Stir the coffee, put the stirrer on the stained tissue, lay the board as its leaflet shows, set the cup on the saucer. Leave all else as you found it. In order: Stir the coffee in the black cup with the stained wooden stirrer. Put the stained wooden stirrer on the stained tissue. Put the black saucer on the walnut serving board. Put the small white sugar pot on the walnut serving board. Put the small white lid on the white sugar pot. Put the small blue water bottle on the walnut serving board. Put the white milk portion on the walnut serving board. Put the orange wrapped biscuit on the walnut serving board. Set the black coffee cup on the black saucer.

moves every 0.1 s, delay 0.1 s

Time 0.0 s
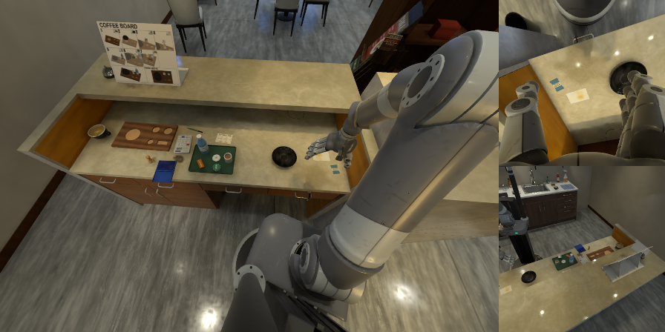C562 R594672355500600500409500541152t500408676i530590678m500590678r470590678e564533293

hold
Ri500503499r500503499
Ri500513494r500513494
Ri500520490r500520490
Ri500528482r500528482
Ri500522485r500522485
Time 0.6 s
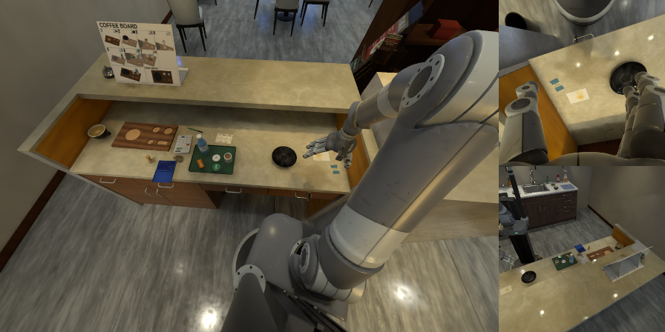C562 R594672355500600500409500541152t500408676i530605671m500590678r470605671e564533293

Ri500515489r500515489
Ri500507494r500507494
hold
Rt500501500m500499500
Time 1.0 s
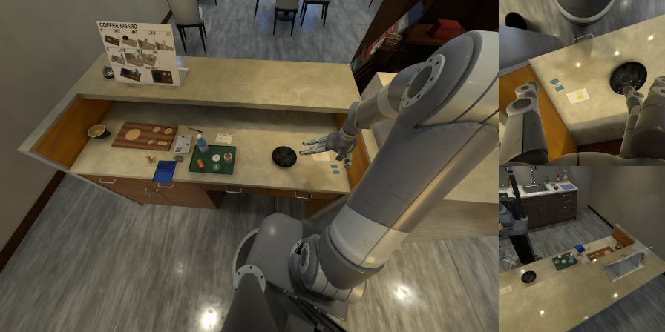C562 R594672355500600500409500541152t500407676i530623659m500590678r470623659e564533293

R500496500t500509500m500491500
R500490500t500512500m500488500
R500480500t500511500m500489500
R500469500t500509499m500490499
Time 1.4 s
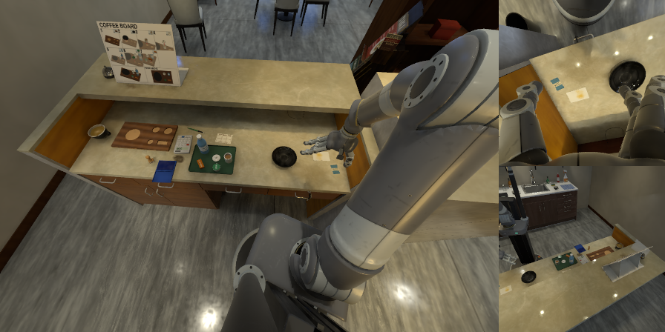C562 R594669355500600500409500541140t500417677i530620661m500580679r470620661e563532292

R500464500t500508499m500489499
R500463500t500507499m500489499
R501470500t500506500m500488500
R501480500t500507500m500487500
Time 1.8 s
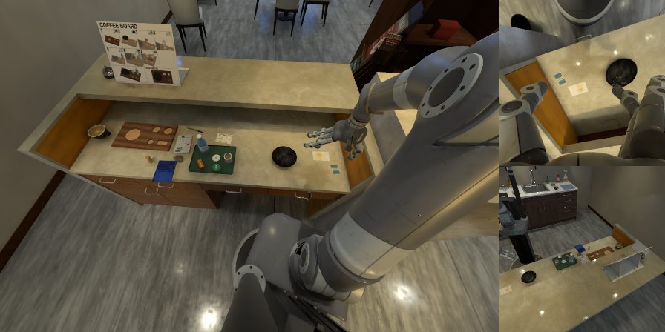C562 R594656355500600501409500541120t500425676i530620661m500568678r470620661e560527283

R500490500t500508500m500487500
R500496500t500509500m500487500
Rt500509500m500488497
Rt500509500m500488492
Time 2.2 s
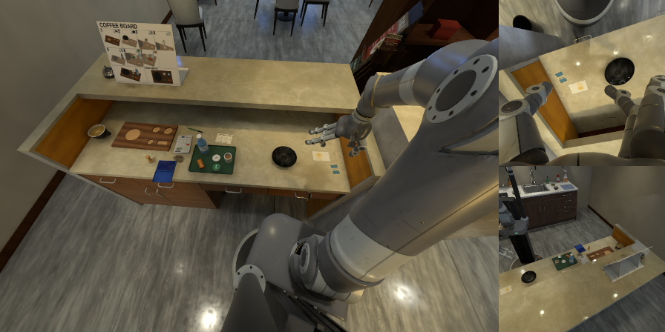C562 R594650355500600500409500541094t500434676i530620661m500551678r470620661e560526280

Rt500509500m500487486
Rt500510500m500487486
Rt500510500m500489490
Rt500510498m500490495
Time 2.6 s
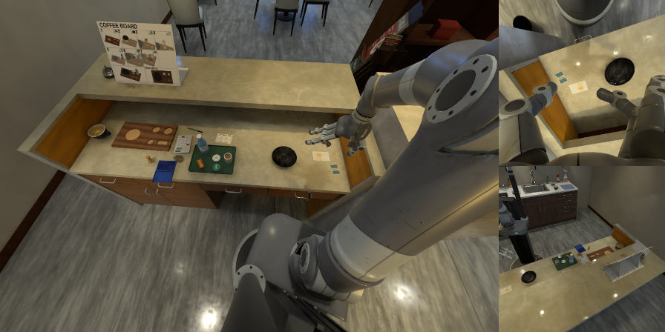C562 R594650355500600500409500541070t500442676i530620661m500536665r470620661e560526280

Rt500512492m500491498
Rt500512487m500488499 B500500503
Rt500512484m500495500 B500500508
Rt500512488m500495500 B500500514
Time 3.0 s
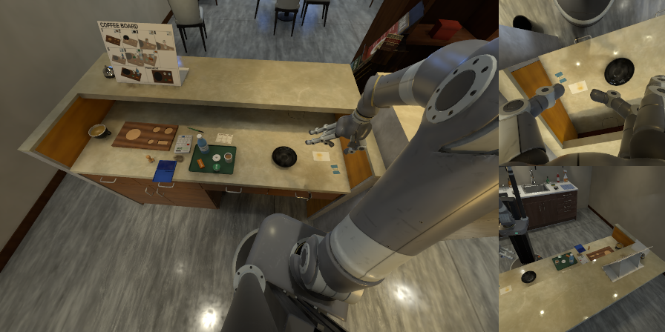C562 R594650355500600500409500541040t500459667i530620661m500522660r470620661e560526280

Rt500509493m500497500 B500500520
Rt500507498 B500500525
R499500501t500505500 B500500531
Rt500505501 B500500537
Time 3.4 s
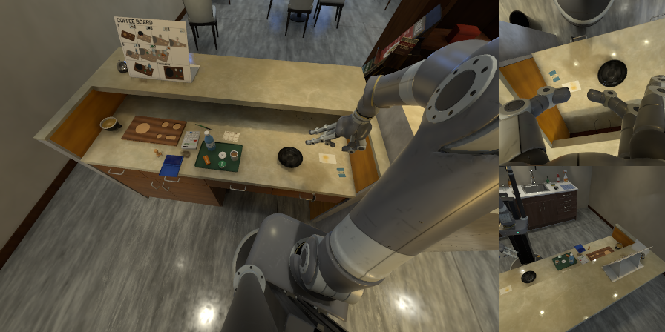C562 R594650355500600500409500541026t500469657i530620661m500519660r470620661e560526280

Rt500506500 B500500542
Rt500506500 B500500547
Rt500505500 B500500552
Rt500501500 B500500556
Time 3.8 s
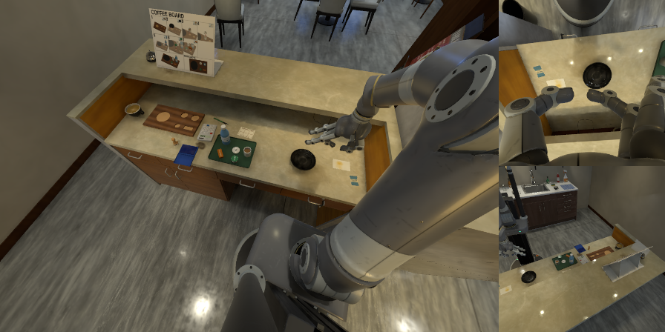C562 R594650355500600500409500541020t500475658i530620661m500518660r470620661e560526280

Rt500502499i500503497m500495498r500503497 B500500560
Rt500502500i500505496m500500501r500505496 B500500565
Rt500503499i500504496m500496499r500504496 B500500569
R499500500t500502500i500505496m500502501r500505496 B500500572
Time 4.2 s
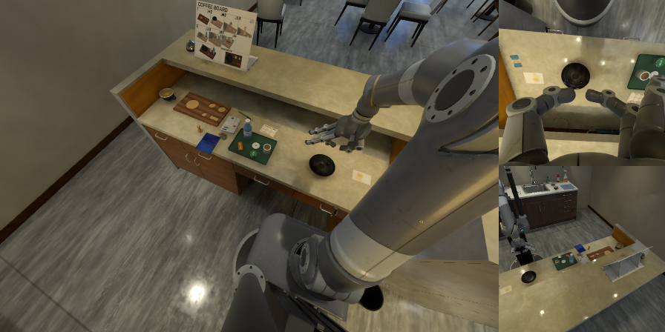C562 R594650355500600500409500541015t500478658i530620661m500516659r470620661e561526280

Ri500505496r500505496 B500500574
Ri500503497m500503501r500503497 B500500577
Ri500503497r500503497 B500500579
B500500581
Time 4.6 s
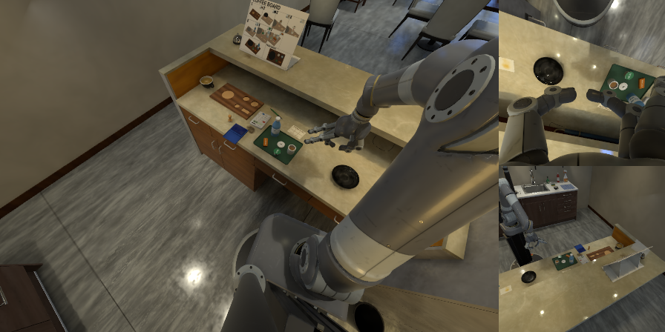C562 R593650355500600500409500541015t500479658i530623658m500518660r470623658e559526280

B500500583
B500500584
B500500584
B500500584
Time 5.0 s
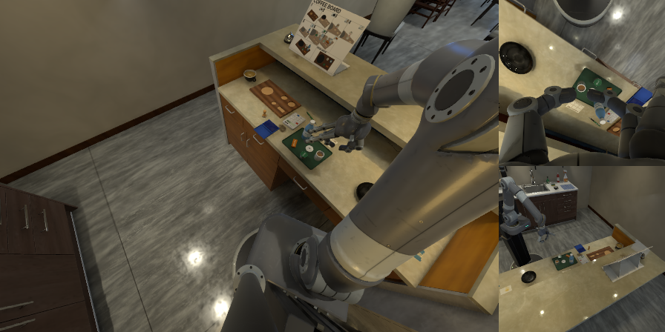C562 R593650355500600500409500541016t500479658i530625657m500518660r470625657e561526280

B500500585
B500500584
B500500582
B500500581
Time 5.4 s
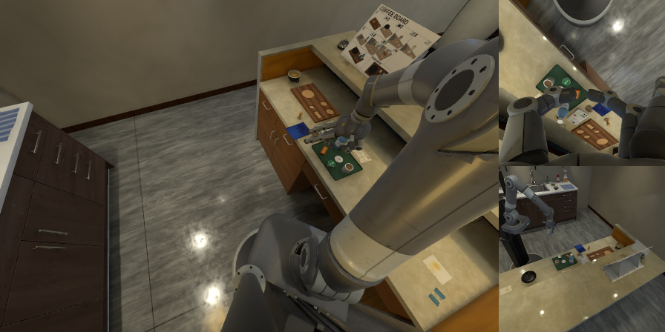C562 R593650355500600500409500541016t500479658i530625657m500519660r470625657e561526280

B500500579
B500500577
B500500574
B500500571
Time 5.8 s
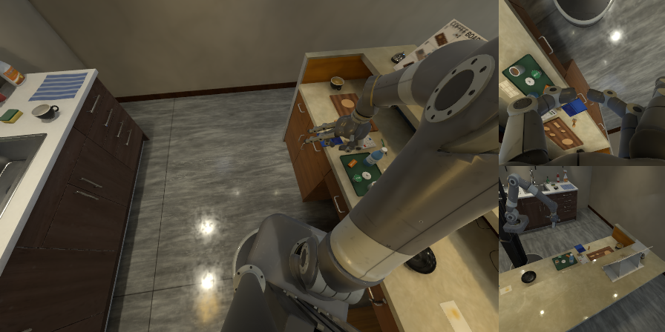C562 R593650355500600500409500541016t500479658i530625657m500519660r470625657e561526280

B500500567
B500500564
B500500560
B500500555
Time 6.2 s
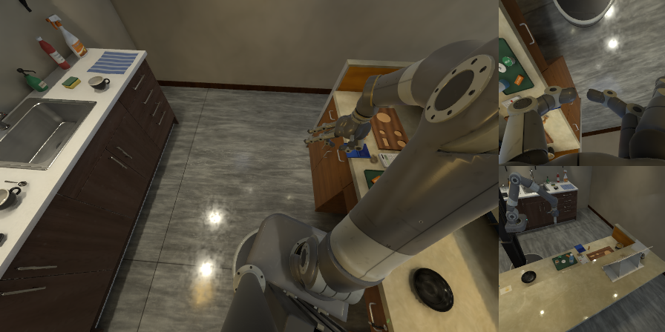C562 R593650355500600500409500541016t500479658i530625657m500519660r470625657e561526280

B500500550
B500500546
B500500541
R501499499 B500500535
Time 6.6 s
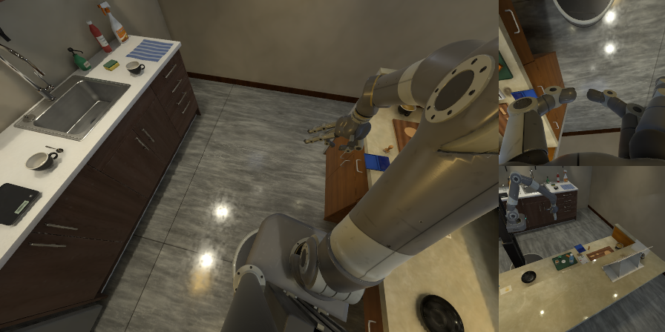C562 R593650355500600500409500541016t500479658i530625657m500519660r470625657e559526280

B500500530
B500500524
B500500518
R501501500 B500500512
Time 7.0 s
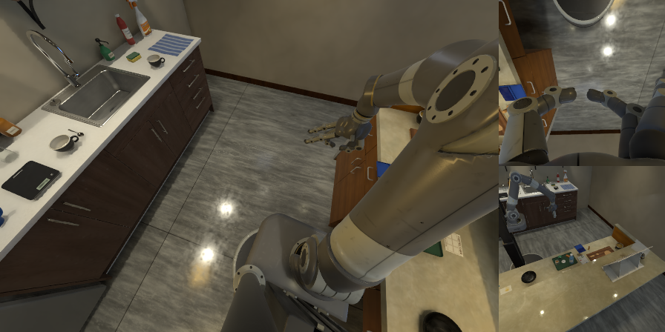C562 R594650355500600500409500541016t500479658i530625657m500519660r470625657e560526280

B500500507
B501500502
B505500500
B510500499
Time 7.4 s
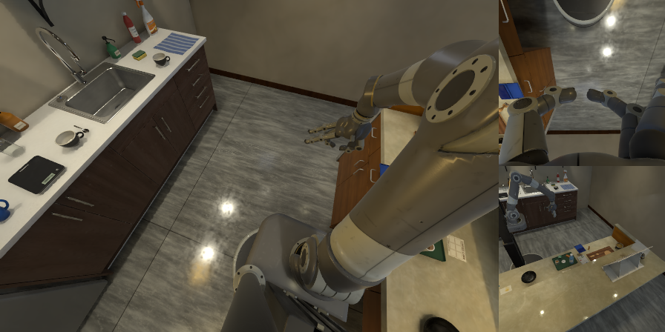C561 R594650355500600500409500541016t500479658i530625657m500519660r470625657e560526280

B515500499
B520500500
B525500500
B530500500
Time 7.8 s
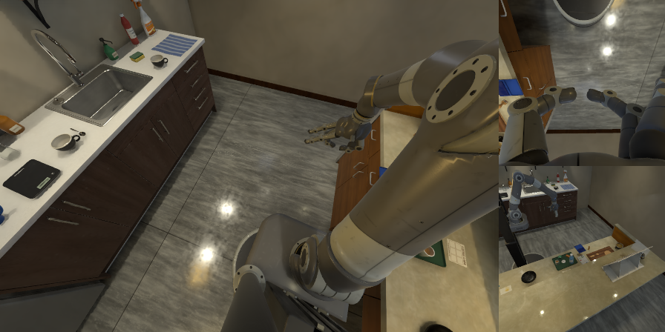C561 R594650355500600500409500541016t500479658i530625657m500519660r470625657e559526279

B535500499
B539500499
B543500500
B548500500
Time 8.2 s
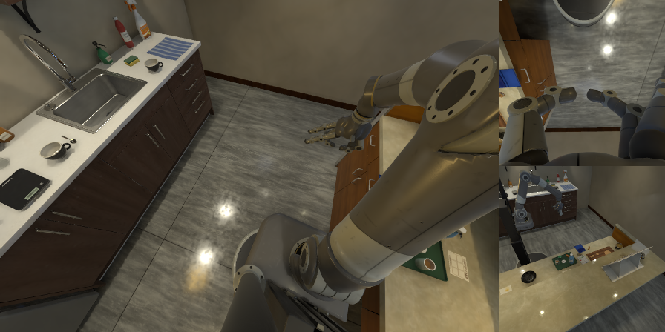C562 R594650355500600500409500541016t500479658i530625657m500519660r470625657e560526280

B552500500
B555500500
B558500500
B561500499
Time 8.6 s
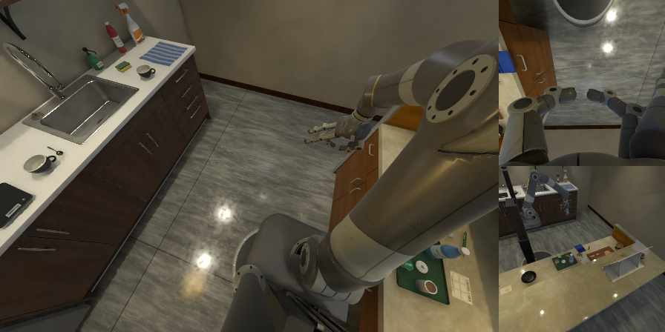C562 R594650355500600500409500541016t500479658i530625657m500519660r470625657e560526280

B564500499
B567500500
B569500500
B570500500
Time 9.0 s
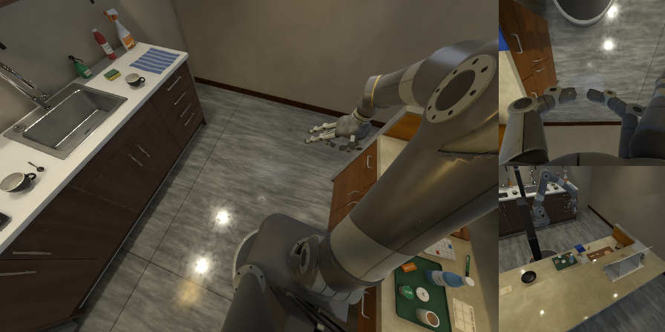C562 R594650355500600500409500541016t500479658i530625657m500519660r470625657e558526277

B572500499
B573500499
B573500500
B573500500
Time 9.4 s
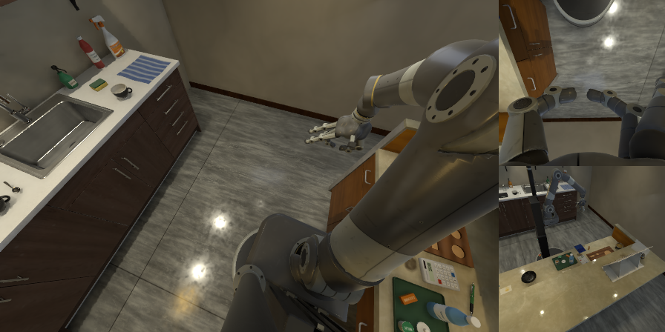C562 R594650355500600500409500541016t500479658i530625657m500519660r470625657e560526280

B574500500
B573500499
B572500499
B571500500
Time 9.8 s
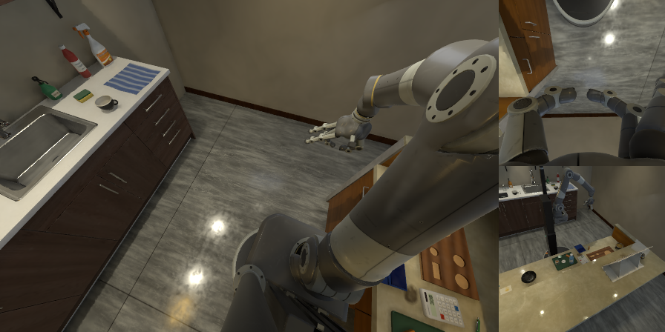C562 R594650355500600500409500541016t500479658i530625657m500519660r470625657e558526276

B570500500
B568500500
B565500499
B562500499
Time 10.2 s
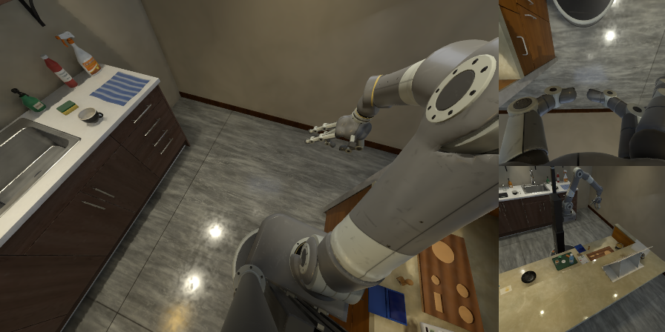C562 R594650355500600500409500541016t500479658i530625657m500519660r470625657e558526277

R500499499 B560500500
B557500500
B553500500
B549500500
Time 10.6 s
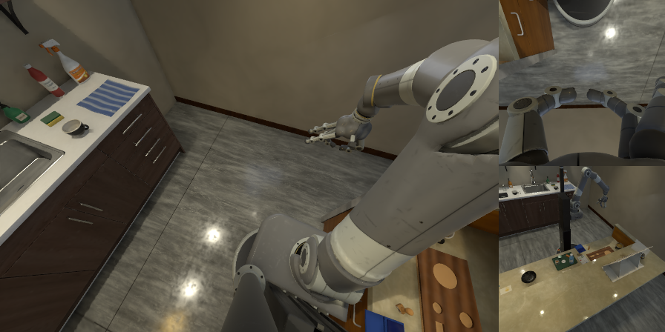C562 R594650355500600500409500541016t500479658i530625657m500519660r470625657e558526277

B546500500
B541500500
B537500500
B532500499
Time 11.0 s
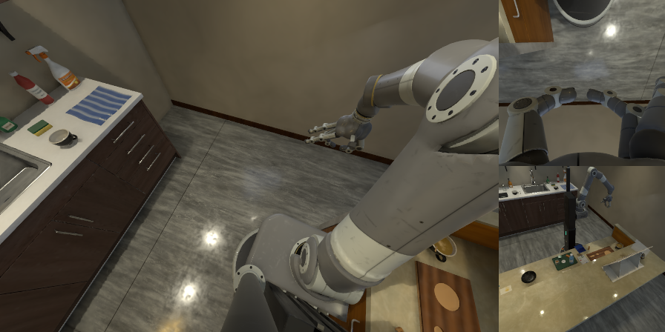C562 R594650355500600500409500541016t500479658i530625657m500519660r470625657e559526278

B527500499
B522500500
B518500500
B513500500
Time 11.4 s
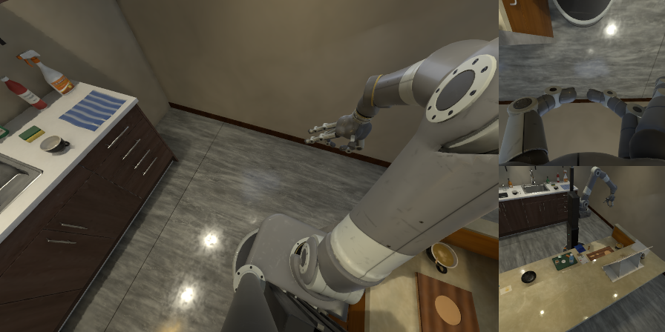C562 R594650355500600500409500541016t500479658i530625657m500519660r470625657e559526279

B507500500
hold
B500500496
B500500490
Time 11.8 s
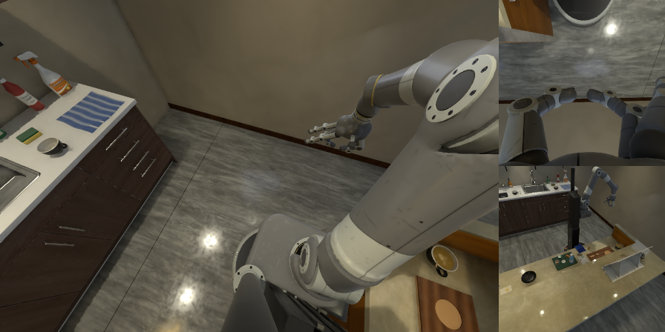C562 R594650355500600500409500541016t500479658i530625657m500519660r470625657e560526280

B500500484
B500500478
B500500471
B500500465
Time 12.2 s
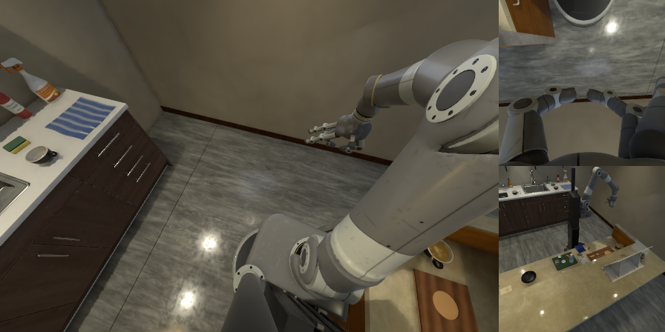C562 R594650355500600500409500541016t500479658i530625657m500519660r470625657e559526280

R501500500 B500500460
B500500455
B500500450
R501500499 B500500445
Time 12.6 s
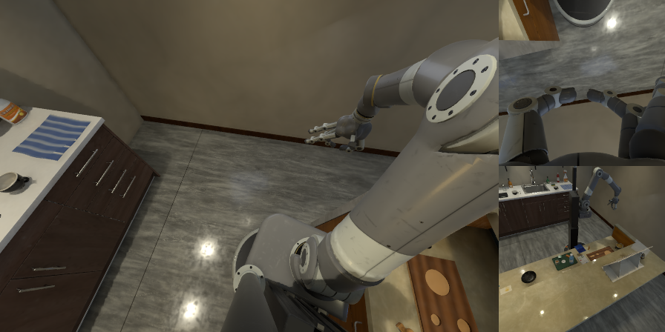C562 R594650355500600500409500541016t500479658i530625657m500519660r470625657e559526280

B500500440
B500500436
B500500432
B500500428
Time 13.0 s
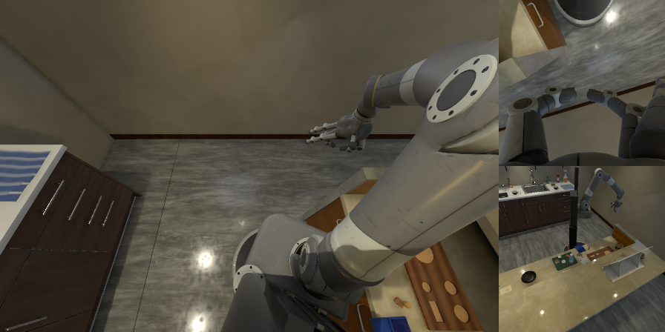C562 R594650355500600500409500541016t500479658i530625657m500519660r470625657e558526280

B500500425
R501500500 B500500423
B500500421
B500500419
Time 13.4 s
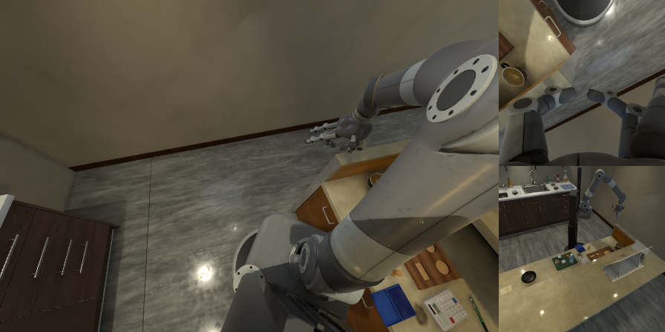C562 R594650355500600500409500541016t500479658i530625657m500519660r470625657e558526281

B500500417
B500500416
B500500416
B500500416
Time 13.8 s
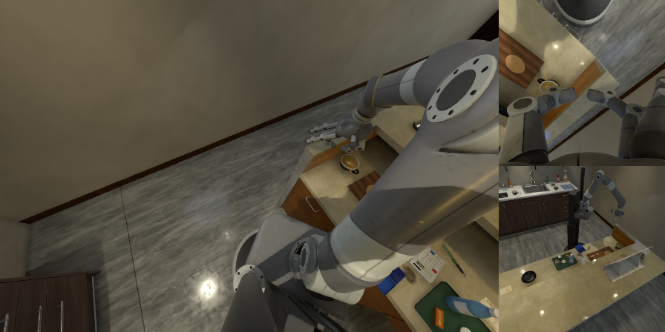C562 R594650355500600500409500541016t500479658i530625657m500519660r470625657e558526281

B500500416
B500500417
B500500418
B500500420
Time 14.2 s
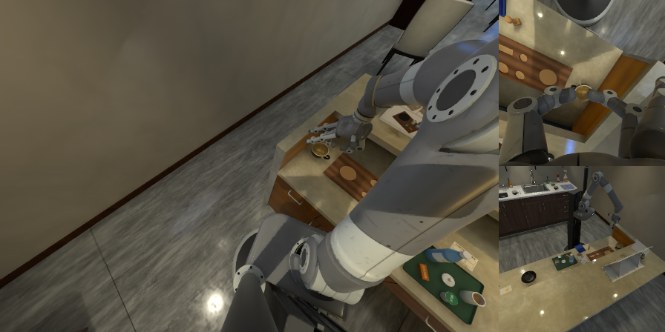C562 R594650355500600500409500541016t500479658i530625657m500519660r470625657e558526281

B500500422
B500500425
B500500428
B500500432
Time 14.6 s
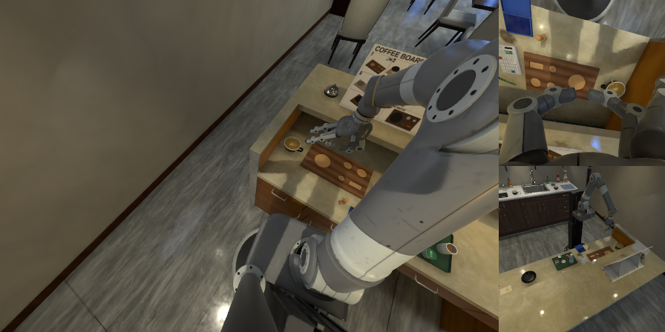C562 R594650355500600500409500541016t500479658i530625657m500519660r470625657e558526281

B500500436
B500500440
R499500500 B500500444
B500500450
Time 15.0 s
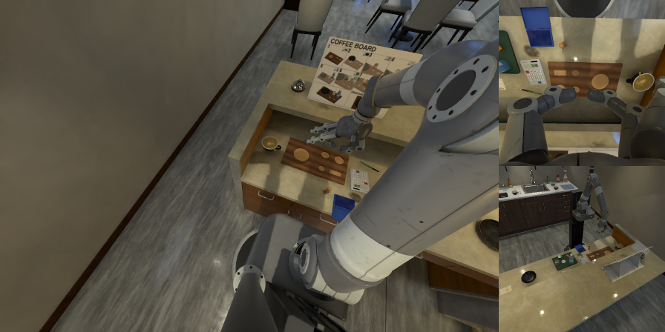C562 R594650355500600500409500541016t500479658i530625657m500519660r470625657e559526280

B500500455
B500500460
B500500465
B500500471
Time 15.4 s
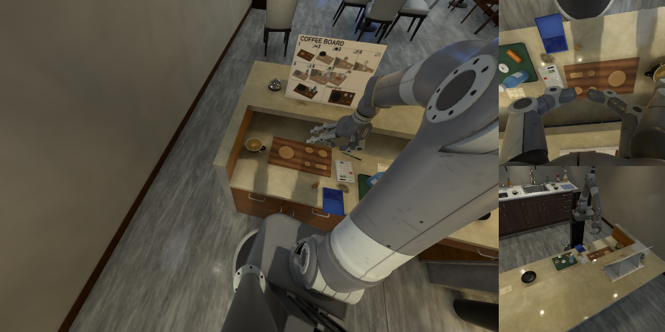C562 R594650355500600500409500541016t500479658i530625657m500519660r470625657e559526280

R499500500 B500500477
B500500484
B500500490
B500500495
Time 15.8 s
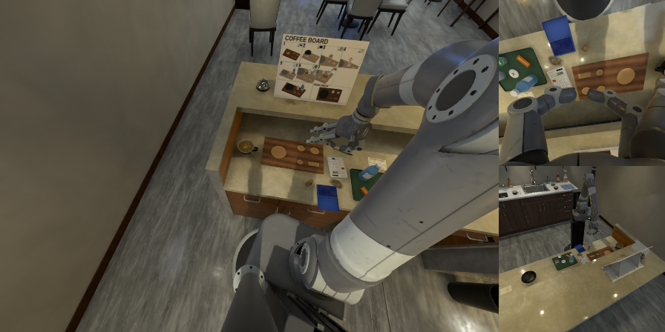C562 R594650355500600500409500541016t500479658i530625657m500519660r470625657e559526280

hold
hold
hold
R495502502500504500500
R488504504500508500500
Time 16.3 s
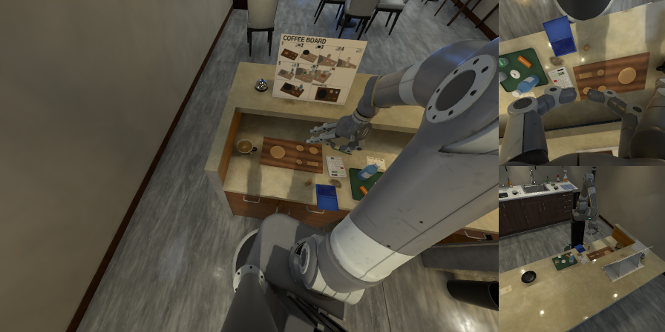C562 R594650355500600500409500541016t500479658i530625657m500519660r470625657e560526280

R478508507500514499500
R470511511500520498500
R462515514500526498500
R456518516501530498500
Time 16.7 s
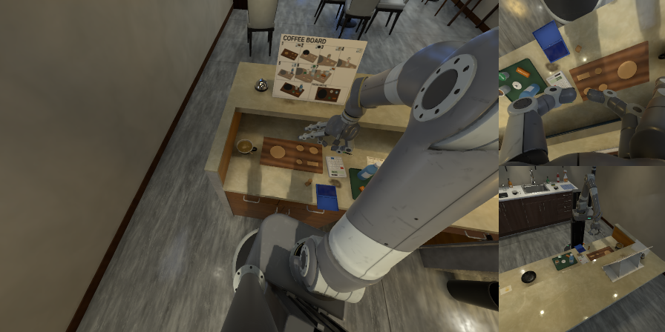C562 R585653358501600500419501559016t500479658i530625657m500519660r470625657e557527283

R453519517501531498500
R453519517501532498500
R454520516501532498500
R454521516502532498500
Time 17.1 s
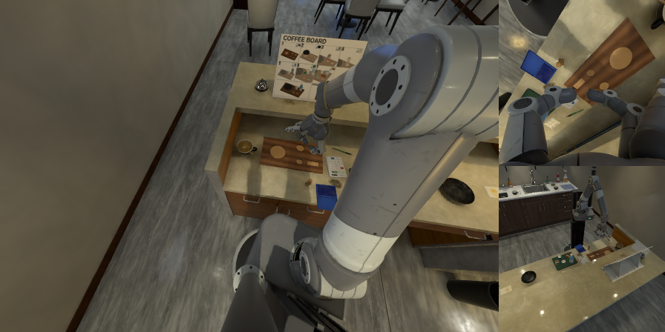C562 R568661364504600499450503586016t500479658i530625657m500519660r470625657e548530291

R454521516502532498500
R454522516502532498500
R454523517502532498500e463519520
R454524517502531498500
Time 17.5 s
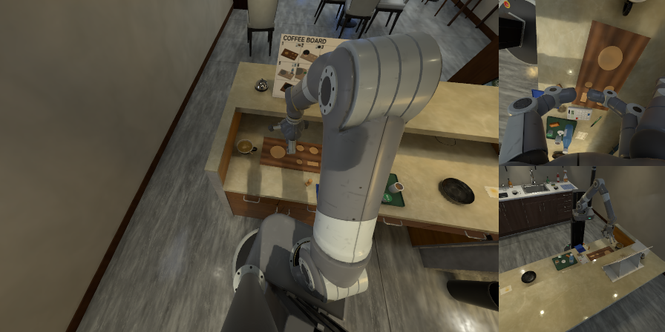C562 R545671372508600497504502600016t500479658i530625657m500519660r470625657e536537300

R454524516503531497500
R455525516503531497500
R455526516503530498500
R457526515503529498500
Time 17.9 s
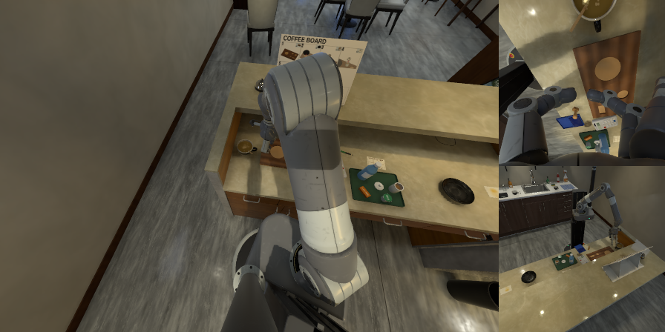C562 R527681379510599496545499589016t500479658i530625657m500519660r470625657e518548308

R462523513503526498500
R468518511502521498500
R479512508502515499500
R487508505502509500500
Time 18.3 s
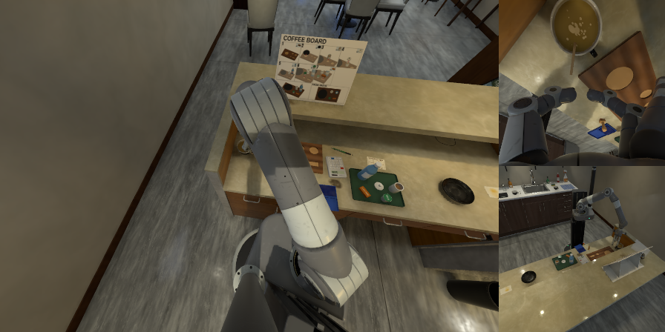C562 R508692385513599494580493560016t500479658i530625657m500519660r470625657e505561313

R494503502501504500500
R499501500
hold
hold
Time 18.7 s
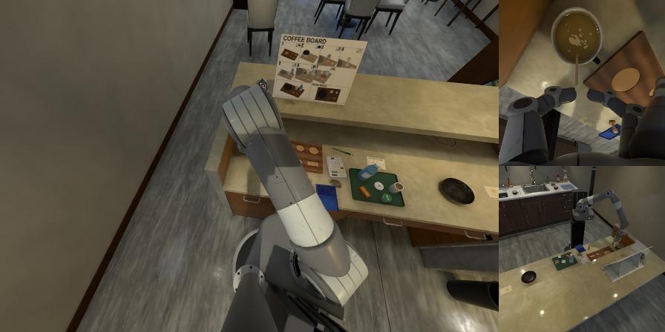C562 R504695387513599494585492552016t500479658i530625657m500519660r470625657e502565314

hold
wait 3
R501499500
hold
hold
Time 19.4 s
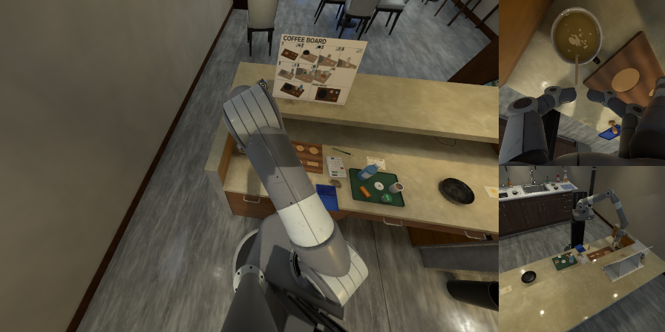C562 R504694387512599494585492553016t500479658i530625657m500519660r470625657e502564314

hold
R501505500
R502511500
R502517500
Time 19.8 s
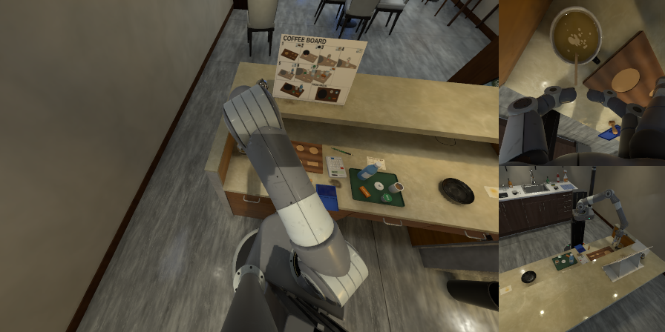C562 R505696387512599494585492553016t500479658i530625657m500519660r470625657e502565314

R503520500
R503519499
R502516499
R501513499
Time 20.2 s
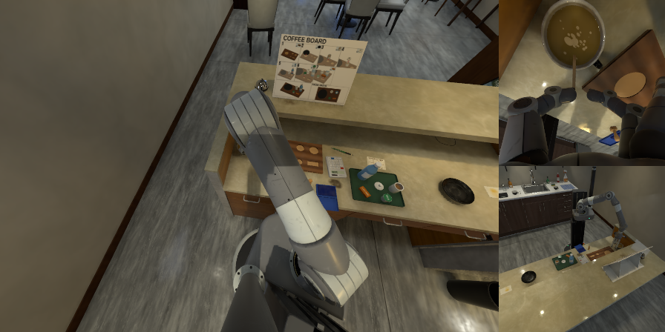C562 R506703387513599494585492553016t500479658i530625657m500519660r470625657e501569317

R500510499
R497509496
R493508494
R494506496
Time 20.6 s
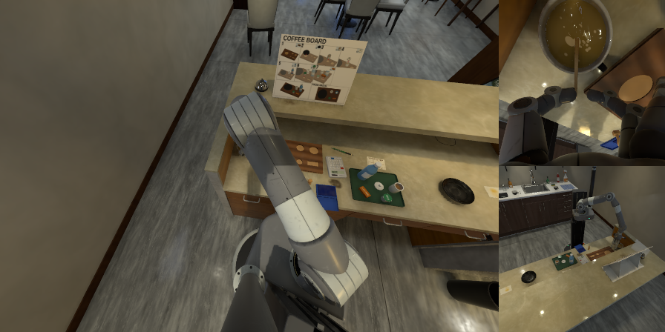C562 R505709385512599494585493553016t500479658i530625657m500519660r470625657e501572318

R498506498
R500504499
hold
hold
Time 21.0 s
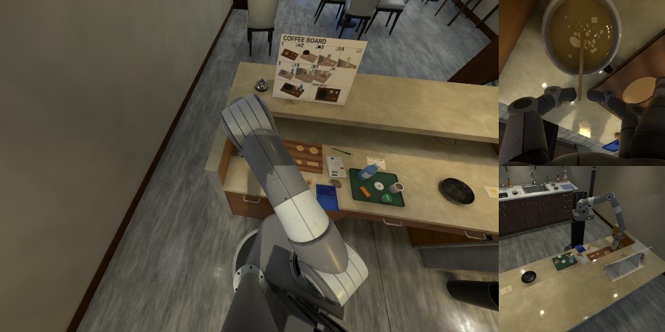C562 R504711385513599494585492553016t500479658i530625657m500519660r470625657e499573318

hold
Rt500504500m500496500
Rt500505500m500495500
Rm500495500
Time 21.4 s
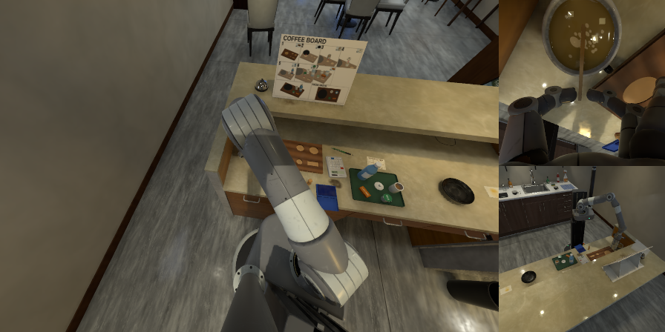C562 R504711385512599494585492553013t500480658i530625657m500517660r470625657e499573318

Rt500504500m500495500
Rt500503500m500495500
Rt500503500m500495500
Rt500504500m500495500
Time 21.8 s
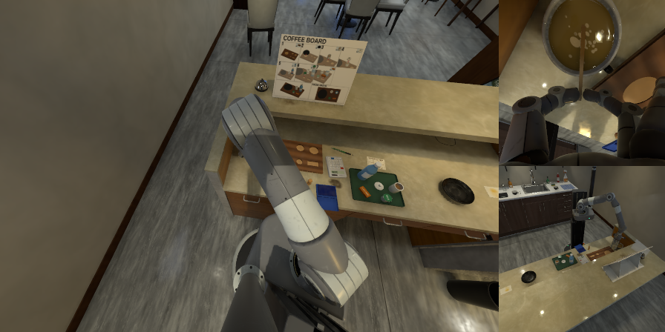C562 R504711385512599494585492553004t500484658i530625657m500512660r470625657e500573318

Rt500504500
Rt500504500
Rt500500499m500499499
Rt500501499i500497502m500495498r500497502
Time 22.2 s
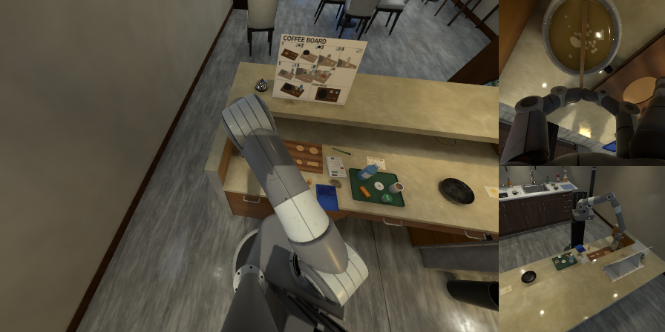C562 R504711385512599494585492553000t500488658i530625657m500508661r470625657e500573318

Rt500502498i500493506m500493497r500493506
Ri500493506m500494497r500493506
Ri500492506r500492506
R501497498498502499500i500492506r500492506
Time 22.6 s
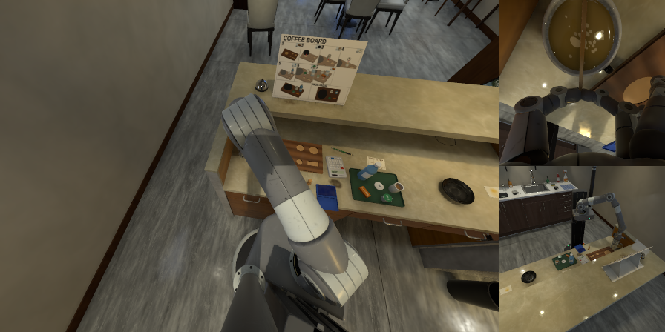C562 R504711385512599494585492553000t500487658i530619662m500506660r470619662e500573318

R502492495496505498500i500492506r500492506
R502488494494507497500i500492505r500492505
R502486492492509496500i500492505r500492505
R501484491491511495500i500492505r500492505
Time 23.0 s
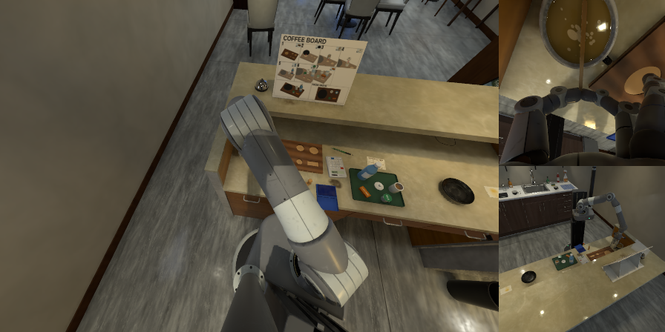C562 R504707382515598486589493546000t500487658i530609669m500506660r470609669e499573318

R501482492489513495500i500493504r500493504
R499481493488514496500
R499482495488515497500
R497483496487516498500
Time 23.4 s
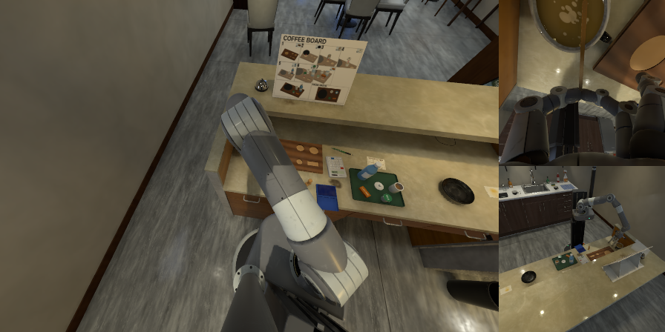C562 R504699378517593468596493528000t500488658i530601673m500506660r470601673e499576319

R496484497487517498500
R495485499487517499500
R494485501487517500500
R493487503487518501500
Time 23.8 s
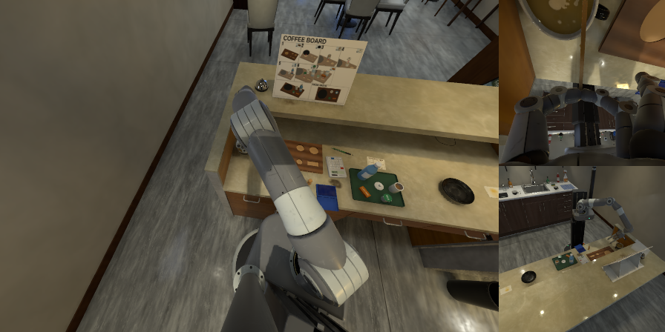C562 R502692377510587451599493508000t500488658i530601673m500506660r470601673e503583325

R493489505488519502500
R493490506488520503500
R493491507489520504500
R493493508489520505500
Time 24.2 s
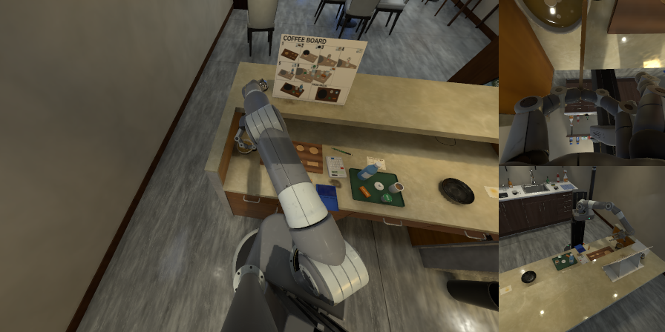C562 R498686379490575435597494477000t500488658i530601673m500506660r470601673e512593333

R493494509490520505500
R493495510491520506500
R493496511491520506500
R494498511492520507500
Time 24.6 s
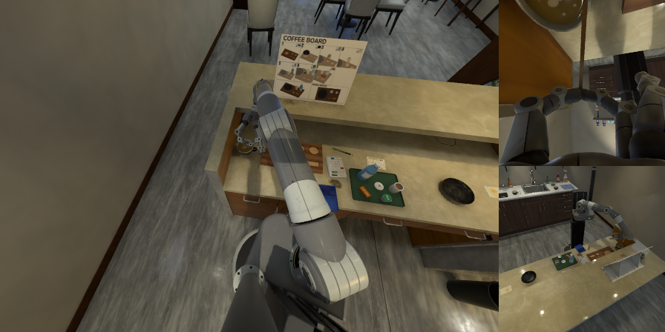C562 R494683383465564432587495450000t500488658i530601673m500506660r470601673e521601338

R494500512493521507500
R494501511493521507500
R495503511494521508500
R495505511495521508500e502497499
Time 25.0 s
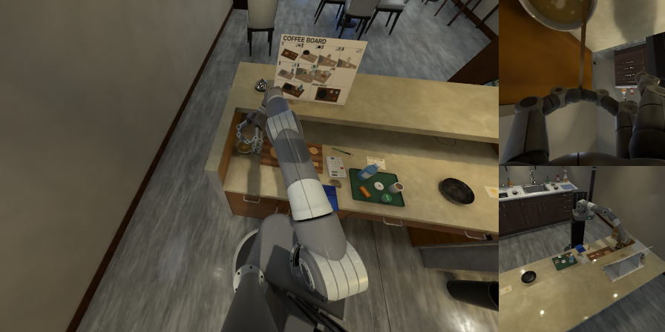C562 R490683388439552440568495427000t500488658i530601673m500506660r470601673e528605341

R495506511496522508500e497496499
R495507510497522508500
R495508509498521508500
R495510508498521508500
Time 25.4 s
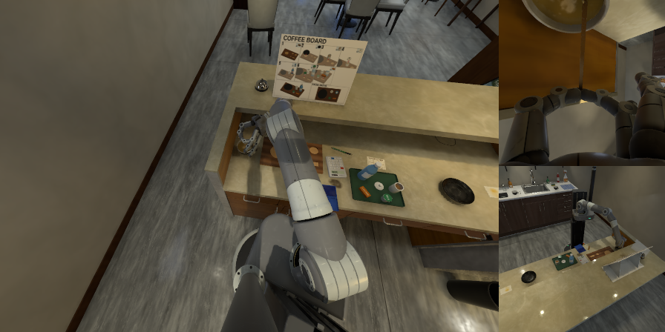C562 R487685393417540460542497409000t500487658i530601673m500506660r470601673e528604340

R494512506498521508500
R494513505499519508500
R495512504500517506500
R496510502500513504500
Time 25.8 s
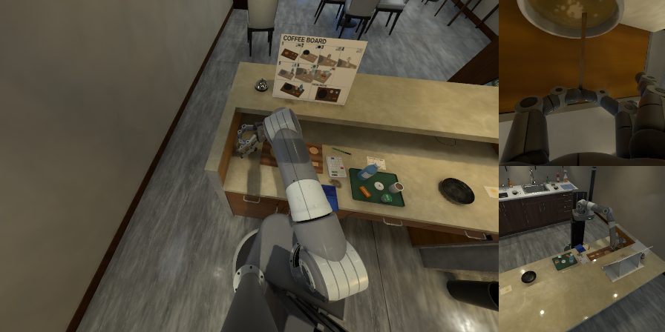C562 R484690397405528485515497401000t500487658i530601673m500506660r470601673e526602340

R497507501500509503500
R499504500501505502500
hold
hold
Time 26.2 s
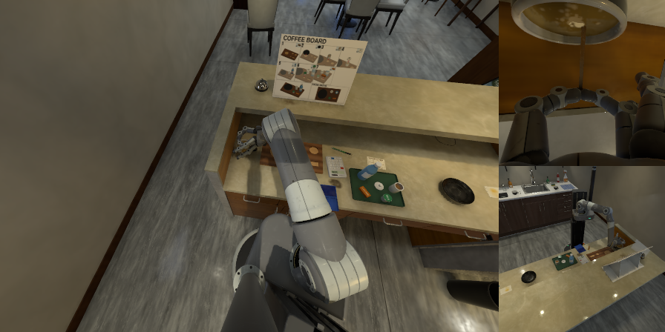C562 R483692398403524497503498400000t500487658i530601673m500506660r470601673e524602339

hold
R509500497
R518500495
R521500502e509503502
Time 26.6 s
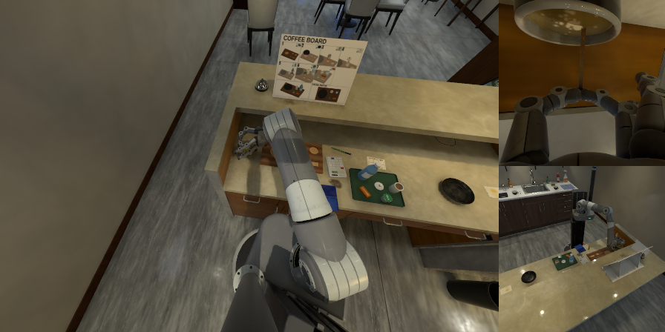C562 R486693397403524497503498400000t500487658i530601673m500506660r470601673e525602339

R517499511
R507500517
R498500520
R489500516
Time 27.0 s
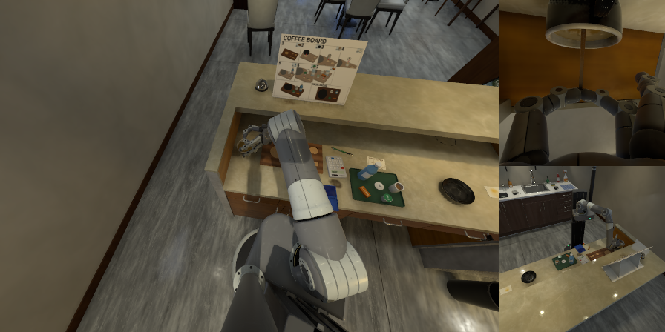C562 R491692402403524496503498400000t500487658i530601673m500506660r470601673e529605341

R482500508
R480500498
R483500488
R492499482
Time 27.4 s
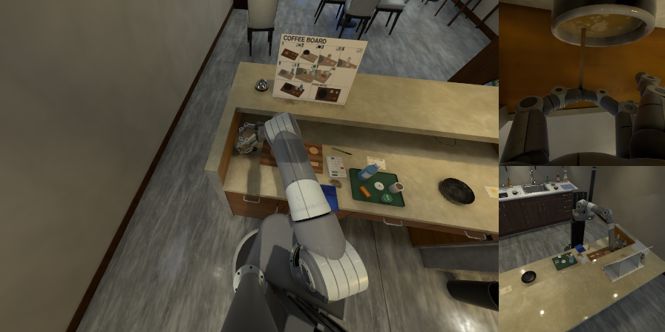C562 R484693404403524496503498400000t500487658i530601673m500506660r470601673e527607340

R502499480
R512500484
R518500491
R520500502
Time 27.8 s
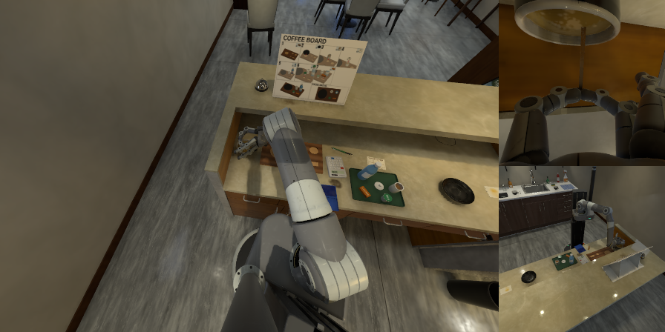C562 R486692397403524497502499400000t500487658i530601673m500506660r470601673e525601339

R517500512
R508500518e506514503
R499500520
R488500515
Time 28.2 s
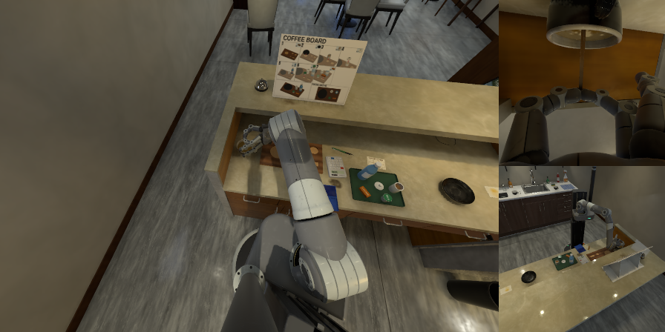C562 R491692402403524496503498400000t500487658i530601673m500506660r470601673e530605341

R482500508
R480499498
R483500489
R492500482
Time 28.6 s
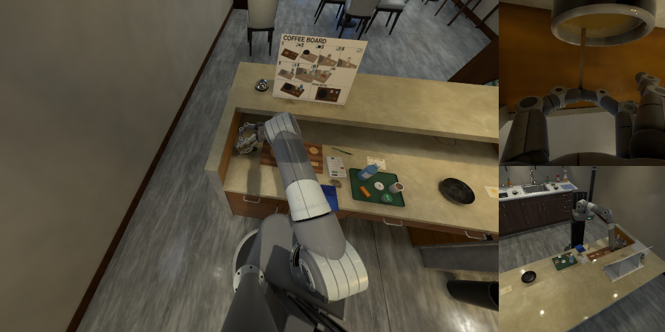C562 R484692404403524496503498400000t500487658i530601673m500506660r470601673e527607340

R502499480
R512500484
R518500491
R520500502e510504503
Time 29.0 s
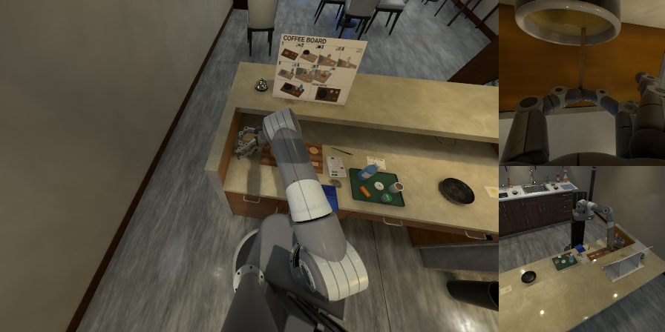C562 R486692397403524497502499400000t500487658i530601673m500506660r470601673e525601340

R517499512
R508501517
R498500519
R489500516
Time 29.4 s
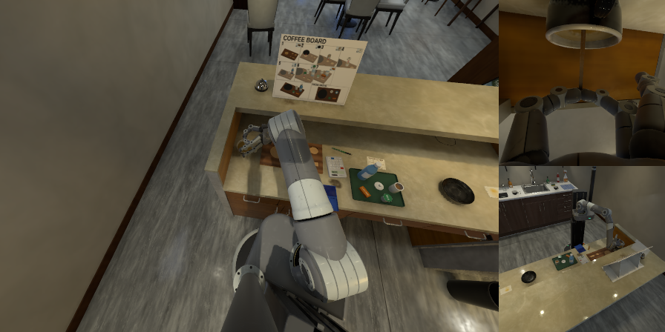C562 R491693401403524496503498400000t500487658i530601673m500506660r470601673e529605341

R482500509
R480500498
R484500488
R492499481
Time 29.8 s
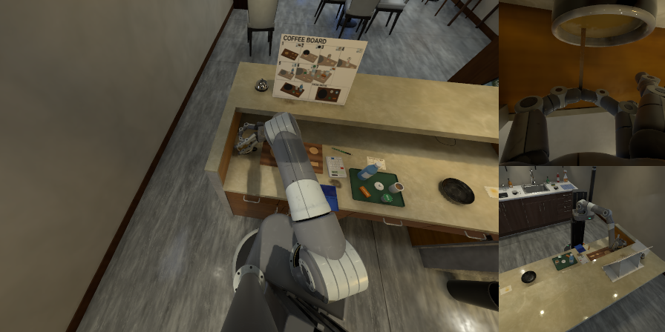C562 R484693404403524496503498400000t500487658i530601673m500506660r470601673e527607340

R502499480
R511500484
R518500492
R520500502e511504503
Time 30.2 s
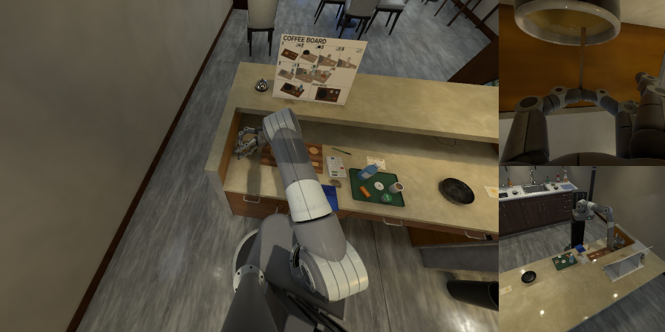C562 R486693397403524497502499400000t500487658i530601673m500506660r470601673e525602339

R518499511e511510504
R508500517
R498500520
R488500516
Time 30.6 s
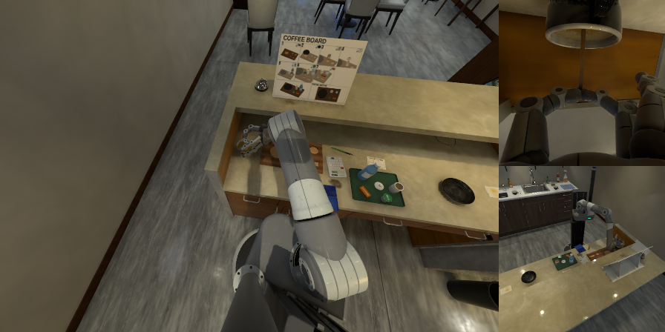C562 R491692402403524496503498400000t500487658i530601673m500506660r470601673e529605341

R482500509
R481500498
R484500488
R492499482
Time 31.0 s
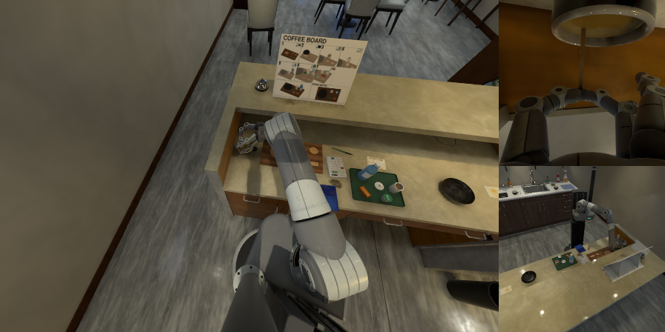C562 R485692405403524496504498400000t500487658i530601673m500506660r470601673e527607340

R501499481
R511500489
R517500499
R511498506
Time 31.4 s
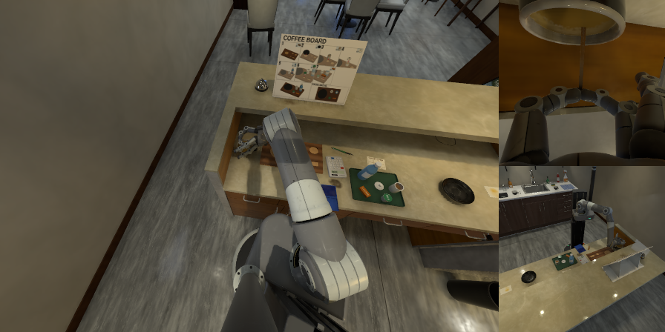C562 R485692398403524497502499400000t500487658i530601673m500506660r470601673e525602340

R502496509
R497496506
hold
hold
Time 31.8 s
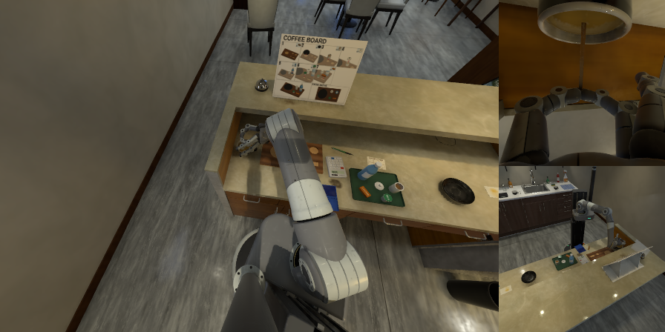C562 R487691401403524497503498400000t500487658i530601673m500506660r470601673e528603340

hold
hold
R500492500e495495498
R501483500
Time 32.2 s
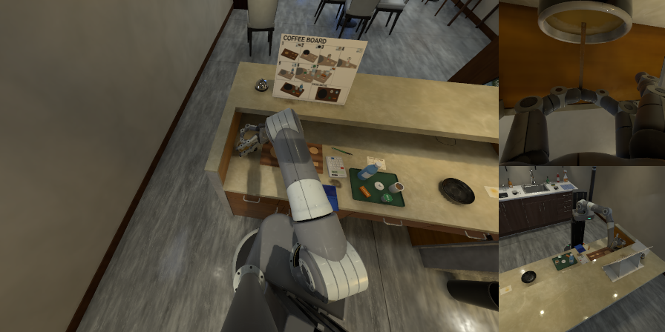C562 R487691401403524497503498400000t500487658i530601673m500506660r470601673e527603340

R500469499
R499460498502498497500
R495462494509493490500
R490471489515488484500
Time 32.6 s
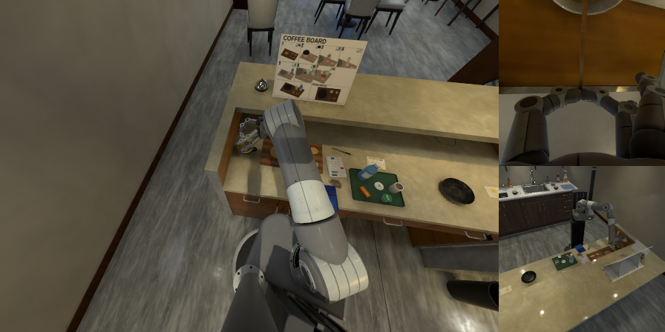C562 R487679400403526496504500400000t500487658i530601673m500506660r470601673e525593337

R488480486518486481500
R489487485519485479500e466467472
R489488484519484479500
R488488485518484479500
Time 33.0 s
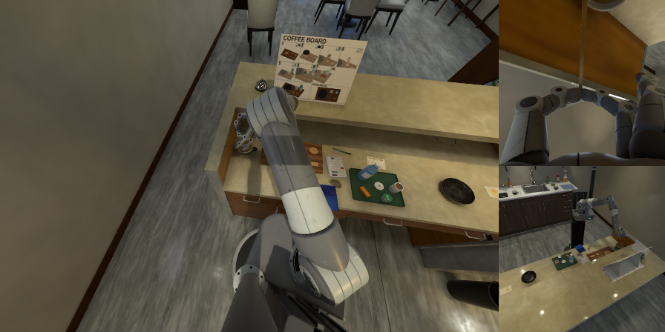C562 R483670395416553489525522406000t500487658i530601673m500506660r470601673e513576327

R488489485516483478500
R487491484515481478500
R486492484514479479500
R486492484512478479500
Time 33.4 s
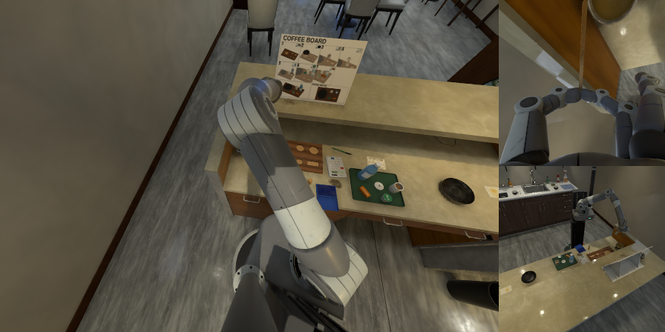C562 R477666387443581487561531427000t500487658i530601673m500506660r470601673e500564312

R486492485510478479500
R486493484508477479500e473500472
R486495484506476479500e473505475
R486496484505476479500
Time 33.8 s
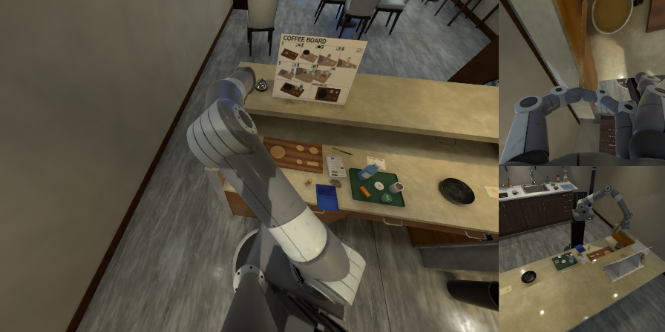C562 R473663381471595487586520453000t500487658i530601673m500506660r470601673e489560299

R487496485504477480500
R488496486504479481500
R491498490503484486500
R494499493502489491500
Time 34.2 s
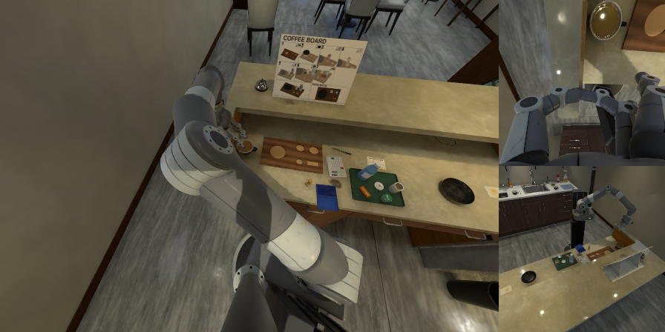C562 R468661374507599491599492489000t500487658i530601673m500506660r470601673e479563288

R498500497501495495500
R500500499
hold
hold
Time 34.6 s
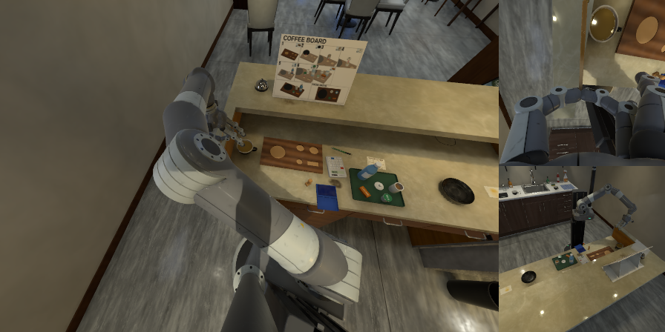C562 R467660373514599493599486495000t500487658i530601673m500506660r470601673e477564285

B500500499
B500500496
B500500489
B500500481
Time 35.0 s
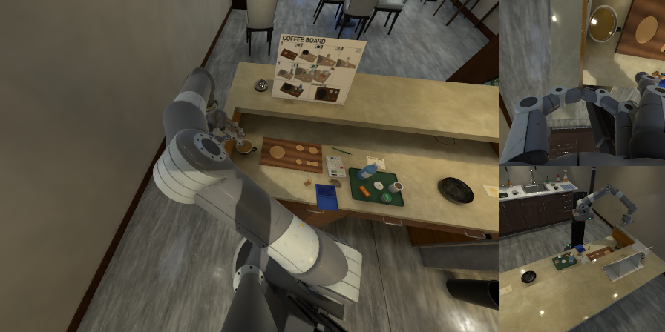C562 R467661373514599493599486495000t500487658i530601673m500506660r470601673e477564285

B500500473
R501500501 B500500466
B500500459
R501500500 B500500453
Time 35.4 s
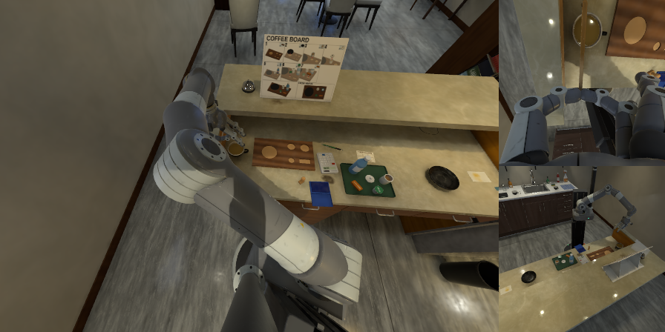C562 R467661373514599493599486495000t500487658i530601673m500506660r470601673e476564284

B500500447
R501499500 B500500441
B500500436
B500500431
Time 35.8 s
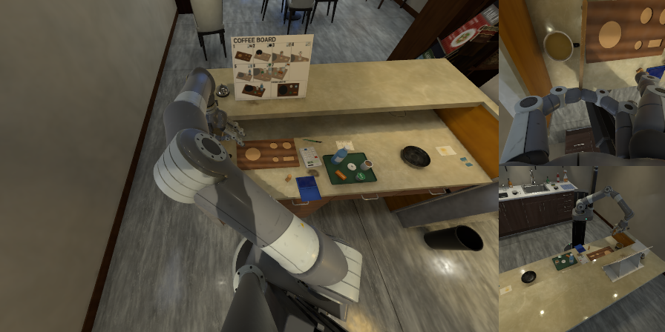C562 R467661373514599493599486495000t500487658i530601673m500506660r470601673e477564285

R501500500 B500500427
B500500424
R501500500 B500500421
B500500419
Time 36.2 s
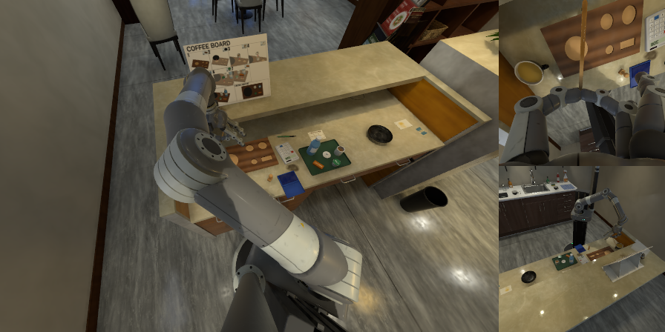C562 R468661373514599492599486495000t500487658i530601673m500506660r470601673e477564285

B500500418
B500500418
B500500418
B500500419
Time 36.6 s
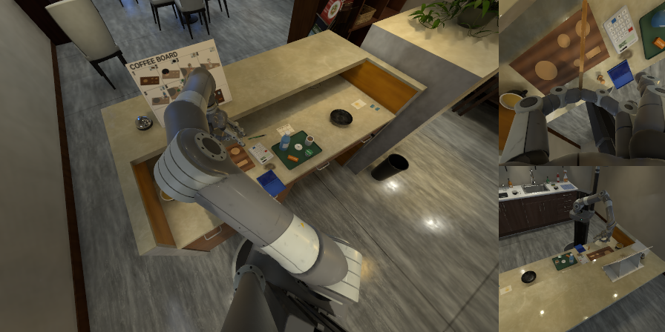C562 R468661373514599492599486495000t500487658i530601673m500506660r470601673e475564283

B500500421
B500500423
B500500426
B500500430
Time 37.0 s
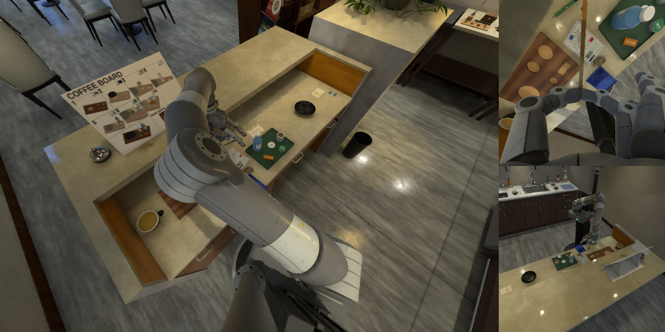C562 R468661373514599492599486495000t500487658i530601673m500506660r470601673e475564283

B500500435
B500500440
B500500446
B500500452
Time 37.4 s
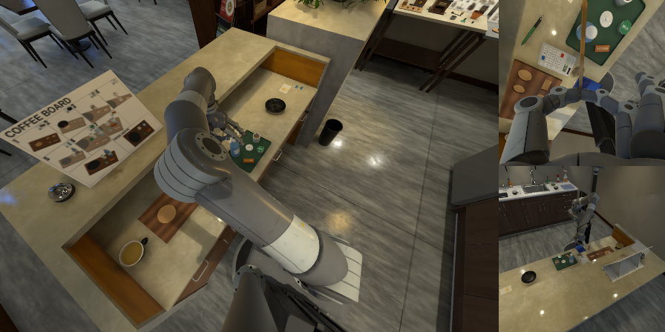C562 R468661373514599492599486495000t500487658i530601673m500506660r470601673e476564284

R499500499 B500500458
B500500465
B500500473
B500500480
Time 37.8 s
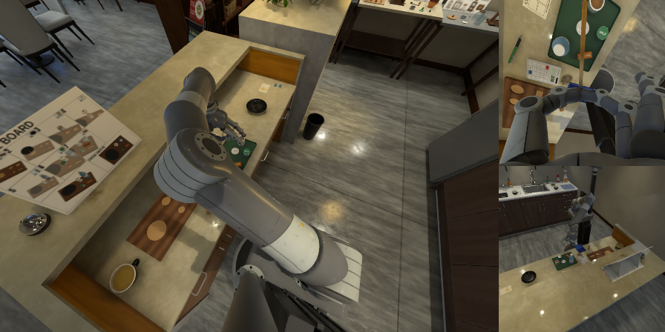C562 R467661373513599492599486495000t500487658i530601673m500506660r470601673e476564284

R499499499 B500500488
B500500495
B504500499
B510500500
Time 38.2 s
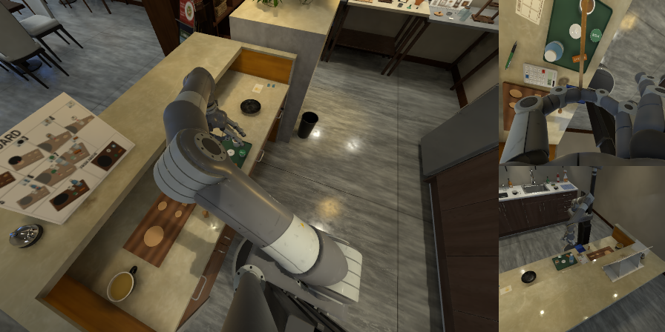C562 R467660373513599492599486495000t500487658i530601673m500506660r470601673e477564285

B518500501
B525500500
B532500500
B538500500
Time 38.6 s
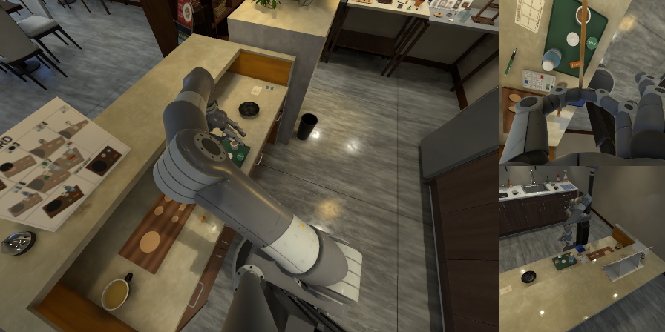C562 R467660373514599493599486495000t500487658i530601673m500506660r470601673e476564284

B544500500
B550500499
B555500499
B559500499
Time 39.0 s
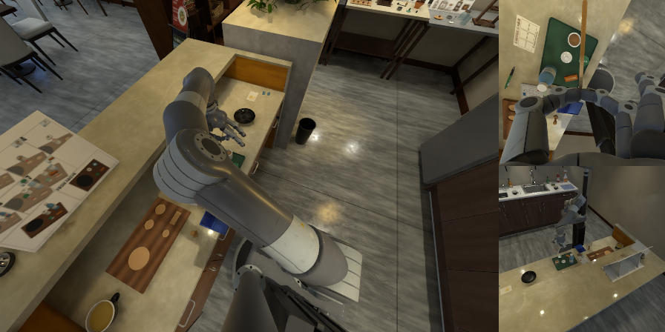C561 R467660373514599493599486495000t500487658i530601673m500506660r470601673e477564285

B563500499
B566500499
B568500499
B570500499
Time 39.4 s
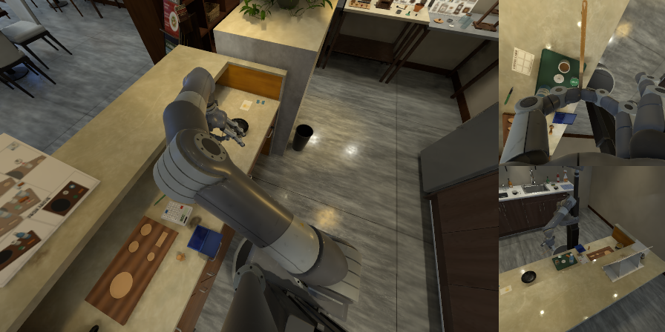C562 R467660373514599493599486495000t500487658i530601673m500506660r470601673e477564285

B571500499
B571500499
B571500499
B569500499
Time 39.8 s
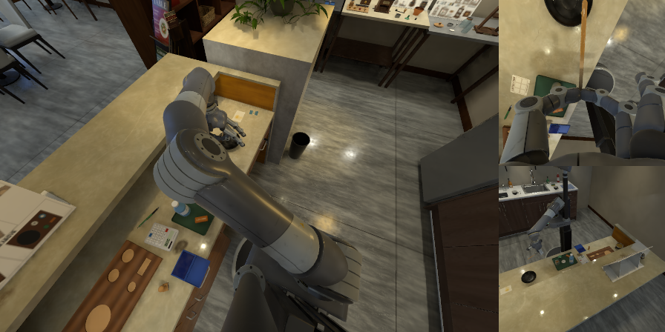C562 R467660373514599493599486495000t500487658i530601673m500506660r470601673e475564281

B566500499
B564500499
B561500499
B556500499
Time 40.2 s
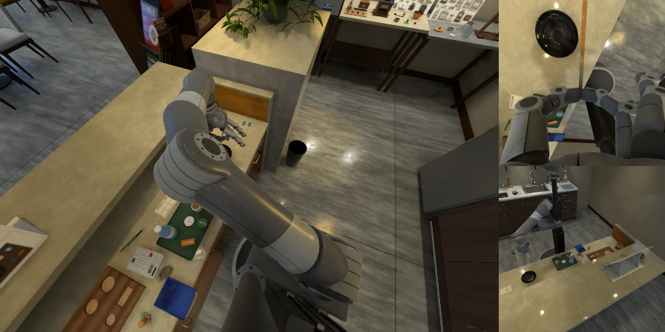C562 R467660373514599492599486495000t500487658i530601673m500506660r470601673e475564282

B550500499
B545500499
B539500499
B533500499
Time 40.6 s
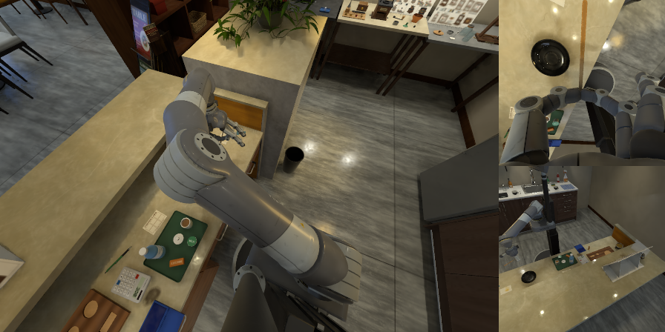C562 R467661373514599492599486495000t500487658i530601673m500506660r470601673e476564283

B526500500
B519500500
B512500500
hold
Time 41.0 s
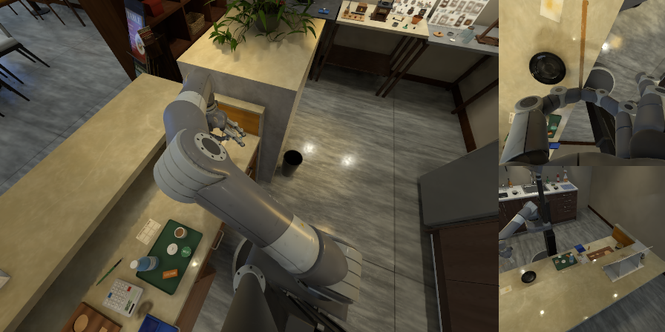C562 R467661373514599492599486495000t500487658i530601673m500506660r470601673e476564284

hold
hold
R499506503500499500500
R498513508500498500500
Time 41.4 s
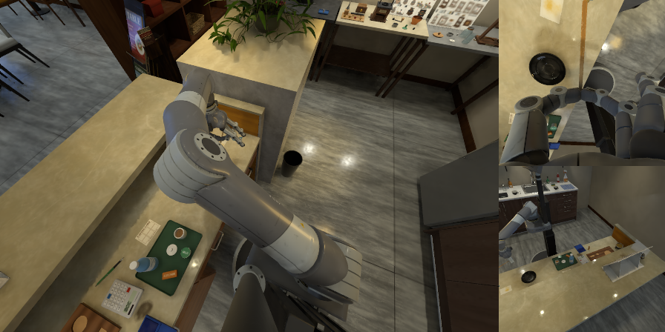C561 R467660373514599493599486495000t500487658i530601673m500506660r470601673e477564285

R495523513500496500500
R493532517500494500500
R492539521500493500500
R492543523501493501500
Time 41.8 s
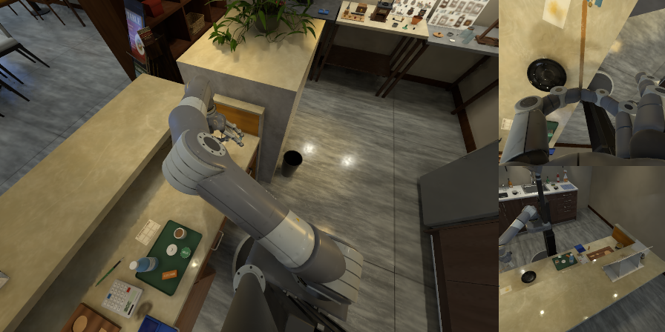C562 R465670378514599493599486501000t500487658i530601673m500506660r470601673e475571291

R492545523501493501500
R491544522501493501500
R491545523501492501500
R492544522501492501500
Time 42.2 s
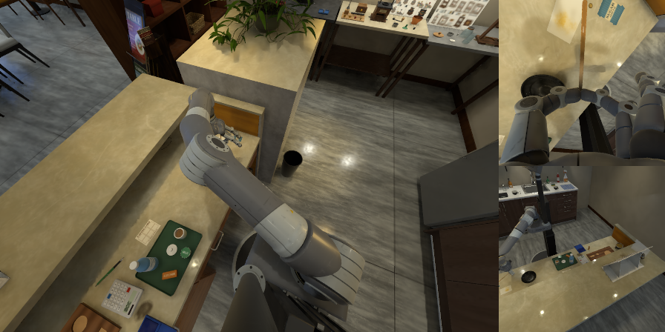C562 R460692389515599494598486513000t500487658i530601673m500506660r470601673e475587302

R493541520501494501500
R493536518501495501500
R495527513501496501500
R497517508501497501500
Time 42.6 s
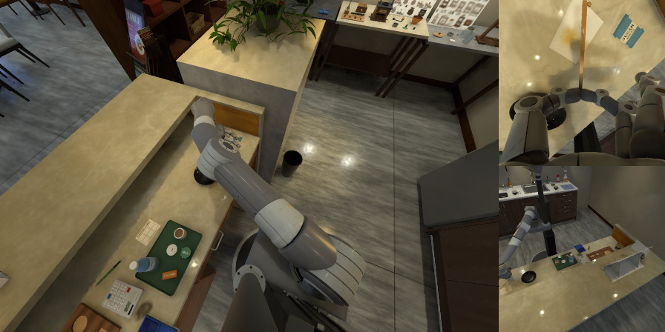C562 R458707397516599496596485522000t500487658i530601673m500506660r470601673e478605312

R498507504
hold
hold
hold
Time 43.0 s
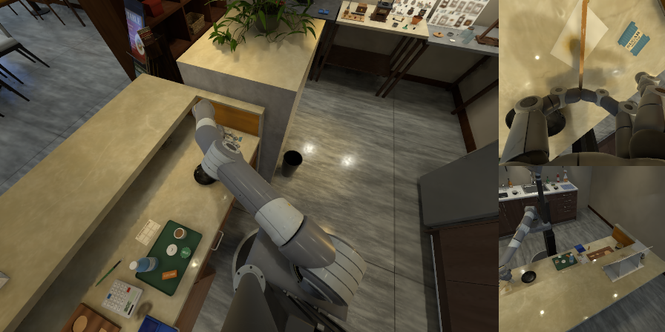C562 R457712399515599497596486524000t500487658i530601673m500506660r470601673e480610315

hold
R501506500
R501512501
R501518501
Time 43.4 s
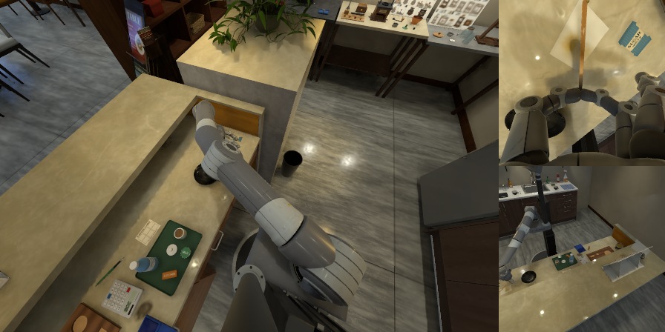C562 R457714399515599497596486524000t500487658i530601673m500506660r470601673e480610315

R500520502
R500518501
R500513500
R500510500
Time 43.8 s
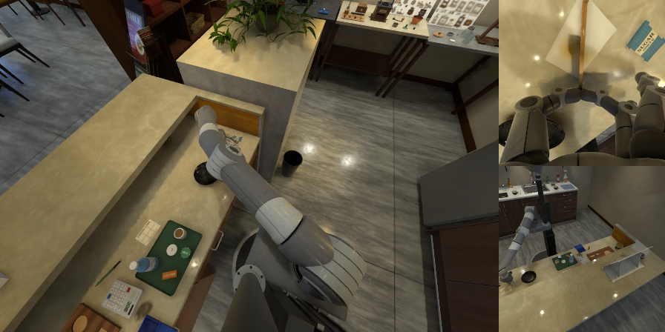C562 R457721400515599497596486524000t500487658i530601673m500506660r470601673e482617317

R500508500
R500505500
hold
hold
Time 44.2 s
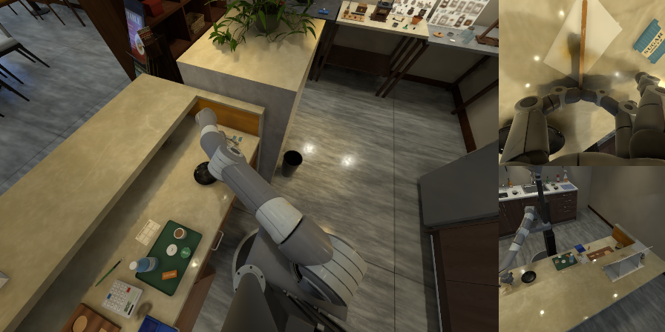C562 R457724399515599497596486524000t500487658i530601673m500506660r470601673e482619317

Rm500497498
Rt500501500m500499500
Rt500499500m500501500
Rt500497500m500502500
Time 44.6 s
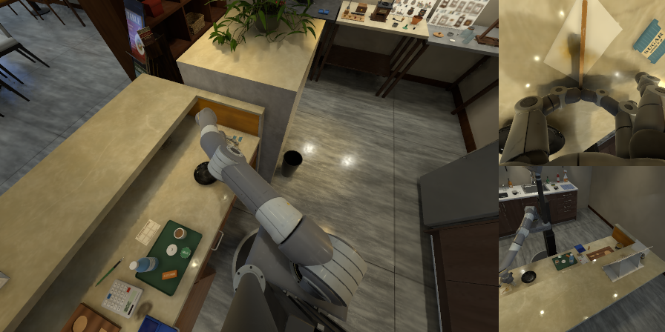C562 R457724400515599497596486524000t500487658i530601673m500506660r470601673e482619317

Rt500496500m500504500
Rt500495500m500505500
Rt500490500i500512493m500514500r500512493
Rt500493500i500516490m500515499r500516490
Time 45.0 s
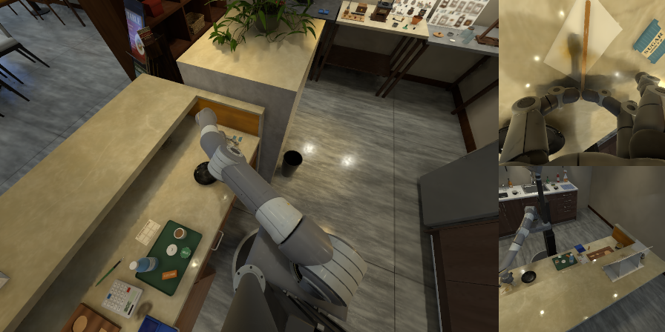C562 R457724400515599497596486524004t500483658i530601673m500511660r470601673e482619317

Ri500518488m500514499r500518488
Ri500513490r500513490
Ri500509493m500499500r500509493
R500494500m500496501
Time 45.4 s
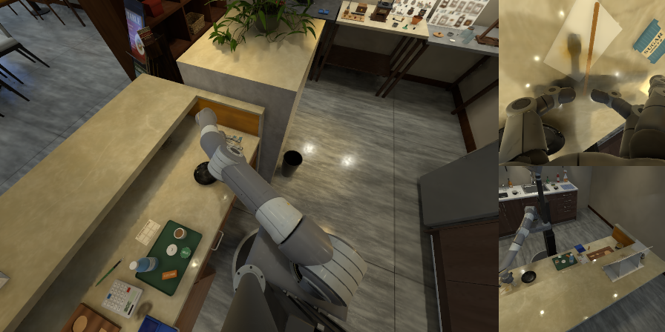C562 R457724400515599497596486524025t500477658i530620661m500526659r470620661e482619317

R500487499i500503498m500495501r500503498
R498478494500499501500e489480490
R494473487
R487476474501498502500i500502498r500502498
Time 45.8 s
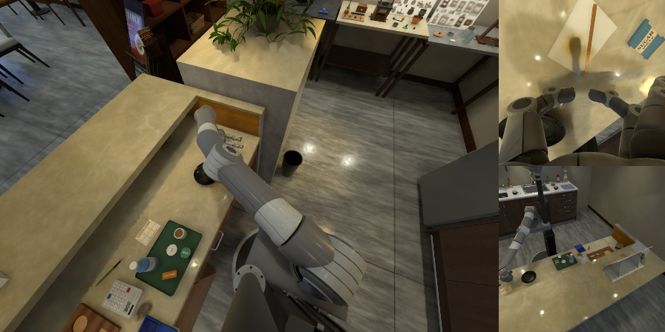C562 R456718398514599497596487525021t500477658i530623658m500521660r470623658e480614315

R482484463501496503500i500502498r500502498
R480489457500495504500
R480492457500496504500
R481494457500496504500i500503497r500503497
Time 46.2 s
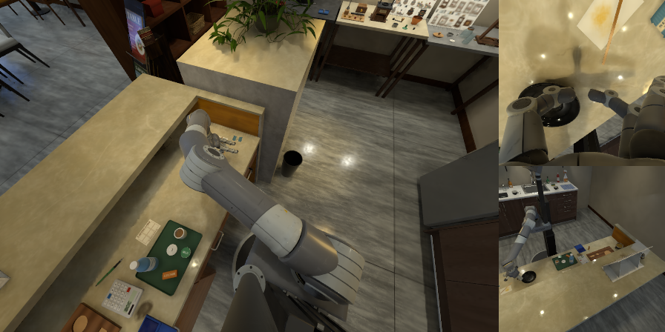C562 R448711382508600499595492530020t500477658i530622659m500521660r470622659e471598302

R481496458500496503500
R482498461501496503500
R484499467501497503500
R489499476500498502500
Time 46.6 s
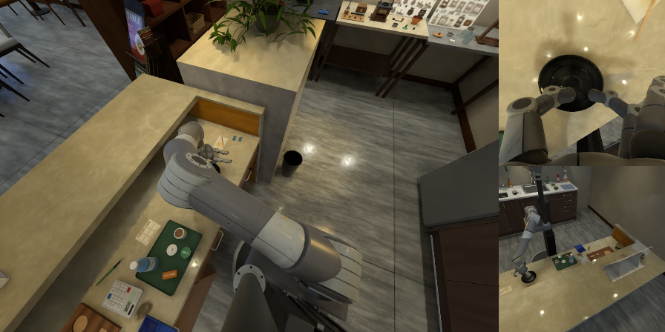C562 R440710364503600501593497536020t500477658i530622659m500521660r470622659e467586288

R494500485e497496489
R497500493499499501500e498500494
Re499501498
R500499500500500500500
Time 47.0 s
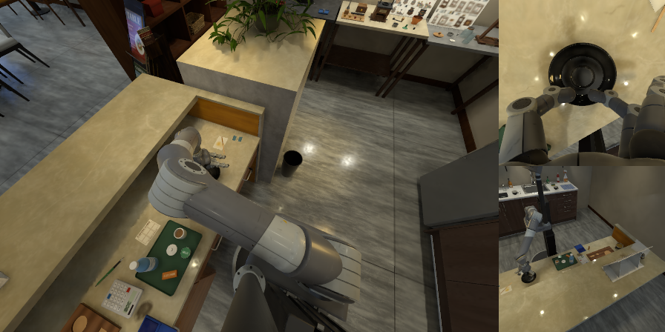C562 R437709359501600501593499538020t500477658i530622659m500521660r470622659e465583283

hold
hold
Rt500496503m500504503
R501500501t500474513i500502498m500526513r500502498
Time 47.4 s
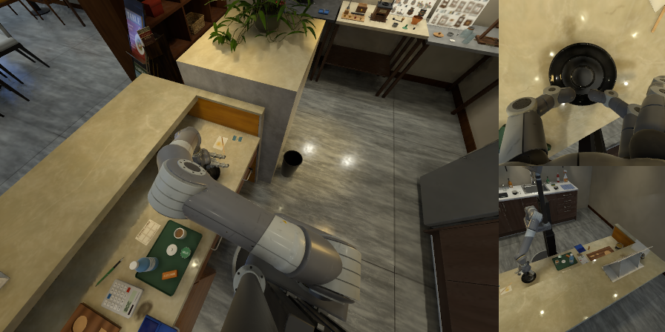C562 R437709358501600501593499538020t500477658i530622659m500521660r470622659e465583283

Rt500438513i500501498m500562513r500501498
Rt500415499i500498500m500585500r500498500
Rt500425486i500501497m500565491r500501497
Rm500537487
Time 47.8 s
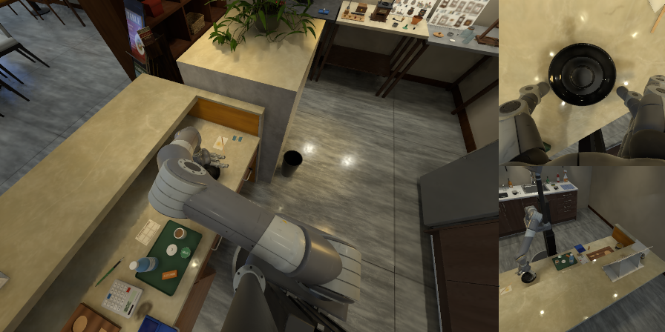C562 R437709359501600501593499538152t500414672i530618663m500591674r470618663e465583283

Ri500504495m500518490r500504495
Rt500491494i500499499r500499499
hold
R500503499t500508507i500488507m500489506r500488507
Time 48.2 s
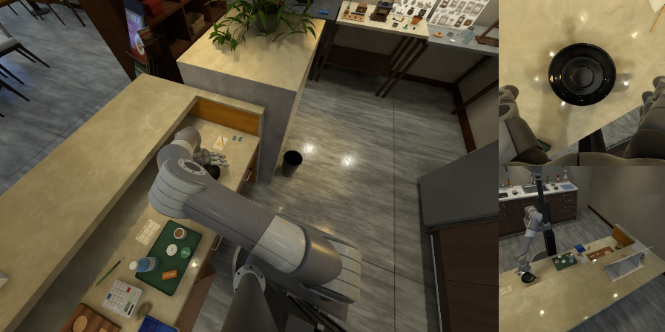C562 R437709359501600501593499538152t500381656i530620659m500618661r470620659e465583283

R500510500t500512511i500487509m500487508r500487509
R500516500t500513511i500487509r500487509
R501521500t500513510i500490507m500490507r500490507
R501520500t500506504i500495503m500496503r500495503
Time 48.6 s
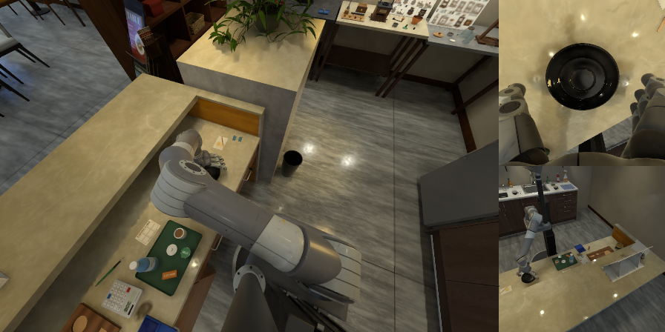C562 R437715359501600501593499537152t500391666i530606668m500606668r470606668e464586284

R501516499t500505503i500497502m500497502r500497502
R500509500t500504503i500497502m500497502r500497502
R500504500t500505503i500495503m500495503r500495503
Rt500505503i500495503r500495503
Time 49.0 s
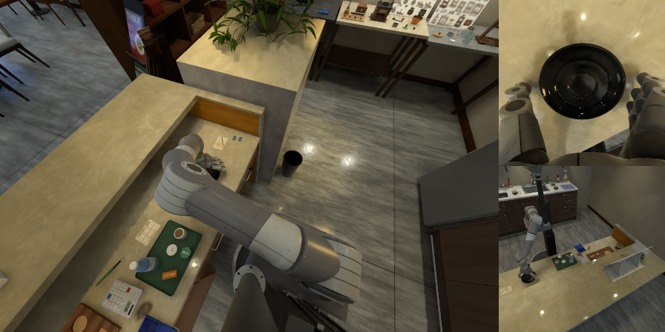C562 R438721359501600501593499538152t500397670i530601671m500601672r470601671e464590286

Ri500495503m500496503r500495503
Rt500503502i500501500m500501500r500501500
Rt500501501i500498501m500498501r500498501
Rt500509504i500490504m500490504r500490504
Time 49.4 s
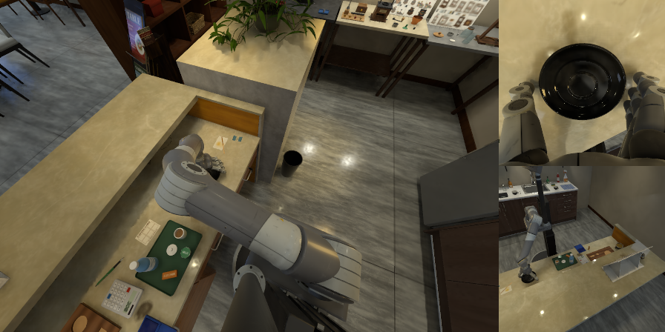C562 R437721359501600501593499538152t500401672i530597674m500598674r470597674e464590286

Rt500503501i500498501m500496502r500498501
Rt500512505i500495502m500493503r500495502
Rt500503502i500498502m500498502r500498502
Rt500502501i500492503m500494502r500492503
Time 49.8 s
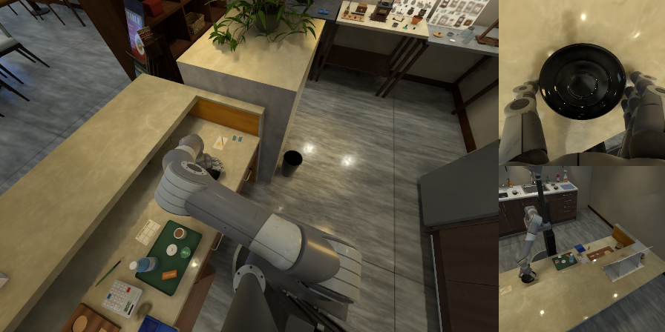C562 R437721359501600501593499538152t500409676i530593676m500591677r470593676e464590286

Rt500511504i500485505m500487504r500485505
Rt500501499i500496500m500497500r500496500
Rt500499500i500501500r500501500
Rt500510504i500498501m500493503r500498501
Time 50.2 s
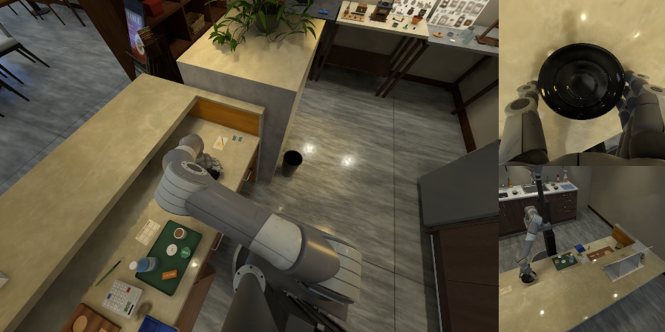C562 R437721359501600501593499538152t500411677i530583679m500587678r470583679e464590286

Rt500522507i500490503m500487504r500490503
Rt500519506i500490503m500489504r500490503
Rt500518505i500491501m500486503r500493501
Rt500517505
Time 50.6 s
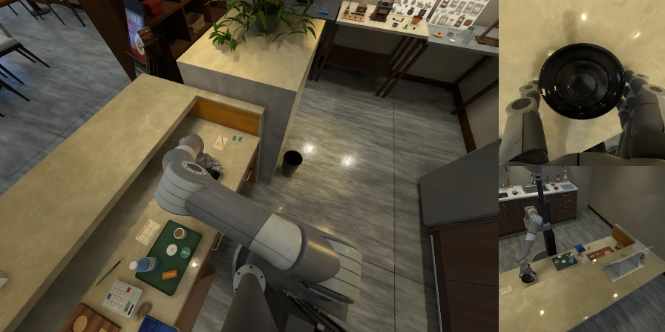C562 R437721359501600501593499538150t500413678i530582680m500587679r470581680e464590286

Rt500516505i500493501m500487503
Rt500515505i500494502m500488503r500496501
Rt500512504i500496502m500490503r500497501
Rt500515505i500495502m500489503r500496501
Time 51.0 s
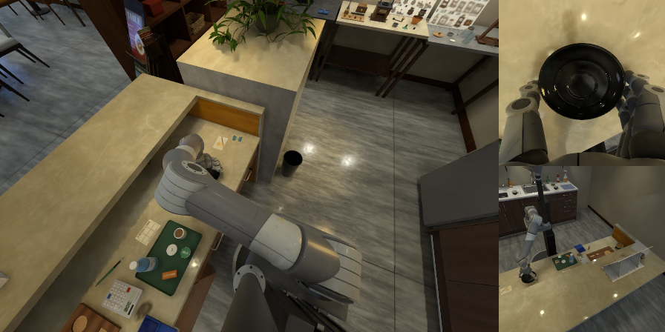C562 R437721359501600500593499538150t500413678i530581680m500586678r470580680e464590286

Rt500527507i500488503m500483505r500490503
Rt500532507i500485503m500480505r500487503
Rt500533507i500484503m500479505r500486503
hold
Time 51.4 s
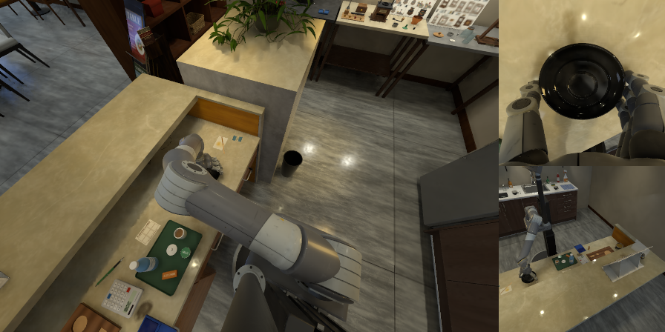C562 R437721359500600501593499538150t500413678i530581680m500586678r470580680e464590286

hold
R500497500
R500491500
R500482500
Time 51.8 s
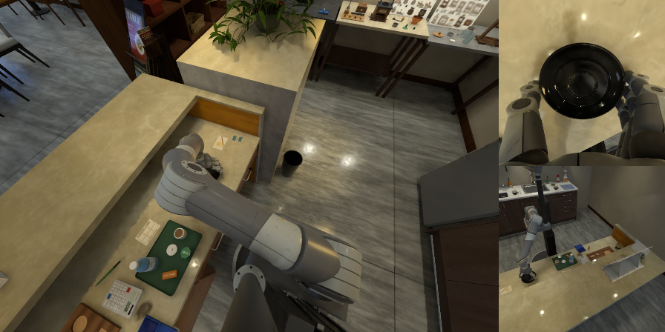C562 R438720359501600500593499538149t500414678i530581680m500586678r470579680e464589286

R500473500
R500462500
R500454500
R500448500
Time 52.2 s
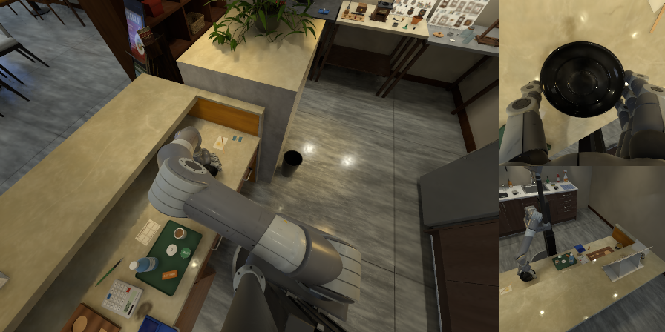C562 R437707359501600501593499538147t500414679i530581680m500585678r470578681e466582283

R501446500
R500446500
R500448500
R500454500t500530506i500484503m500480505r500489502
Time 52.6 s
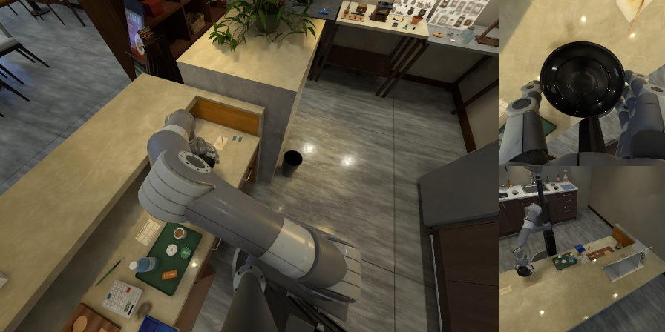C562 R438684359501600501593499537147t500414679i530581680m500585678r470578681e470569278

R500463500e506487493
R500474500
R499484500
R500492501
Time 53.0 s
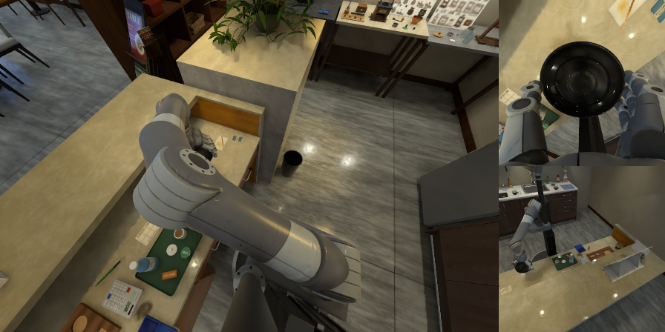C562 R437669359501600501593499538147t500414679i530580680m500585679r470577681e474562275

hold
hold
hold
B499500500
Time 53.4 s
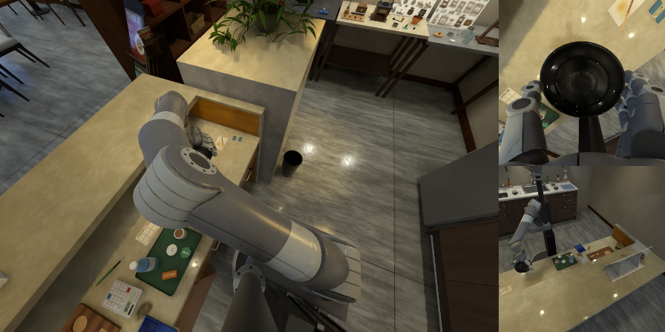C562 R437668359501600501593499538147t500414679i530580680m500585679r470577681e474561275

B494500500
B486500501
B477500502
B470500503
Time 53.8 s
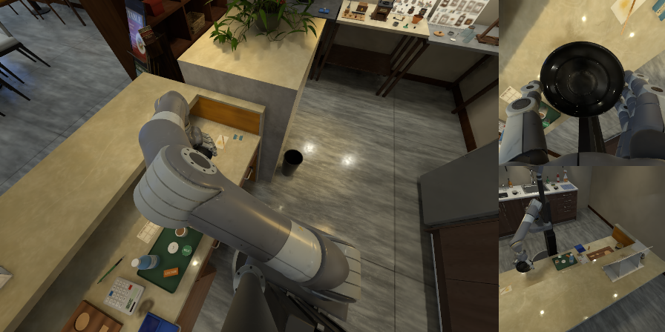C562 R437668359501600500593499538147t500414679i530580680m500585679r470577681e475561276

B463500504
Rt500529506i500483504 B457500504
B451500504
B446500506
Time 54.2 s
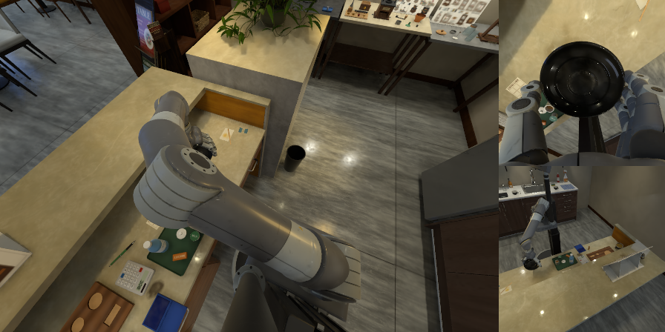C562 R437668359501600500593499538147t500414679i530580680m500585679r470577681e474561275

B441500506
B437499506
B434499507
B432500505
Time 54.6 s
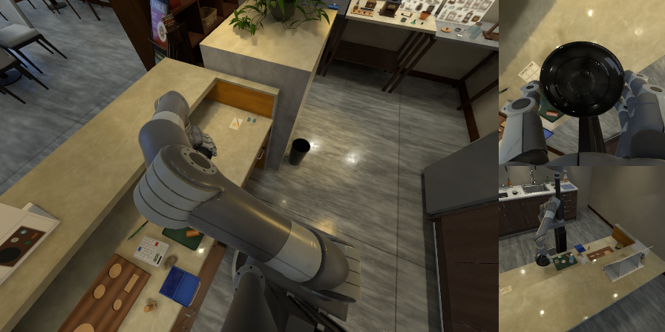C562 R437668359501600500593499538147t500414678i530580680m500584679r470577681e476561279

B430500504
B429499507
B429499507
B431500505
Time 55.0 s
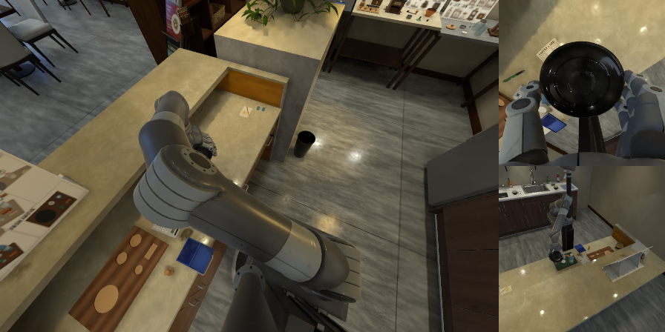C562 R437668359501600501593499538147t500414678i530580680m500584679r470577681e476561279

B433500505
B435499507
R500499499 B439499506
B443500504
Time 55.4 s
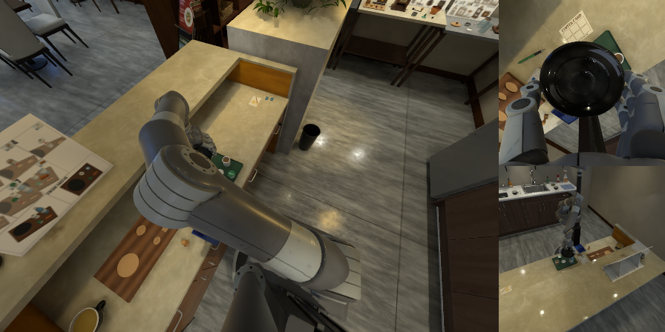C562 R437668359501600501593499538147t500414678i530580680m500584679r470577681e476561278

B448500503
B455500504
B461500504
B467500503
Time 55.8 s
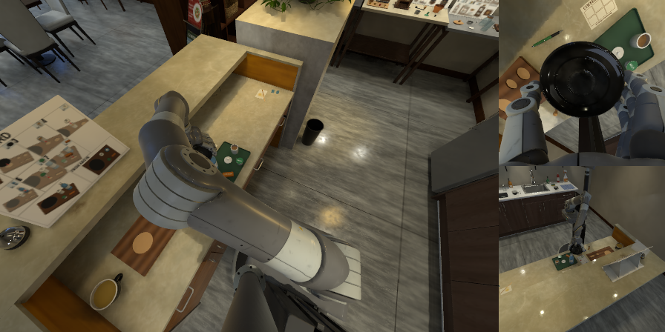C561 R438668359501600501593499538147t500414678i530580680m500584679r470577681e475561277

B474500503
B481500502
B489500501
B496500502
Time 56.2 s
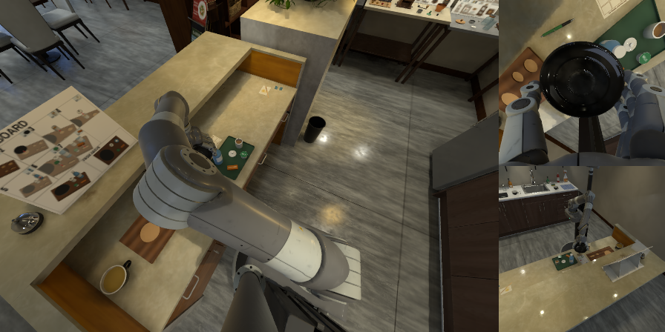C561 R438668359501600501593499538147t500414678i530580680m500584679r470577681e475561276

B500500510
B501500525
R498499498 B501500540
Rt500528506i500482503 B500500552
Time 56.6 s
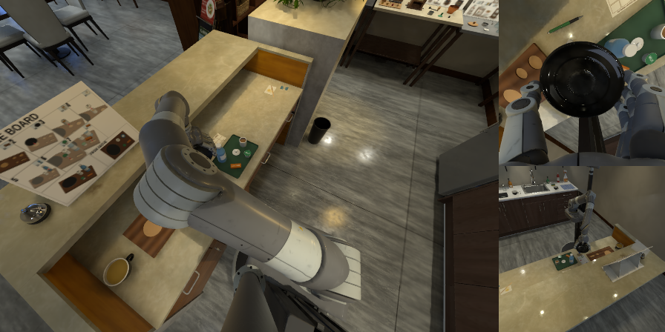C562 R437668359501600500593499538147t500414678i530580680m500584679r470577681e475561276

R499499498 B500500561
B500500568
B500500571
B500500570
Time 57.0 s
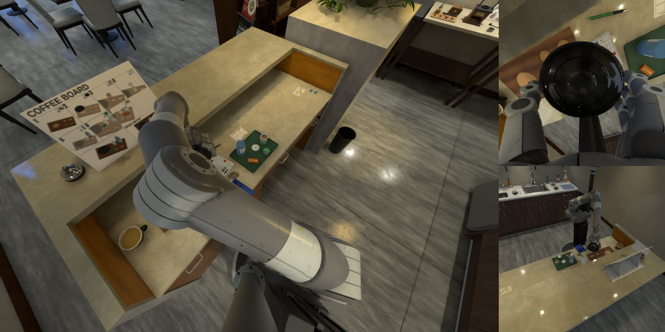C562 R437668358501600500593499538147t500413678i530579680m500584679r470577681e474561275

B500500565
B500500557
B500500547
B500500534
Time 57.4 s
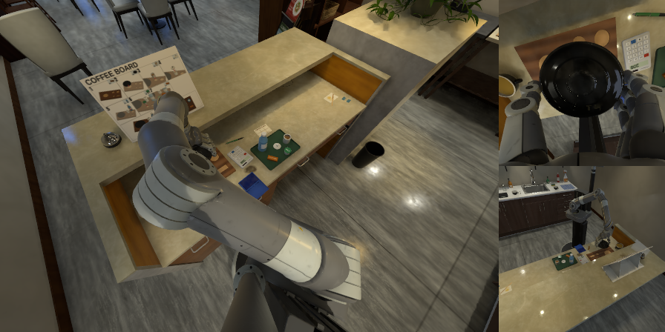C562 R437668358501600501593499538147t500413678i530579680m500584679r470576681e475561276

B500500519
R502499501
R503499502
hold
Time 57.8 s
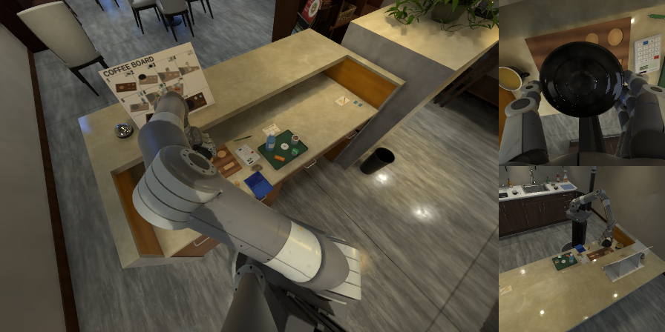C562 R437668359501600501593499538147t500413678i530579680m500584679r470576681e474561275

hold
hold
R498503499500502500500
R496508498500504500500
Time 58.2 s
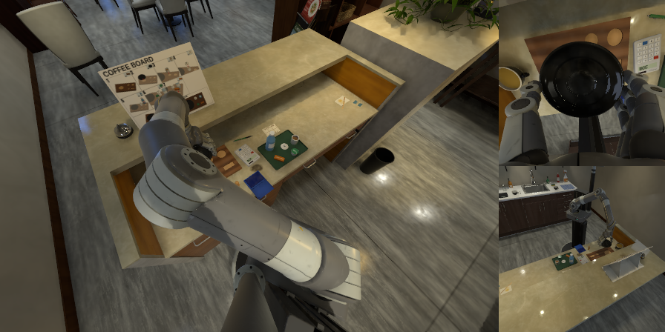C562 R437668359501600501593499537147t500413678i530579680m500584679r470576681e474561275

R491516496500506500500
R487522494500509500500
R483530493500512500500
R480536492500514500500
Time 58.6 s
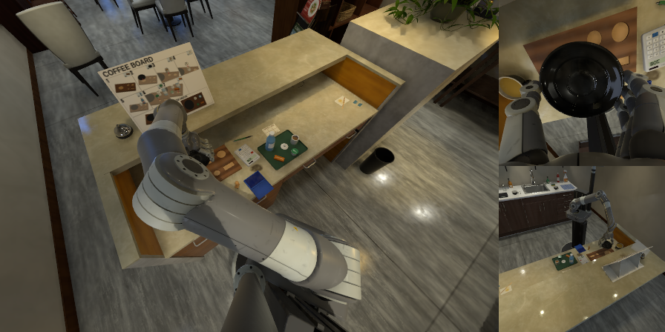C562 R434675357501600500596499528147t500413678i530579680m500584679r470576681e471566275

R479541490501515500500
R479542490501516501500
R479541491500516501500
R481538492500514501500
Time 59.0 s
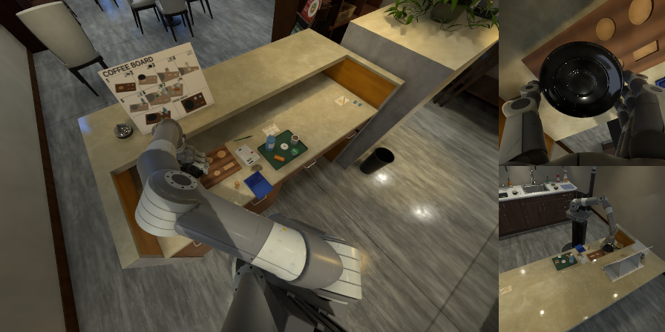C562 R424695353502600500600498502147t500413678i530579680m500584679r470576681e463579274

R484533493501511501500
R488526494501509501500e491524496
R493517496
R498511499
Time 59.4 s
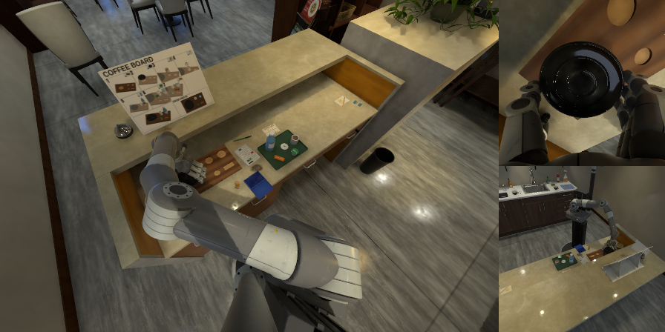C562 R417708350502600500599498487147t500413678i530579680m500583679r470576681e459593274

R500505500500500500500
hold
hold
hold
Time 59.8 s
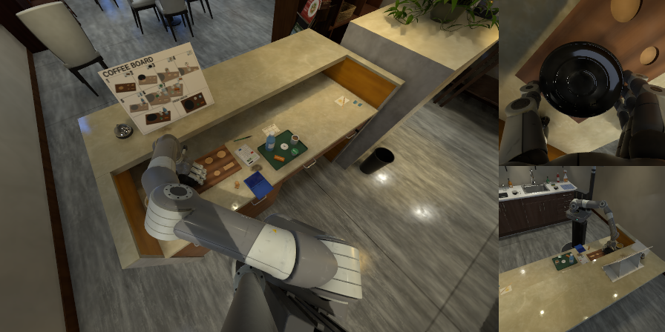C562 R417712350502600500599498486147t500413678i530579680m500583679r470576681e458596274

R501499501
Rt500527506
hold
hold
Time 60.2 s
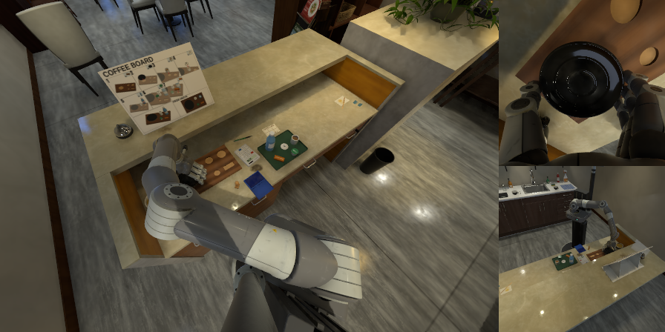C562 R417712350502600500599498486147t500413678i530579680m500583679r470576681e458595274

hold
hold
R500499499
hold
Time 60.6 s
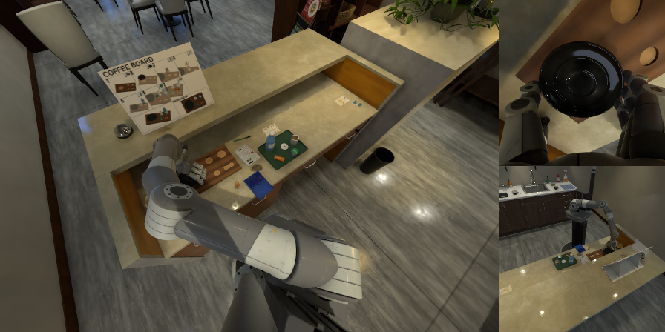C562 R417712350502600500599498486147t500413678i530579680m500583679r470576681e458595274

hold
hold
R501502499501500503500
R502505498501500506500
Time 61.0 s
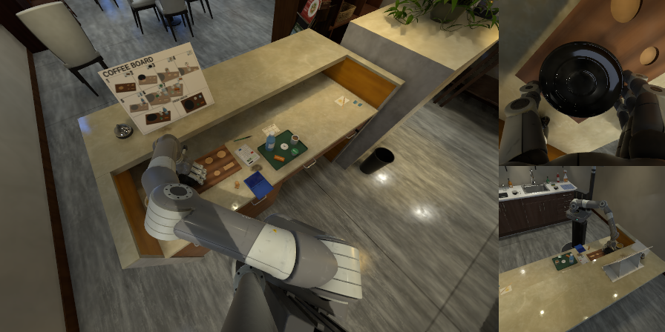C562 R417712350501600500599499486147t500413678i530579680m500583679r470576681e458595274

R502506498501500505500
R502506499501500503500
R500506499
R500505500
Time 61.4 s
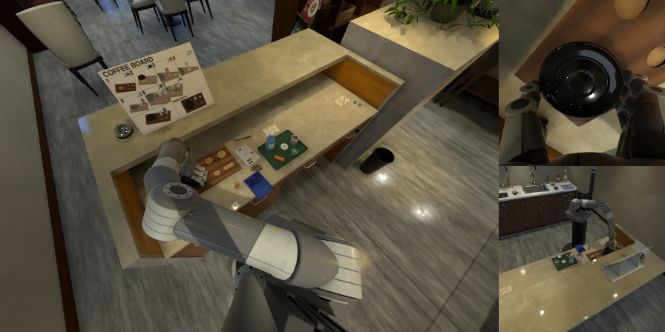C562 R417715349495600501599505486147t500413678i530579680m500583679r470576681e458593273

hold
R501500500
hold
hold
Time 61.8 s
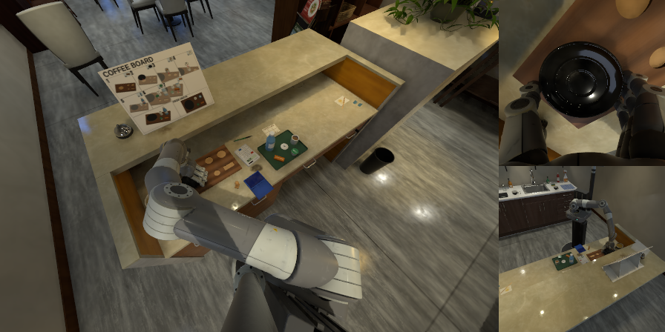C562 R417716349495600501599505486147t500413678i530579680m500583679r470576681e458594274

Rt500514504i500491502m500491502r500496501
Rt500501500i500500501m500500501r500500501
Rt500499500i500502500m500502500r500502500
R500500500t500498499i500503500m500503500r500503500
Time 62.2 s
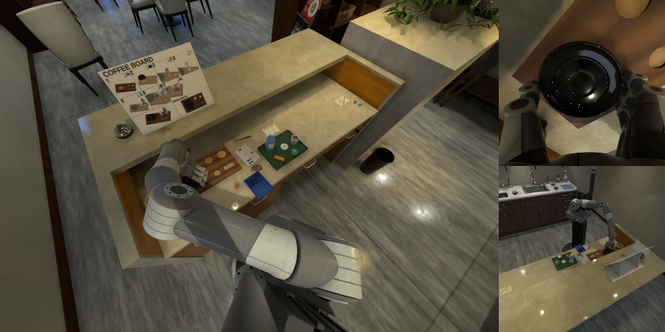C562 R417716349495600501599505486150t500411677i530580680m500584679r470577681e458594274

Rt500497499i500503500m500503500r500503500
Rt500493496i500510497m500507497r500511497
Rt500492496i500511497m500507497r500513496
Rt500495497i500510496m500506497r500512495
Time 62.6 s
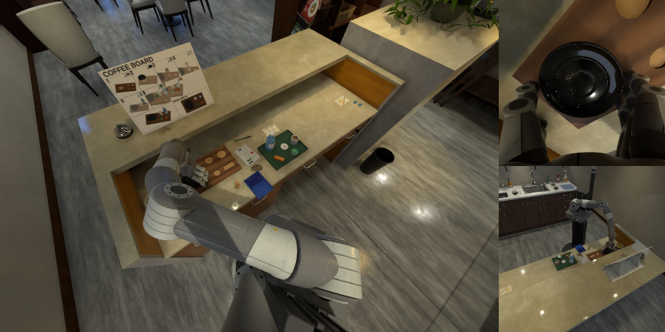C562 R417716349495600501599505486152t500407675i530586679m500590678r470584680e458594274

Rt500498499r500508497
Rm500502499
Rt500499500i500502499
Rm500501500
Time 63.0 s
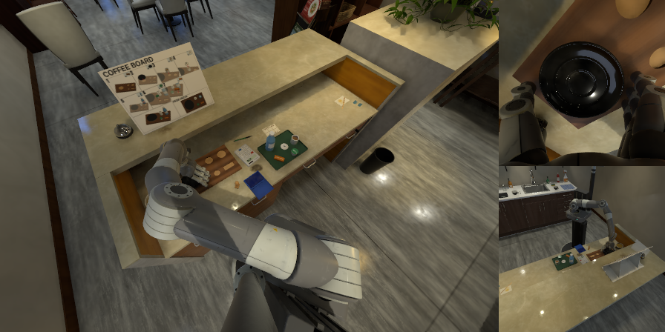C562 R417716349495600501599505486152t500403673i530594676m500594676r470594676e458594274

hold
hold
R500497499
R500492499
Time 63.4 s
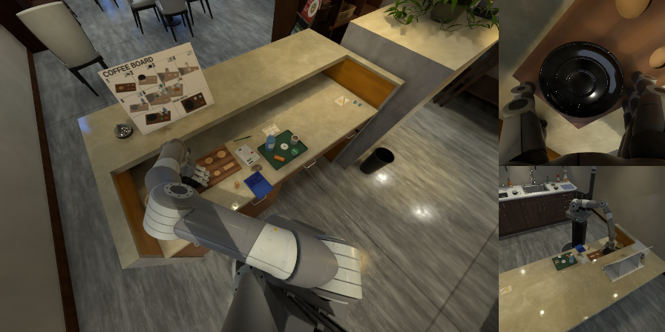C562 R417716349495600501599505486152t500402673i530595676m500595676r470595676e458594274

R500488500
R501487500
R501491500
R500495500
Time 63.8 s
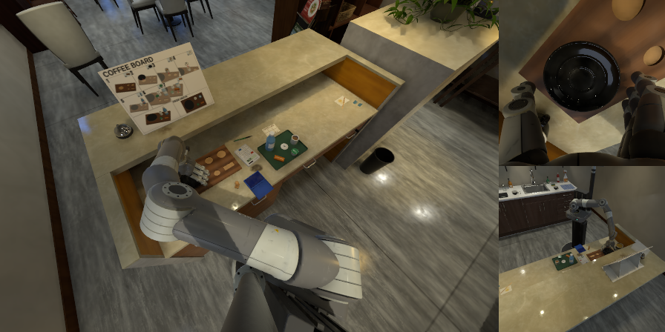C562 R417711349495600501599506486152t500402673i530595676m500595676r470595676e459591273

hold
hold
hold
R502492501t500511502i500492502m500491502r500491502
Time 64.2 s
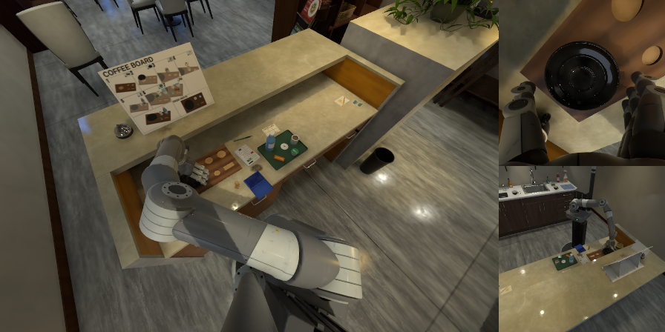C562 R417711349495600501599505486152t500402673i530595676m500595676r470595676e459590273

R505484502500501500500t500514502i500488502m500488502r500487502
R518480508500502500500t500511502i500490502m500490502r500490502
R534480514501503499500t500504501i500488501m500489501r500489501
R543480519501503498500t500509500i500487500m500488500r500488500
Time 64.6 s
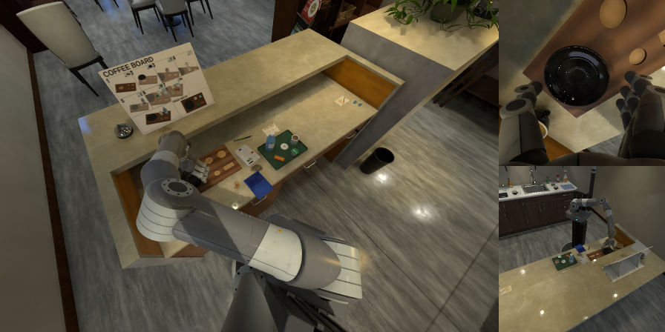C562 R421705351495600502599506485146t500415675i530584678m500584678r470583678e460586273

R546481520501503498500i500488500m500488500r500489500
R547481520501503498500t500509500i500489500m500489500r500490500e511482507
R547481520501503498500t500507500i500488500m500488500r500489500e511484507
R547482520501504498500t500507500i500488500m500488500r500489500
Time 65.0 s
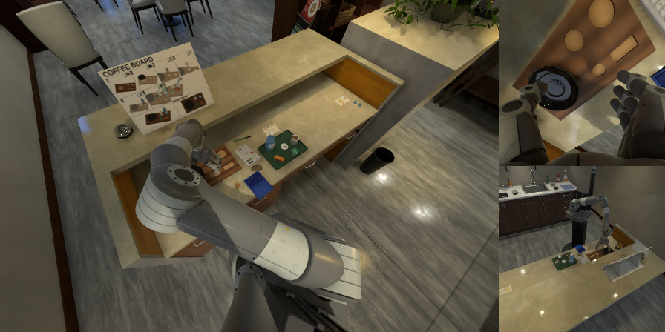C562 R443695361497600504598504480122t500423676i530569678m500569678r470569678e465576275

R547482521501504498500t500508500i500488500m500488500r500489500
R548482521501504498500t500509500i500488500m500488500r500489500
R549482521501503498500t500509500i500488500m500488500r500489500
R549483521501503498500t500510500i500488500m500488500r500489500
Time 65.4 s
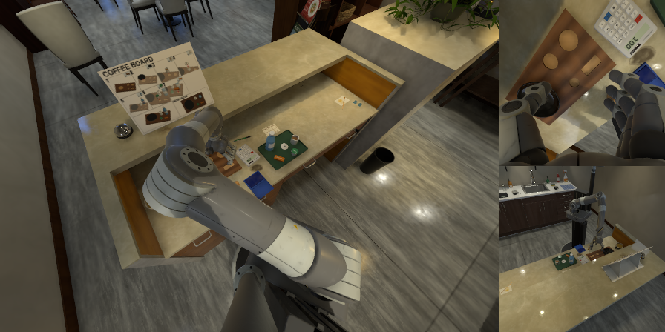C562 R464687370500600506597502474099t500432676i530554678m500554678r470556678e471569280

R548485521501504498500t500511500i500489500m500489500r500488500
R548487521502504498500t500511500i500495500m500495500r500495500
R549487521502504498500t500511500i500496500m500495500r500495500
R549488520501504498500t500510500r500496500e512497516
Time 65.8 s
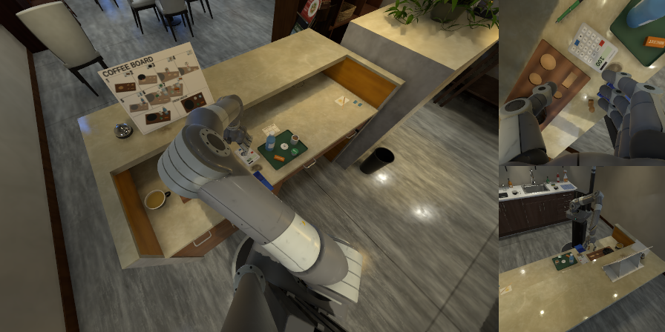C562 R483681378502600508595501470078t500442676i530543678m500543678r470545678e478563287

R550490521501504498500t500511500m500498500
R549492522502504498500t500502500i500497500m500497500
R550493522502503499500t500512498i500492499m500493499r500492499
R551494522502503499500t500501500i500499500m500499500r500499500
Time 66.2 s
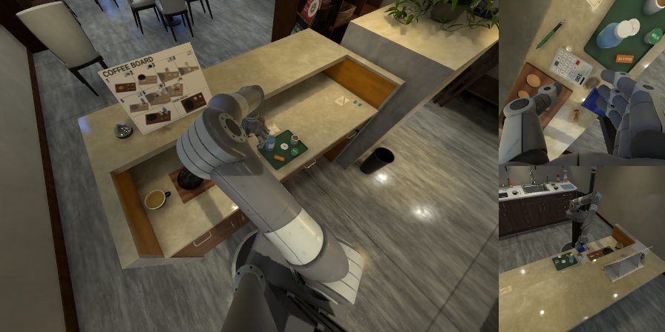C562 R507677389505599510593499463065t500452676i530541678m500540678r470541678e485562295

R551495522502504498500t500512498i500496499m500496499r500495499
R550496521502504498500t500501500i500504500m500504500r500503500
R549498521502504499500r500503500
R550499521502504499500t500497501
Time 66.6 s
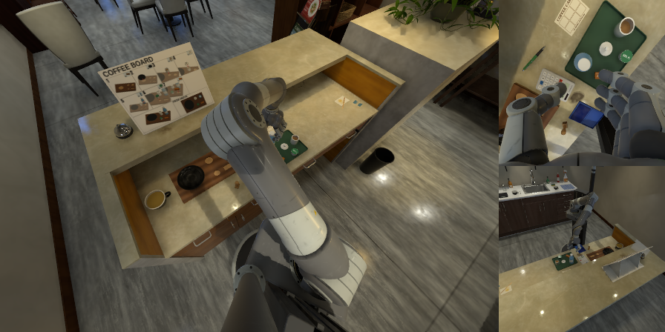C562 R530675399508599512591498458055t500460675i530538677m500538678r470538678e493563305

R550499522502504498500
R550500522503504498500e521512524
R550503521503503499500e522513523
R549510521502503499500
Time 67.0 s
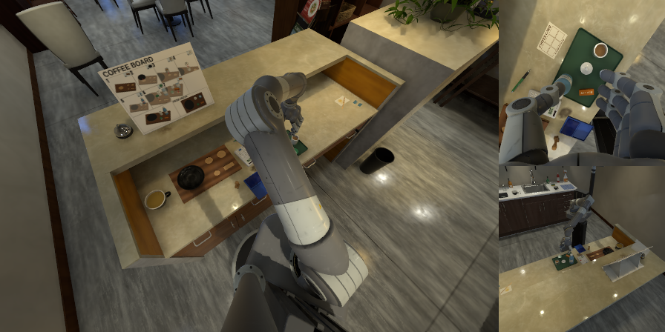C562 R552675409510598514588498453060t500457676i530541678m500541678r470541678e503567316

R546519519502504499500
R536532516502503499500
R526542512502502499500
R515547507502501499500
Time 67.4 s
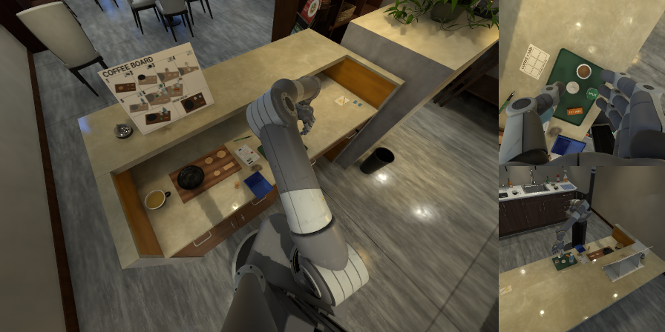C562 R568683416512598515586497449061t500457676i530541678m500541678r470541678e514576328

R506546503
R501534500
R499522499
R499510499
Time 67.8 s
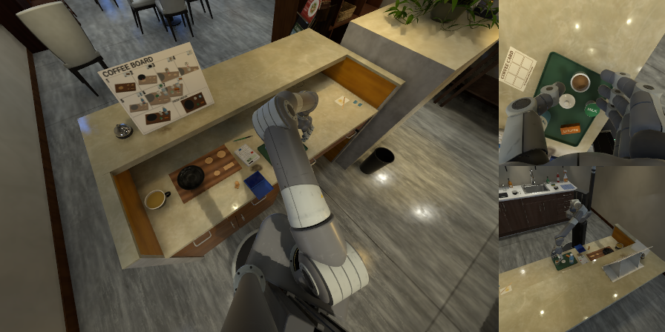C562 R573703418513598516586497448061t500457676i530541678m500541678r470541678e518587333

R499504499
hold
hold
hold
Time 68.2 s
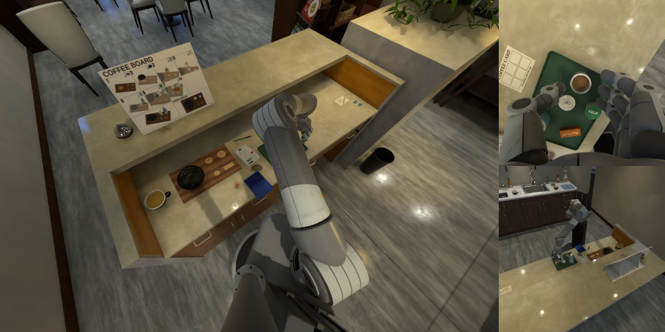C562 R573705418513598517586498448061t500457676i530541678m500541678r470541678e518588334

R499500501
R499501501
R500506500
R500513500
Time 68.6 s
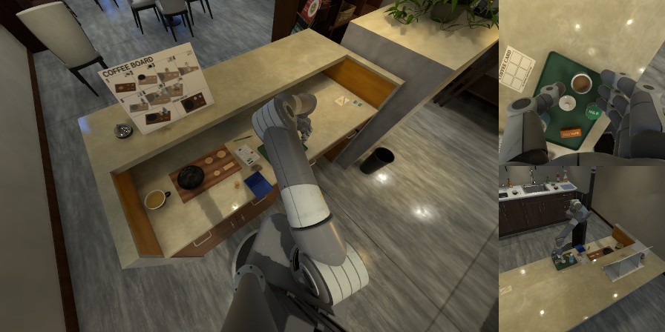C562 R572705418513598517586498449061t500457676i530541678m500541678r470541678e517589334

R500519500
R500521500
R500519500
R501513500
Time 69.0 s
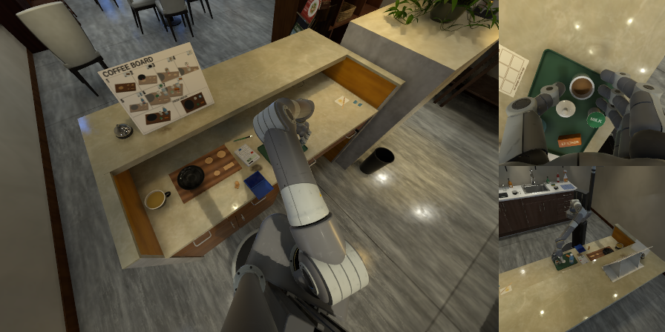C562 R572713418513598516586497449061t500457676i530541678m500541678r470541678e518593336

R501506500
hold
R500500500
hold
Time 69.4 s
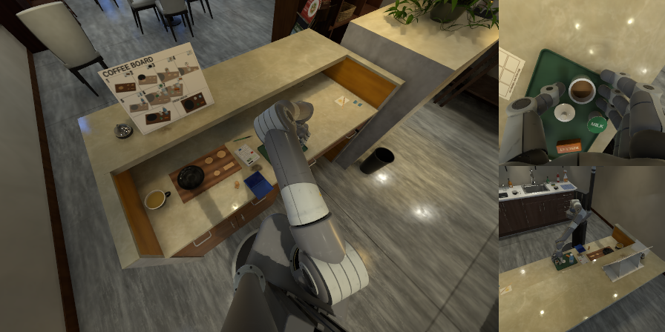C562 R573716418513598517586498448061t500457676i530541678m500541678r470541678e519596336

hold
hold
hold
hold
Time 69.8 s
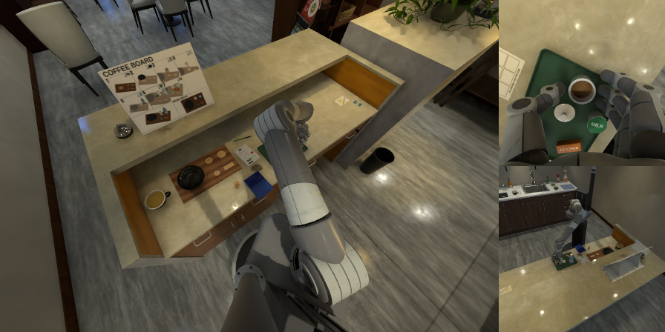C562 R573716418513598517586498448061t500457676i530541678m500541678r470541678e519596336

hold
Rt500509499i500492500m500492500r500492500
Rt500512499i500489500m500488500r500488500
Rt500512500i500489500
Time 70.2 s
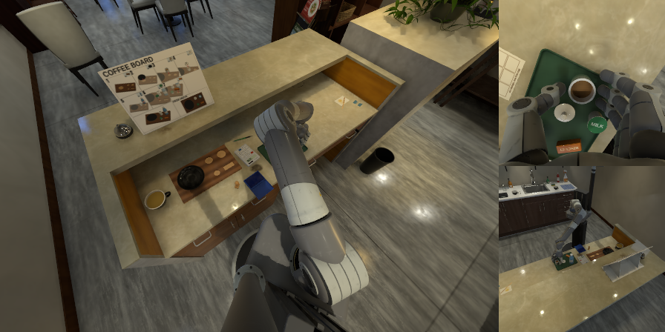C562 R573716418513598517586498448054t500460676i530538678m500538678r470537678e519596336

Rt500504500i500499500m500499500r500498500
Rt500513497i500496499m500495499r500495499
R500500500t500523492i500491498m500488497r500490497
Rt500528489i500486496m500483495r500486496
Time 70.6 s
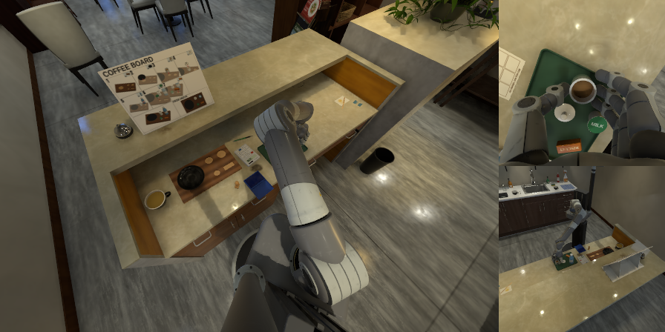C562 R573716418513598517586498448042t500469675i530531677m500534678r470529678e519595336

Rt500522491i500490497m500481495r500491497
Rt500518494i500493499m500477495r500494499
R500500500t500513496i500496500m500479496r500499500
Rt500511497i500497500m500481496r500501501
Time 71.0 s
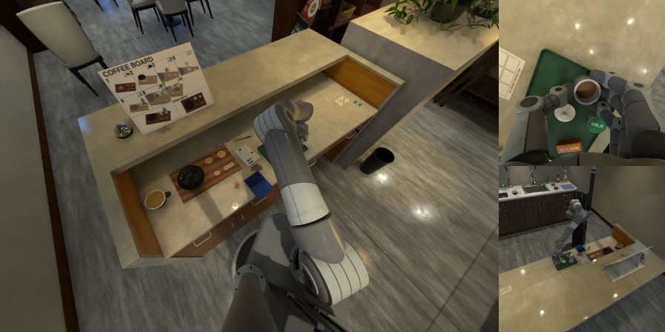C562 R573716419513598517586498449040t500475673i530522675m500539679r470519675e519596336

R500496500t500508498i500499500m500483497r500503501
R500489500t500505499i500501500m500484497r500505501
R500476500t500504500i500503501m500486498r500505502e494488495
R499463499t500503500i500505502m500487498
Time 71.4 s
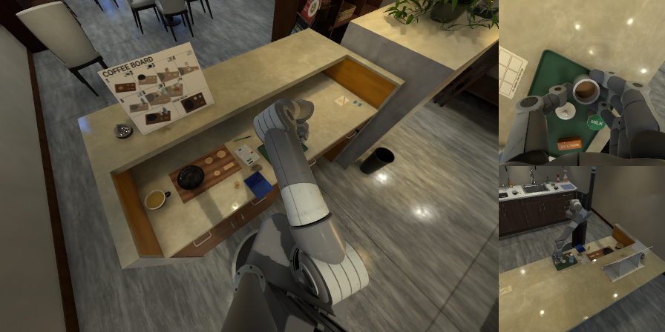C562 R573713418513598517586498448041t500473675i530522676m500537679r470522676e519594336

R495454499t500502499m500488498r500503501
R490450497t500502500m500490498
R482451495499499500500t500501499i500502500r500502500
R474454493499498500500t500502500i500502500
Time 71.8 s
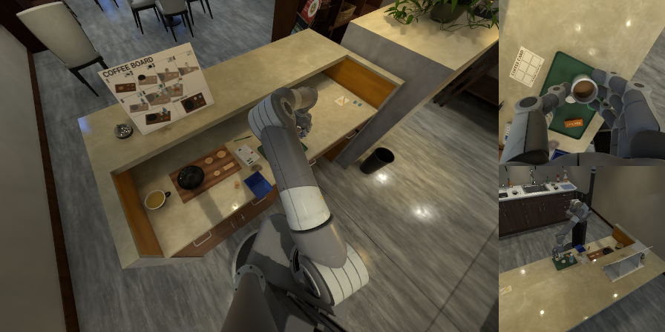C562 R570695418513598517586498449042t500470676i530526678m500535679r470525677e515583331

R467460492499498500500
R460467489499497500500t500505499i500500499m500490498
R455474488499497500500t500508498i500498500m500489498r500498500
R451481487500497500500
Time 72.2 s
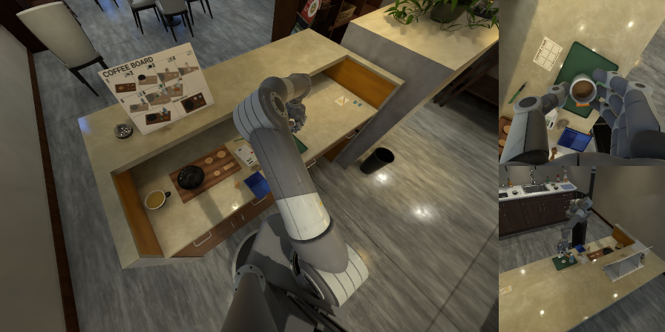C562 R554676413512598518588498452042t500468676i530527677m500534679r470526677e506571321

R451486487500497500500t500509498i500498500e472492475
R450488487499497500500t500508498m500490498e474495476
R449490487499497500500t500506498m500491498
R449494486499497500500t500504499i500501500m500491498r500501500
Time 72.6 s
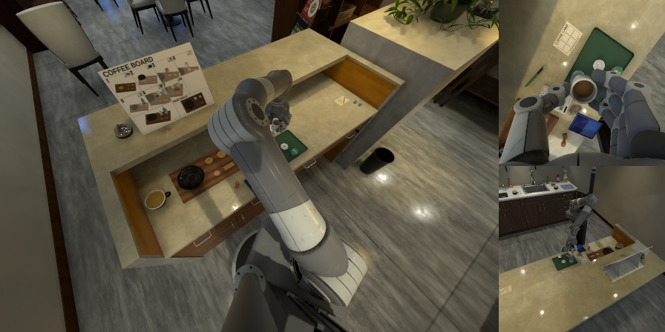C562 R532670408511598518590498456041t500469676i530525677m500534679r470524677e495566310

R449498485499496500500t500503499i500502500m500492498r500502500
R448501486500496500500
R448504486500497500500
R449508486499497500500t500506499i500499500m500490498r500499500
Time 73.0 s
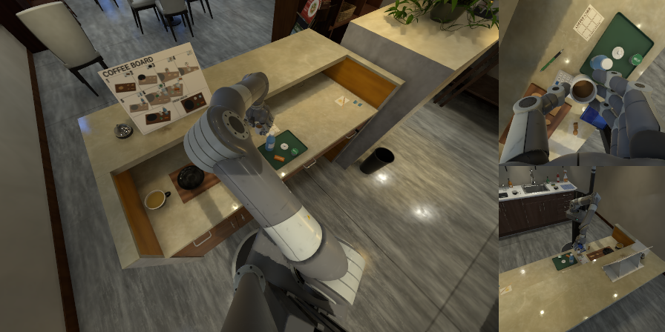C562 R509669401510598519592498461042t500468676i530527677m500534679r470526677e486565299

R450512487499496500500t500509498i500498500m500489498r500498500
R451516487500496500500t500510497i500497499m500488497
R453519487500497501500t500509498
R454522487500497501500t500507498i500499500m500490498
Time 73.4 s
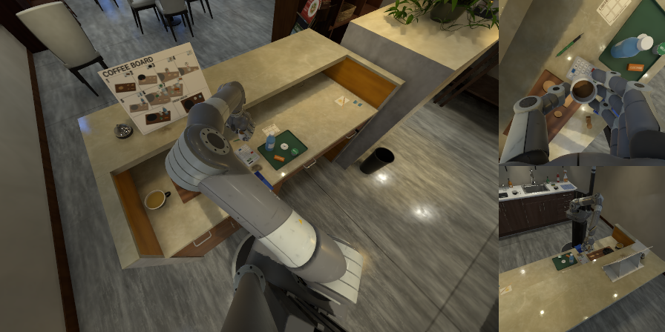C562 R487676395510598518594497466041t500469676i530525677m500534679r470524677e477569292

R455524488500497500500t500505499i500501501m500491498r500501500e481521488
R456527488500497500500
R456527488500497500500t500504499i500502500
R457527488500497501500t500504499m500492498r500501500
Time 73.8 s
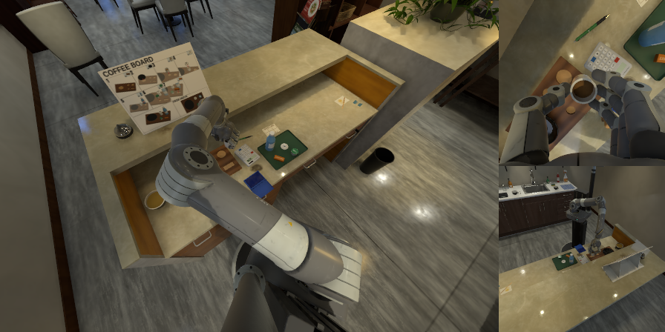C562 R467687390509598519595497470042t500469676i530525678m500534679r470525677e470578287

R458527488501497501500t500503499
R457528488501497500500t500504499
R458526488500497500500t500506499i500499500m500490498
R460524489500497501500t500508498m500489497r500499500
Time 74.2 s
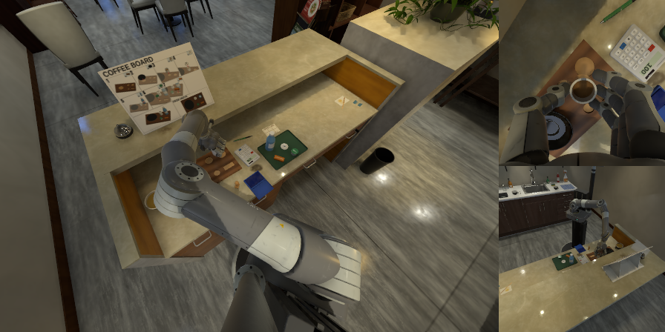C562 R450698385508598519596497474042t500468676i530527677m500534679r470525677e464588284

R470521492t500509498i500498500r500498500
R484517496t500508498
R495511499m500491498r500499500
Rt500506498i500501500r500501500
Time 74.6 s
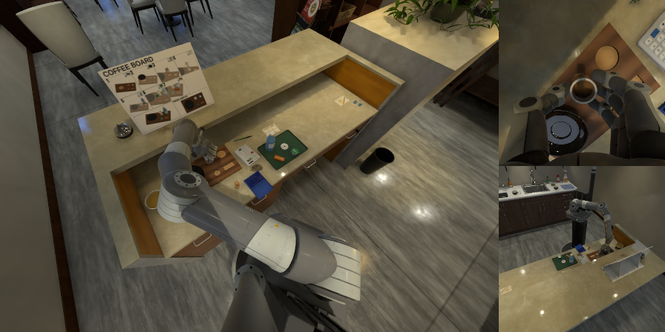C562 R437708381508598519597497476041t500469676i530525677m500534679r470524677e461598283

R500500500t500505499m500492498
Rt500504499i500502500r500502500
R500499499500499500500
R500499499m500491498
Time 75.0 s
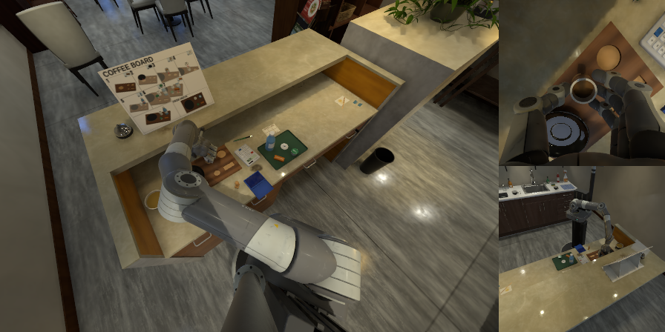C562 R437709381507598519597498476042t500469676i530526677m500534679r470525677e461598283

R500499500t500506499i500499500m500489498r500499500
Rt500508498
Ri500498500
R501502500i500499500m500490498
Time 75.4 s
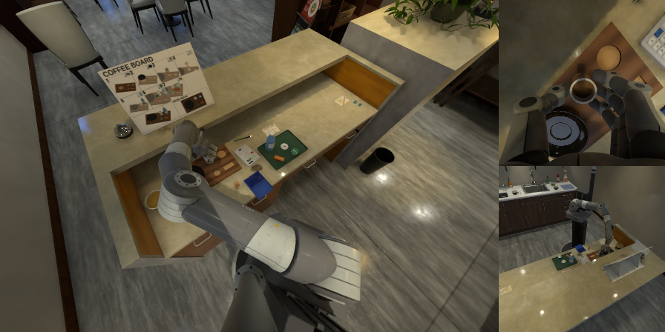C562 R437709381507598519597498477041t500469676i530526677m500534679r470525677e461598283

R501506500t500506498m500491498
R501509500t500505499i500501500r500501500
R500509500t500504499m500492498
R500507499
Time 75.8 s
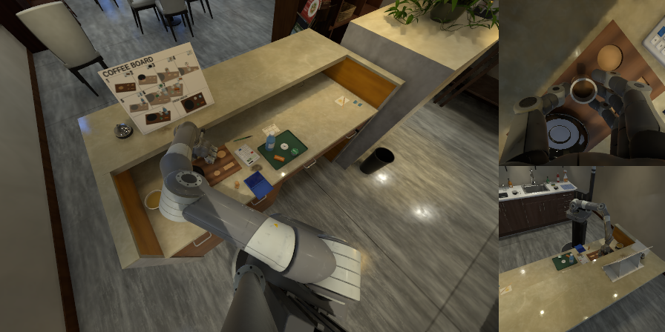C562 R437711381507598519597498477042t500469676i530525677m500534679r470525677e461600284

R501506499i500501500
R501504499t500505499m500490498
R500502500t500506498
R500500500t500507498i500499500m500489497r500499500
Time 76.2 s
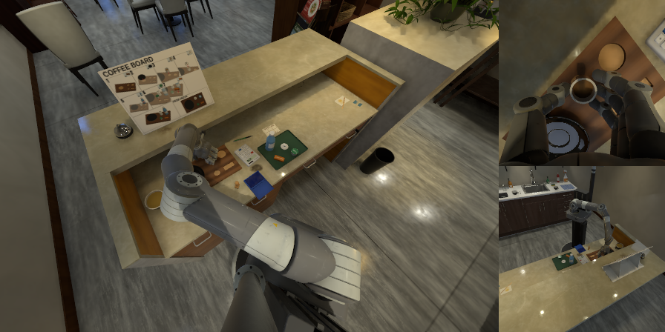C562 R437714381507598519597498477042t500468676i530526677m500534679r470525677e461601284

hold
hold
Rt500504499m500495499
Rt500500499i500501500m500500501r500501500
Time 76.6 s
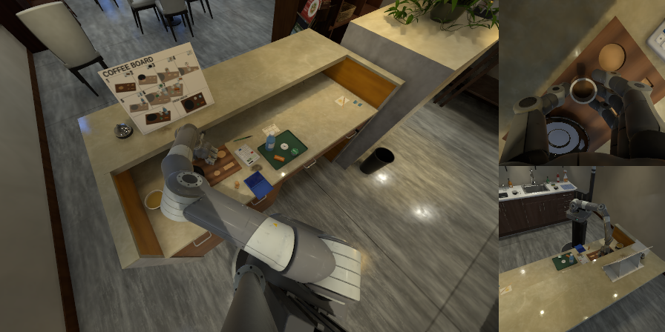C562 R437714381507598519597498477041t500469676i530525677m500533679r470525677e461601284

Rt500498500i500503500m500502500r500502500
Rt500497500i500504500m500503500r500504500
Rt500496500i500505500m500503499r500505500
Rt500492500i500509500m500507499r500511500
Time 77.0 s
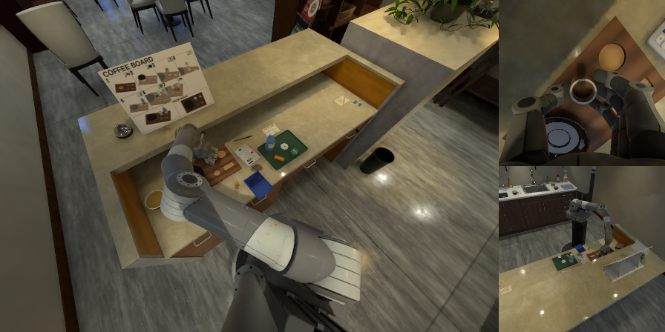C562 R437714381507598520597498477046t500466676i530528677m500536679r470527677e461601284

Rt500492500i500510501m500505500r500511501
Ri500508501m500502500r500509501
Ri500505501
R500500499
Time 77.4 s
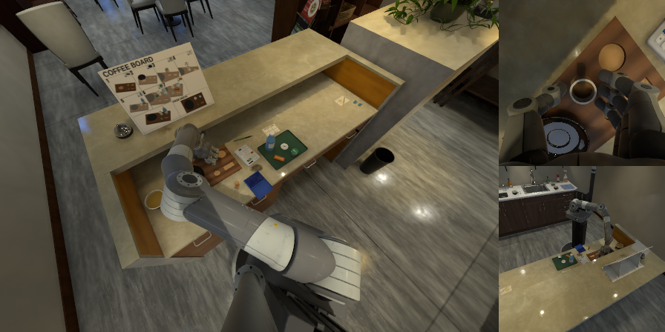C562 R437714381507598520597498477058t500459676i530538678m500541678r470538678e461601284

hold
Rr500501500
hold
hold
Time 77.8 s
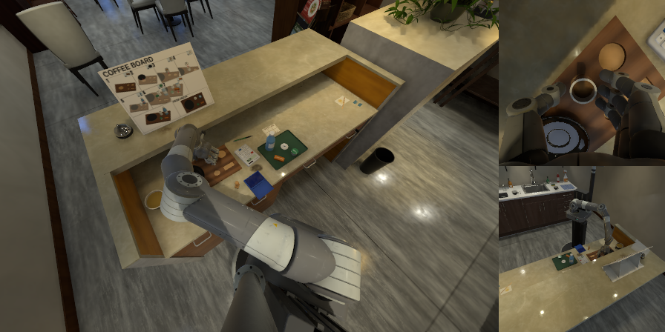C562 R437714381507598520597498477059t500458676i530539678m500541678r470539678e460601284

hold
hold
R501500500
hold
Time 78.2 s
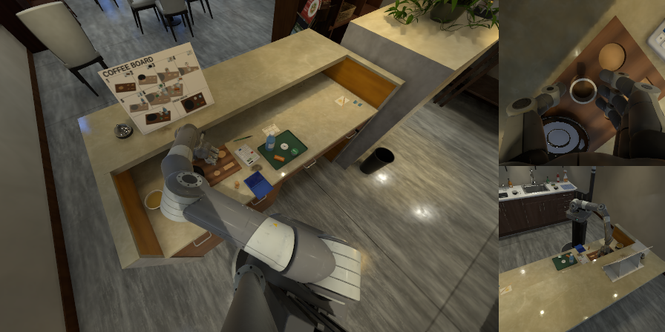C562 R437714381507598520597498477059t500458676i530539678m500541678r470540678e460601284

hold
hold
R500491500
R502482500
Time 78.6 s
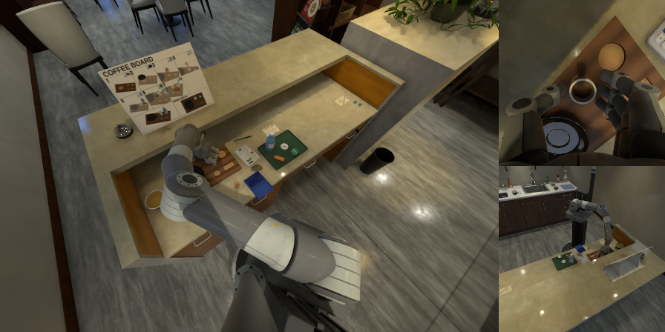C562 R437714381507598519597498477059t500458676i530539678m500541678r470540678e461601284

R508471501500499500500e501482494
R516465504500496499500
R531468508499492499500
R544475510498489499500
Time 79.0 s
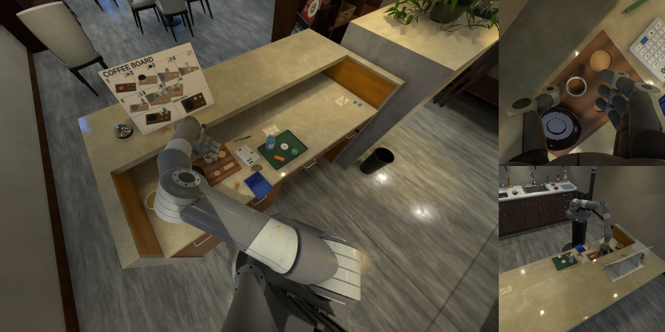C562 R441703382507598520598497480059t500458676i530539678m500540678r470540678e461593282

R550477511498488499500
R550477511498487499500
R549477510498487499500
R549477511498487498500
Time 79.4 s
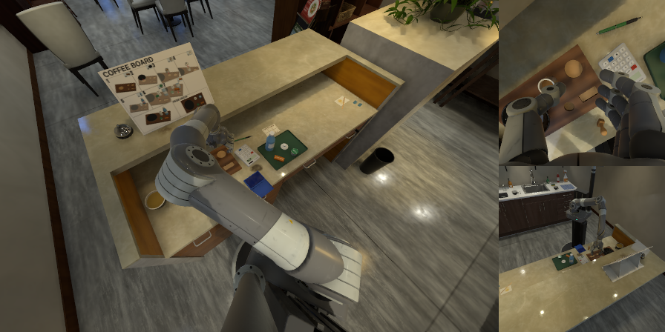C562 R464691387504598519600496501059t500458676i530539678m500540678r470540678e470577288

R549479511498487498500
R551481511498488499500
R553484511498488499500
R553486512498487499500
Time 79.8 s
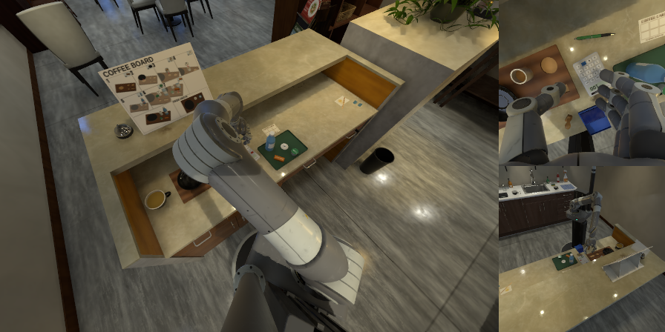C562 R486682392502599517598495521059t500458676i530539678m500540678r470540678e482565295

R552488512499486499500e530486518
R553490512499486499500e531489518
R554493511498487499500e533491520
R554496512499487500500e534493521
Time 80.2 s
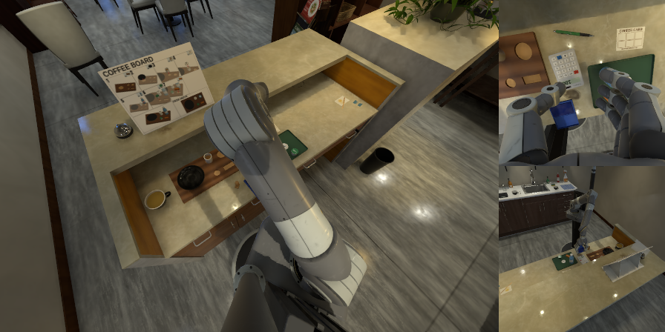C562 R509677398500599515591494541059t500458676i530539678m500540678r470540678e496557303

R554499512499486500500
R554500512499486500500
R554501512499486499500
R554503511499486499500
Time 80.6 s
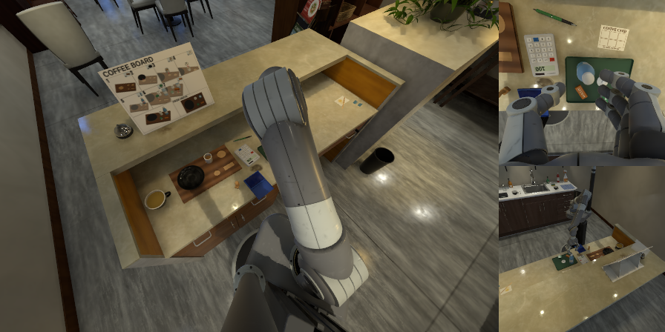C562 R533677403497599513580494560059t500458676i530539678m500540678r470540678e512555312

R551510511499487500500
R547519511500489500500
R533534507500492500500
R518546504500495500500
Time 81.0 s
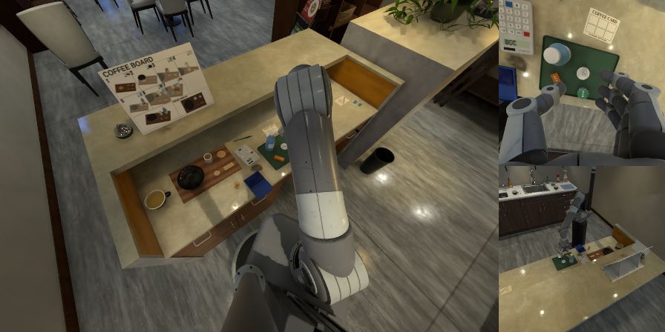C562 R554683408496599511567495574059t500458676i530539678m500540678r470540678e527559322

R506550502e504528519
R501546500
R499534499
R500521499
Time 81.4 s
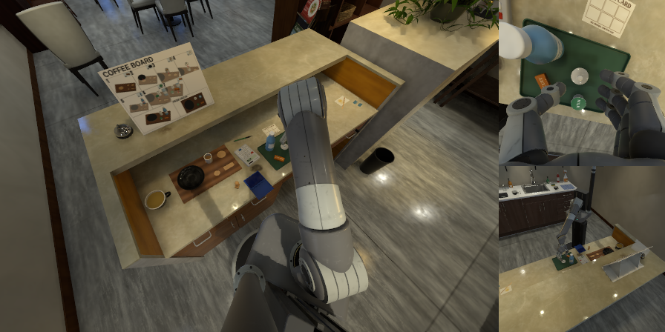C562 R557704408495599510565496576059t500458676i530539678m500540678r470540678e531571330

R500510500
hold
R499500500
hold
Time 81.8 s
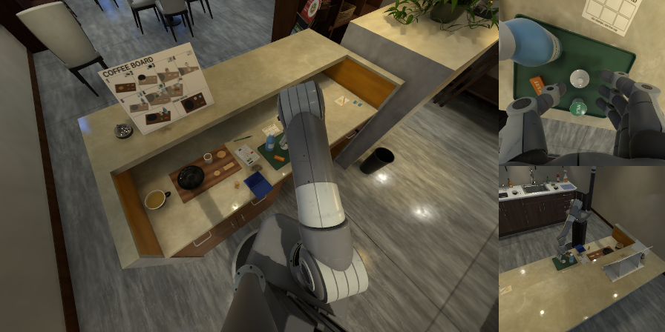C562 R557708409495599511565495576059t500458676i530539678m500540678r470540678e532574332

hold
hold
R499506500t500508500i500491500m500491500r500491500
R499513499t500512500i500488500m500487500r500488500
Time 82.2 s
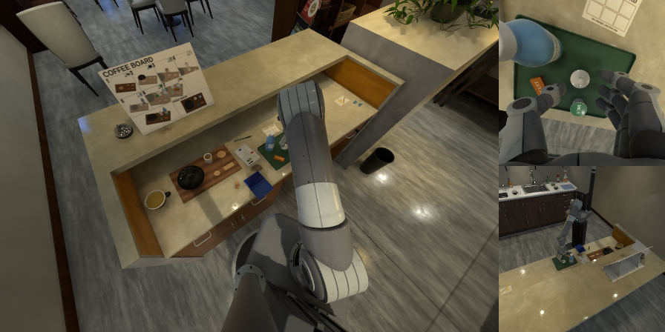C562 R557708409495599511565495576058t500458676i530539678m500540678r470540678e531574332

R500520499t500512500i500487500m500487500r500488500
R500522500t500501500i500499500m500499500r500499500
R500519500t500509498i500495499m500495499r500495499
R500512500t500503500i500496500m500496500r500496500
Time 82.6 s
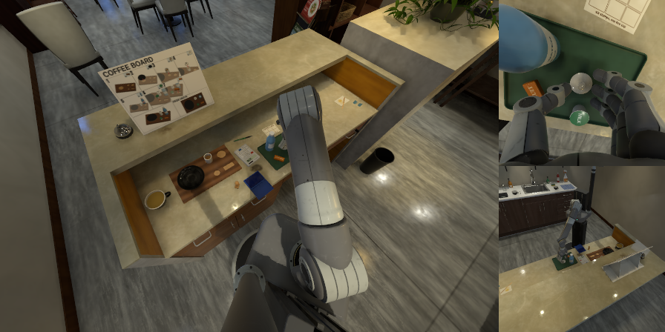C562 R557716408495599511565495576036t500469676i530528678m500528679r470528678e532579334

R501506500t500505500
Rt500503500i500498500m500498500r500498500
Rt500515495i500492497m500492497r500492497
Rt500504499i500497499m500497499r500497499
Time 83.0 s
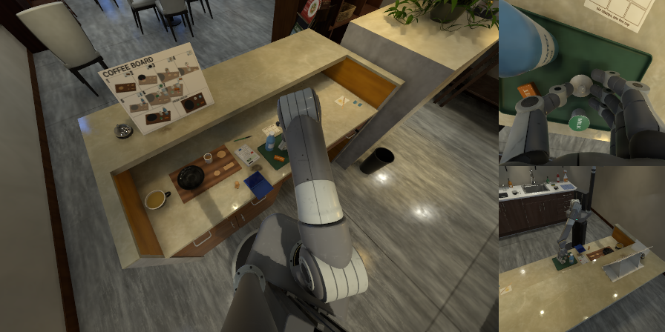C562 R557719409495599511565495576029t500473676i530524678m500525678r470525678e533582336

Rt500499501i500501500m500500501r500500501
Rt500494503
Rt500501502i500498501m500497501r500497501
Rm500495500r500495500
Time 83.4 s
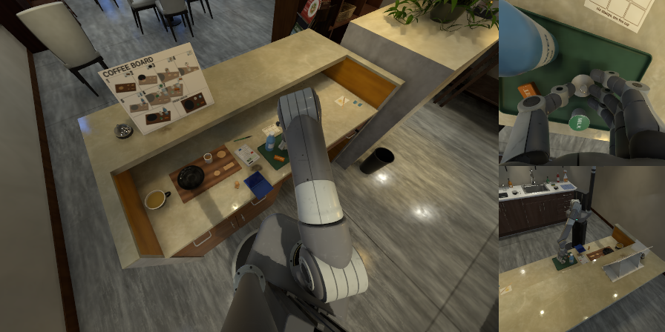C562 R557719409495599511565495576024t500476675i530523677m500523678r470523678e533581336

Rt500505500r500494500
Rt500505500i500495500m500494500r500495500
Rt500501500i500495500r500495500
Ri500495500m500494500r500495500
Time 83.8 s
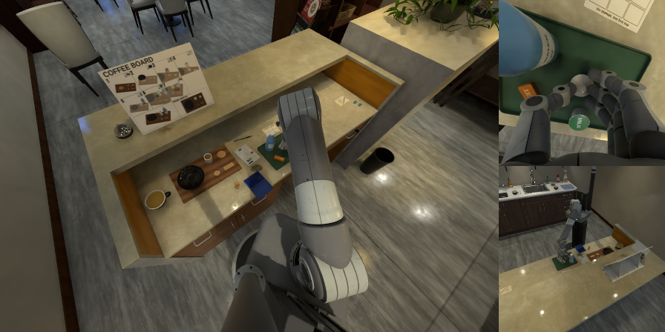C562 R557719409495599511565495576018t500478676i530519678m500520678r470518678e533581335

Rt500500499i500495500m500493499r500495500
Ri500495500m500493499r500495500
R499502499i500495500m500493499r500495500
Ri500495500m500499499r500495500
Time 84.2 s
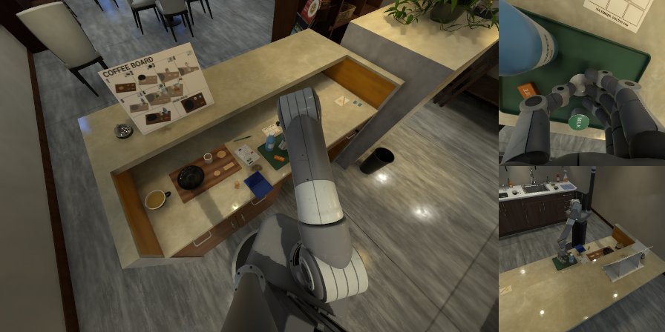C562 R557719409496599511565494576015t500477676i530513678m500516679r470512678e533581335

Ri500498500m500498499r500499500
Rt500505498i500500499m500497499r500499499
Rt500508498i500499499m500495499r500499499
Rt500509497i500498499m500494499r500497499
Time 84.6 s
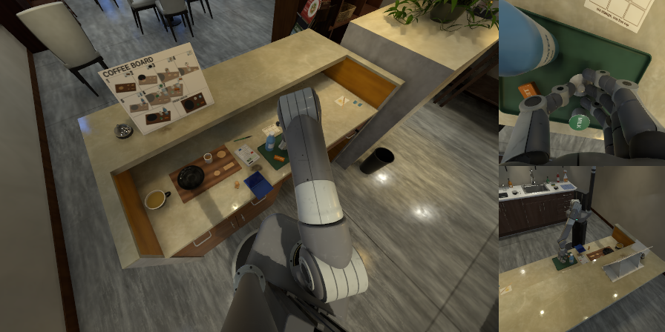C562 R557719409495599511565494576015t500477676i530509678m500516678r470508678e533581335

Rt500509497m500494498r500498499
R500501500
R501498500
R501491500
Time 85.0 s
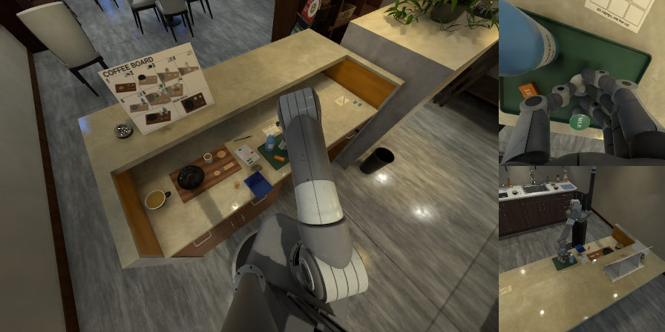C562 R557719408495599511565495576015t500478676i530507677m500516678r470506677e532581335

R500480501
R500467501m500494498r500499500
R500456500
R498449499e491472483
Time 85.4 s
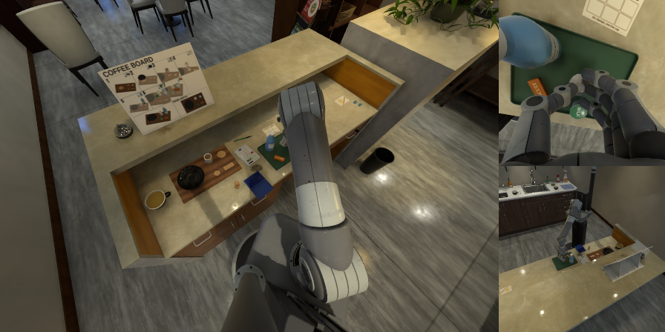C562 R557710409495599511565494576011t500481675i530507677m500515678r470506677e532575333

R497446499499501500500
R489448497499503500500
R480451496499506500500
R468460493499509500500
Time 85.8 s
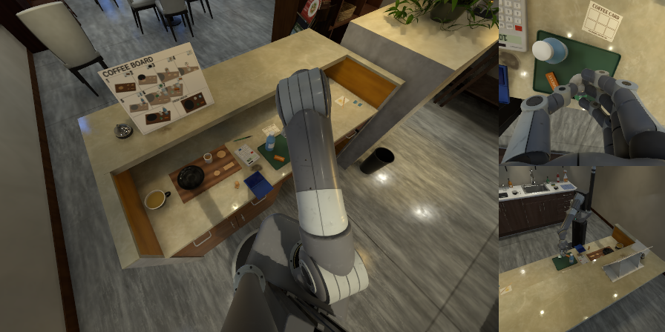C562 R553685408496599512568494573010t500481675i530507677m500515678r470505677e528562324

R457472491499512499500
R449484489498515499500
R446492488498516500500
R446497488499515500500
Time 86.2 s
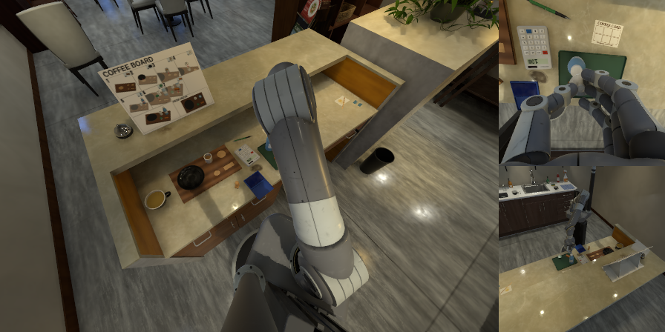C562 R534674403498599511581495559010t500481675i530507677m500515678r470505677e516555314

R446498489499515500500e463505482
R446500488499516500500e463509482
R446503488500516500500
R447506488500515500500
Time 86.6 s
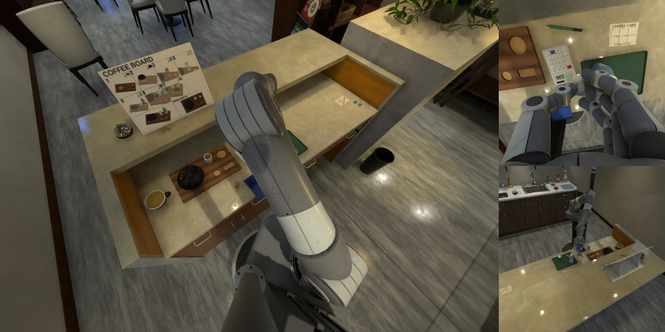C562 R511673398501599510593496537010t500481675i530507677m500515678r470505677e501557306

R447507489500515500500
R447510489500515500500
R448513488500515500500
R450516489500515500500
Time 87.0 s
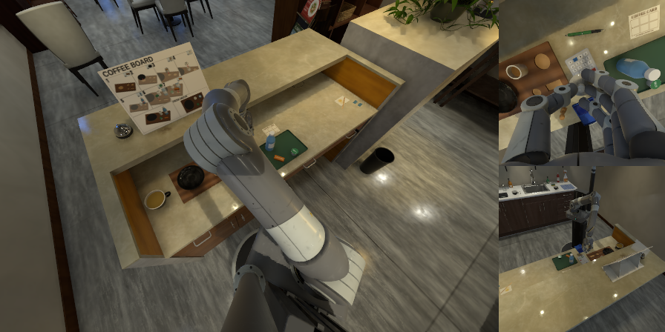C562 R487677393503599510599495515010t500481675i530507677m500515678r470505677e487563298

R451518489500514500500
R451519489500514500500
R450521488500514500500e474531488
R451521489501514500500
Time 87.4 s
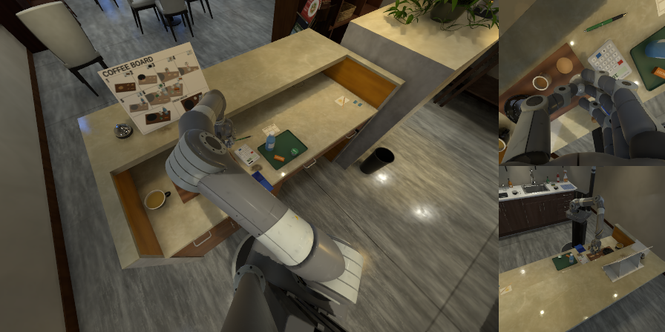C562 R468684388506599509600495495010t500481675i530507677m500515678r470505677e475574293

R451522490501514500500
R455520490501514500500
R459519491501513500500
R468516493501509501500
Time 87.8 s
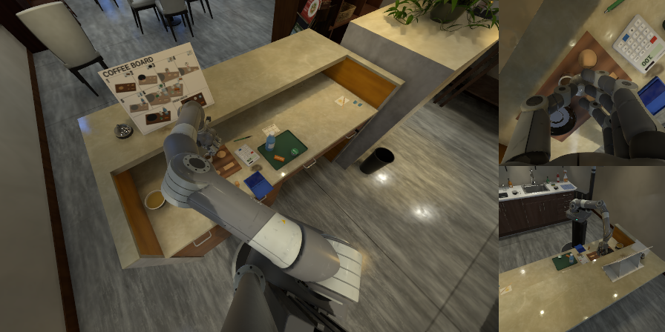C562 R445695383509599508595494471010t500481675i530507677m500515678r470505677e466589289

R482515496500505501500
R494510499500502501500
R499504500
hold
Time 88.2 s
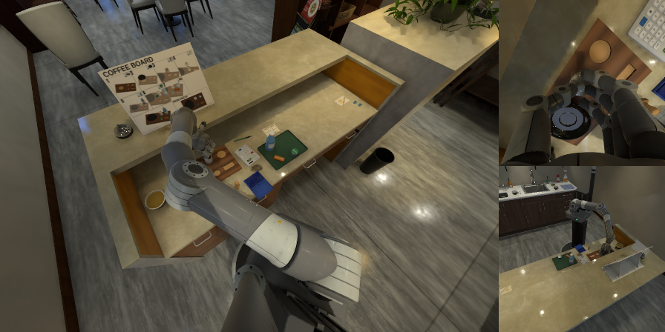C562 R437701382509599508593494464010t500481675i530507677m500515678r470505677e464597289

hold
R500500500
hold
R501500500
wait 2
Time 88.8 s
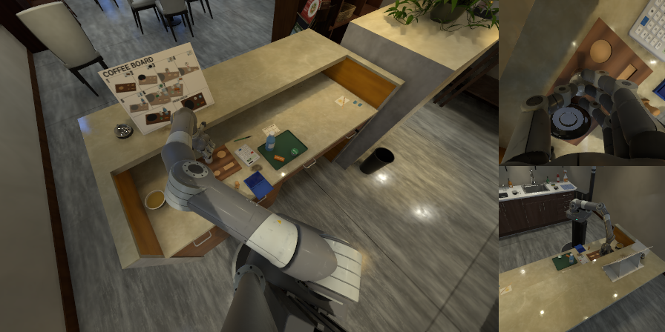C562 R437701382509599508593495464010t500481675i530507677m500515678r470505677e464597290

R501504499
R501508499
R501509499
R501508500
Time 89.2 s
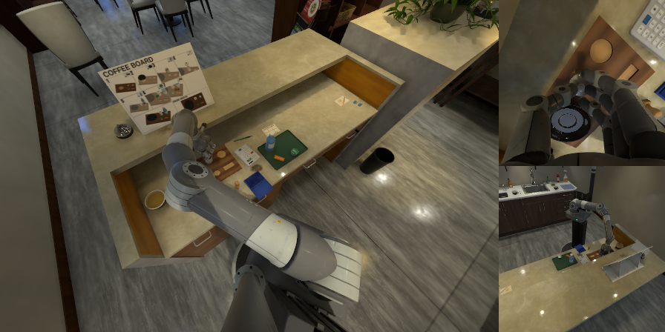C562 R438703381509599508593495464010t500481675i530507677m500515678r470505677e464598290

R501506500
R500505500
R500503500
hold
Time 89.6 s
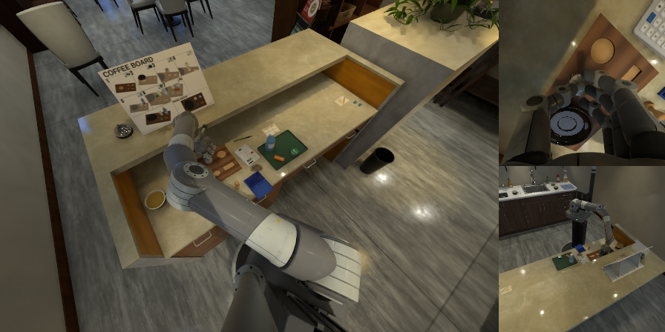C562 R438706381509599508593495464010t500481675i530507677m500515678r470505677e464599290

hold
Rt500504499
Rt500501500m500498500
Rt500499500i500501500m500501500r500501500
Rt500498500i500503500m500502500r500503500
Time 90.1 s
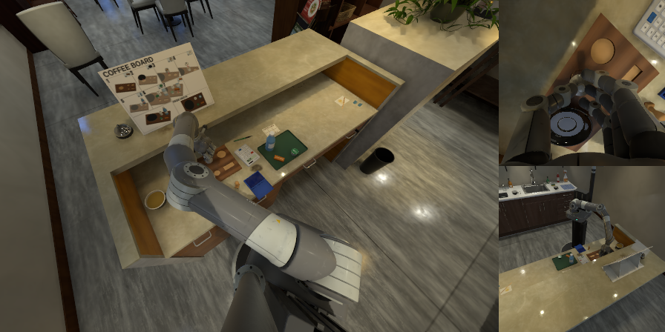C562 R438706381509599508593495464011t500480675i530507677m500515678r470505677e464600290

Rt500496500i500504500m500503500r500504500
Rt500495500i500505500m500504500r500505500
Rt500488500i500518501m500512500r500520501
Rt500480500i500521501m500519499r500520501
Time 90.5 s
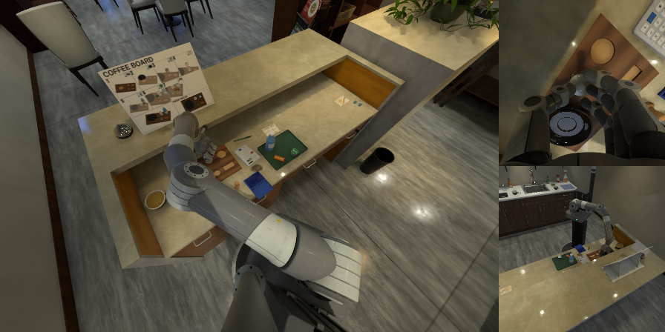C562 R438706381509599508593495464019t500476675i530512677m500519678r470509677e464600290

Rt500475500i500528501m500522499r500525501
Rt500482501i500522501m500518500r500523501
Rt500492500
Rt500498500i500507500r500510500
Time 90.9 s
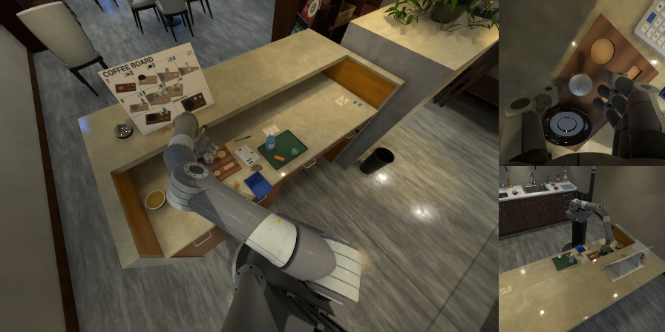C562 R438706381509599508593495464064t500454676i530540678m500541678r470538678e464600290

hold
hold
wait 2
R500498499
R500492499
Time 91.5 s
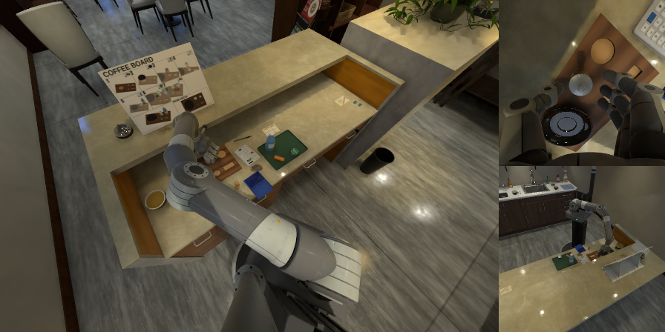C562 R438706381509599508593495464067t500453676i530545678m500544678r470544678e464600290

R502485500
R513477503
R525472506
R535472510e508476499
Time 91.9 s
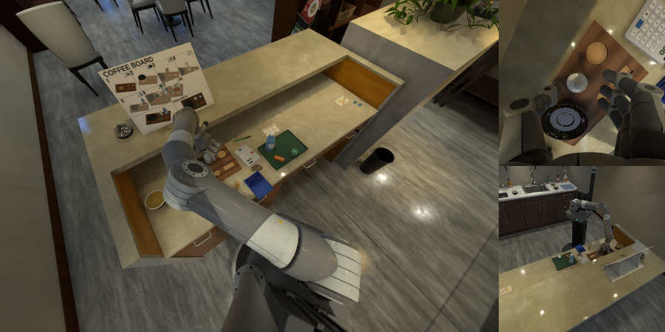C562 R442698382508599508593495464067t500453676i530545678m500544678r470544678e464595289

R542474511500499500500
R546476512500499500500
R546476512500499500500
R547478512500499500500
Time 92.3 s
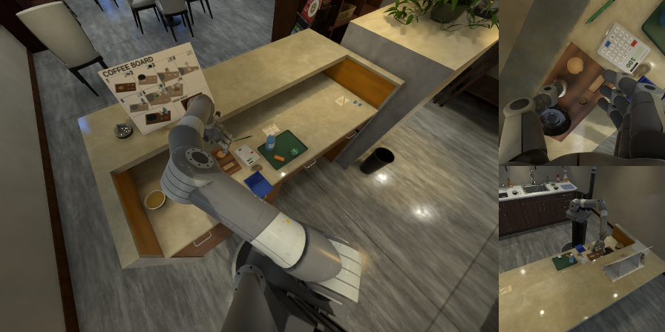C562 R457688387508599509594496466067t500453676i530545678m500544678r470544678e469583290

R547480512500499500500
R548484513500499500500
R550487513
R551490513500499500500
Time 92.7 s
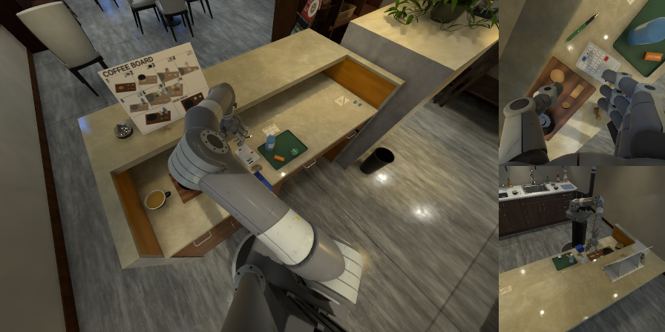C562 R478679392507599509594497467067t500453676i530545678m500544678r470544678e476573294

R551492513
R551496513500499500500e518495518
R551499514
R551503514500499500500
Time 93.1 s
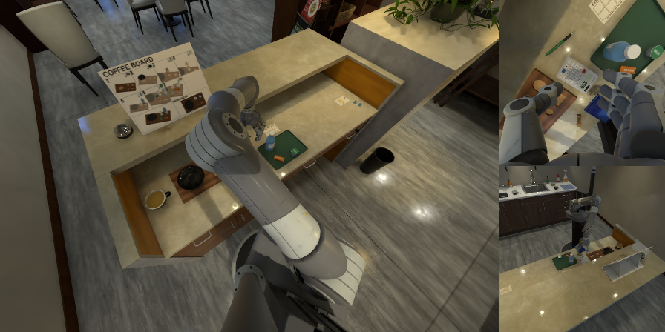C562 R503676399506599509595497469067t500453676i530545678m500544678r470544678e485568302

R550504513500499501500
R548505512
R542504511501499500500
R530503508
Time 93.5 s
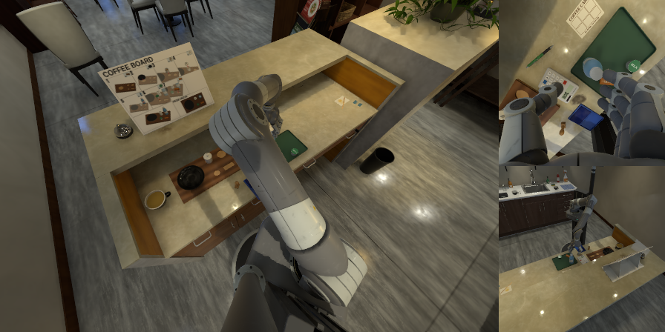C562 R525678405505599509595498470067t500453676i530545678m500544678r470544678e495568311

R519501505
R509501502500500500500
R503500500
hold
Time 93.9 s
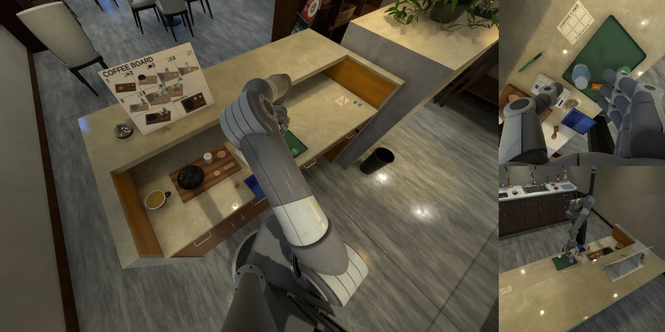C562 R532679407505599509596498471067t500453676i530545678m500544678r470544678e500568315

R500500500
hold
hold
hold
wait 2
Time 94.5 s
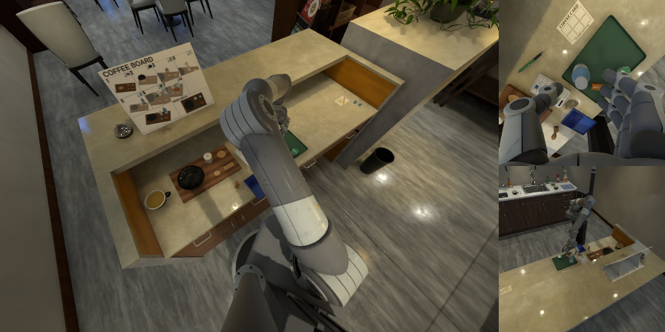C562 R532679407505599510596498471067t500453676i530545678m500544678r470544678e500568315

R499500500
hold
hold
R500500499
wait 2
R501506500
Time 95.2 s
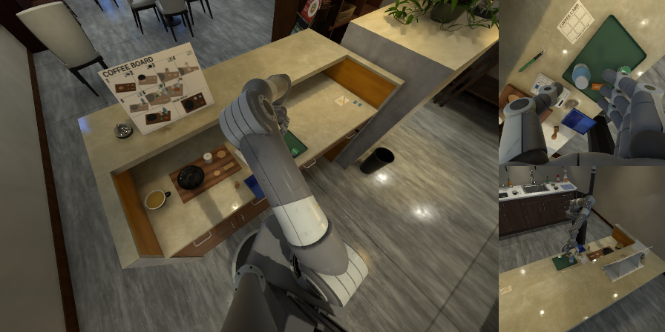C562 R532679407505599510596498471067t500453676i530545678m500544678r470544678e500568315

R501513500
R500522500
R500529500
R501533500e497519509
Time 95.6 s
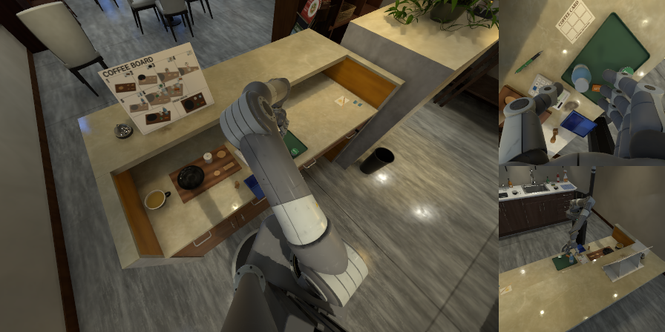C562 R532684407505599509596498471067t500453676i530545678m500544678r470544678e500571317

R501533500e497519509
R500529500e498516507
R500524500
R500518500
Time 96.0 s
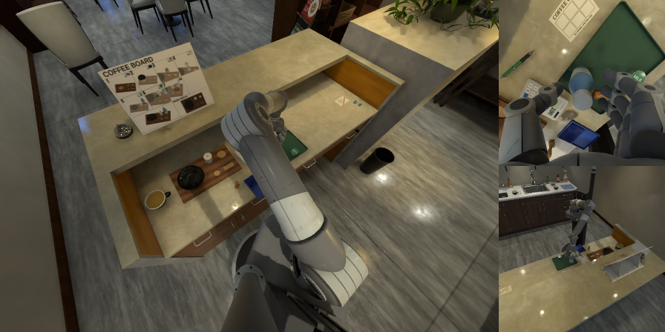C562 R532699407505599509596498471067t500453676i530545678m500544678r470544678e499579321

R500512499
R500505500
hold
hold
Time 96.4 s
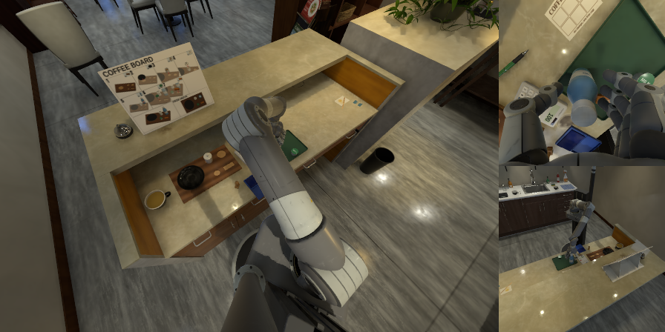C562 R532704407505599509596498471067t500453676i530545678m500544678r470544678e499582322

hold
Rt500509500i500491500m500491500r500492500
Rt500512500i500488500m500488500r500488500
Rt500508500i500493500m500494500r500493500
Rt500509498i500496499m500496499r500496499
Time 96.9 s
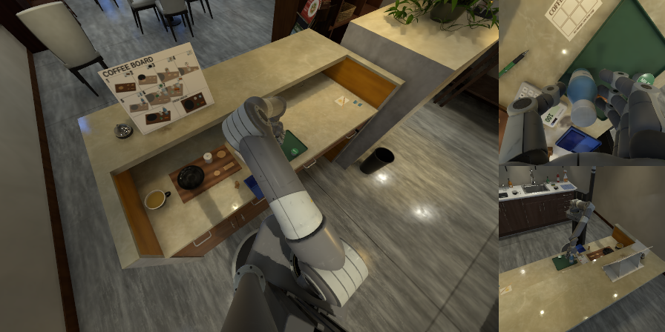C562 R532704407505599510596498471052t500461676i530537678m500536678r470536678e499582322

Rt500518495i500492498m500491498r500492498
Rt500528490i500486496m500484496r500486496
Rt500526491i500487497m500482496r500487497
Rt500522493i500490498m500476495r500490498
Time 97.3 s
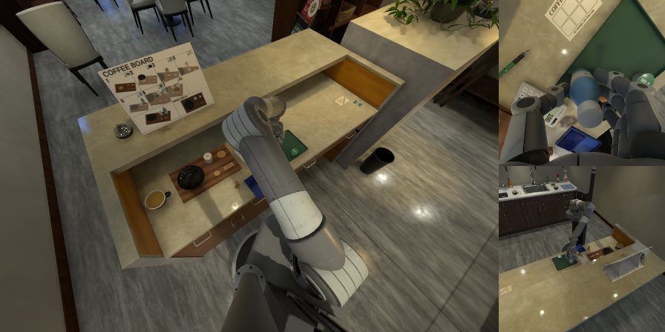C562 R532704407505599510596498471047t500468674i530529677m500539678r470529676e499582322

Rt500516496i500496500m500479496r500494499
Rt500512498i500499501m500482497r500497500
Rt500508499i500502501m500484498r500499501
R501496500t500504499i500505501m500487498r500503501
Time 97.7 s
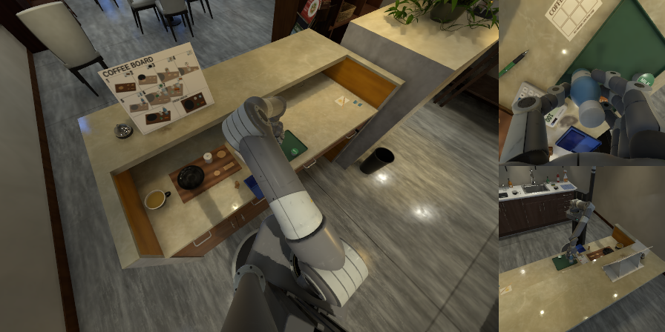C562 R532704407505599510596498471047t500469675i530524676m500540679r470525676e499582322

R501489499t500502500i500506501m500488498r500504501
R492483498t500501500m500490498r500505501
R476481496t500500501
R461484493500499500500i500502501r500503501
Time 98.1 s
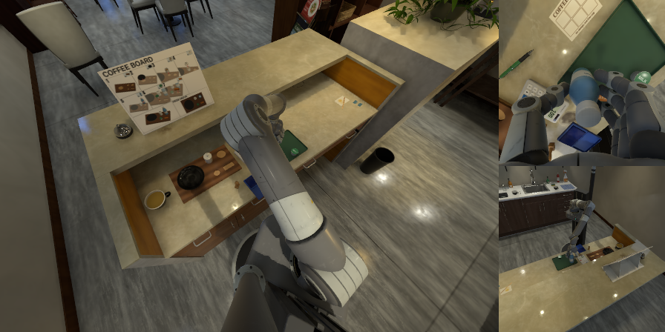C562 R529699406505599510596498471048t500466676i530530677m500538679r470529677e498580321

R452487491500498500500t500501499
R450490491t500502499m500493499
R450492491500499500500
R449493491500498500500t500504499m500493499
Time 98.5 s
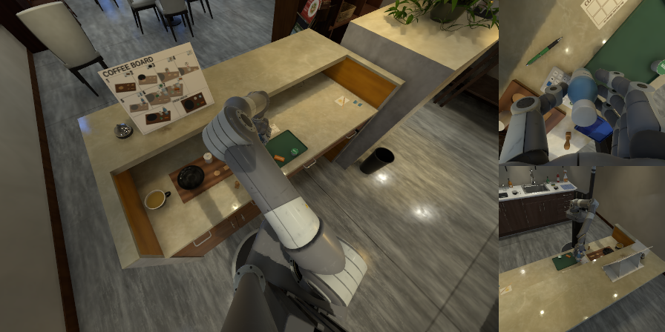C562 R509694403504599510596499473049t500464676i530531678m500536679r470531678e489577312

R447495491t500507498i500498499m500491498r500498499e478507482
R447497491499498500500t500508498e479510483
R448499490
R448500491500499500500m500490498
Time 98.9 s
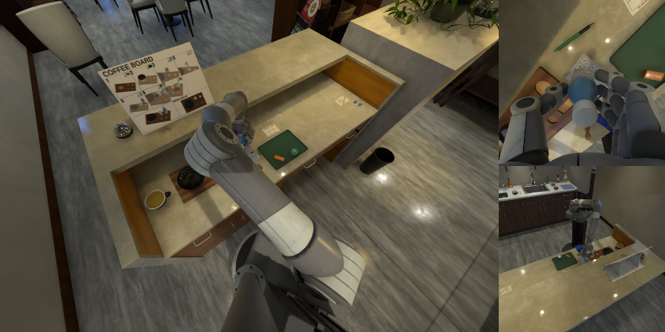C562 R486692398504599510597498475048t500465676i530530677m500536679r470530677e480579304

R449502490500498500500t500508498i500499500r500499500
R450502490
R453503492500499501500
R465504494
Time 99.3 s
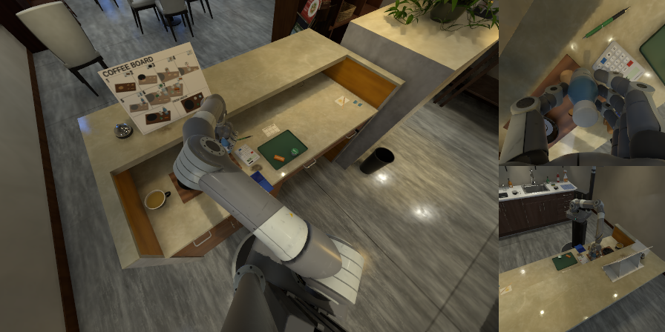C562 R466693395505599509597498477048t500465676i530529677m500536679r470529677e473584298

R481507496
R494507499t500506499m500492498
hold
R501500500r500501500
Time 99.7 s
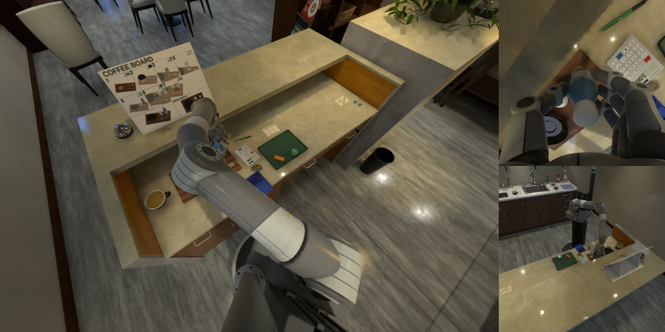C562 R455696393504599510597498477048t500465676i530529677m500536679r470529677e471588297

R500499499m500490498
Ri500501500
R500499500
Rt500505499
R501499500t500506499
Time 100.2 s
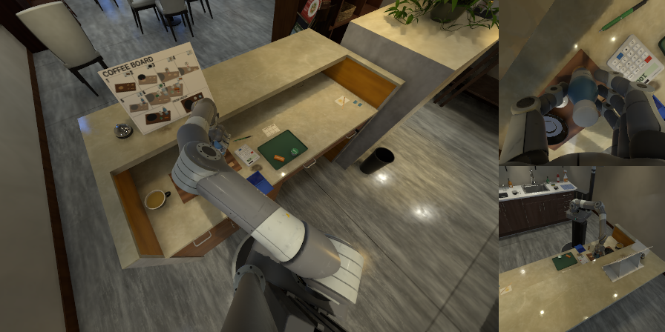C562 R455697393504599510597498477048t500465676i530529677m500537679r470529677e471588297

Ri500499500
Rr500499500
R500500500
R500504500
R499507500500499500500m500492498
R499508500t500505499i500501500r500501500
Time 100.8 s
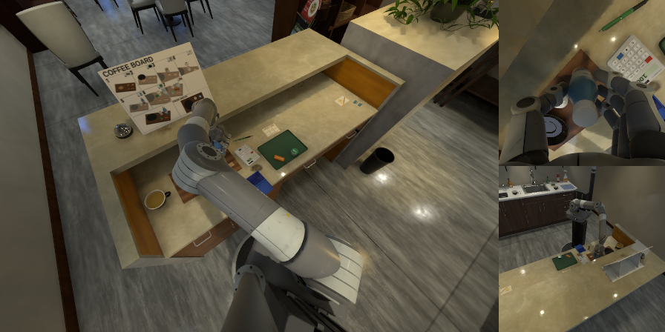C562 R455697393504599510597498477048t500465676i530529677m500537679r470529677e471589298

R500508500
R500507500t500504499
R500505500m500491498
Rt500505499
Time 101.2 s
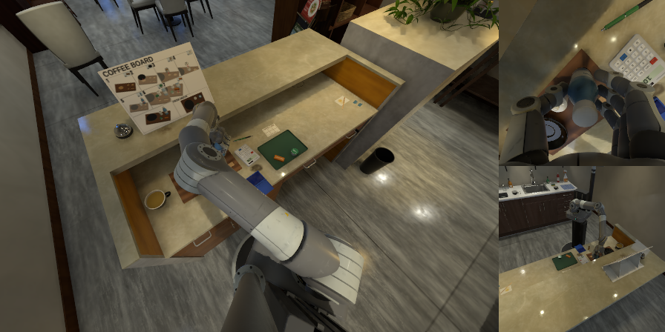C562 R455701393504599510598498478048t500465676i530529677m500537679r470529677e471591298

Rt500507498i500499500m500490498r500499500
Rt500508498
hold
R500500499t500505499m500492499
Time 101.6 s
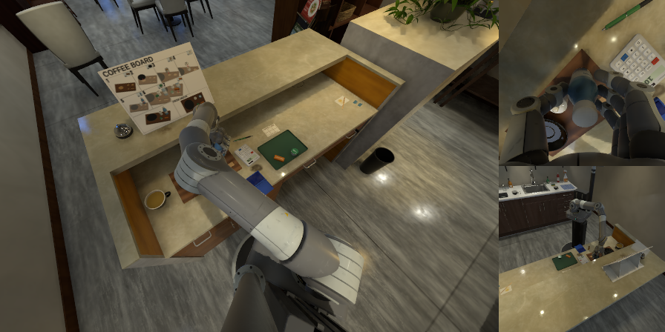C562 R455702393504599510598498478048t500465676i530529677m500536679r470529677e471592299

Rt500502500m500497500
Rt500499500i500501500m500501500r500501500
Rt500497500i500503500m500502500r500503500
R501500500t500496500i500505500m500503500r500505500
Rt500495500i500506500m500504500r500506500
Rt500491500i500511501m500507500r500511501
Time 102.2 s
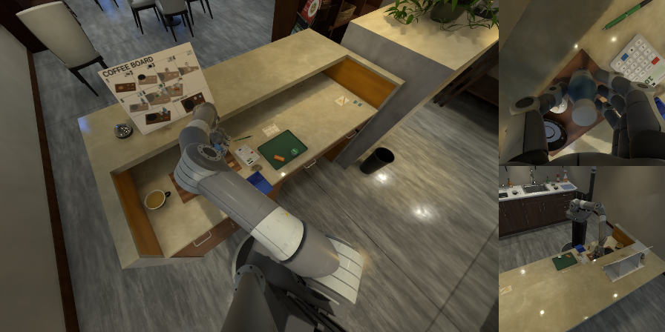C562 R455702393504599510598498478052t500463676i530530677m500538679r470530677e471592298

Rt500493500i500510501m500504500r500510501
Rm500502500
Ri500504500m500500499r500504500
R500498500
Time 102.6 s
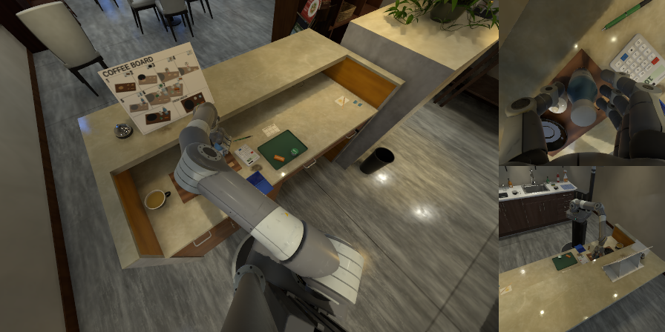C562 R455702393504599510598498478065t500455676i530542678m500544679r470542678e471592299

R500492500
R500483500
R500470500
R501458500e502480491
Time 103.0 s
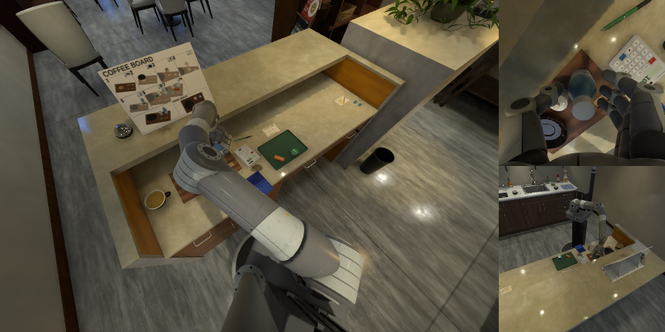C562 R455699393504599510598498478065t500455676i530543678m500543678r470543678e471590298

R504451500
R510452499500499499500
R526466500499497499500
R542484501498495499500
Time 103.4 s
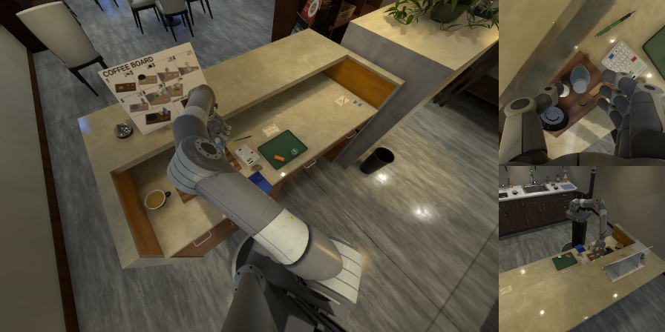C562 R457679393504599510598498479065t500455676i530543678m500544678r470543678e473579294

R552499502498494499500
R552508502498494499500
R551511501498494499500
R552512501499494499500
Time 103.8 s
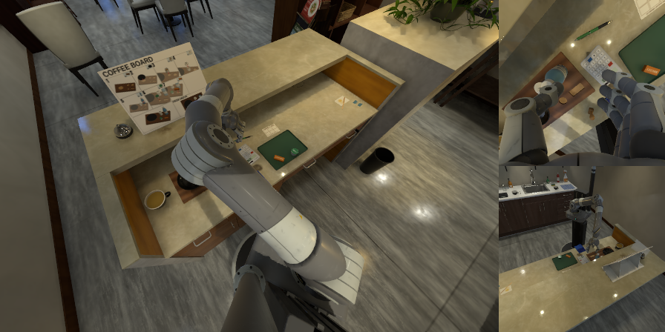C562 R477677394504600508599497487065t500455676i530543678m500544678r470543678e479570297

R552512500499495500500e515494513
R552512500498495500500e516496515
R552513501498494499500e520496518
R552515502499494499500e521497518
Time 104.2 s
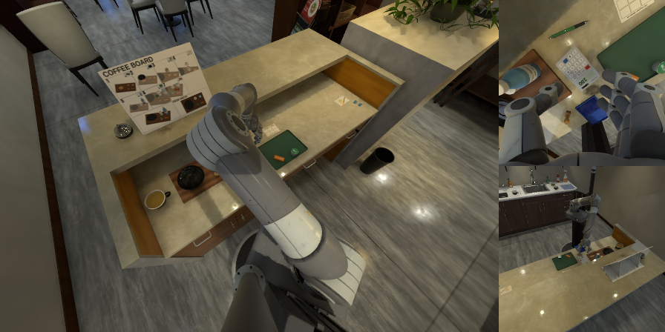C562 R500682394504600506600497496065t500455676i530543678m500544678r470543678e487567303

R551516501499494499500
R551516501499494499500
R551516501499495499500
R550517501499495500500
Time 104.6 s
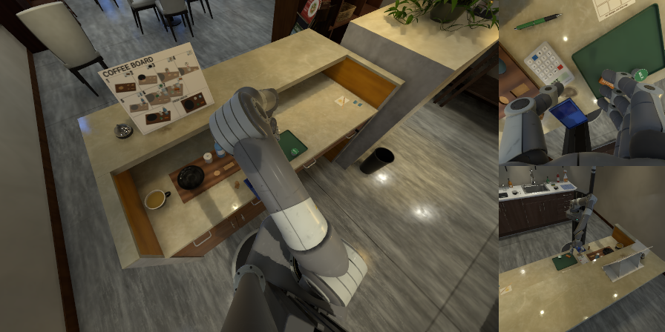C562 R520688395504600505600496505065t500455676i530543678m500544678r470543678e497566312

R550518500499495500500
R550519500499494499500
R550519501499494499500
R548518501499495500500
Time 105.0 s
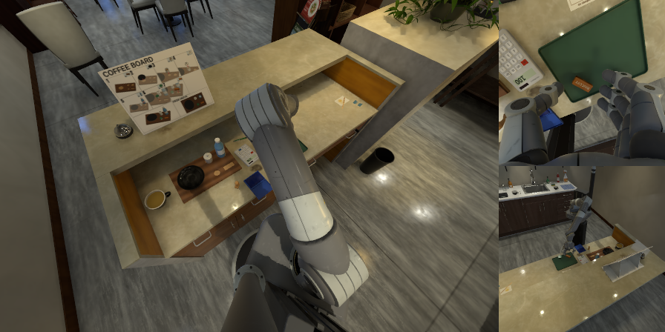C562 R545697395505600503599495515065t500455676i530543678m500544678r470543678e509569321

R546518501499495500500e526513518
R542516501499495499500
R530511500
R519506500500498500500
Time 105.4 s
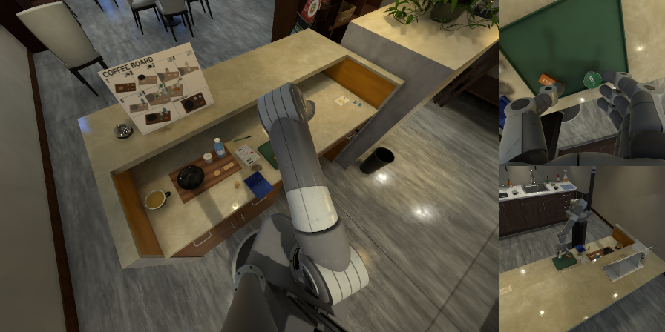C562 R563705396504600502597495522065t500455676i530543678m500544678r470543678e521574329

R509503500
hold
hold
hold
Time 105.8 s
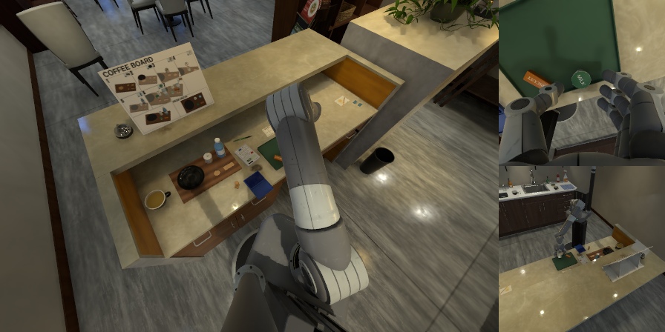C562 R570707396505600501597495525066t500455676i530543678m500544678r470543678e525576331

hold
hold
R500506500t500501500
R500513500t500509499i500496500m500496500r500496500
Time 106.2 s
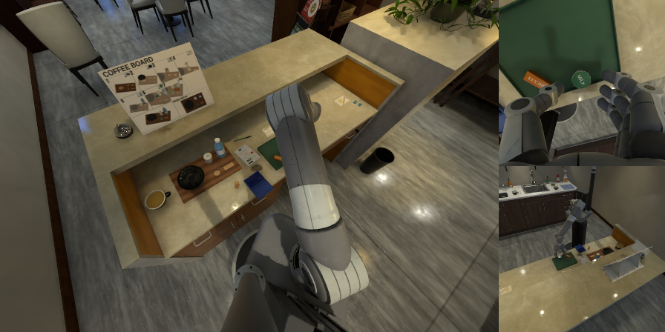C562 R570707396505600501597495525066t500455676i530543678m500544678r470543678e525576331

R501520500t500504500i500497500m500497500r500497500
R500521501t500508499i500495500m500495500r500495500
R499518500t500519495i500489498m500489498r500489498
R499513500t500503500i500498500m500498500r500498500
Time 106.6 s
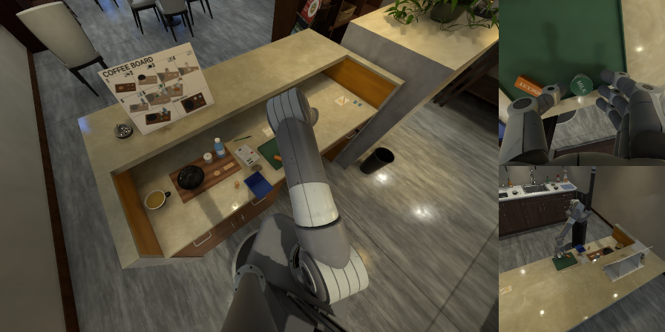C562 R570716396505600501597495525055t500461675i530540678m500540678r470540678e526581334

R500507499t500495501
hold
R501499500
hold
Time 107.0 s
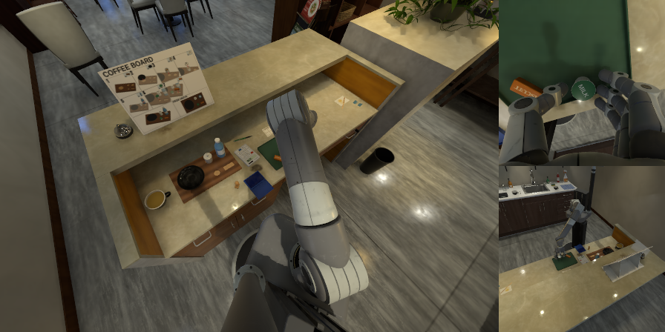C562 R570719396505600501597495525052t500462675i530538678m500538678r470538678e526583335

Rt500499500
hold
Rt500508500i500492500m500492500r500492500
Rt500512500i500488500m500488500r500488500
Rt500512500i500488500m500488500
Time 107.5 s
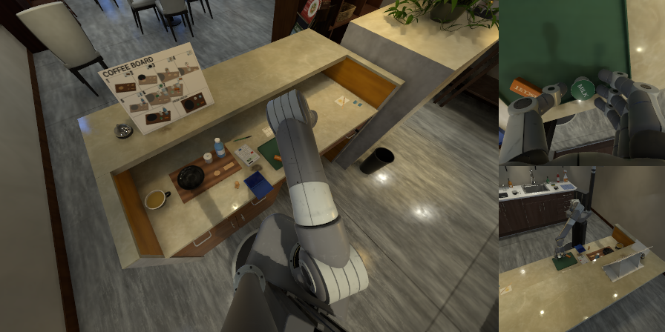C562 R570718396505600501597495525049t500462676i530535678m500535678r470535678e526583335

Rt500507498i500496499m500496499r500497499
Rt500516495i500493498m500492498r500494498
Rt500526490i500489496m500486495r500489496
Rm500484495
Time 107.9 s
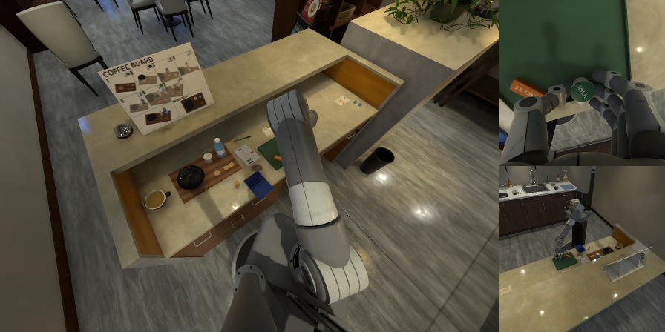C562 R570718396505600501597495525032t500474674i530525677m500529678r470526677e526583335

Rt500520493i500490498m500480495r500489498
Rt500512496i500496500m500482496r500495500
Rt500507498i500500501m500482496r500499501
Rt500502500i500504502m500484497r500504502
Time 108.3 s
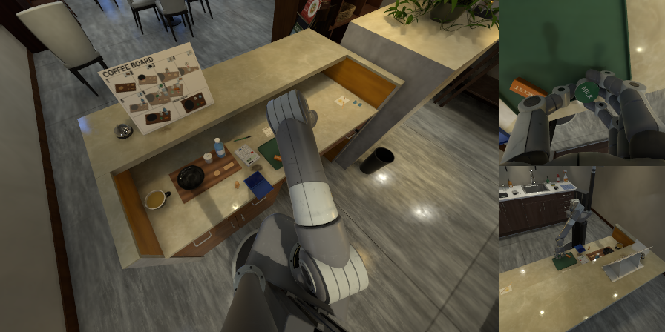C562 R570718396505600501597495525030t500480673i530515675m500533679r470514674e526583335

R500496500t500498501i500506502m500487498r500507502
R500489500t500498501i500506502m500489498r500507502
R492484497t500498500i500505501m500492498r500506501
R477484493500498500500t500499500i500504501r500504501
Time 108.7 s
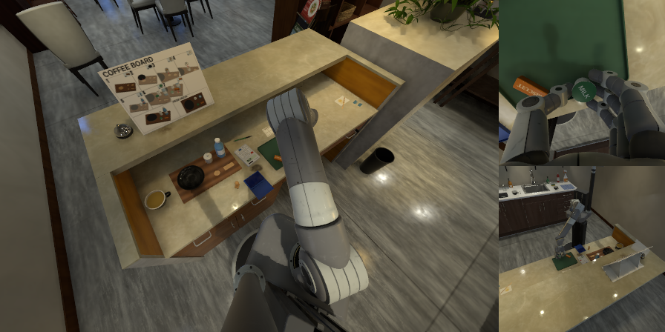C562 R570715396505600501597495524032t500474675i530520677m500530679r470521677e526581334

R463487489500496499500i500503501m500495499r500503501
R454491486500495499500m500493499r500501501
R451493485500494500500t500505499i500499500m500492498r500499500
R450494485499494500500t500506499
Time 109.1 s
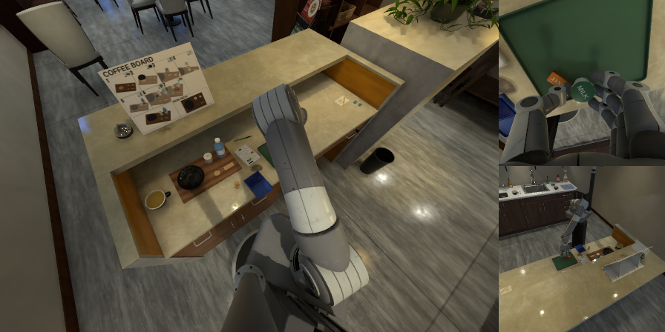C562 R553710391505600502595494530032t500472675i530524678m500528678r470524678e517574327

R450495486499494500500e470492480
R450495486500494500500t500505499m500494498e471493479
R450496485500495500500t500503500i500501500m500494499
R450496485499495501500t500501500m500495499r500501500
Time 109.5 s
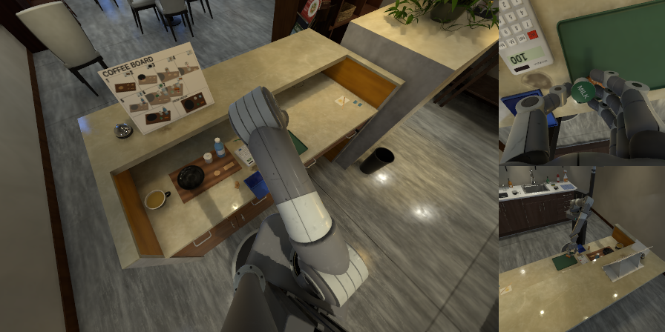C562 R531708384505600503592494539032t500473675i530522678m500528678r470523677e504569318

R450497485499494501500
R450498485500494500500i500501500m500496499
R449499485500495500500t500501499i500501500r500501500
R449499485500495500500
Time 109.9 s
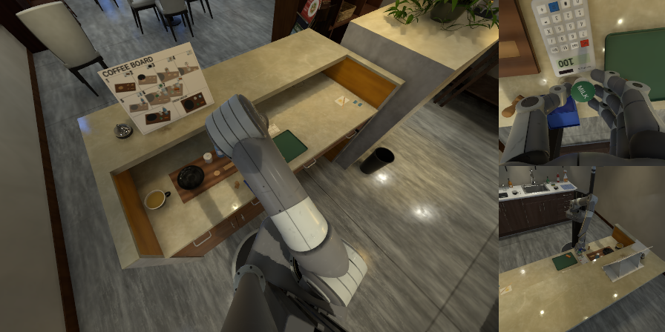C562 R511707378505600503589495546033t500472676i530523678m500528678r470524677e494566309

R450500485499494500500i500501500
R450501485499494500500t500503500i500499500m500494499
R450502485500494500500t500506499i500498500m500493499r500498500
R450503485500494501500t500508498i500497499m500492498r500497499e478508479
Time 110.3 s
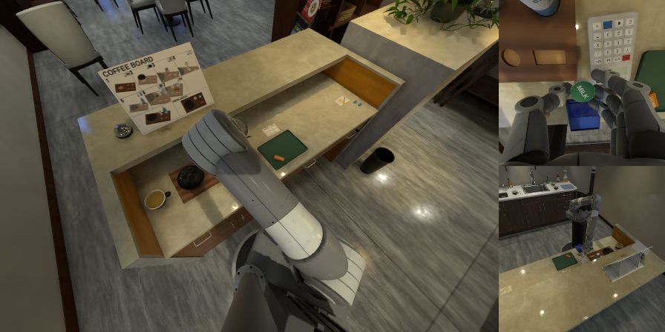C562 R486707371505600503584495554033t500472676i530524678m500528678r470524677e484567300

R450503485500495501500t500507498m500493498r500498500e479509480
R450503485500495500500t500504499i500499500m500494498
R452503486500495500500t500502500i500501501r500501501
R456502486500495501500t500501500m500495499
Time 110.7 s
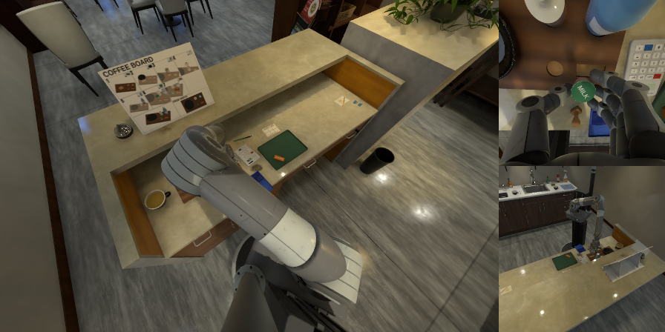C562 R464708364504600503579495561032t500473676i530522677m500528679r470522677e475572291

R467504489500496501500i500502500r500501500
R481508494r500501500
R493508498500499500500t500501500m500496499
R498504500r500501500
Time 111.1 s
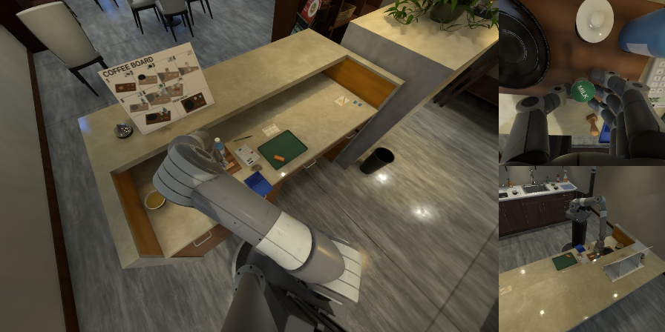C562 R452711360504600503577495564033t500472676i530523678m500528679r470523678e470576287

hold
hold
Rr500501500
hold
hold
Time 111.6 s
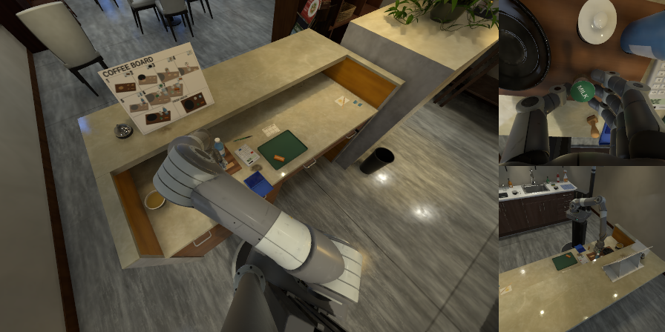C562 R452712360504600503576495565033t500472676i530524677m500528679r470524678e470577287

R501504500
R501509499m500497499
R500510499
R500508500
R501507500
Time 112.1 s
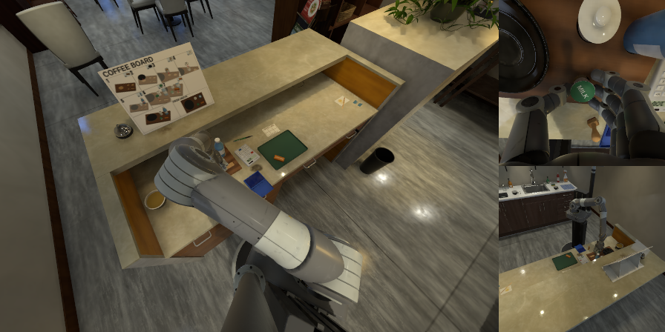C562 R452715360504600503576495565033t500472676i530524677m500528679r470525678e470578288

R500506500
hold
hold
hold
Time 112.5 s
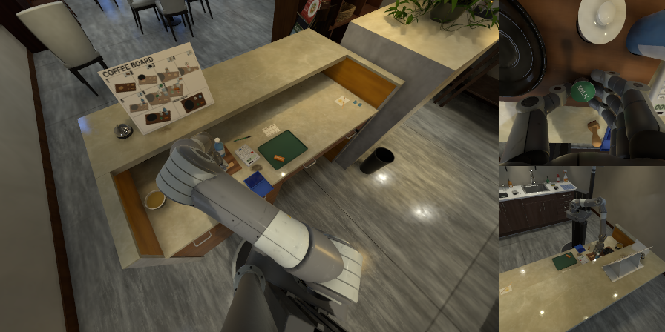C562 R452717360504600503576495565033t500472676i530524677m500528679r470525678e469580289

hold
Rt500501500m500499500
Rt500499500i500501500m500501500r500501500
Rt500497500i500503500m500502500r500503500
Rt500496500i500504500m500503500r500504500
Rt500495500i500505500m500505500r500505500
Rt500489499i500510500m500508499r500509500
Rt500489499
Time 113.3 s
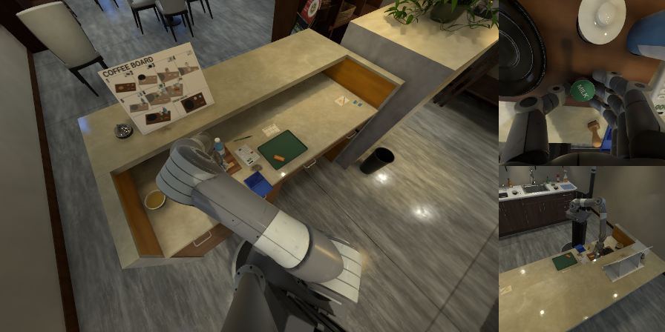C562 R452717360504600503576495565040t500468676i530528678m500532679r470528678e469580289

Rt500493499m500503499
Rt500499500
R501499500m500499500r500501500
R501493500
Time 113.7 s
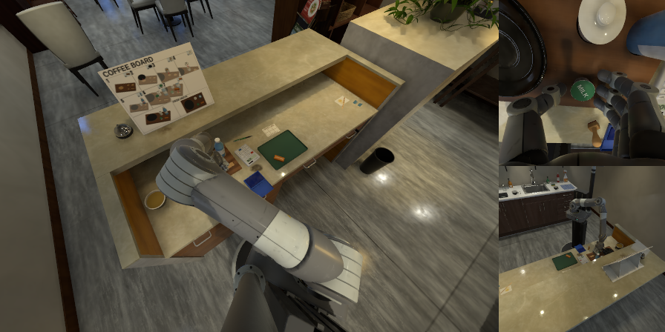C562 R452717360504600503576495565054t500459676i530536678m500537678r470536678e469580289

R502485500
R510478502500498500500
R521476505500497500500
R535482509500495500500
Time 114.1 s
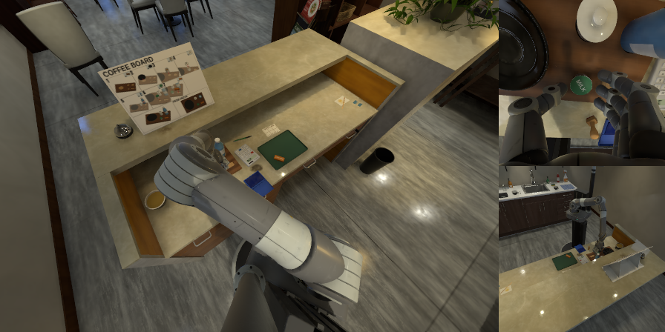C562 R454711360504600504575495566052t500461676i530536678m500536678r470536678e471575288

R546491512500493500500
R550495514500493500500
R549496513500493499500
R549496512500492499500e522490518
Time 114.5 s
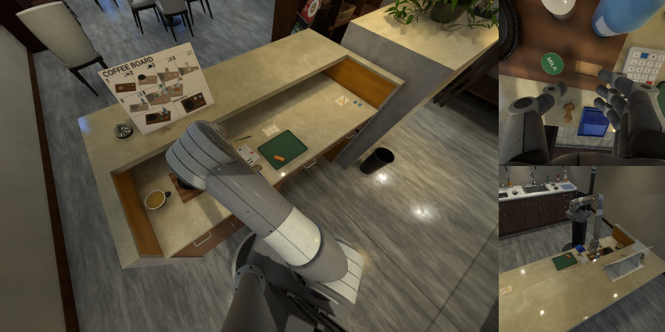C562 R471706365503600504569495572052t500461676i530536678m500536678r470536678e480566294

R550497513500492500500e524491519
R551499514500493500500e527492521
R551500513500493500500
R550500513500493500500
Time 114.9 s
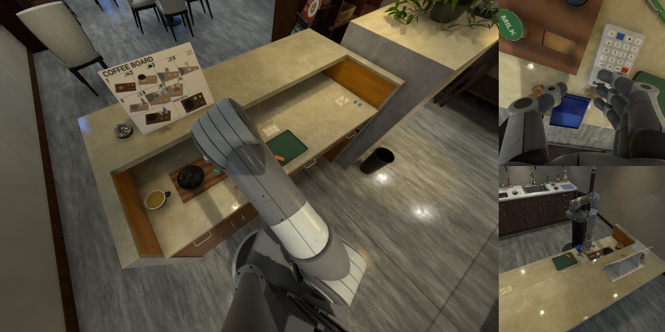C562 R493705371503600505560494580052t500461676i530536678m500536678r470536678e491562302

R550502513500493499500
R551504513500493499500
R550505513500493500500
R550505513500493500500
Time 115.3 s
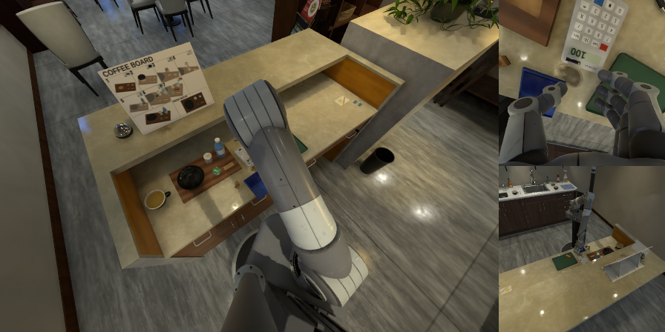C562 R513705376503600505552494585052t500461676i530536678m500536678r470536678e505560312

R549505513500493500500
R546505512501493500500
R541505510501494500500
R530503507500496500500
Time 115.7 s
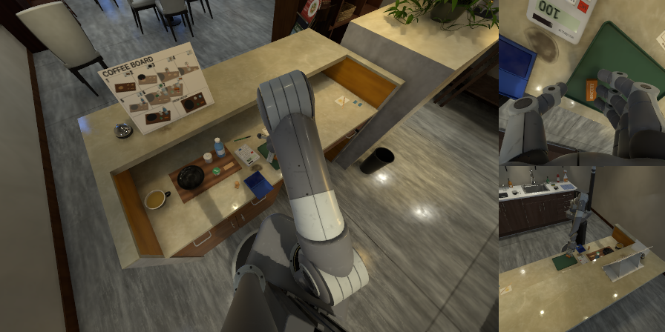C562 R537708383502600506540494591052t500461676i530536678m500536678r470536678e520561320

R518502505500497500500
R508501503
hold
hold
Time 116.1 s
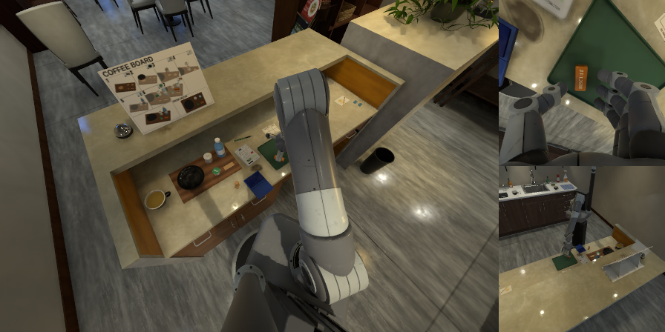C562 R546709385502600506536494593052t500461676i530536678m500536678r470536678e527562324

hold
hold
R500506500t500505500i500496500m500495500r500495500
R500513500
R500519500t500505500
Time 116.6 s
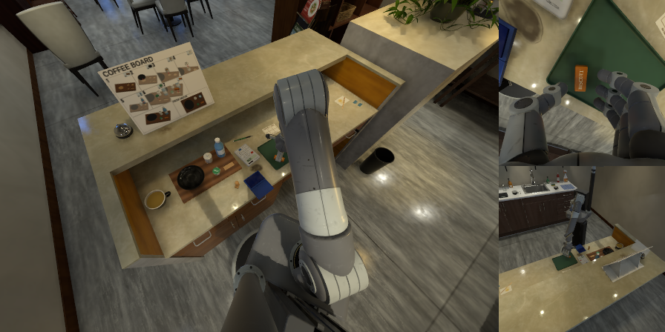C562 R546711386502600506536494593048t500463676i530535678m500534678r470534678e527563324

R500522500500501499500t500501500i500501500m500501500r500501500e496516509
R500518500t500507499i500497500m500497500r500497500e495514508
R499513499t500502500m500498500r500498500e499509505
R500507499t500506499i500497500m500497500r500497500e501504503
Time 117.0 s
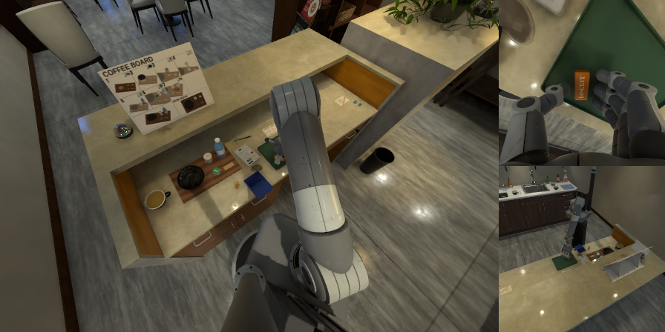C562 R546719385503600505537494593041t500467676i530532678m500532678r470531678e526569328

Rt500514496i500493499m500493498r500492498e501501501
R501500500t500499500i500500501m500500501r500500501
Rm500501501r500502501
Rm500503501r500504501
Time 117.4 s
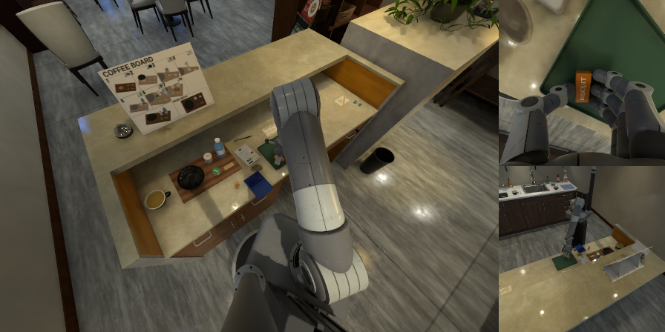C562 R546721385503600506537494593031t500474674i530528678m500528678r470527678e526570329

Ri500501500
Rt500504501i500494500m500495500r500494500
Rt500509501i500494500r500495500
Rm500495500r500495500
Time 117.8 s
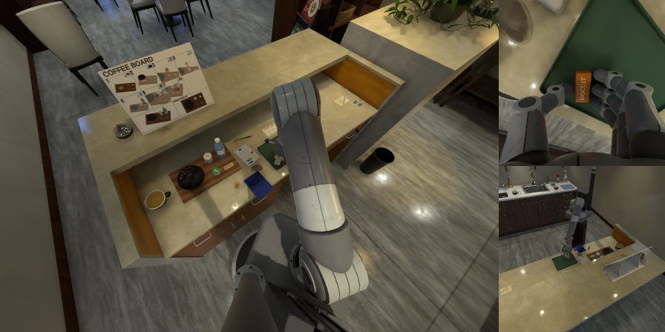C562 R546721385503600506537494593037t500469675i530529678m500529678r470529678e526570329

Rt500505500i500494500m500495500r500495500
Rt500501500i500499500m500499500r500499500
Rt500509496i500495498m500495498r500495498
Rt500519492i500491496m500491496r500491496
R500500500t500522490i500489496m500489496r500489496
Rt500522491r500489497
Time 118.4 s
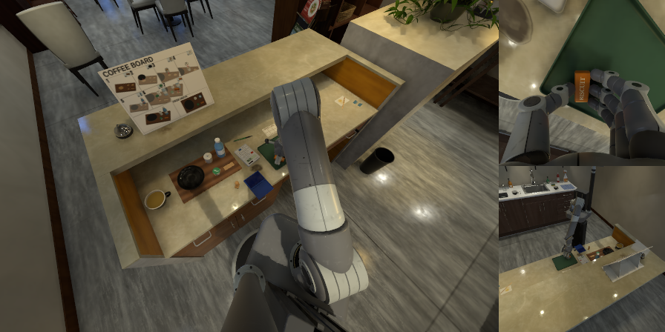C562 R546721385503600506537494593023t500476675i530523678m500523678r470523678e526570329

Rt500524490i500487496m500488496r500488496
Rt500525489m500487496r500487496
Ri500486496r500486496
hold
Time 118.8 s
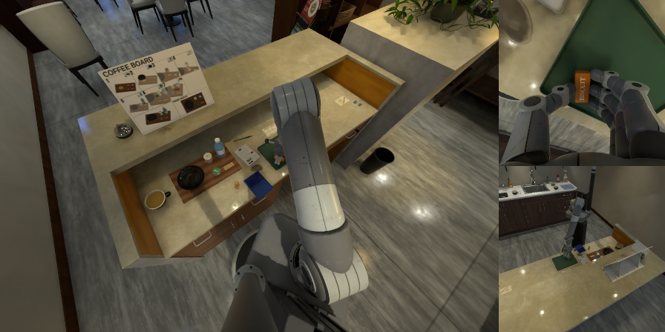C562 R546721385503600506537494593022t500478675i530523678m500523677r470523677e526570329

R500496500
R500490500
R494484499500497500500t500523490i500487495
R482483497500493500500
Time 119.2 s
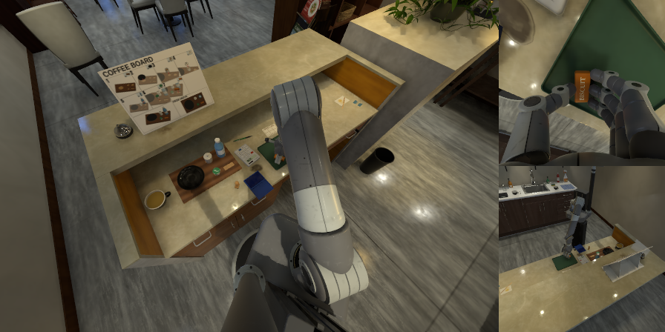C562 R546718385503600506536494593022t500478675i530523678m500523677r470523678e526569328

R469484495500489500500
R459488493499485500500
R455491492499483500500
R454493492499483500500
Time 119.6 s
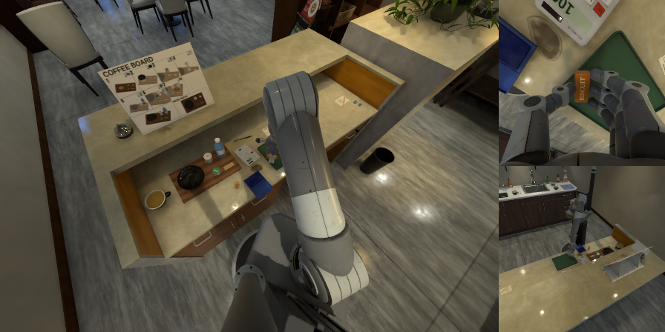C562 R531711383501600506518494598022t500477675i530522678m500523677r470523678e521563322

R453493492500483500500
R453494492500483500500e479496487
R453495491499483500500e479498488
R453497492499483500500e482500490
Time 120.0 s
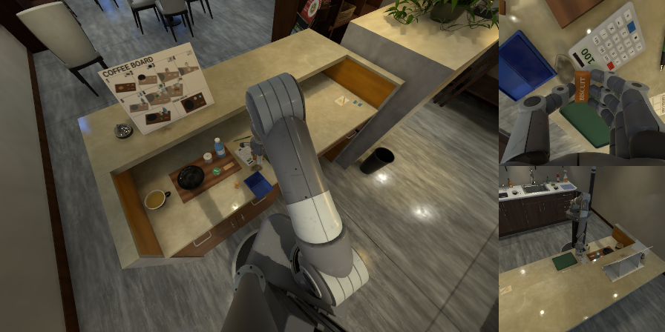C562 R510709379500600506492494599022t500477675i530522678m500523677r470523678e512560317

R454499493500483501500e484501491
R455500492500483501500e484503492
R454501492500483500500e484504493
R453502491500483500500e483506494
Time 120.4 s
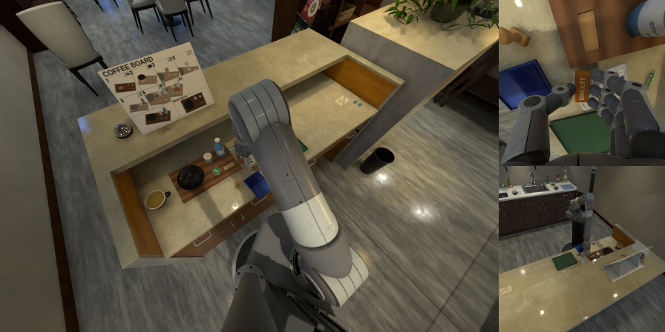C562 R490708376498600505466495594022t500477675i530522678m500523677r470523678e505561313

R455503492501484501500
R460502493501486501500
R472503495500490500500
R486508497500494500500
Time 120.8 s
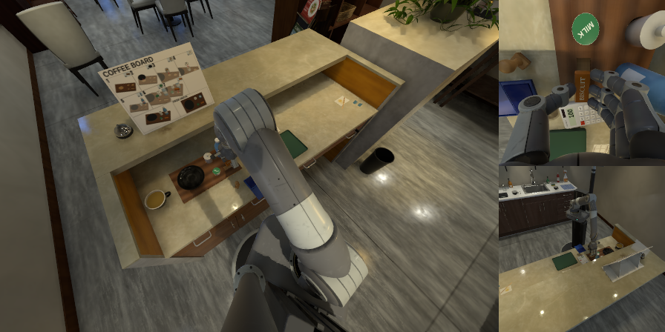C562 R471709372497600505445494584022t500477675i530522678m500523677r470523678e498564310

R495509499
hold
hold
R500500499
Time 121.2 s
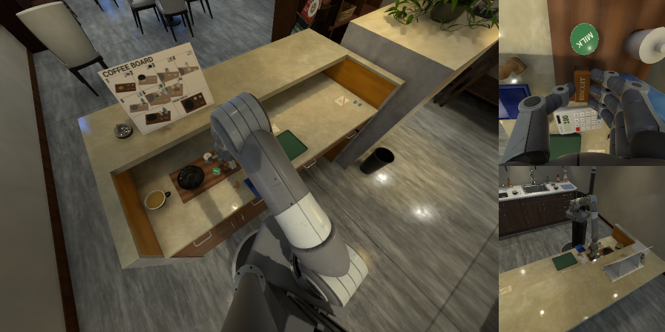C562 R469712372497600505443494582022t500477675i530522678m500523677r470523678e496566310

hold
R500500500
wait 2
R501504500
R501508500t500522491i500487496m500488496r500487495
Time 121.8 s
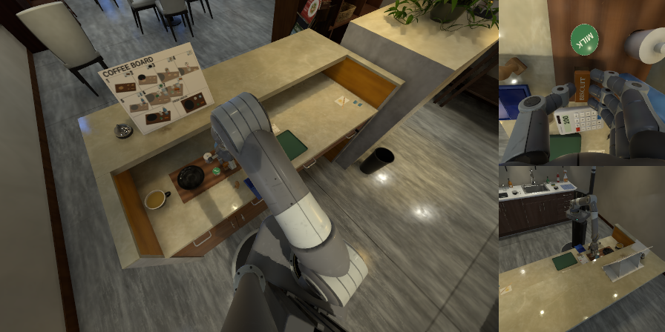C562 R469712372497600505443494582022t500477675i530522678m500523677r470523678e496566311

R500509500
R500508500
R500507499
R500506499
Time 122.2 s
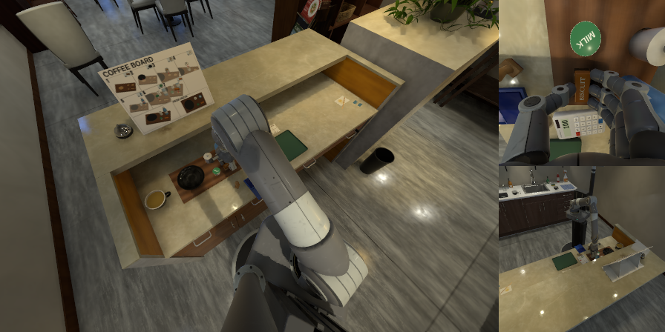C562 R469716372497600505443494582022t500477675i530522678m500523677r470523677e495569312

R500503500
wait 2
Rt500517493i500490497m500491497r500490497
Rt500506498i500497499m500497499r500497499
Rt500499500i500501500m500501500r500501500
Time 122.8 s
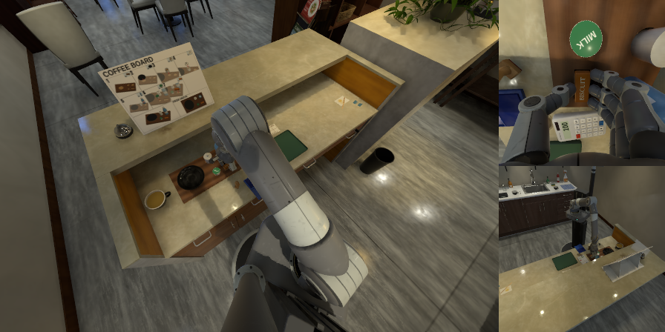C562 R469717372497600505443494582022t500477675i530522678m500523677r470523677e495570313

Rt500498500i500502500m500502500r500502500
Rt500497500i500503500m500503500r500503500
Rt500497500i500503500m500504500r500503500
Ri500503500m500503500
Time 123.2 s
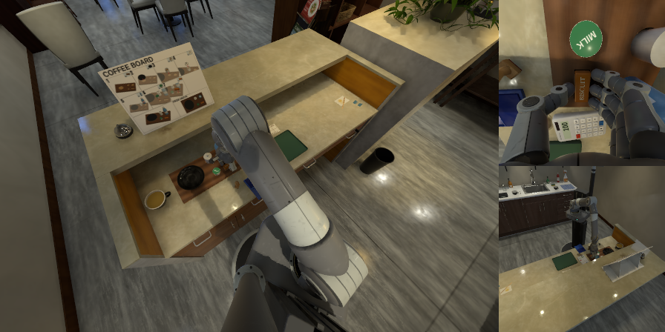C562 R469717372497600505443494582027t500475675i530525678m500525678r470525678e495570313

Rm500501500r500501500
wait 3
R500499500
R500495500
R500489500t500498500
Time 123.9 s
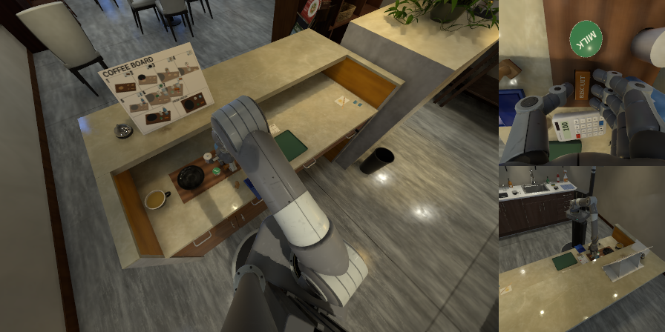C562 R469717372497600505443494582031t500472675i530528678m500527678r470527678e495570312

R501479499m500501500r500501500
R501472499t500498500i500501500
R500469500t500498500
R500471500
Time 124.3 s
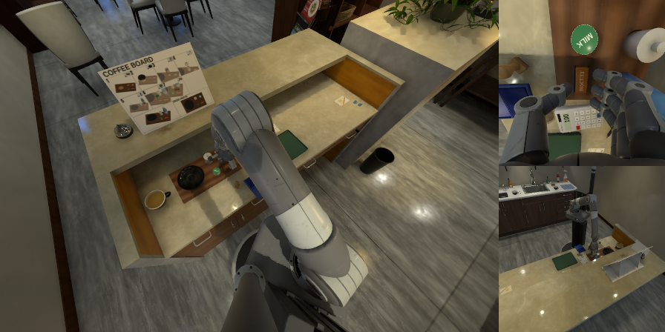C562 R469709372496600505443493582034t500471675i530528678m500528678r470528678e497564309

R500478501
R500486500
R500493500
hold
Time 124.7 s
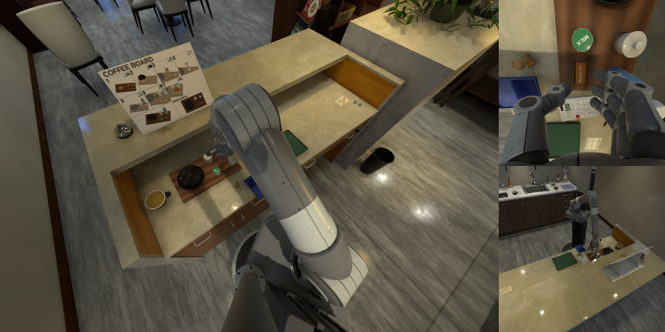C562 R469699372496600506443493582035t500470675i530529678m500528678r470528678e499558306

hold
hold
R500492500t500495500i500505500m500505500r500505500
R500483500t500487500i500513500m500513500r500514500
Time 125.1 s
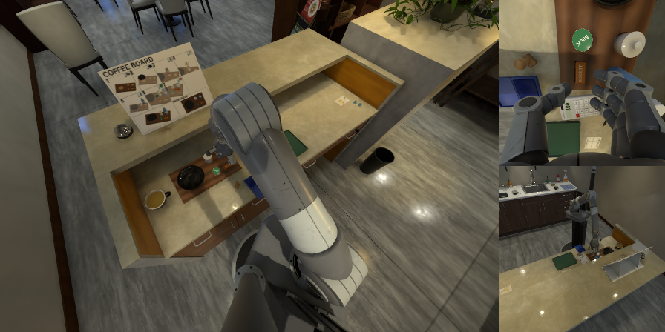C562 R469698372497600505443494582035t500469675i530529678m500528678r470528678e499558305

R498470498500498500500t500479500i500521500m500521500r500521500
R494461495500494500500t500474500i500525500m500526500r500526500
R483461490500485499500t500471500i500527500m500528500r500527500e504482481
R474470484500476498500t500476500i500522500m500522500r500522500e499489484
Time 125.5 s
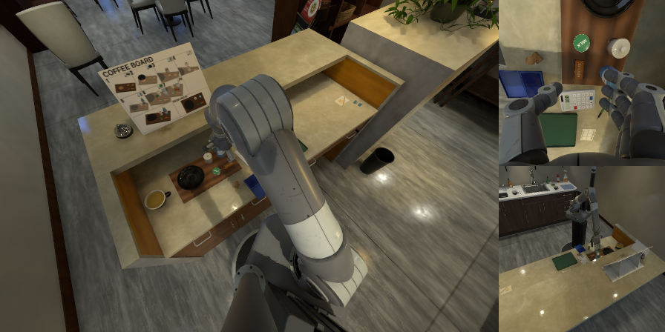C562 R467684370496600506437493577080t500448676i530551678m500552678r470552678e502551301

R468486480500471498500e496496491
R465498480499469498500e493502497
R466504480499469498500
R466506479500469499500
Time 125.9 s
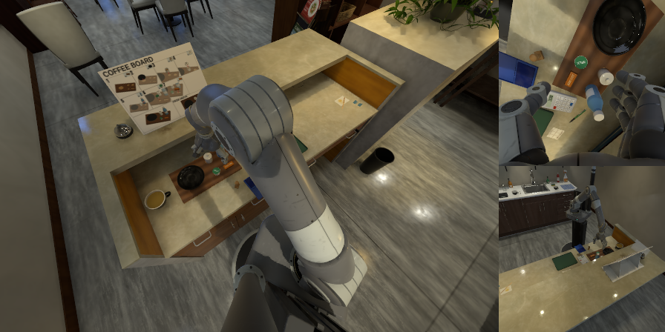C562 R453679362497600503409496542116t500429676i530569678m500569678r470569678e500548296

R466506479500469499500
R466507479500468499500
R465507480500469499500
R465508480500469499500
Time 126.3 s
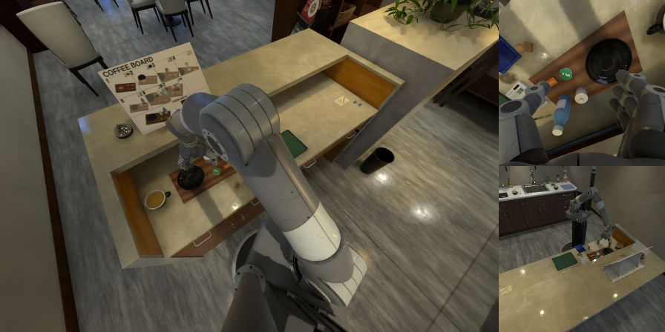C562 R439681354497600502400497501117t500429676i530569678m500569678r470569678e496552297

R466508479500469499500
R467509479500469500500
R466509480500469500500
R466510480500469500500e483516498
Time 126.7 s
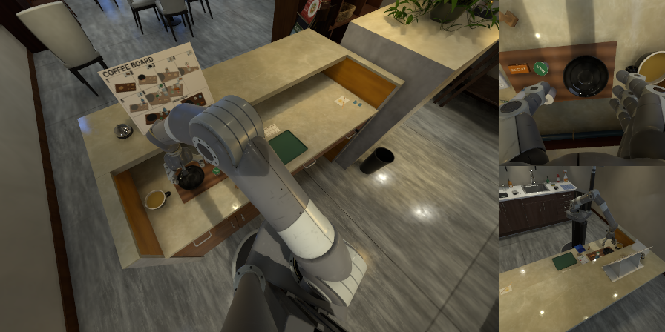C562 R424685344498600501411499454117t500429676i530569678m500569678r470569678e491558298

R466511479500469500500e483518498
R466511479500469500500e484520500
R467512480500469500500
R466512480500469500500
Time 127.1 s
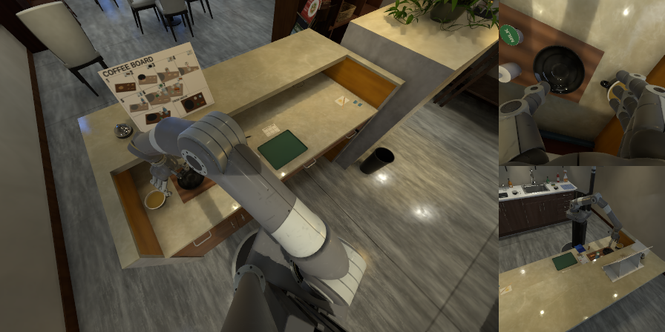C562 R409690335499600500443499418117t500429676i530569678m500569678r470569678e483566297

R465513479500469500500
R465513479500469500500
R466514480499469501500
R467513480499470501500
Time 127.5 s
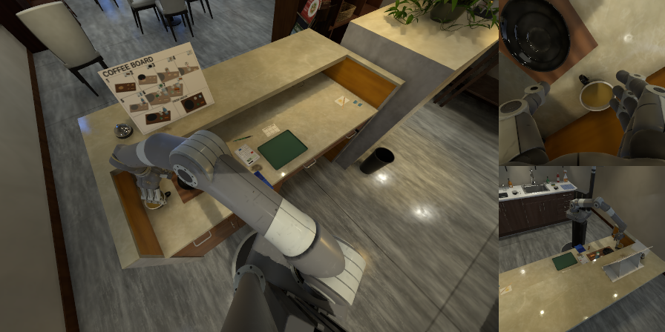C562 R392696325500600499494499400117t500429676i530569678m500569678r470569678e475578296

R470512482500473500500
R474510484500476500500
R482507489500483501500
R490504494500490501500
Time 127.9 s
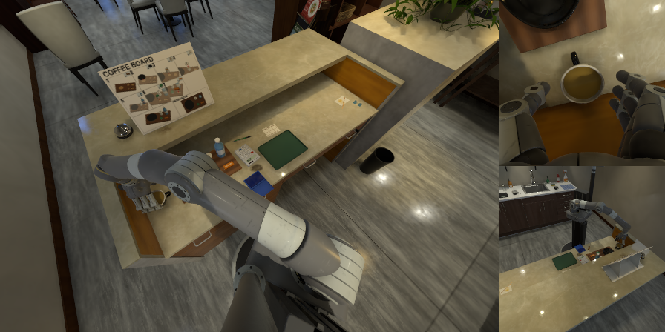C562 R381701318501600498530498405117t500429676i530569678m500569678r470569678e467593293

R495502497500495501500
R498501498
R499499499
hold
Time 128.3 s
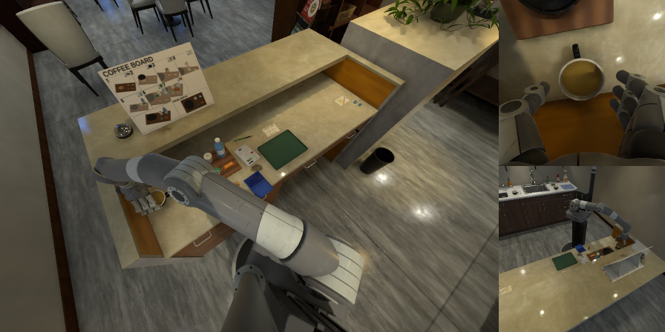C562 R378702316501600498539498408117t500429676i530569678m500569678r470569678e465596292

hold
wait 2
R501500501
R501499501
R501499501
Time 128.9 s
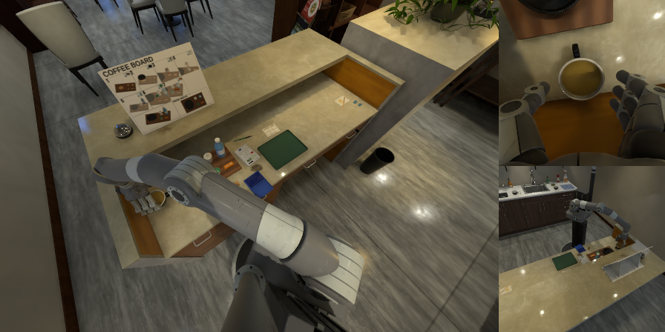C562 R378702316501600498539498408117t500429676i530569678m500569678r470569678e465596292

hold
hold
hold
R500506499
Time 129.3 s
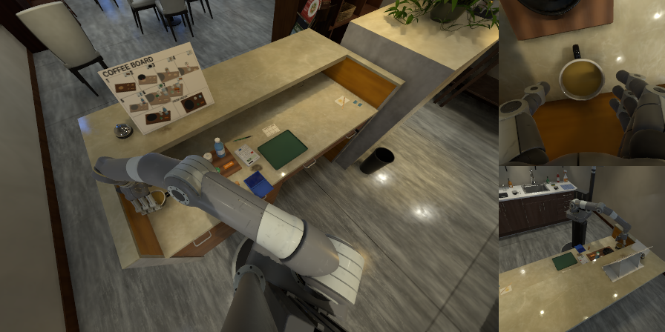C562 R378702316501600498539498408117t500429676i530569678m500569678r470569678e465596292

R500513499
R500520499
R500522500
R501519500
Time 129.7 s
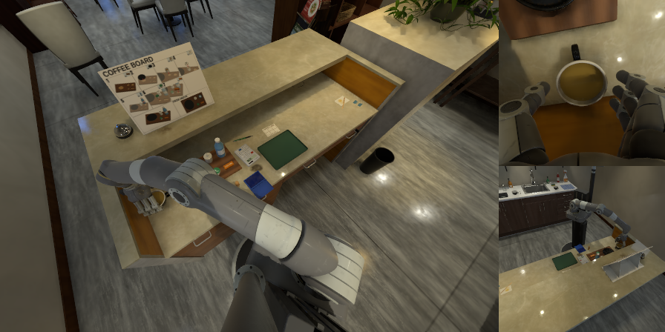C562 R378707316501600498539498408117t500429676i530569678m500569678r470569678e465599292

R501513500501500500500
R500506500
R500502499
hold
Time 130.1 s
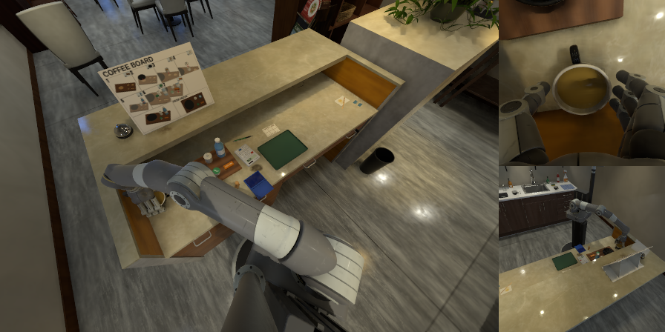C562 R378713316501600499539498408117t500429676i530569678m500569678r470569678e464603292

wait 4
R500500499
hold
hold
hold
Rt500510500i500493500m500492500r500492500
Rt500514500i500489500m500488500r500488500
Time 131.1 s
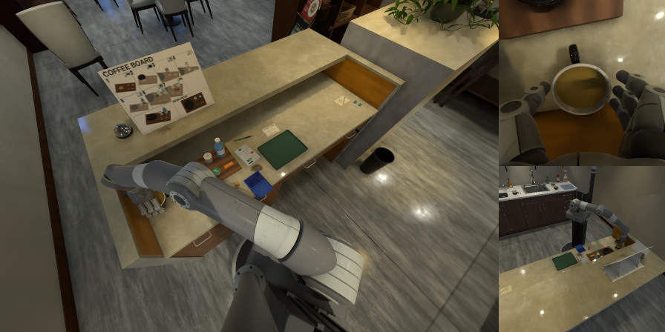C562 R378713316501600499539499408117t500429676i530569678m500569678r470569678e464603292

Rt500512500i500489500m500488500r500488500
Rt500507500i500489500m500490500r500490500
Rt500492500i500496500m500495500r500495500
Ri500496500m500501500r500496500
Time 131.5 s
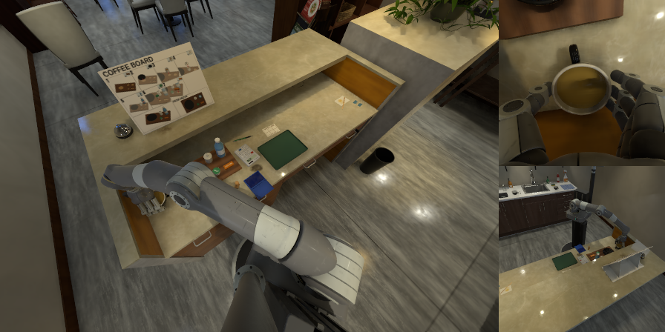C562 R378713316501600499539499408096t500439676i530557678m500558678r470557678e464603291

Rt500507501i500496500m500495500r500495500
Rt500524499i500489499m500488499r500489499
Rt500536497i500485499m500481499r500485499
Rt500530497m500481499
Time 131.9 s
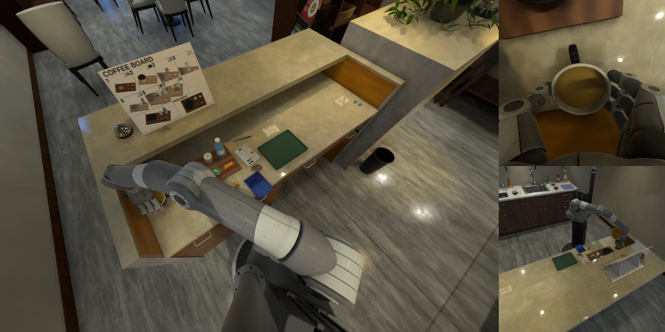C562 R378713316501600499539499408097t500437677i530553678m500557678r470552678e464603292

Rt500529496i500485498m500475498r500484498
R500497499t500522498i500489499m500479499r500487499
R500493499t500518498i500491499m500483499r500489499
R500487500t500515499i500493499m500485499r500491499
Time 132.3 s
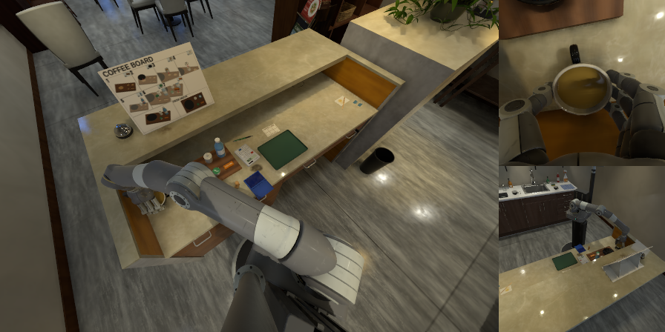C562 R378713316501600499539498408092t500442676i530549678m500557678r470549678e464603291

R501481500t500513500i500494500m500486500r500493500
R504476504500501500500t500512500i500495500m500487500r500494500
R509474509500502500500t500511500i500496500
R517477515500503500500t500511500m500486500r500495500
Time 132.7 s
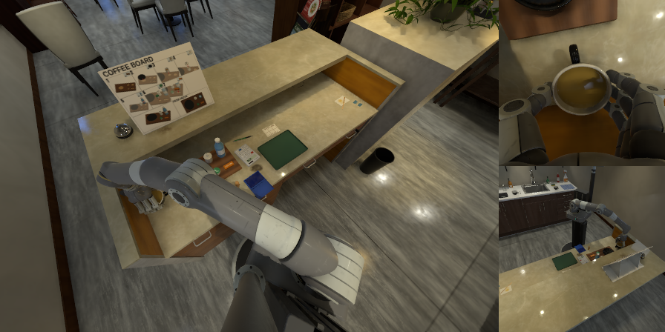C562 R378708316501600499539499408093t500441676i530549678m500557678r470549678e465598292

R525483521499505500500t500510500i500496500
R531488526499506500500
R533491528500507500500
R534492528500507499500m500487499
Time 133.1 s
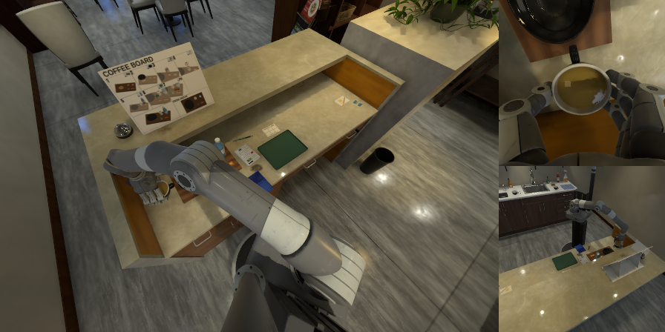C562 R386700323500600498533498406093t500440676i530549678m500557678r470549678e472587298

R533494528500507499500
R533496528500507500500
R532498528500506500500
R530499525500506499500
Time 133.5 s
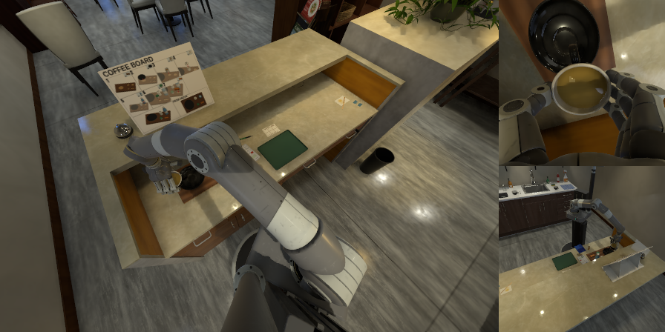C562 R401698336500600499523498403093t500440676i530549678m500557678r470548678e481579305

R525500522500505499500e511494508
R520501517500504500500t500510500i500498499r500496499e509495506
R517501514500503500500m500488499e508497506
R511502509500502500500
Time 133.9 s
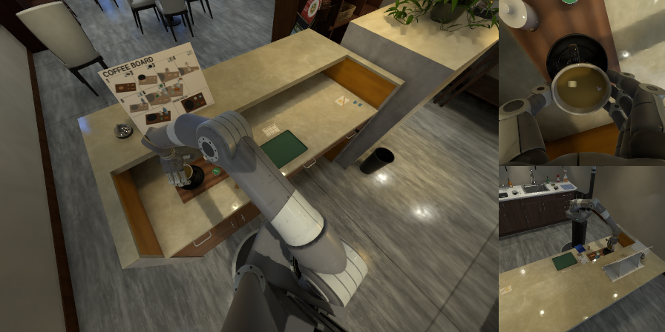C562 R414699348500600498514498401093t500440676i530549678m500557678r470548678e487576310

R505504504
R501505500
hold
hold
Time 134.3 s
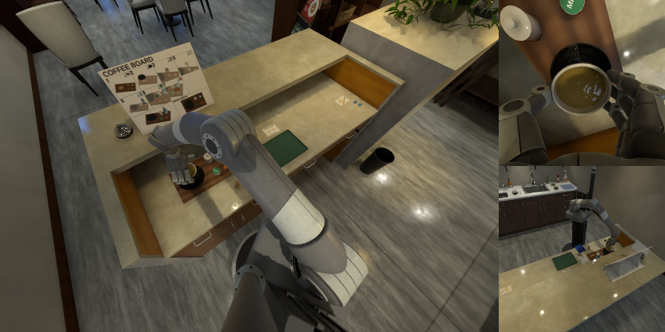C562 R417701350500600498512498401094t500440676i530549678m500557678r470548678e488577311

hold
hold
hold
hold
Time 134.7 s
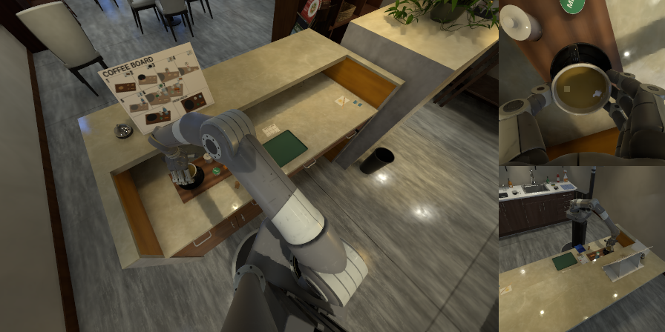C562 R416701350500600498512498401094t500440676i530549678m500557678r470548678e488577311

hold
hold
hold
hold
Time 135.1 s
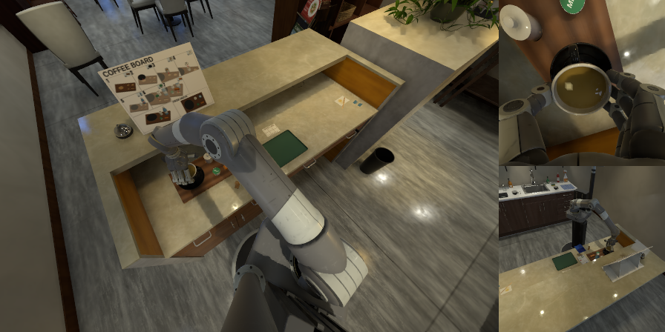C562 R416701350500600498512498401094t500440676i530549678m500557678r470548678e488577311

hold
hold
hold
R500501499
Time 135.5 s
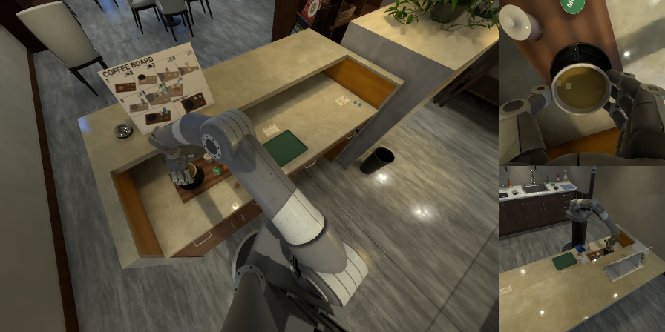C562 R416701350500600498512498401094t500440676i530549678m500557678r470548678e488577311

R500505499
R500508499
R501509500
R501508500
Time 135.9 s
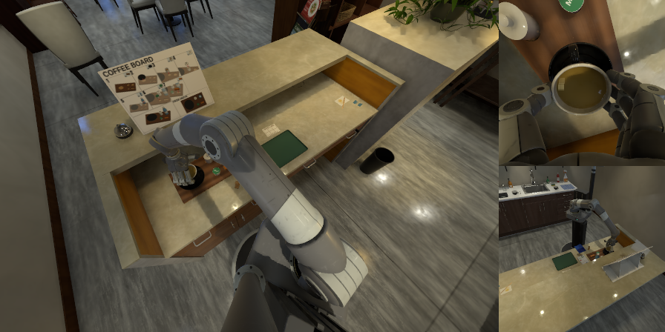C562 R416703350500600498512498401094t500440676i530549678m500557678r470548678e488578311

R501507500
R500506499
R500504499
R500501500
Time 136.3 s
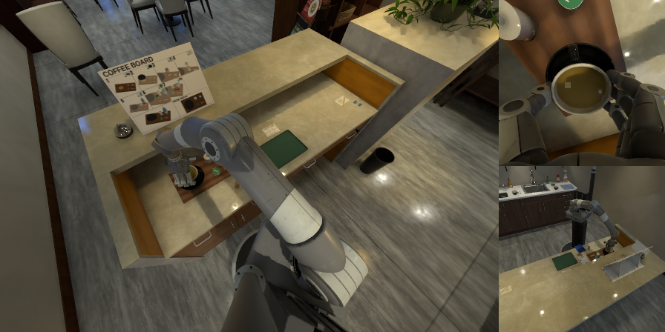C562 R416708350500600498512498401094t500440676i530549678m500557678r470548678e487581312

hold
hold
hold
hold
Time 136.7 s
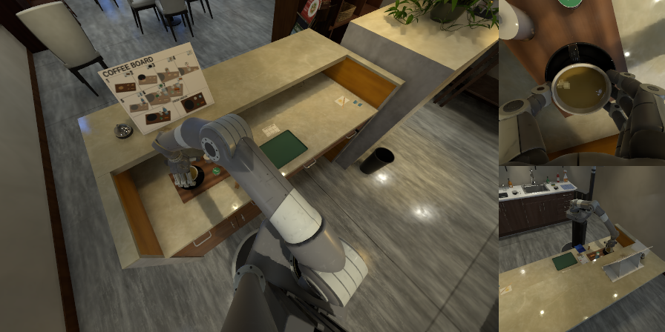C562 R416708350500600498512498401094t500440676i530549678m500557678r470549678e487581312

hold
hold
hold
Rm500489500
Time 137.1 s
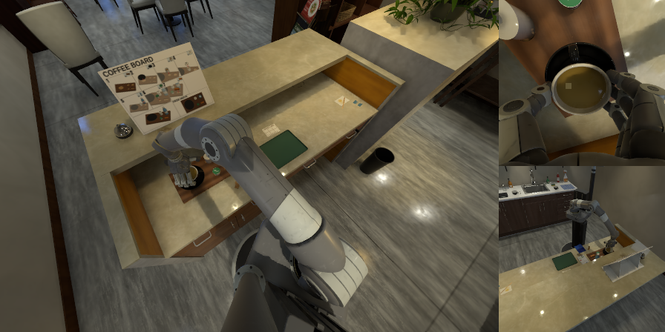C562 R416708350500600498512498401094t500440676i530549678m500557678r470548678e487581312

R501500500t500504500i500499500m500495500r500498500
Rt500499500i500501500m500501500r500501500
Rt500498500i500502500m500502500r500502500
Rt500497500i500503500m500503500r500503500
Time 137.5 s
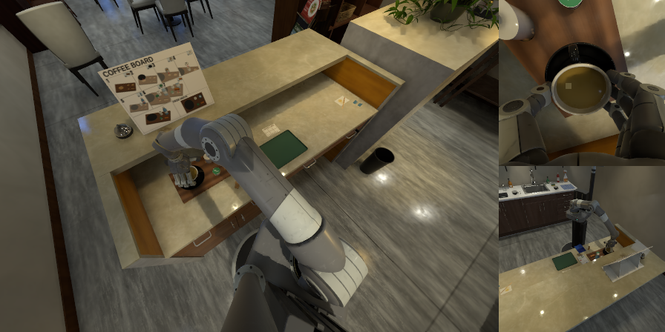C562 R416708350500600498512498401094t500439676i530549678m500557678r470549678e487581312

Rt500497500i500504500m500504500r500504500
Rt500492500i500514500m500508500r500513500
Rt500490500i500517500m500510500r500517500
Rt500494500m500506500
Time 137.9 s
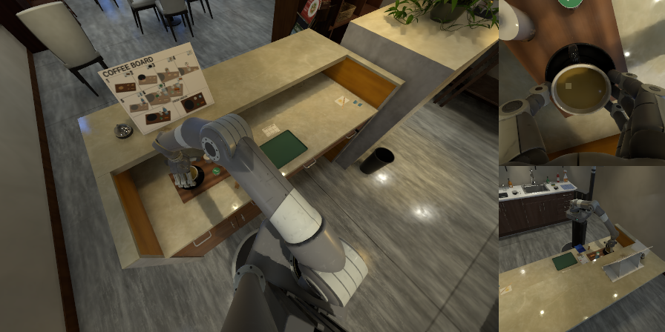C562 R416708350500600498512498401101t500436676i530553678m500561678r470552678e487581312

Ri500507500
hold
hold
hold
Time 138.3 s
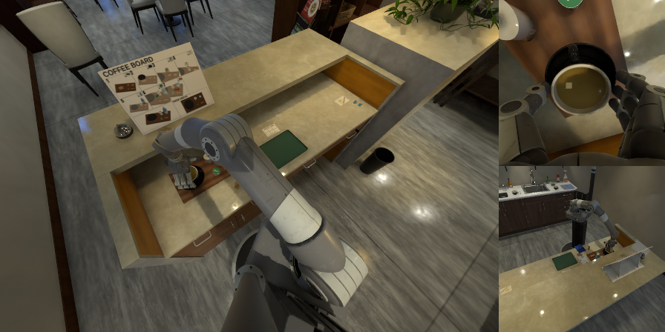C562 R416708350500600498512498401115t500430676i530568678m500568678r470568678e487581312

hold
hold
R500495500
R500488500
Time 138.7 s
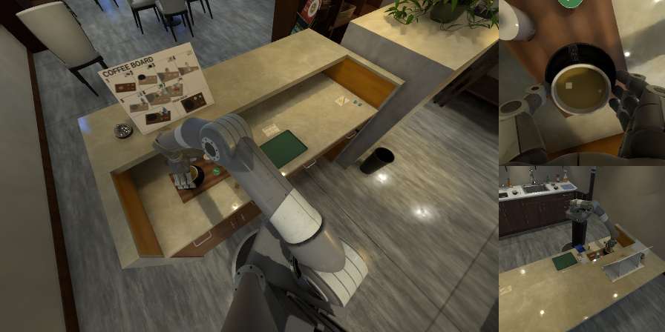C562 R416708350500600498512498401115t500429676i530568678m500568678r470568678e487581312

R501477499
R503466497
R508458493
R515456488
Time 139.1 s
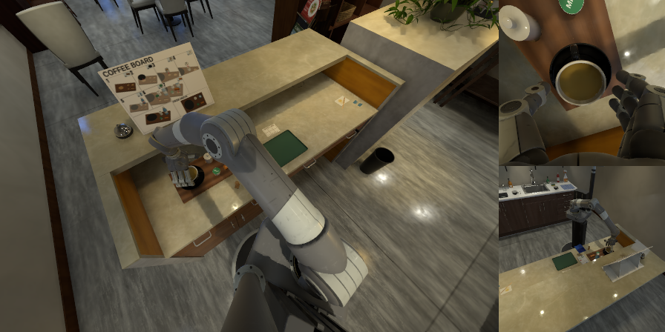C562 R417699349500600499512499401115t500429676i530568678m500568678r470568678e489575311

R520456484
R522457483
R521460483
R520463484e519469481
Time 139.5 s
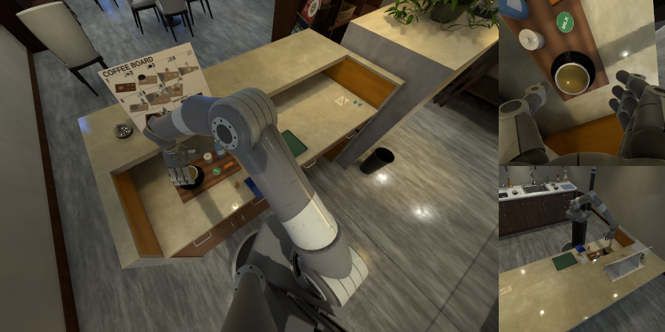C562 R423682344499600499512499401115t500429676i530568678m500568678r470568678e499557305

R516471487
R510481491
R505491496
R502497499
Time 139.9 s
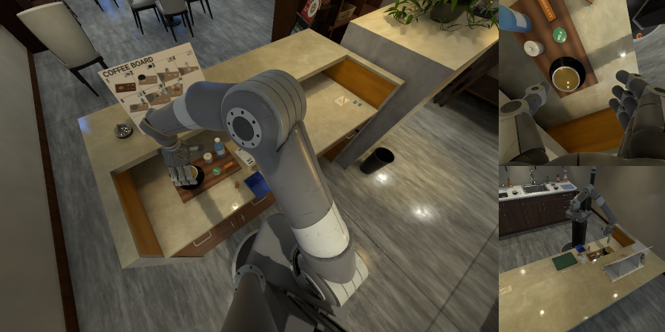C561 R431667338500600499512499401115t500429676i530568678m500568678r470568678e506546298

hold
hold
hold
hold
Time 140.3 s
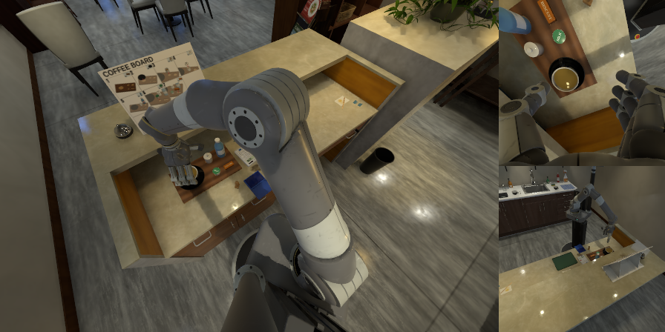C562 R432666337500600499512499401115t500429676i530568678m500568678r470568678e506546298

hold
R501499500
hold
hold
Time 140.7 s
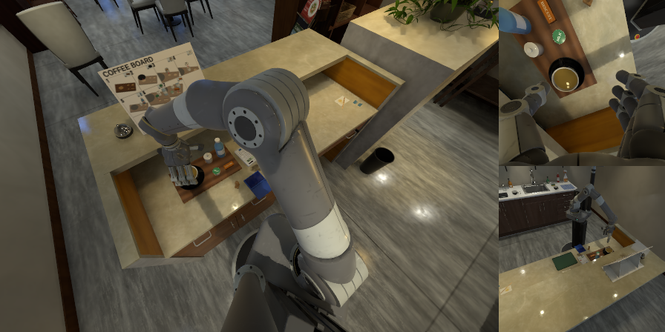C562 R432666337500600498512498401115t500429676i530568678m500568678r470568678e506546298

hold
hold
hold
R500500500
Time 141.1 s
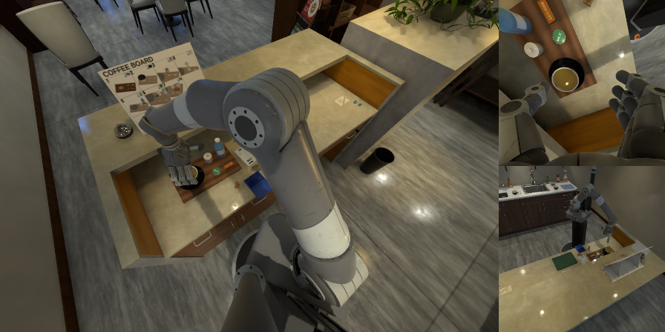C562 R432666337500600498512498401115t500429676i530568678m500568678r470568678e506546298

hold
hold
hold
hold
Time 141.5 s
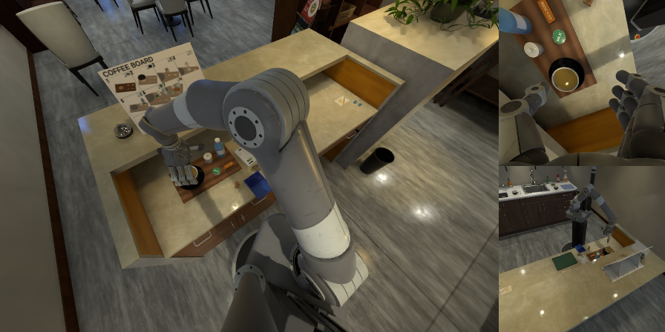C562 R432666337500600498512498401115t500429676i530568678m500568678r470568678e506546298

done
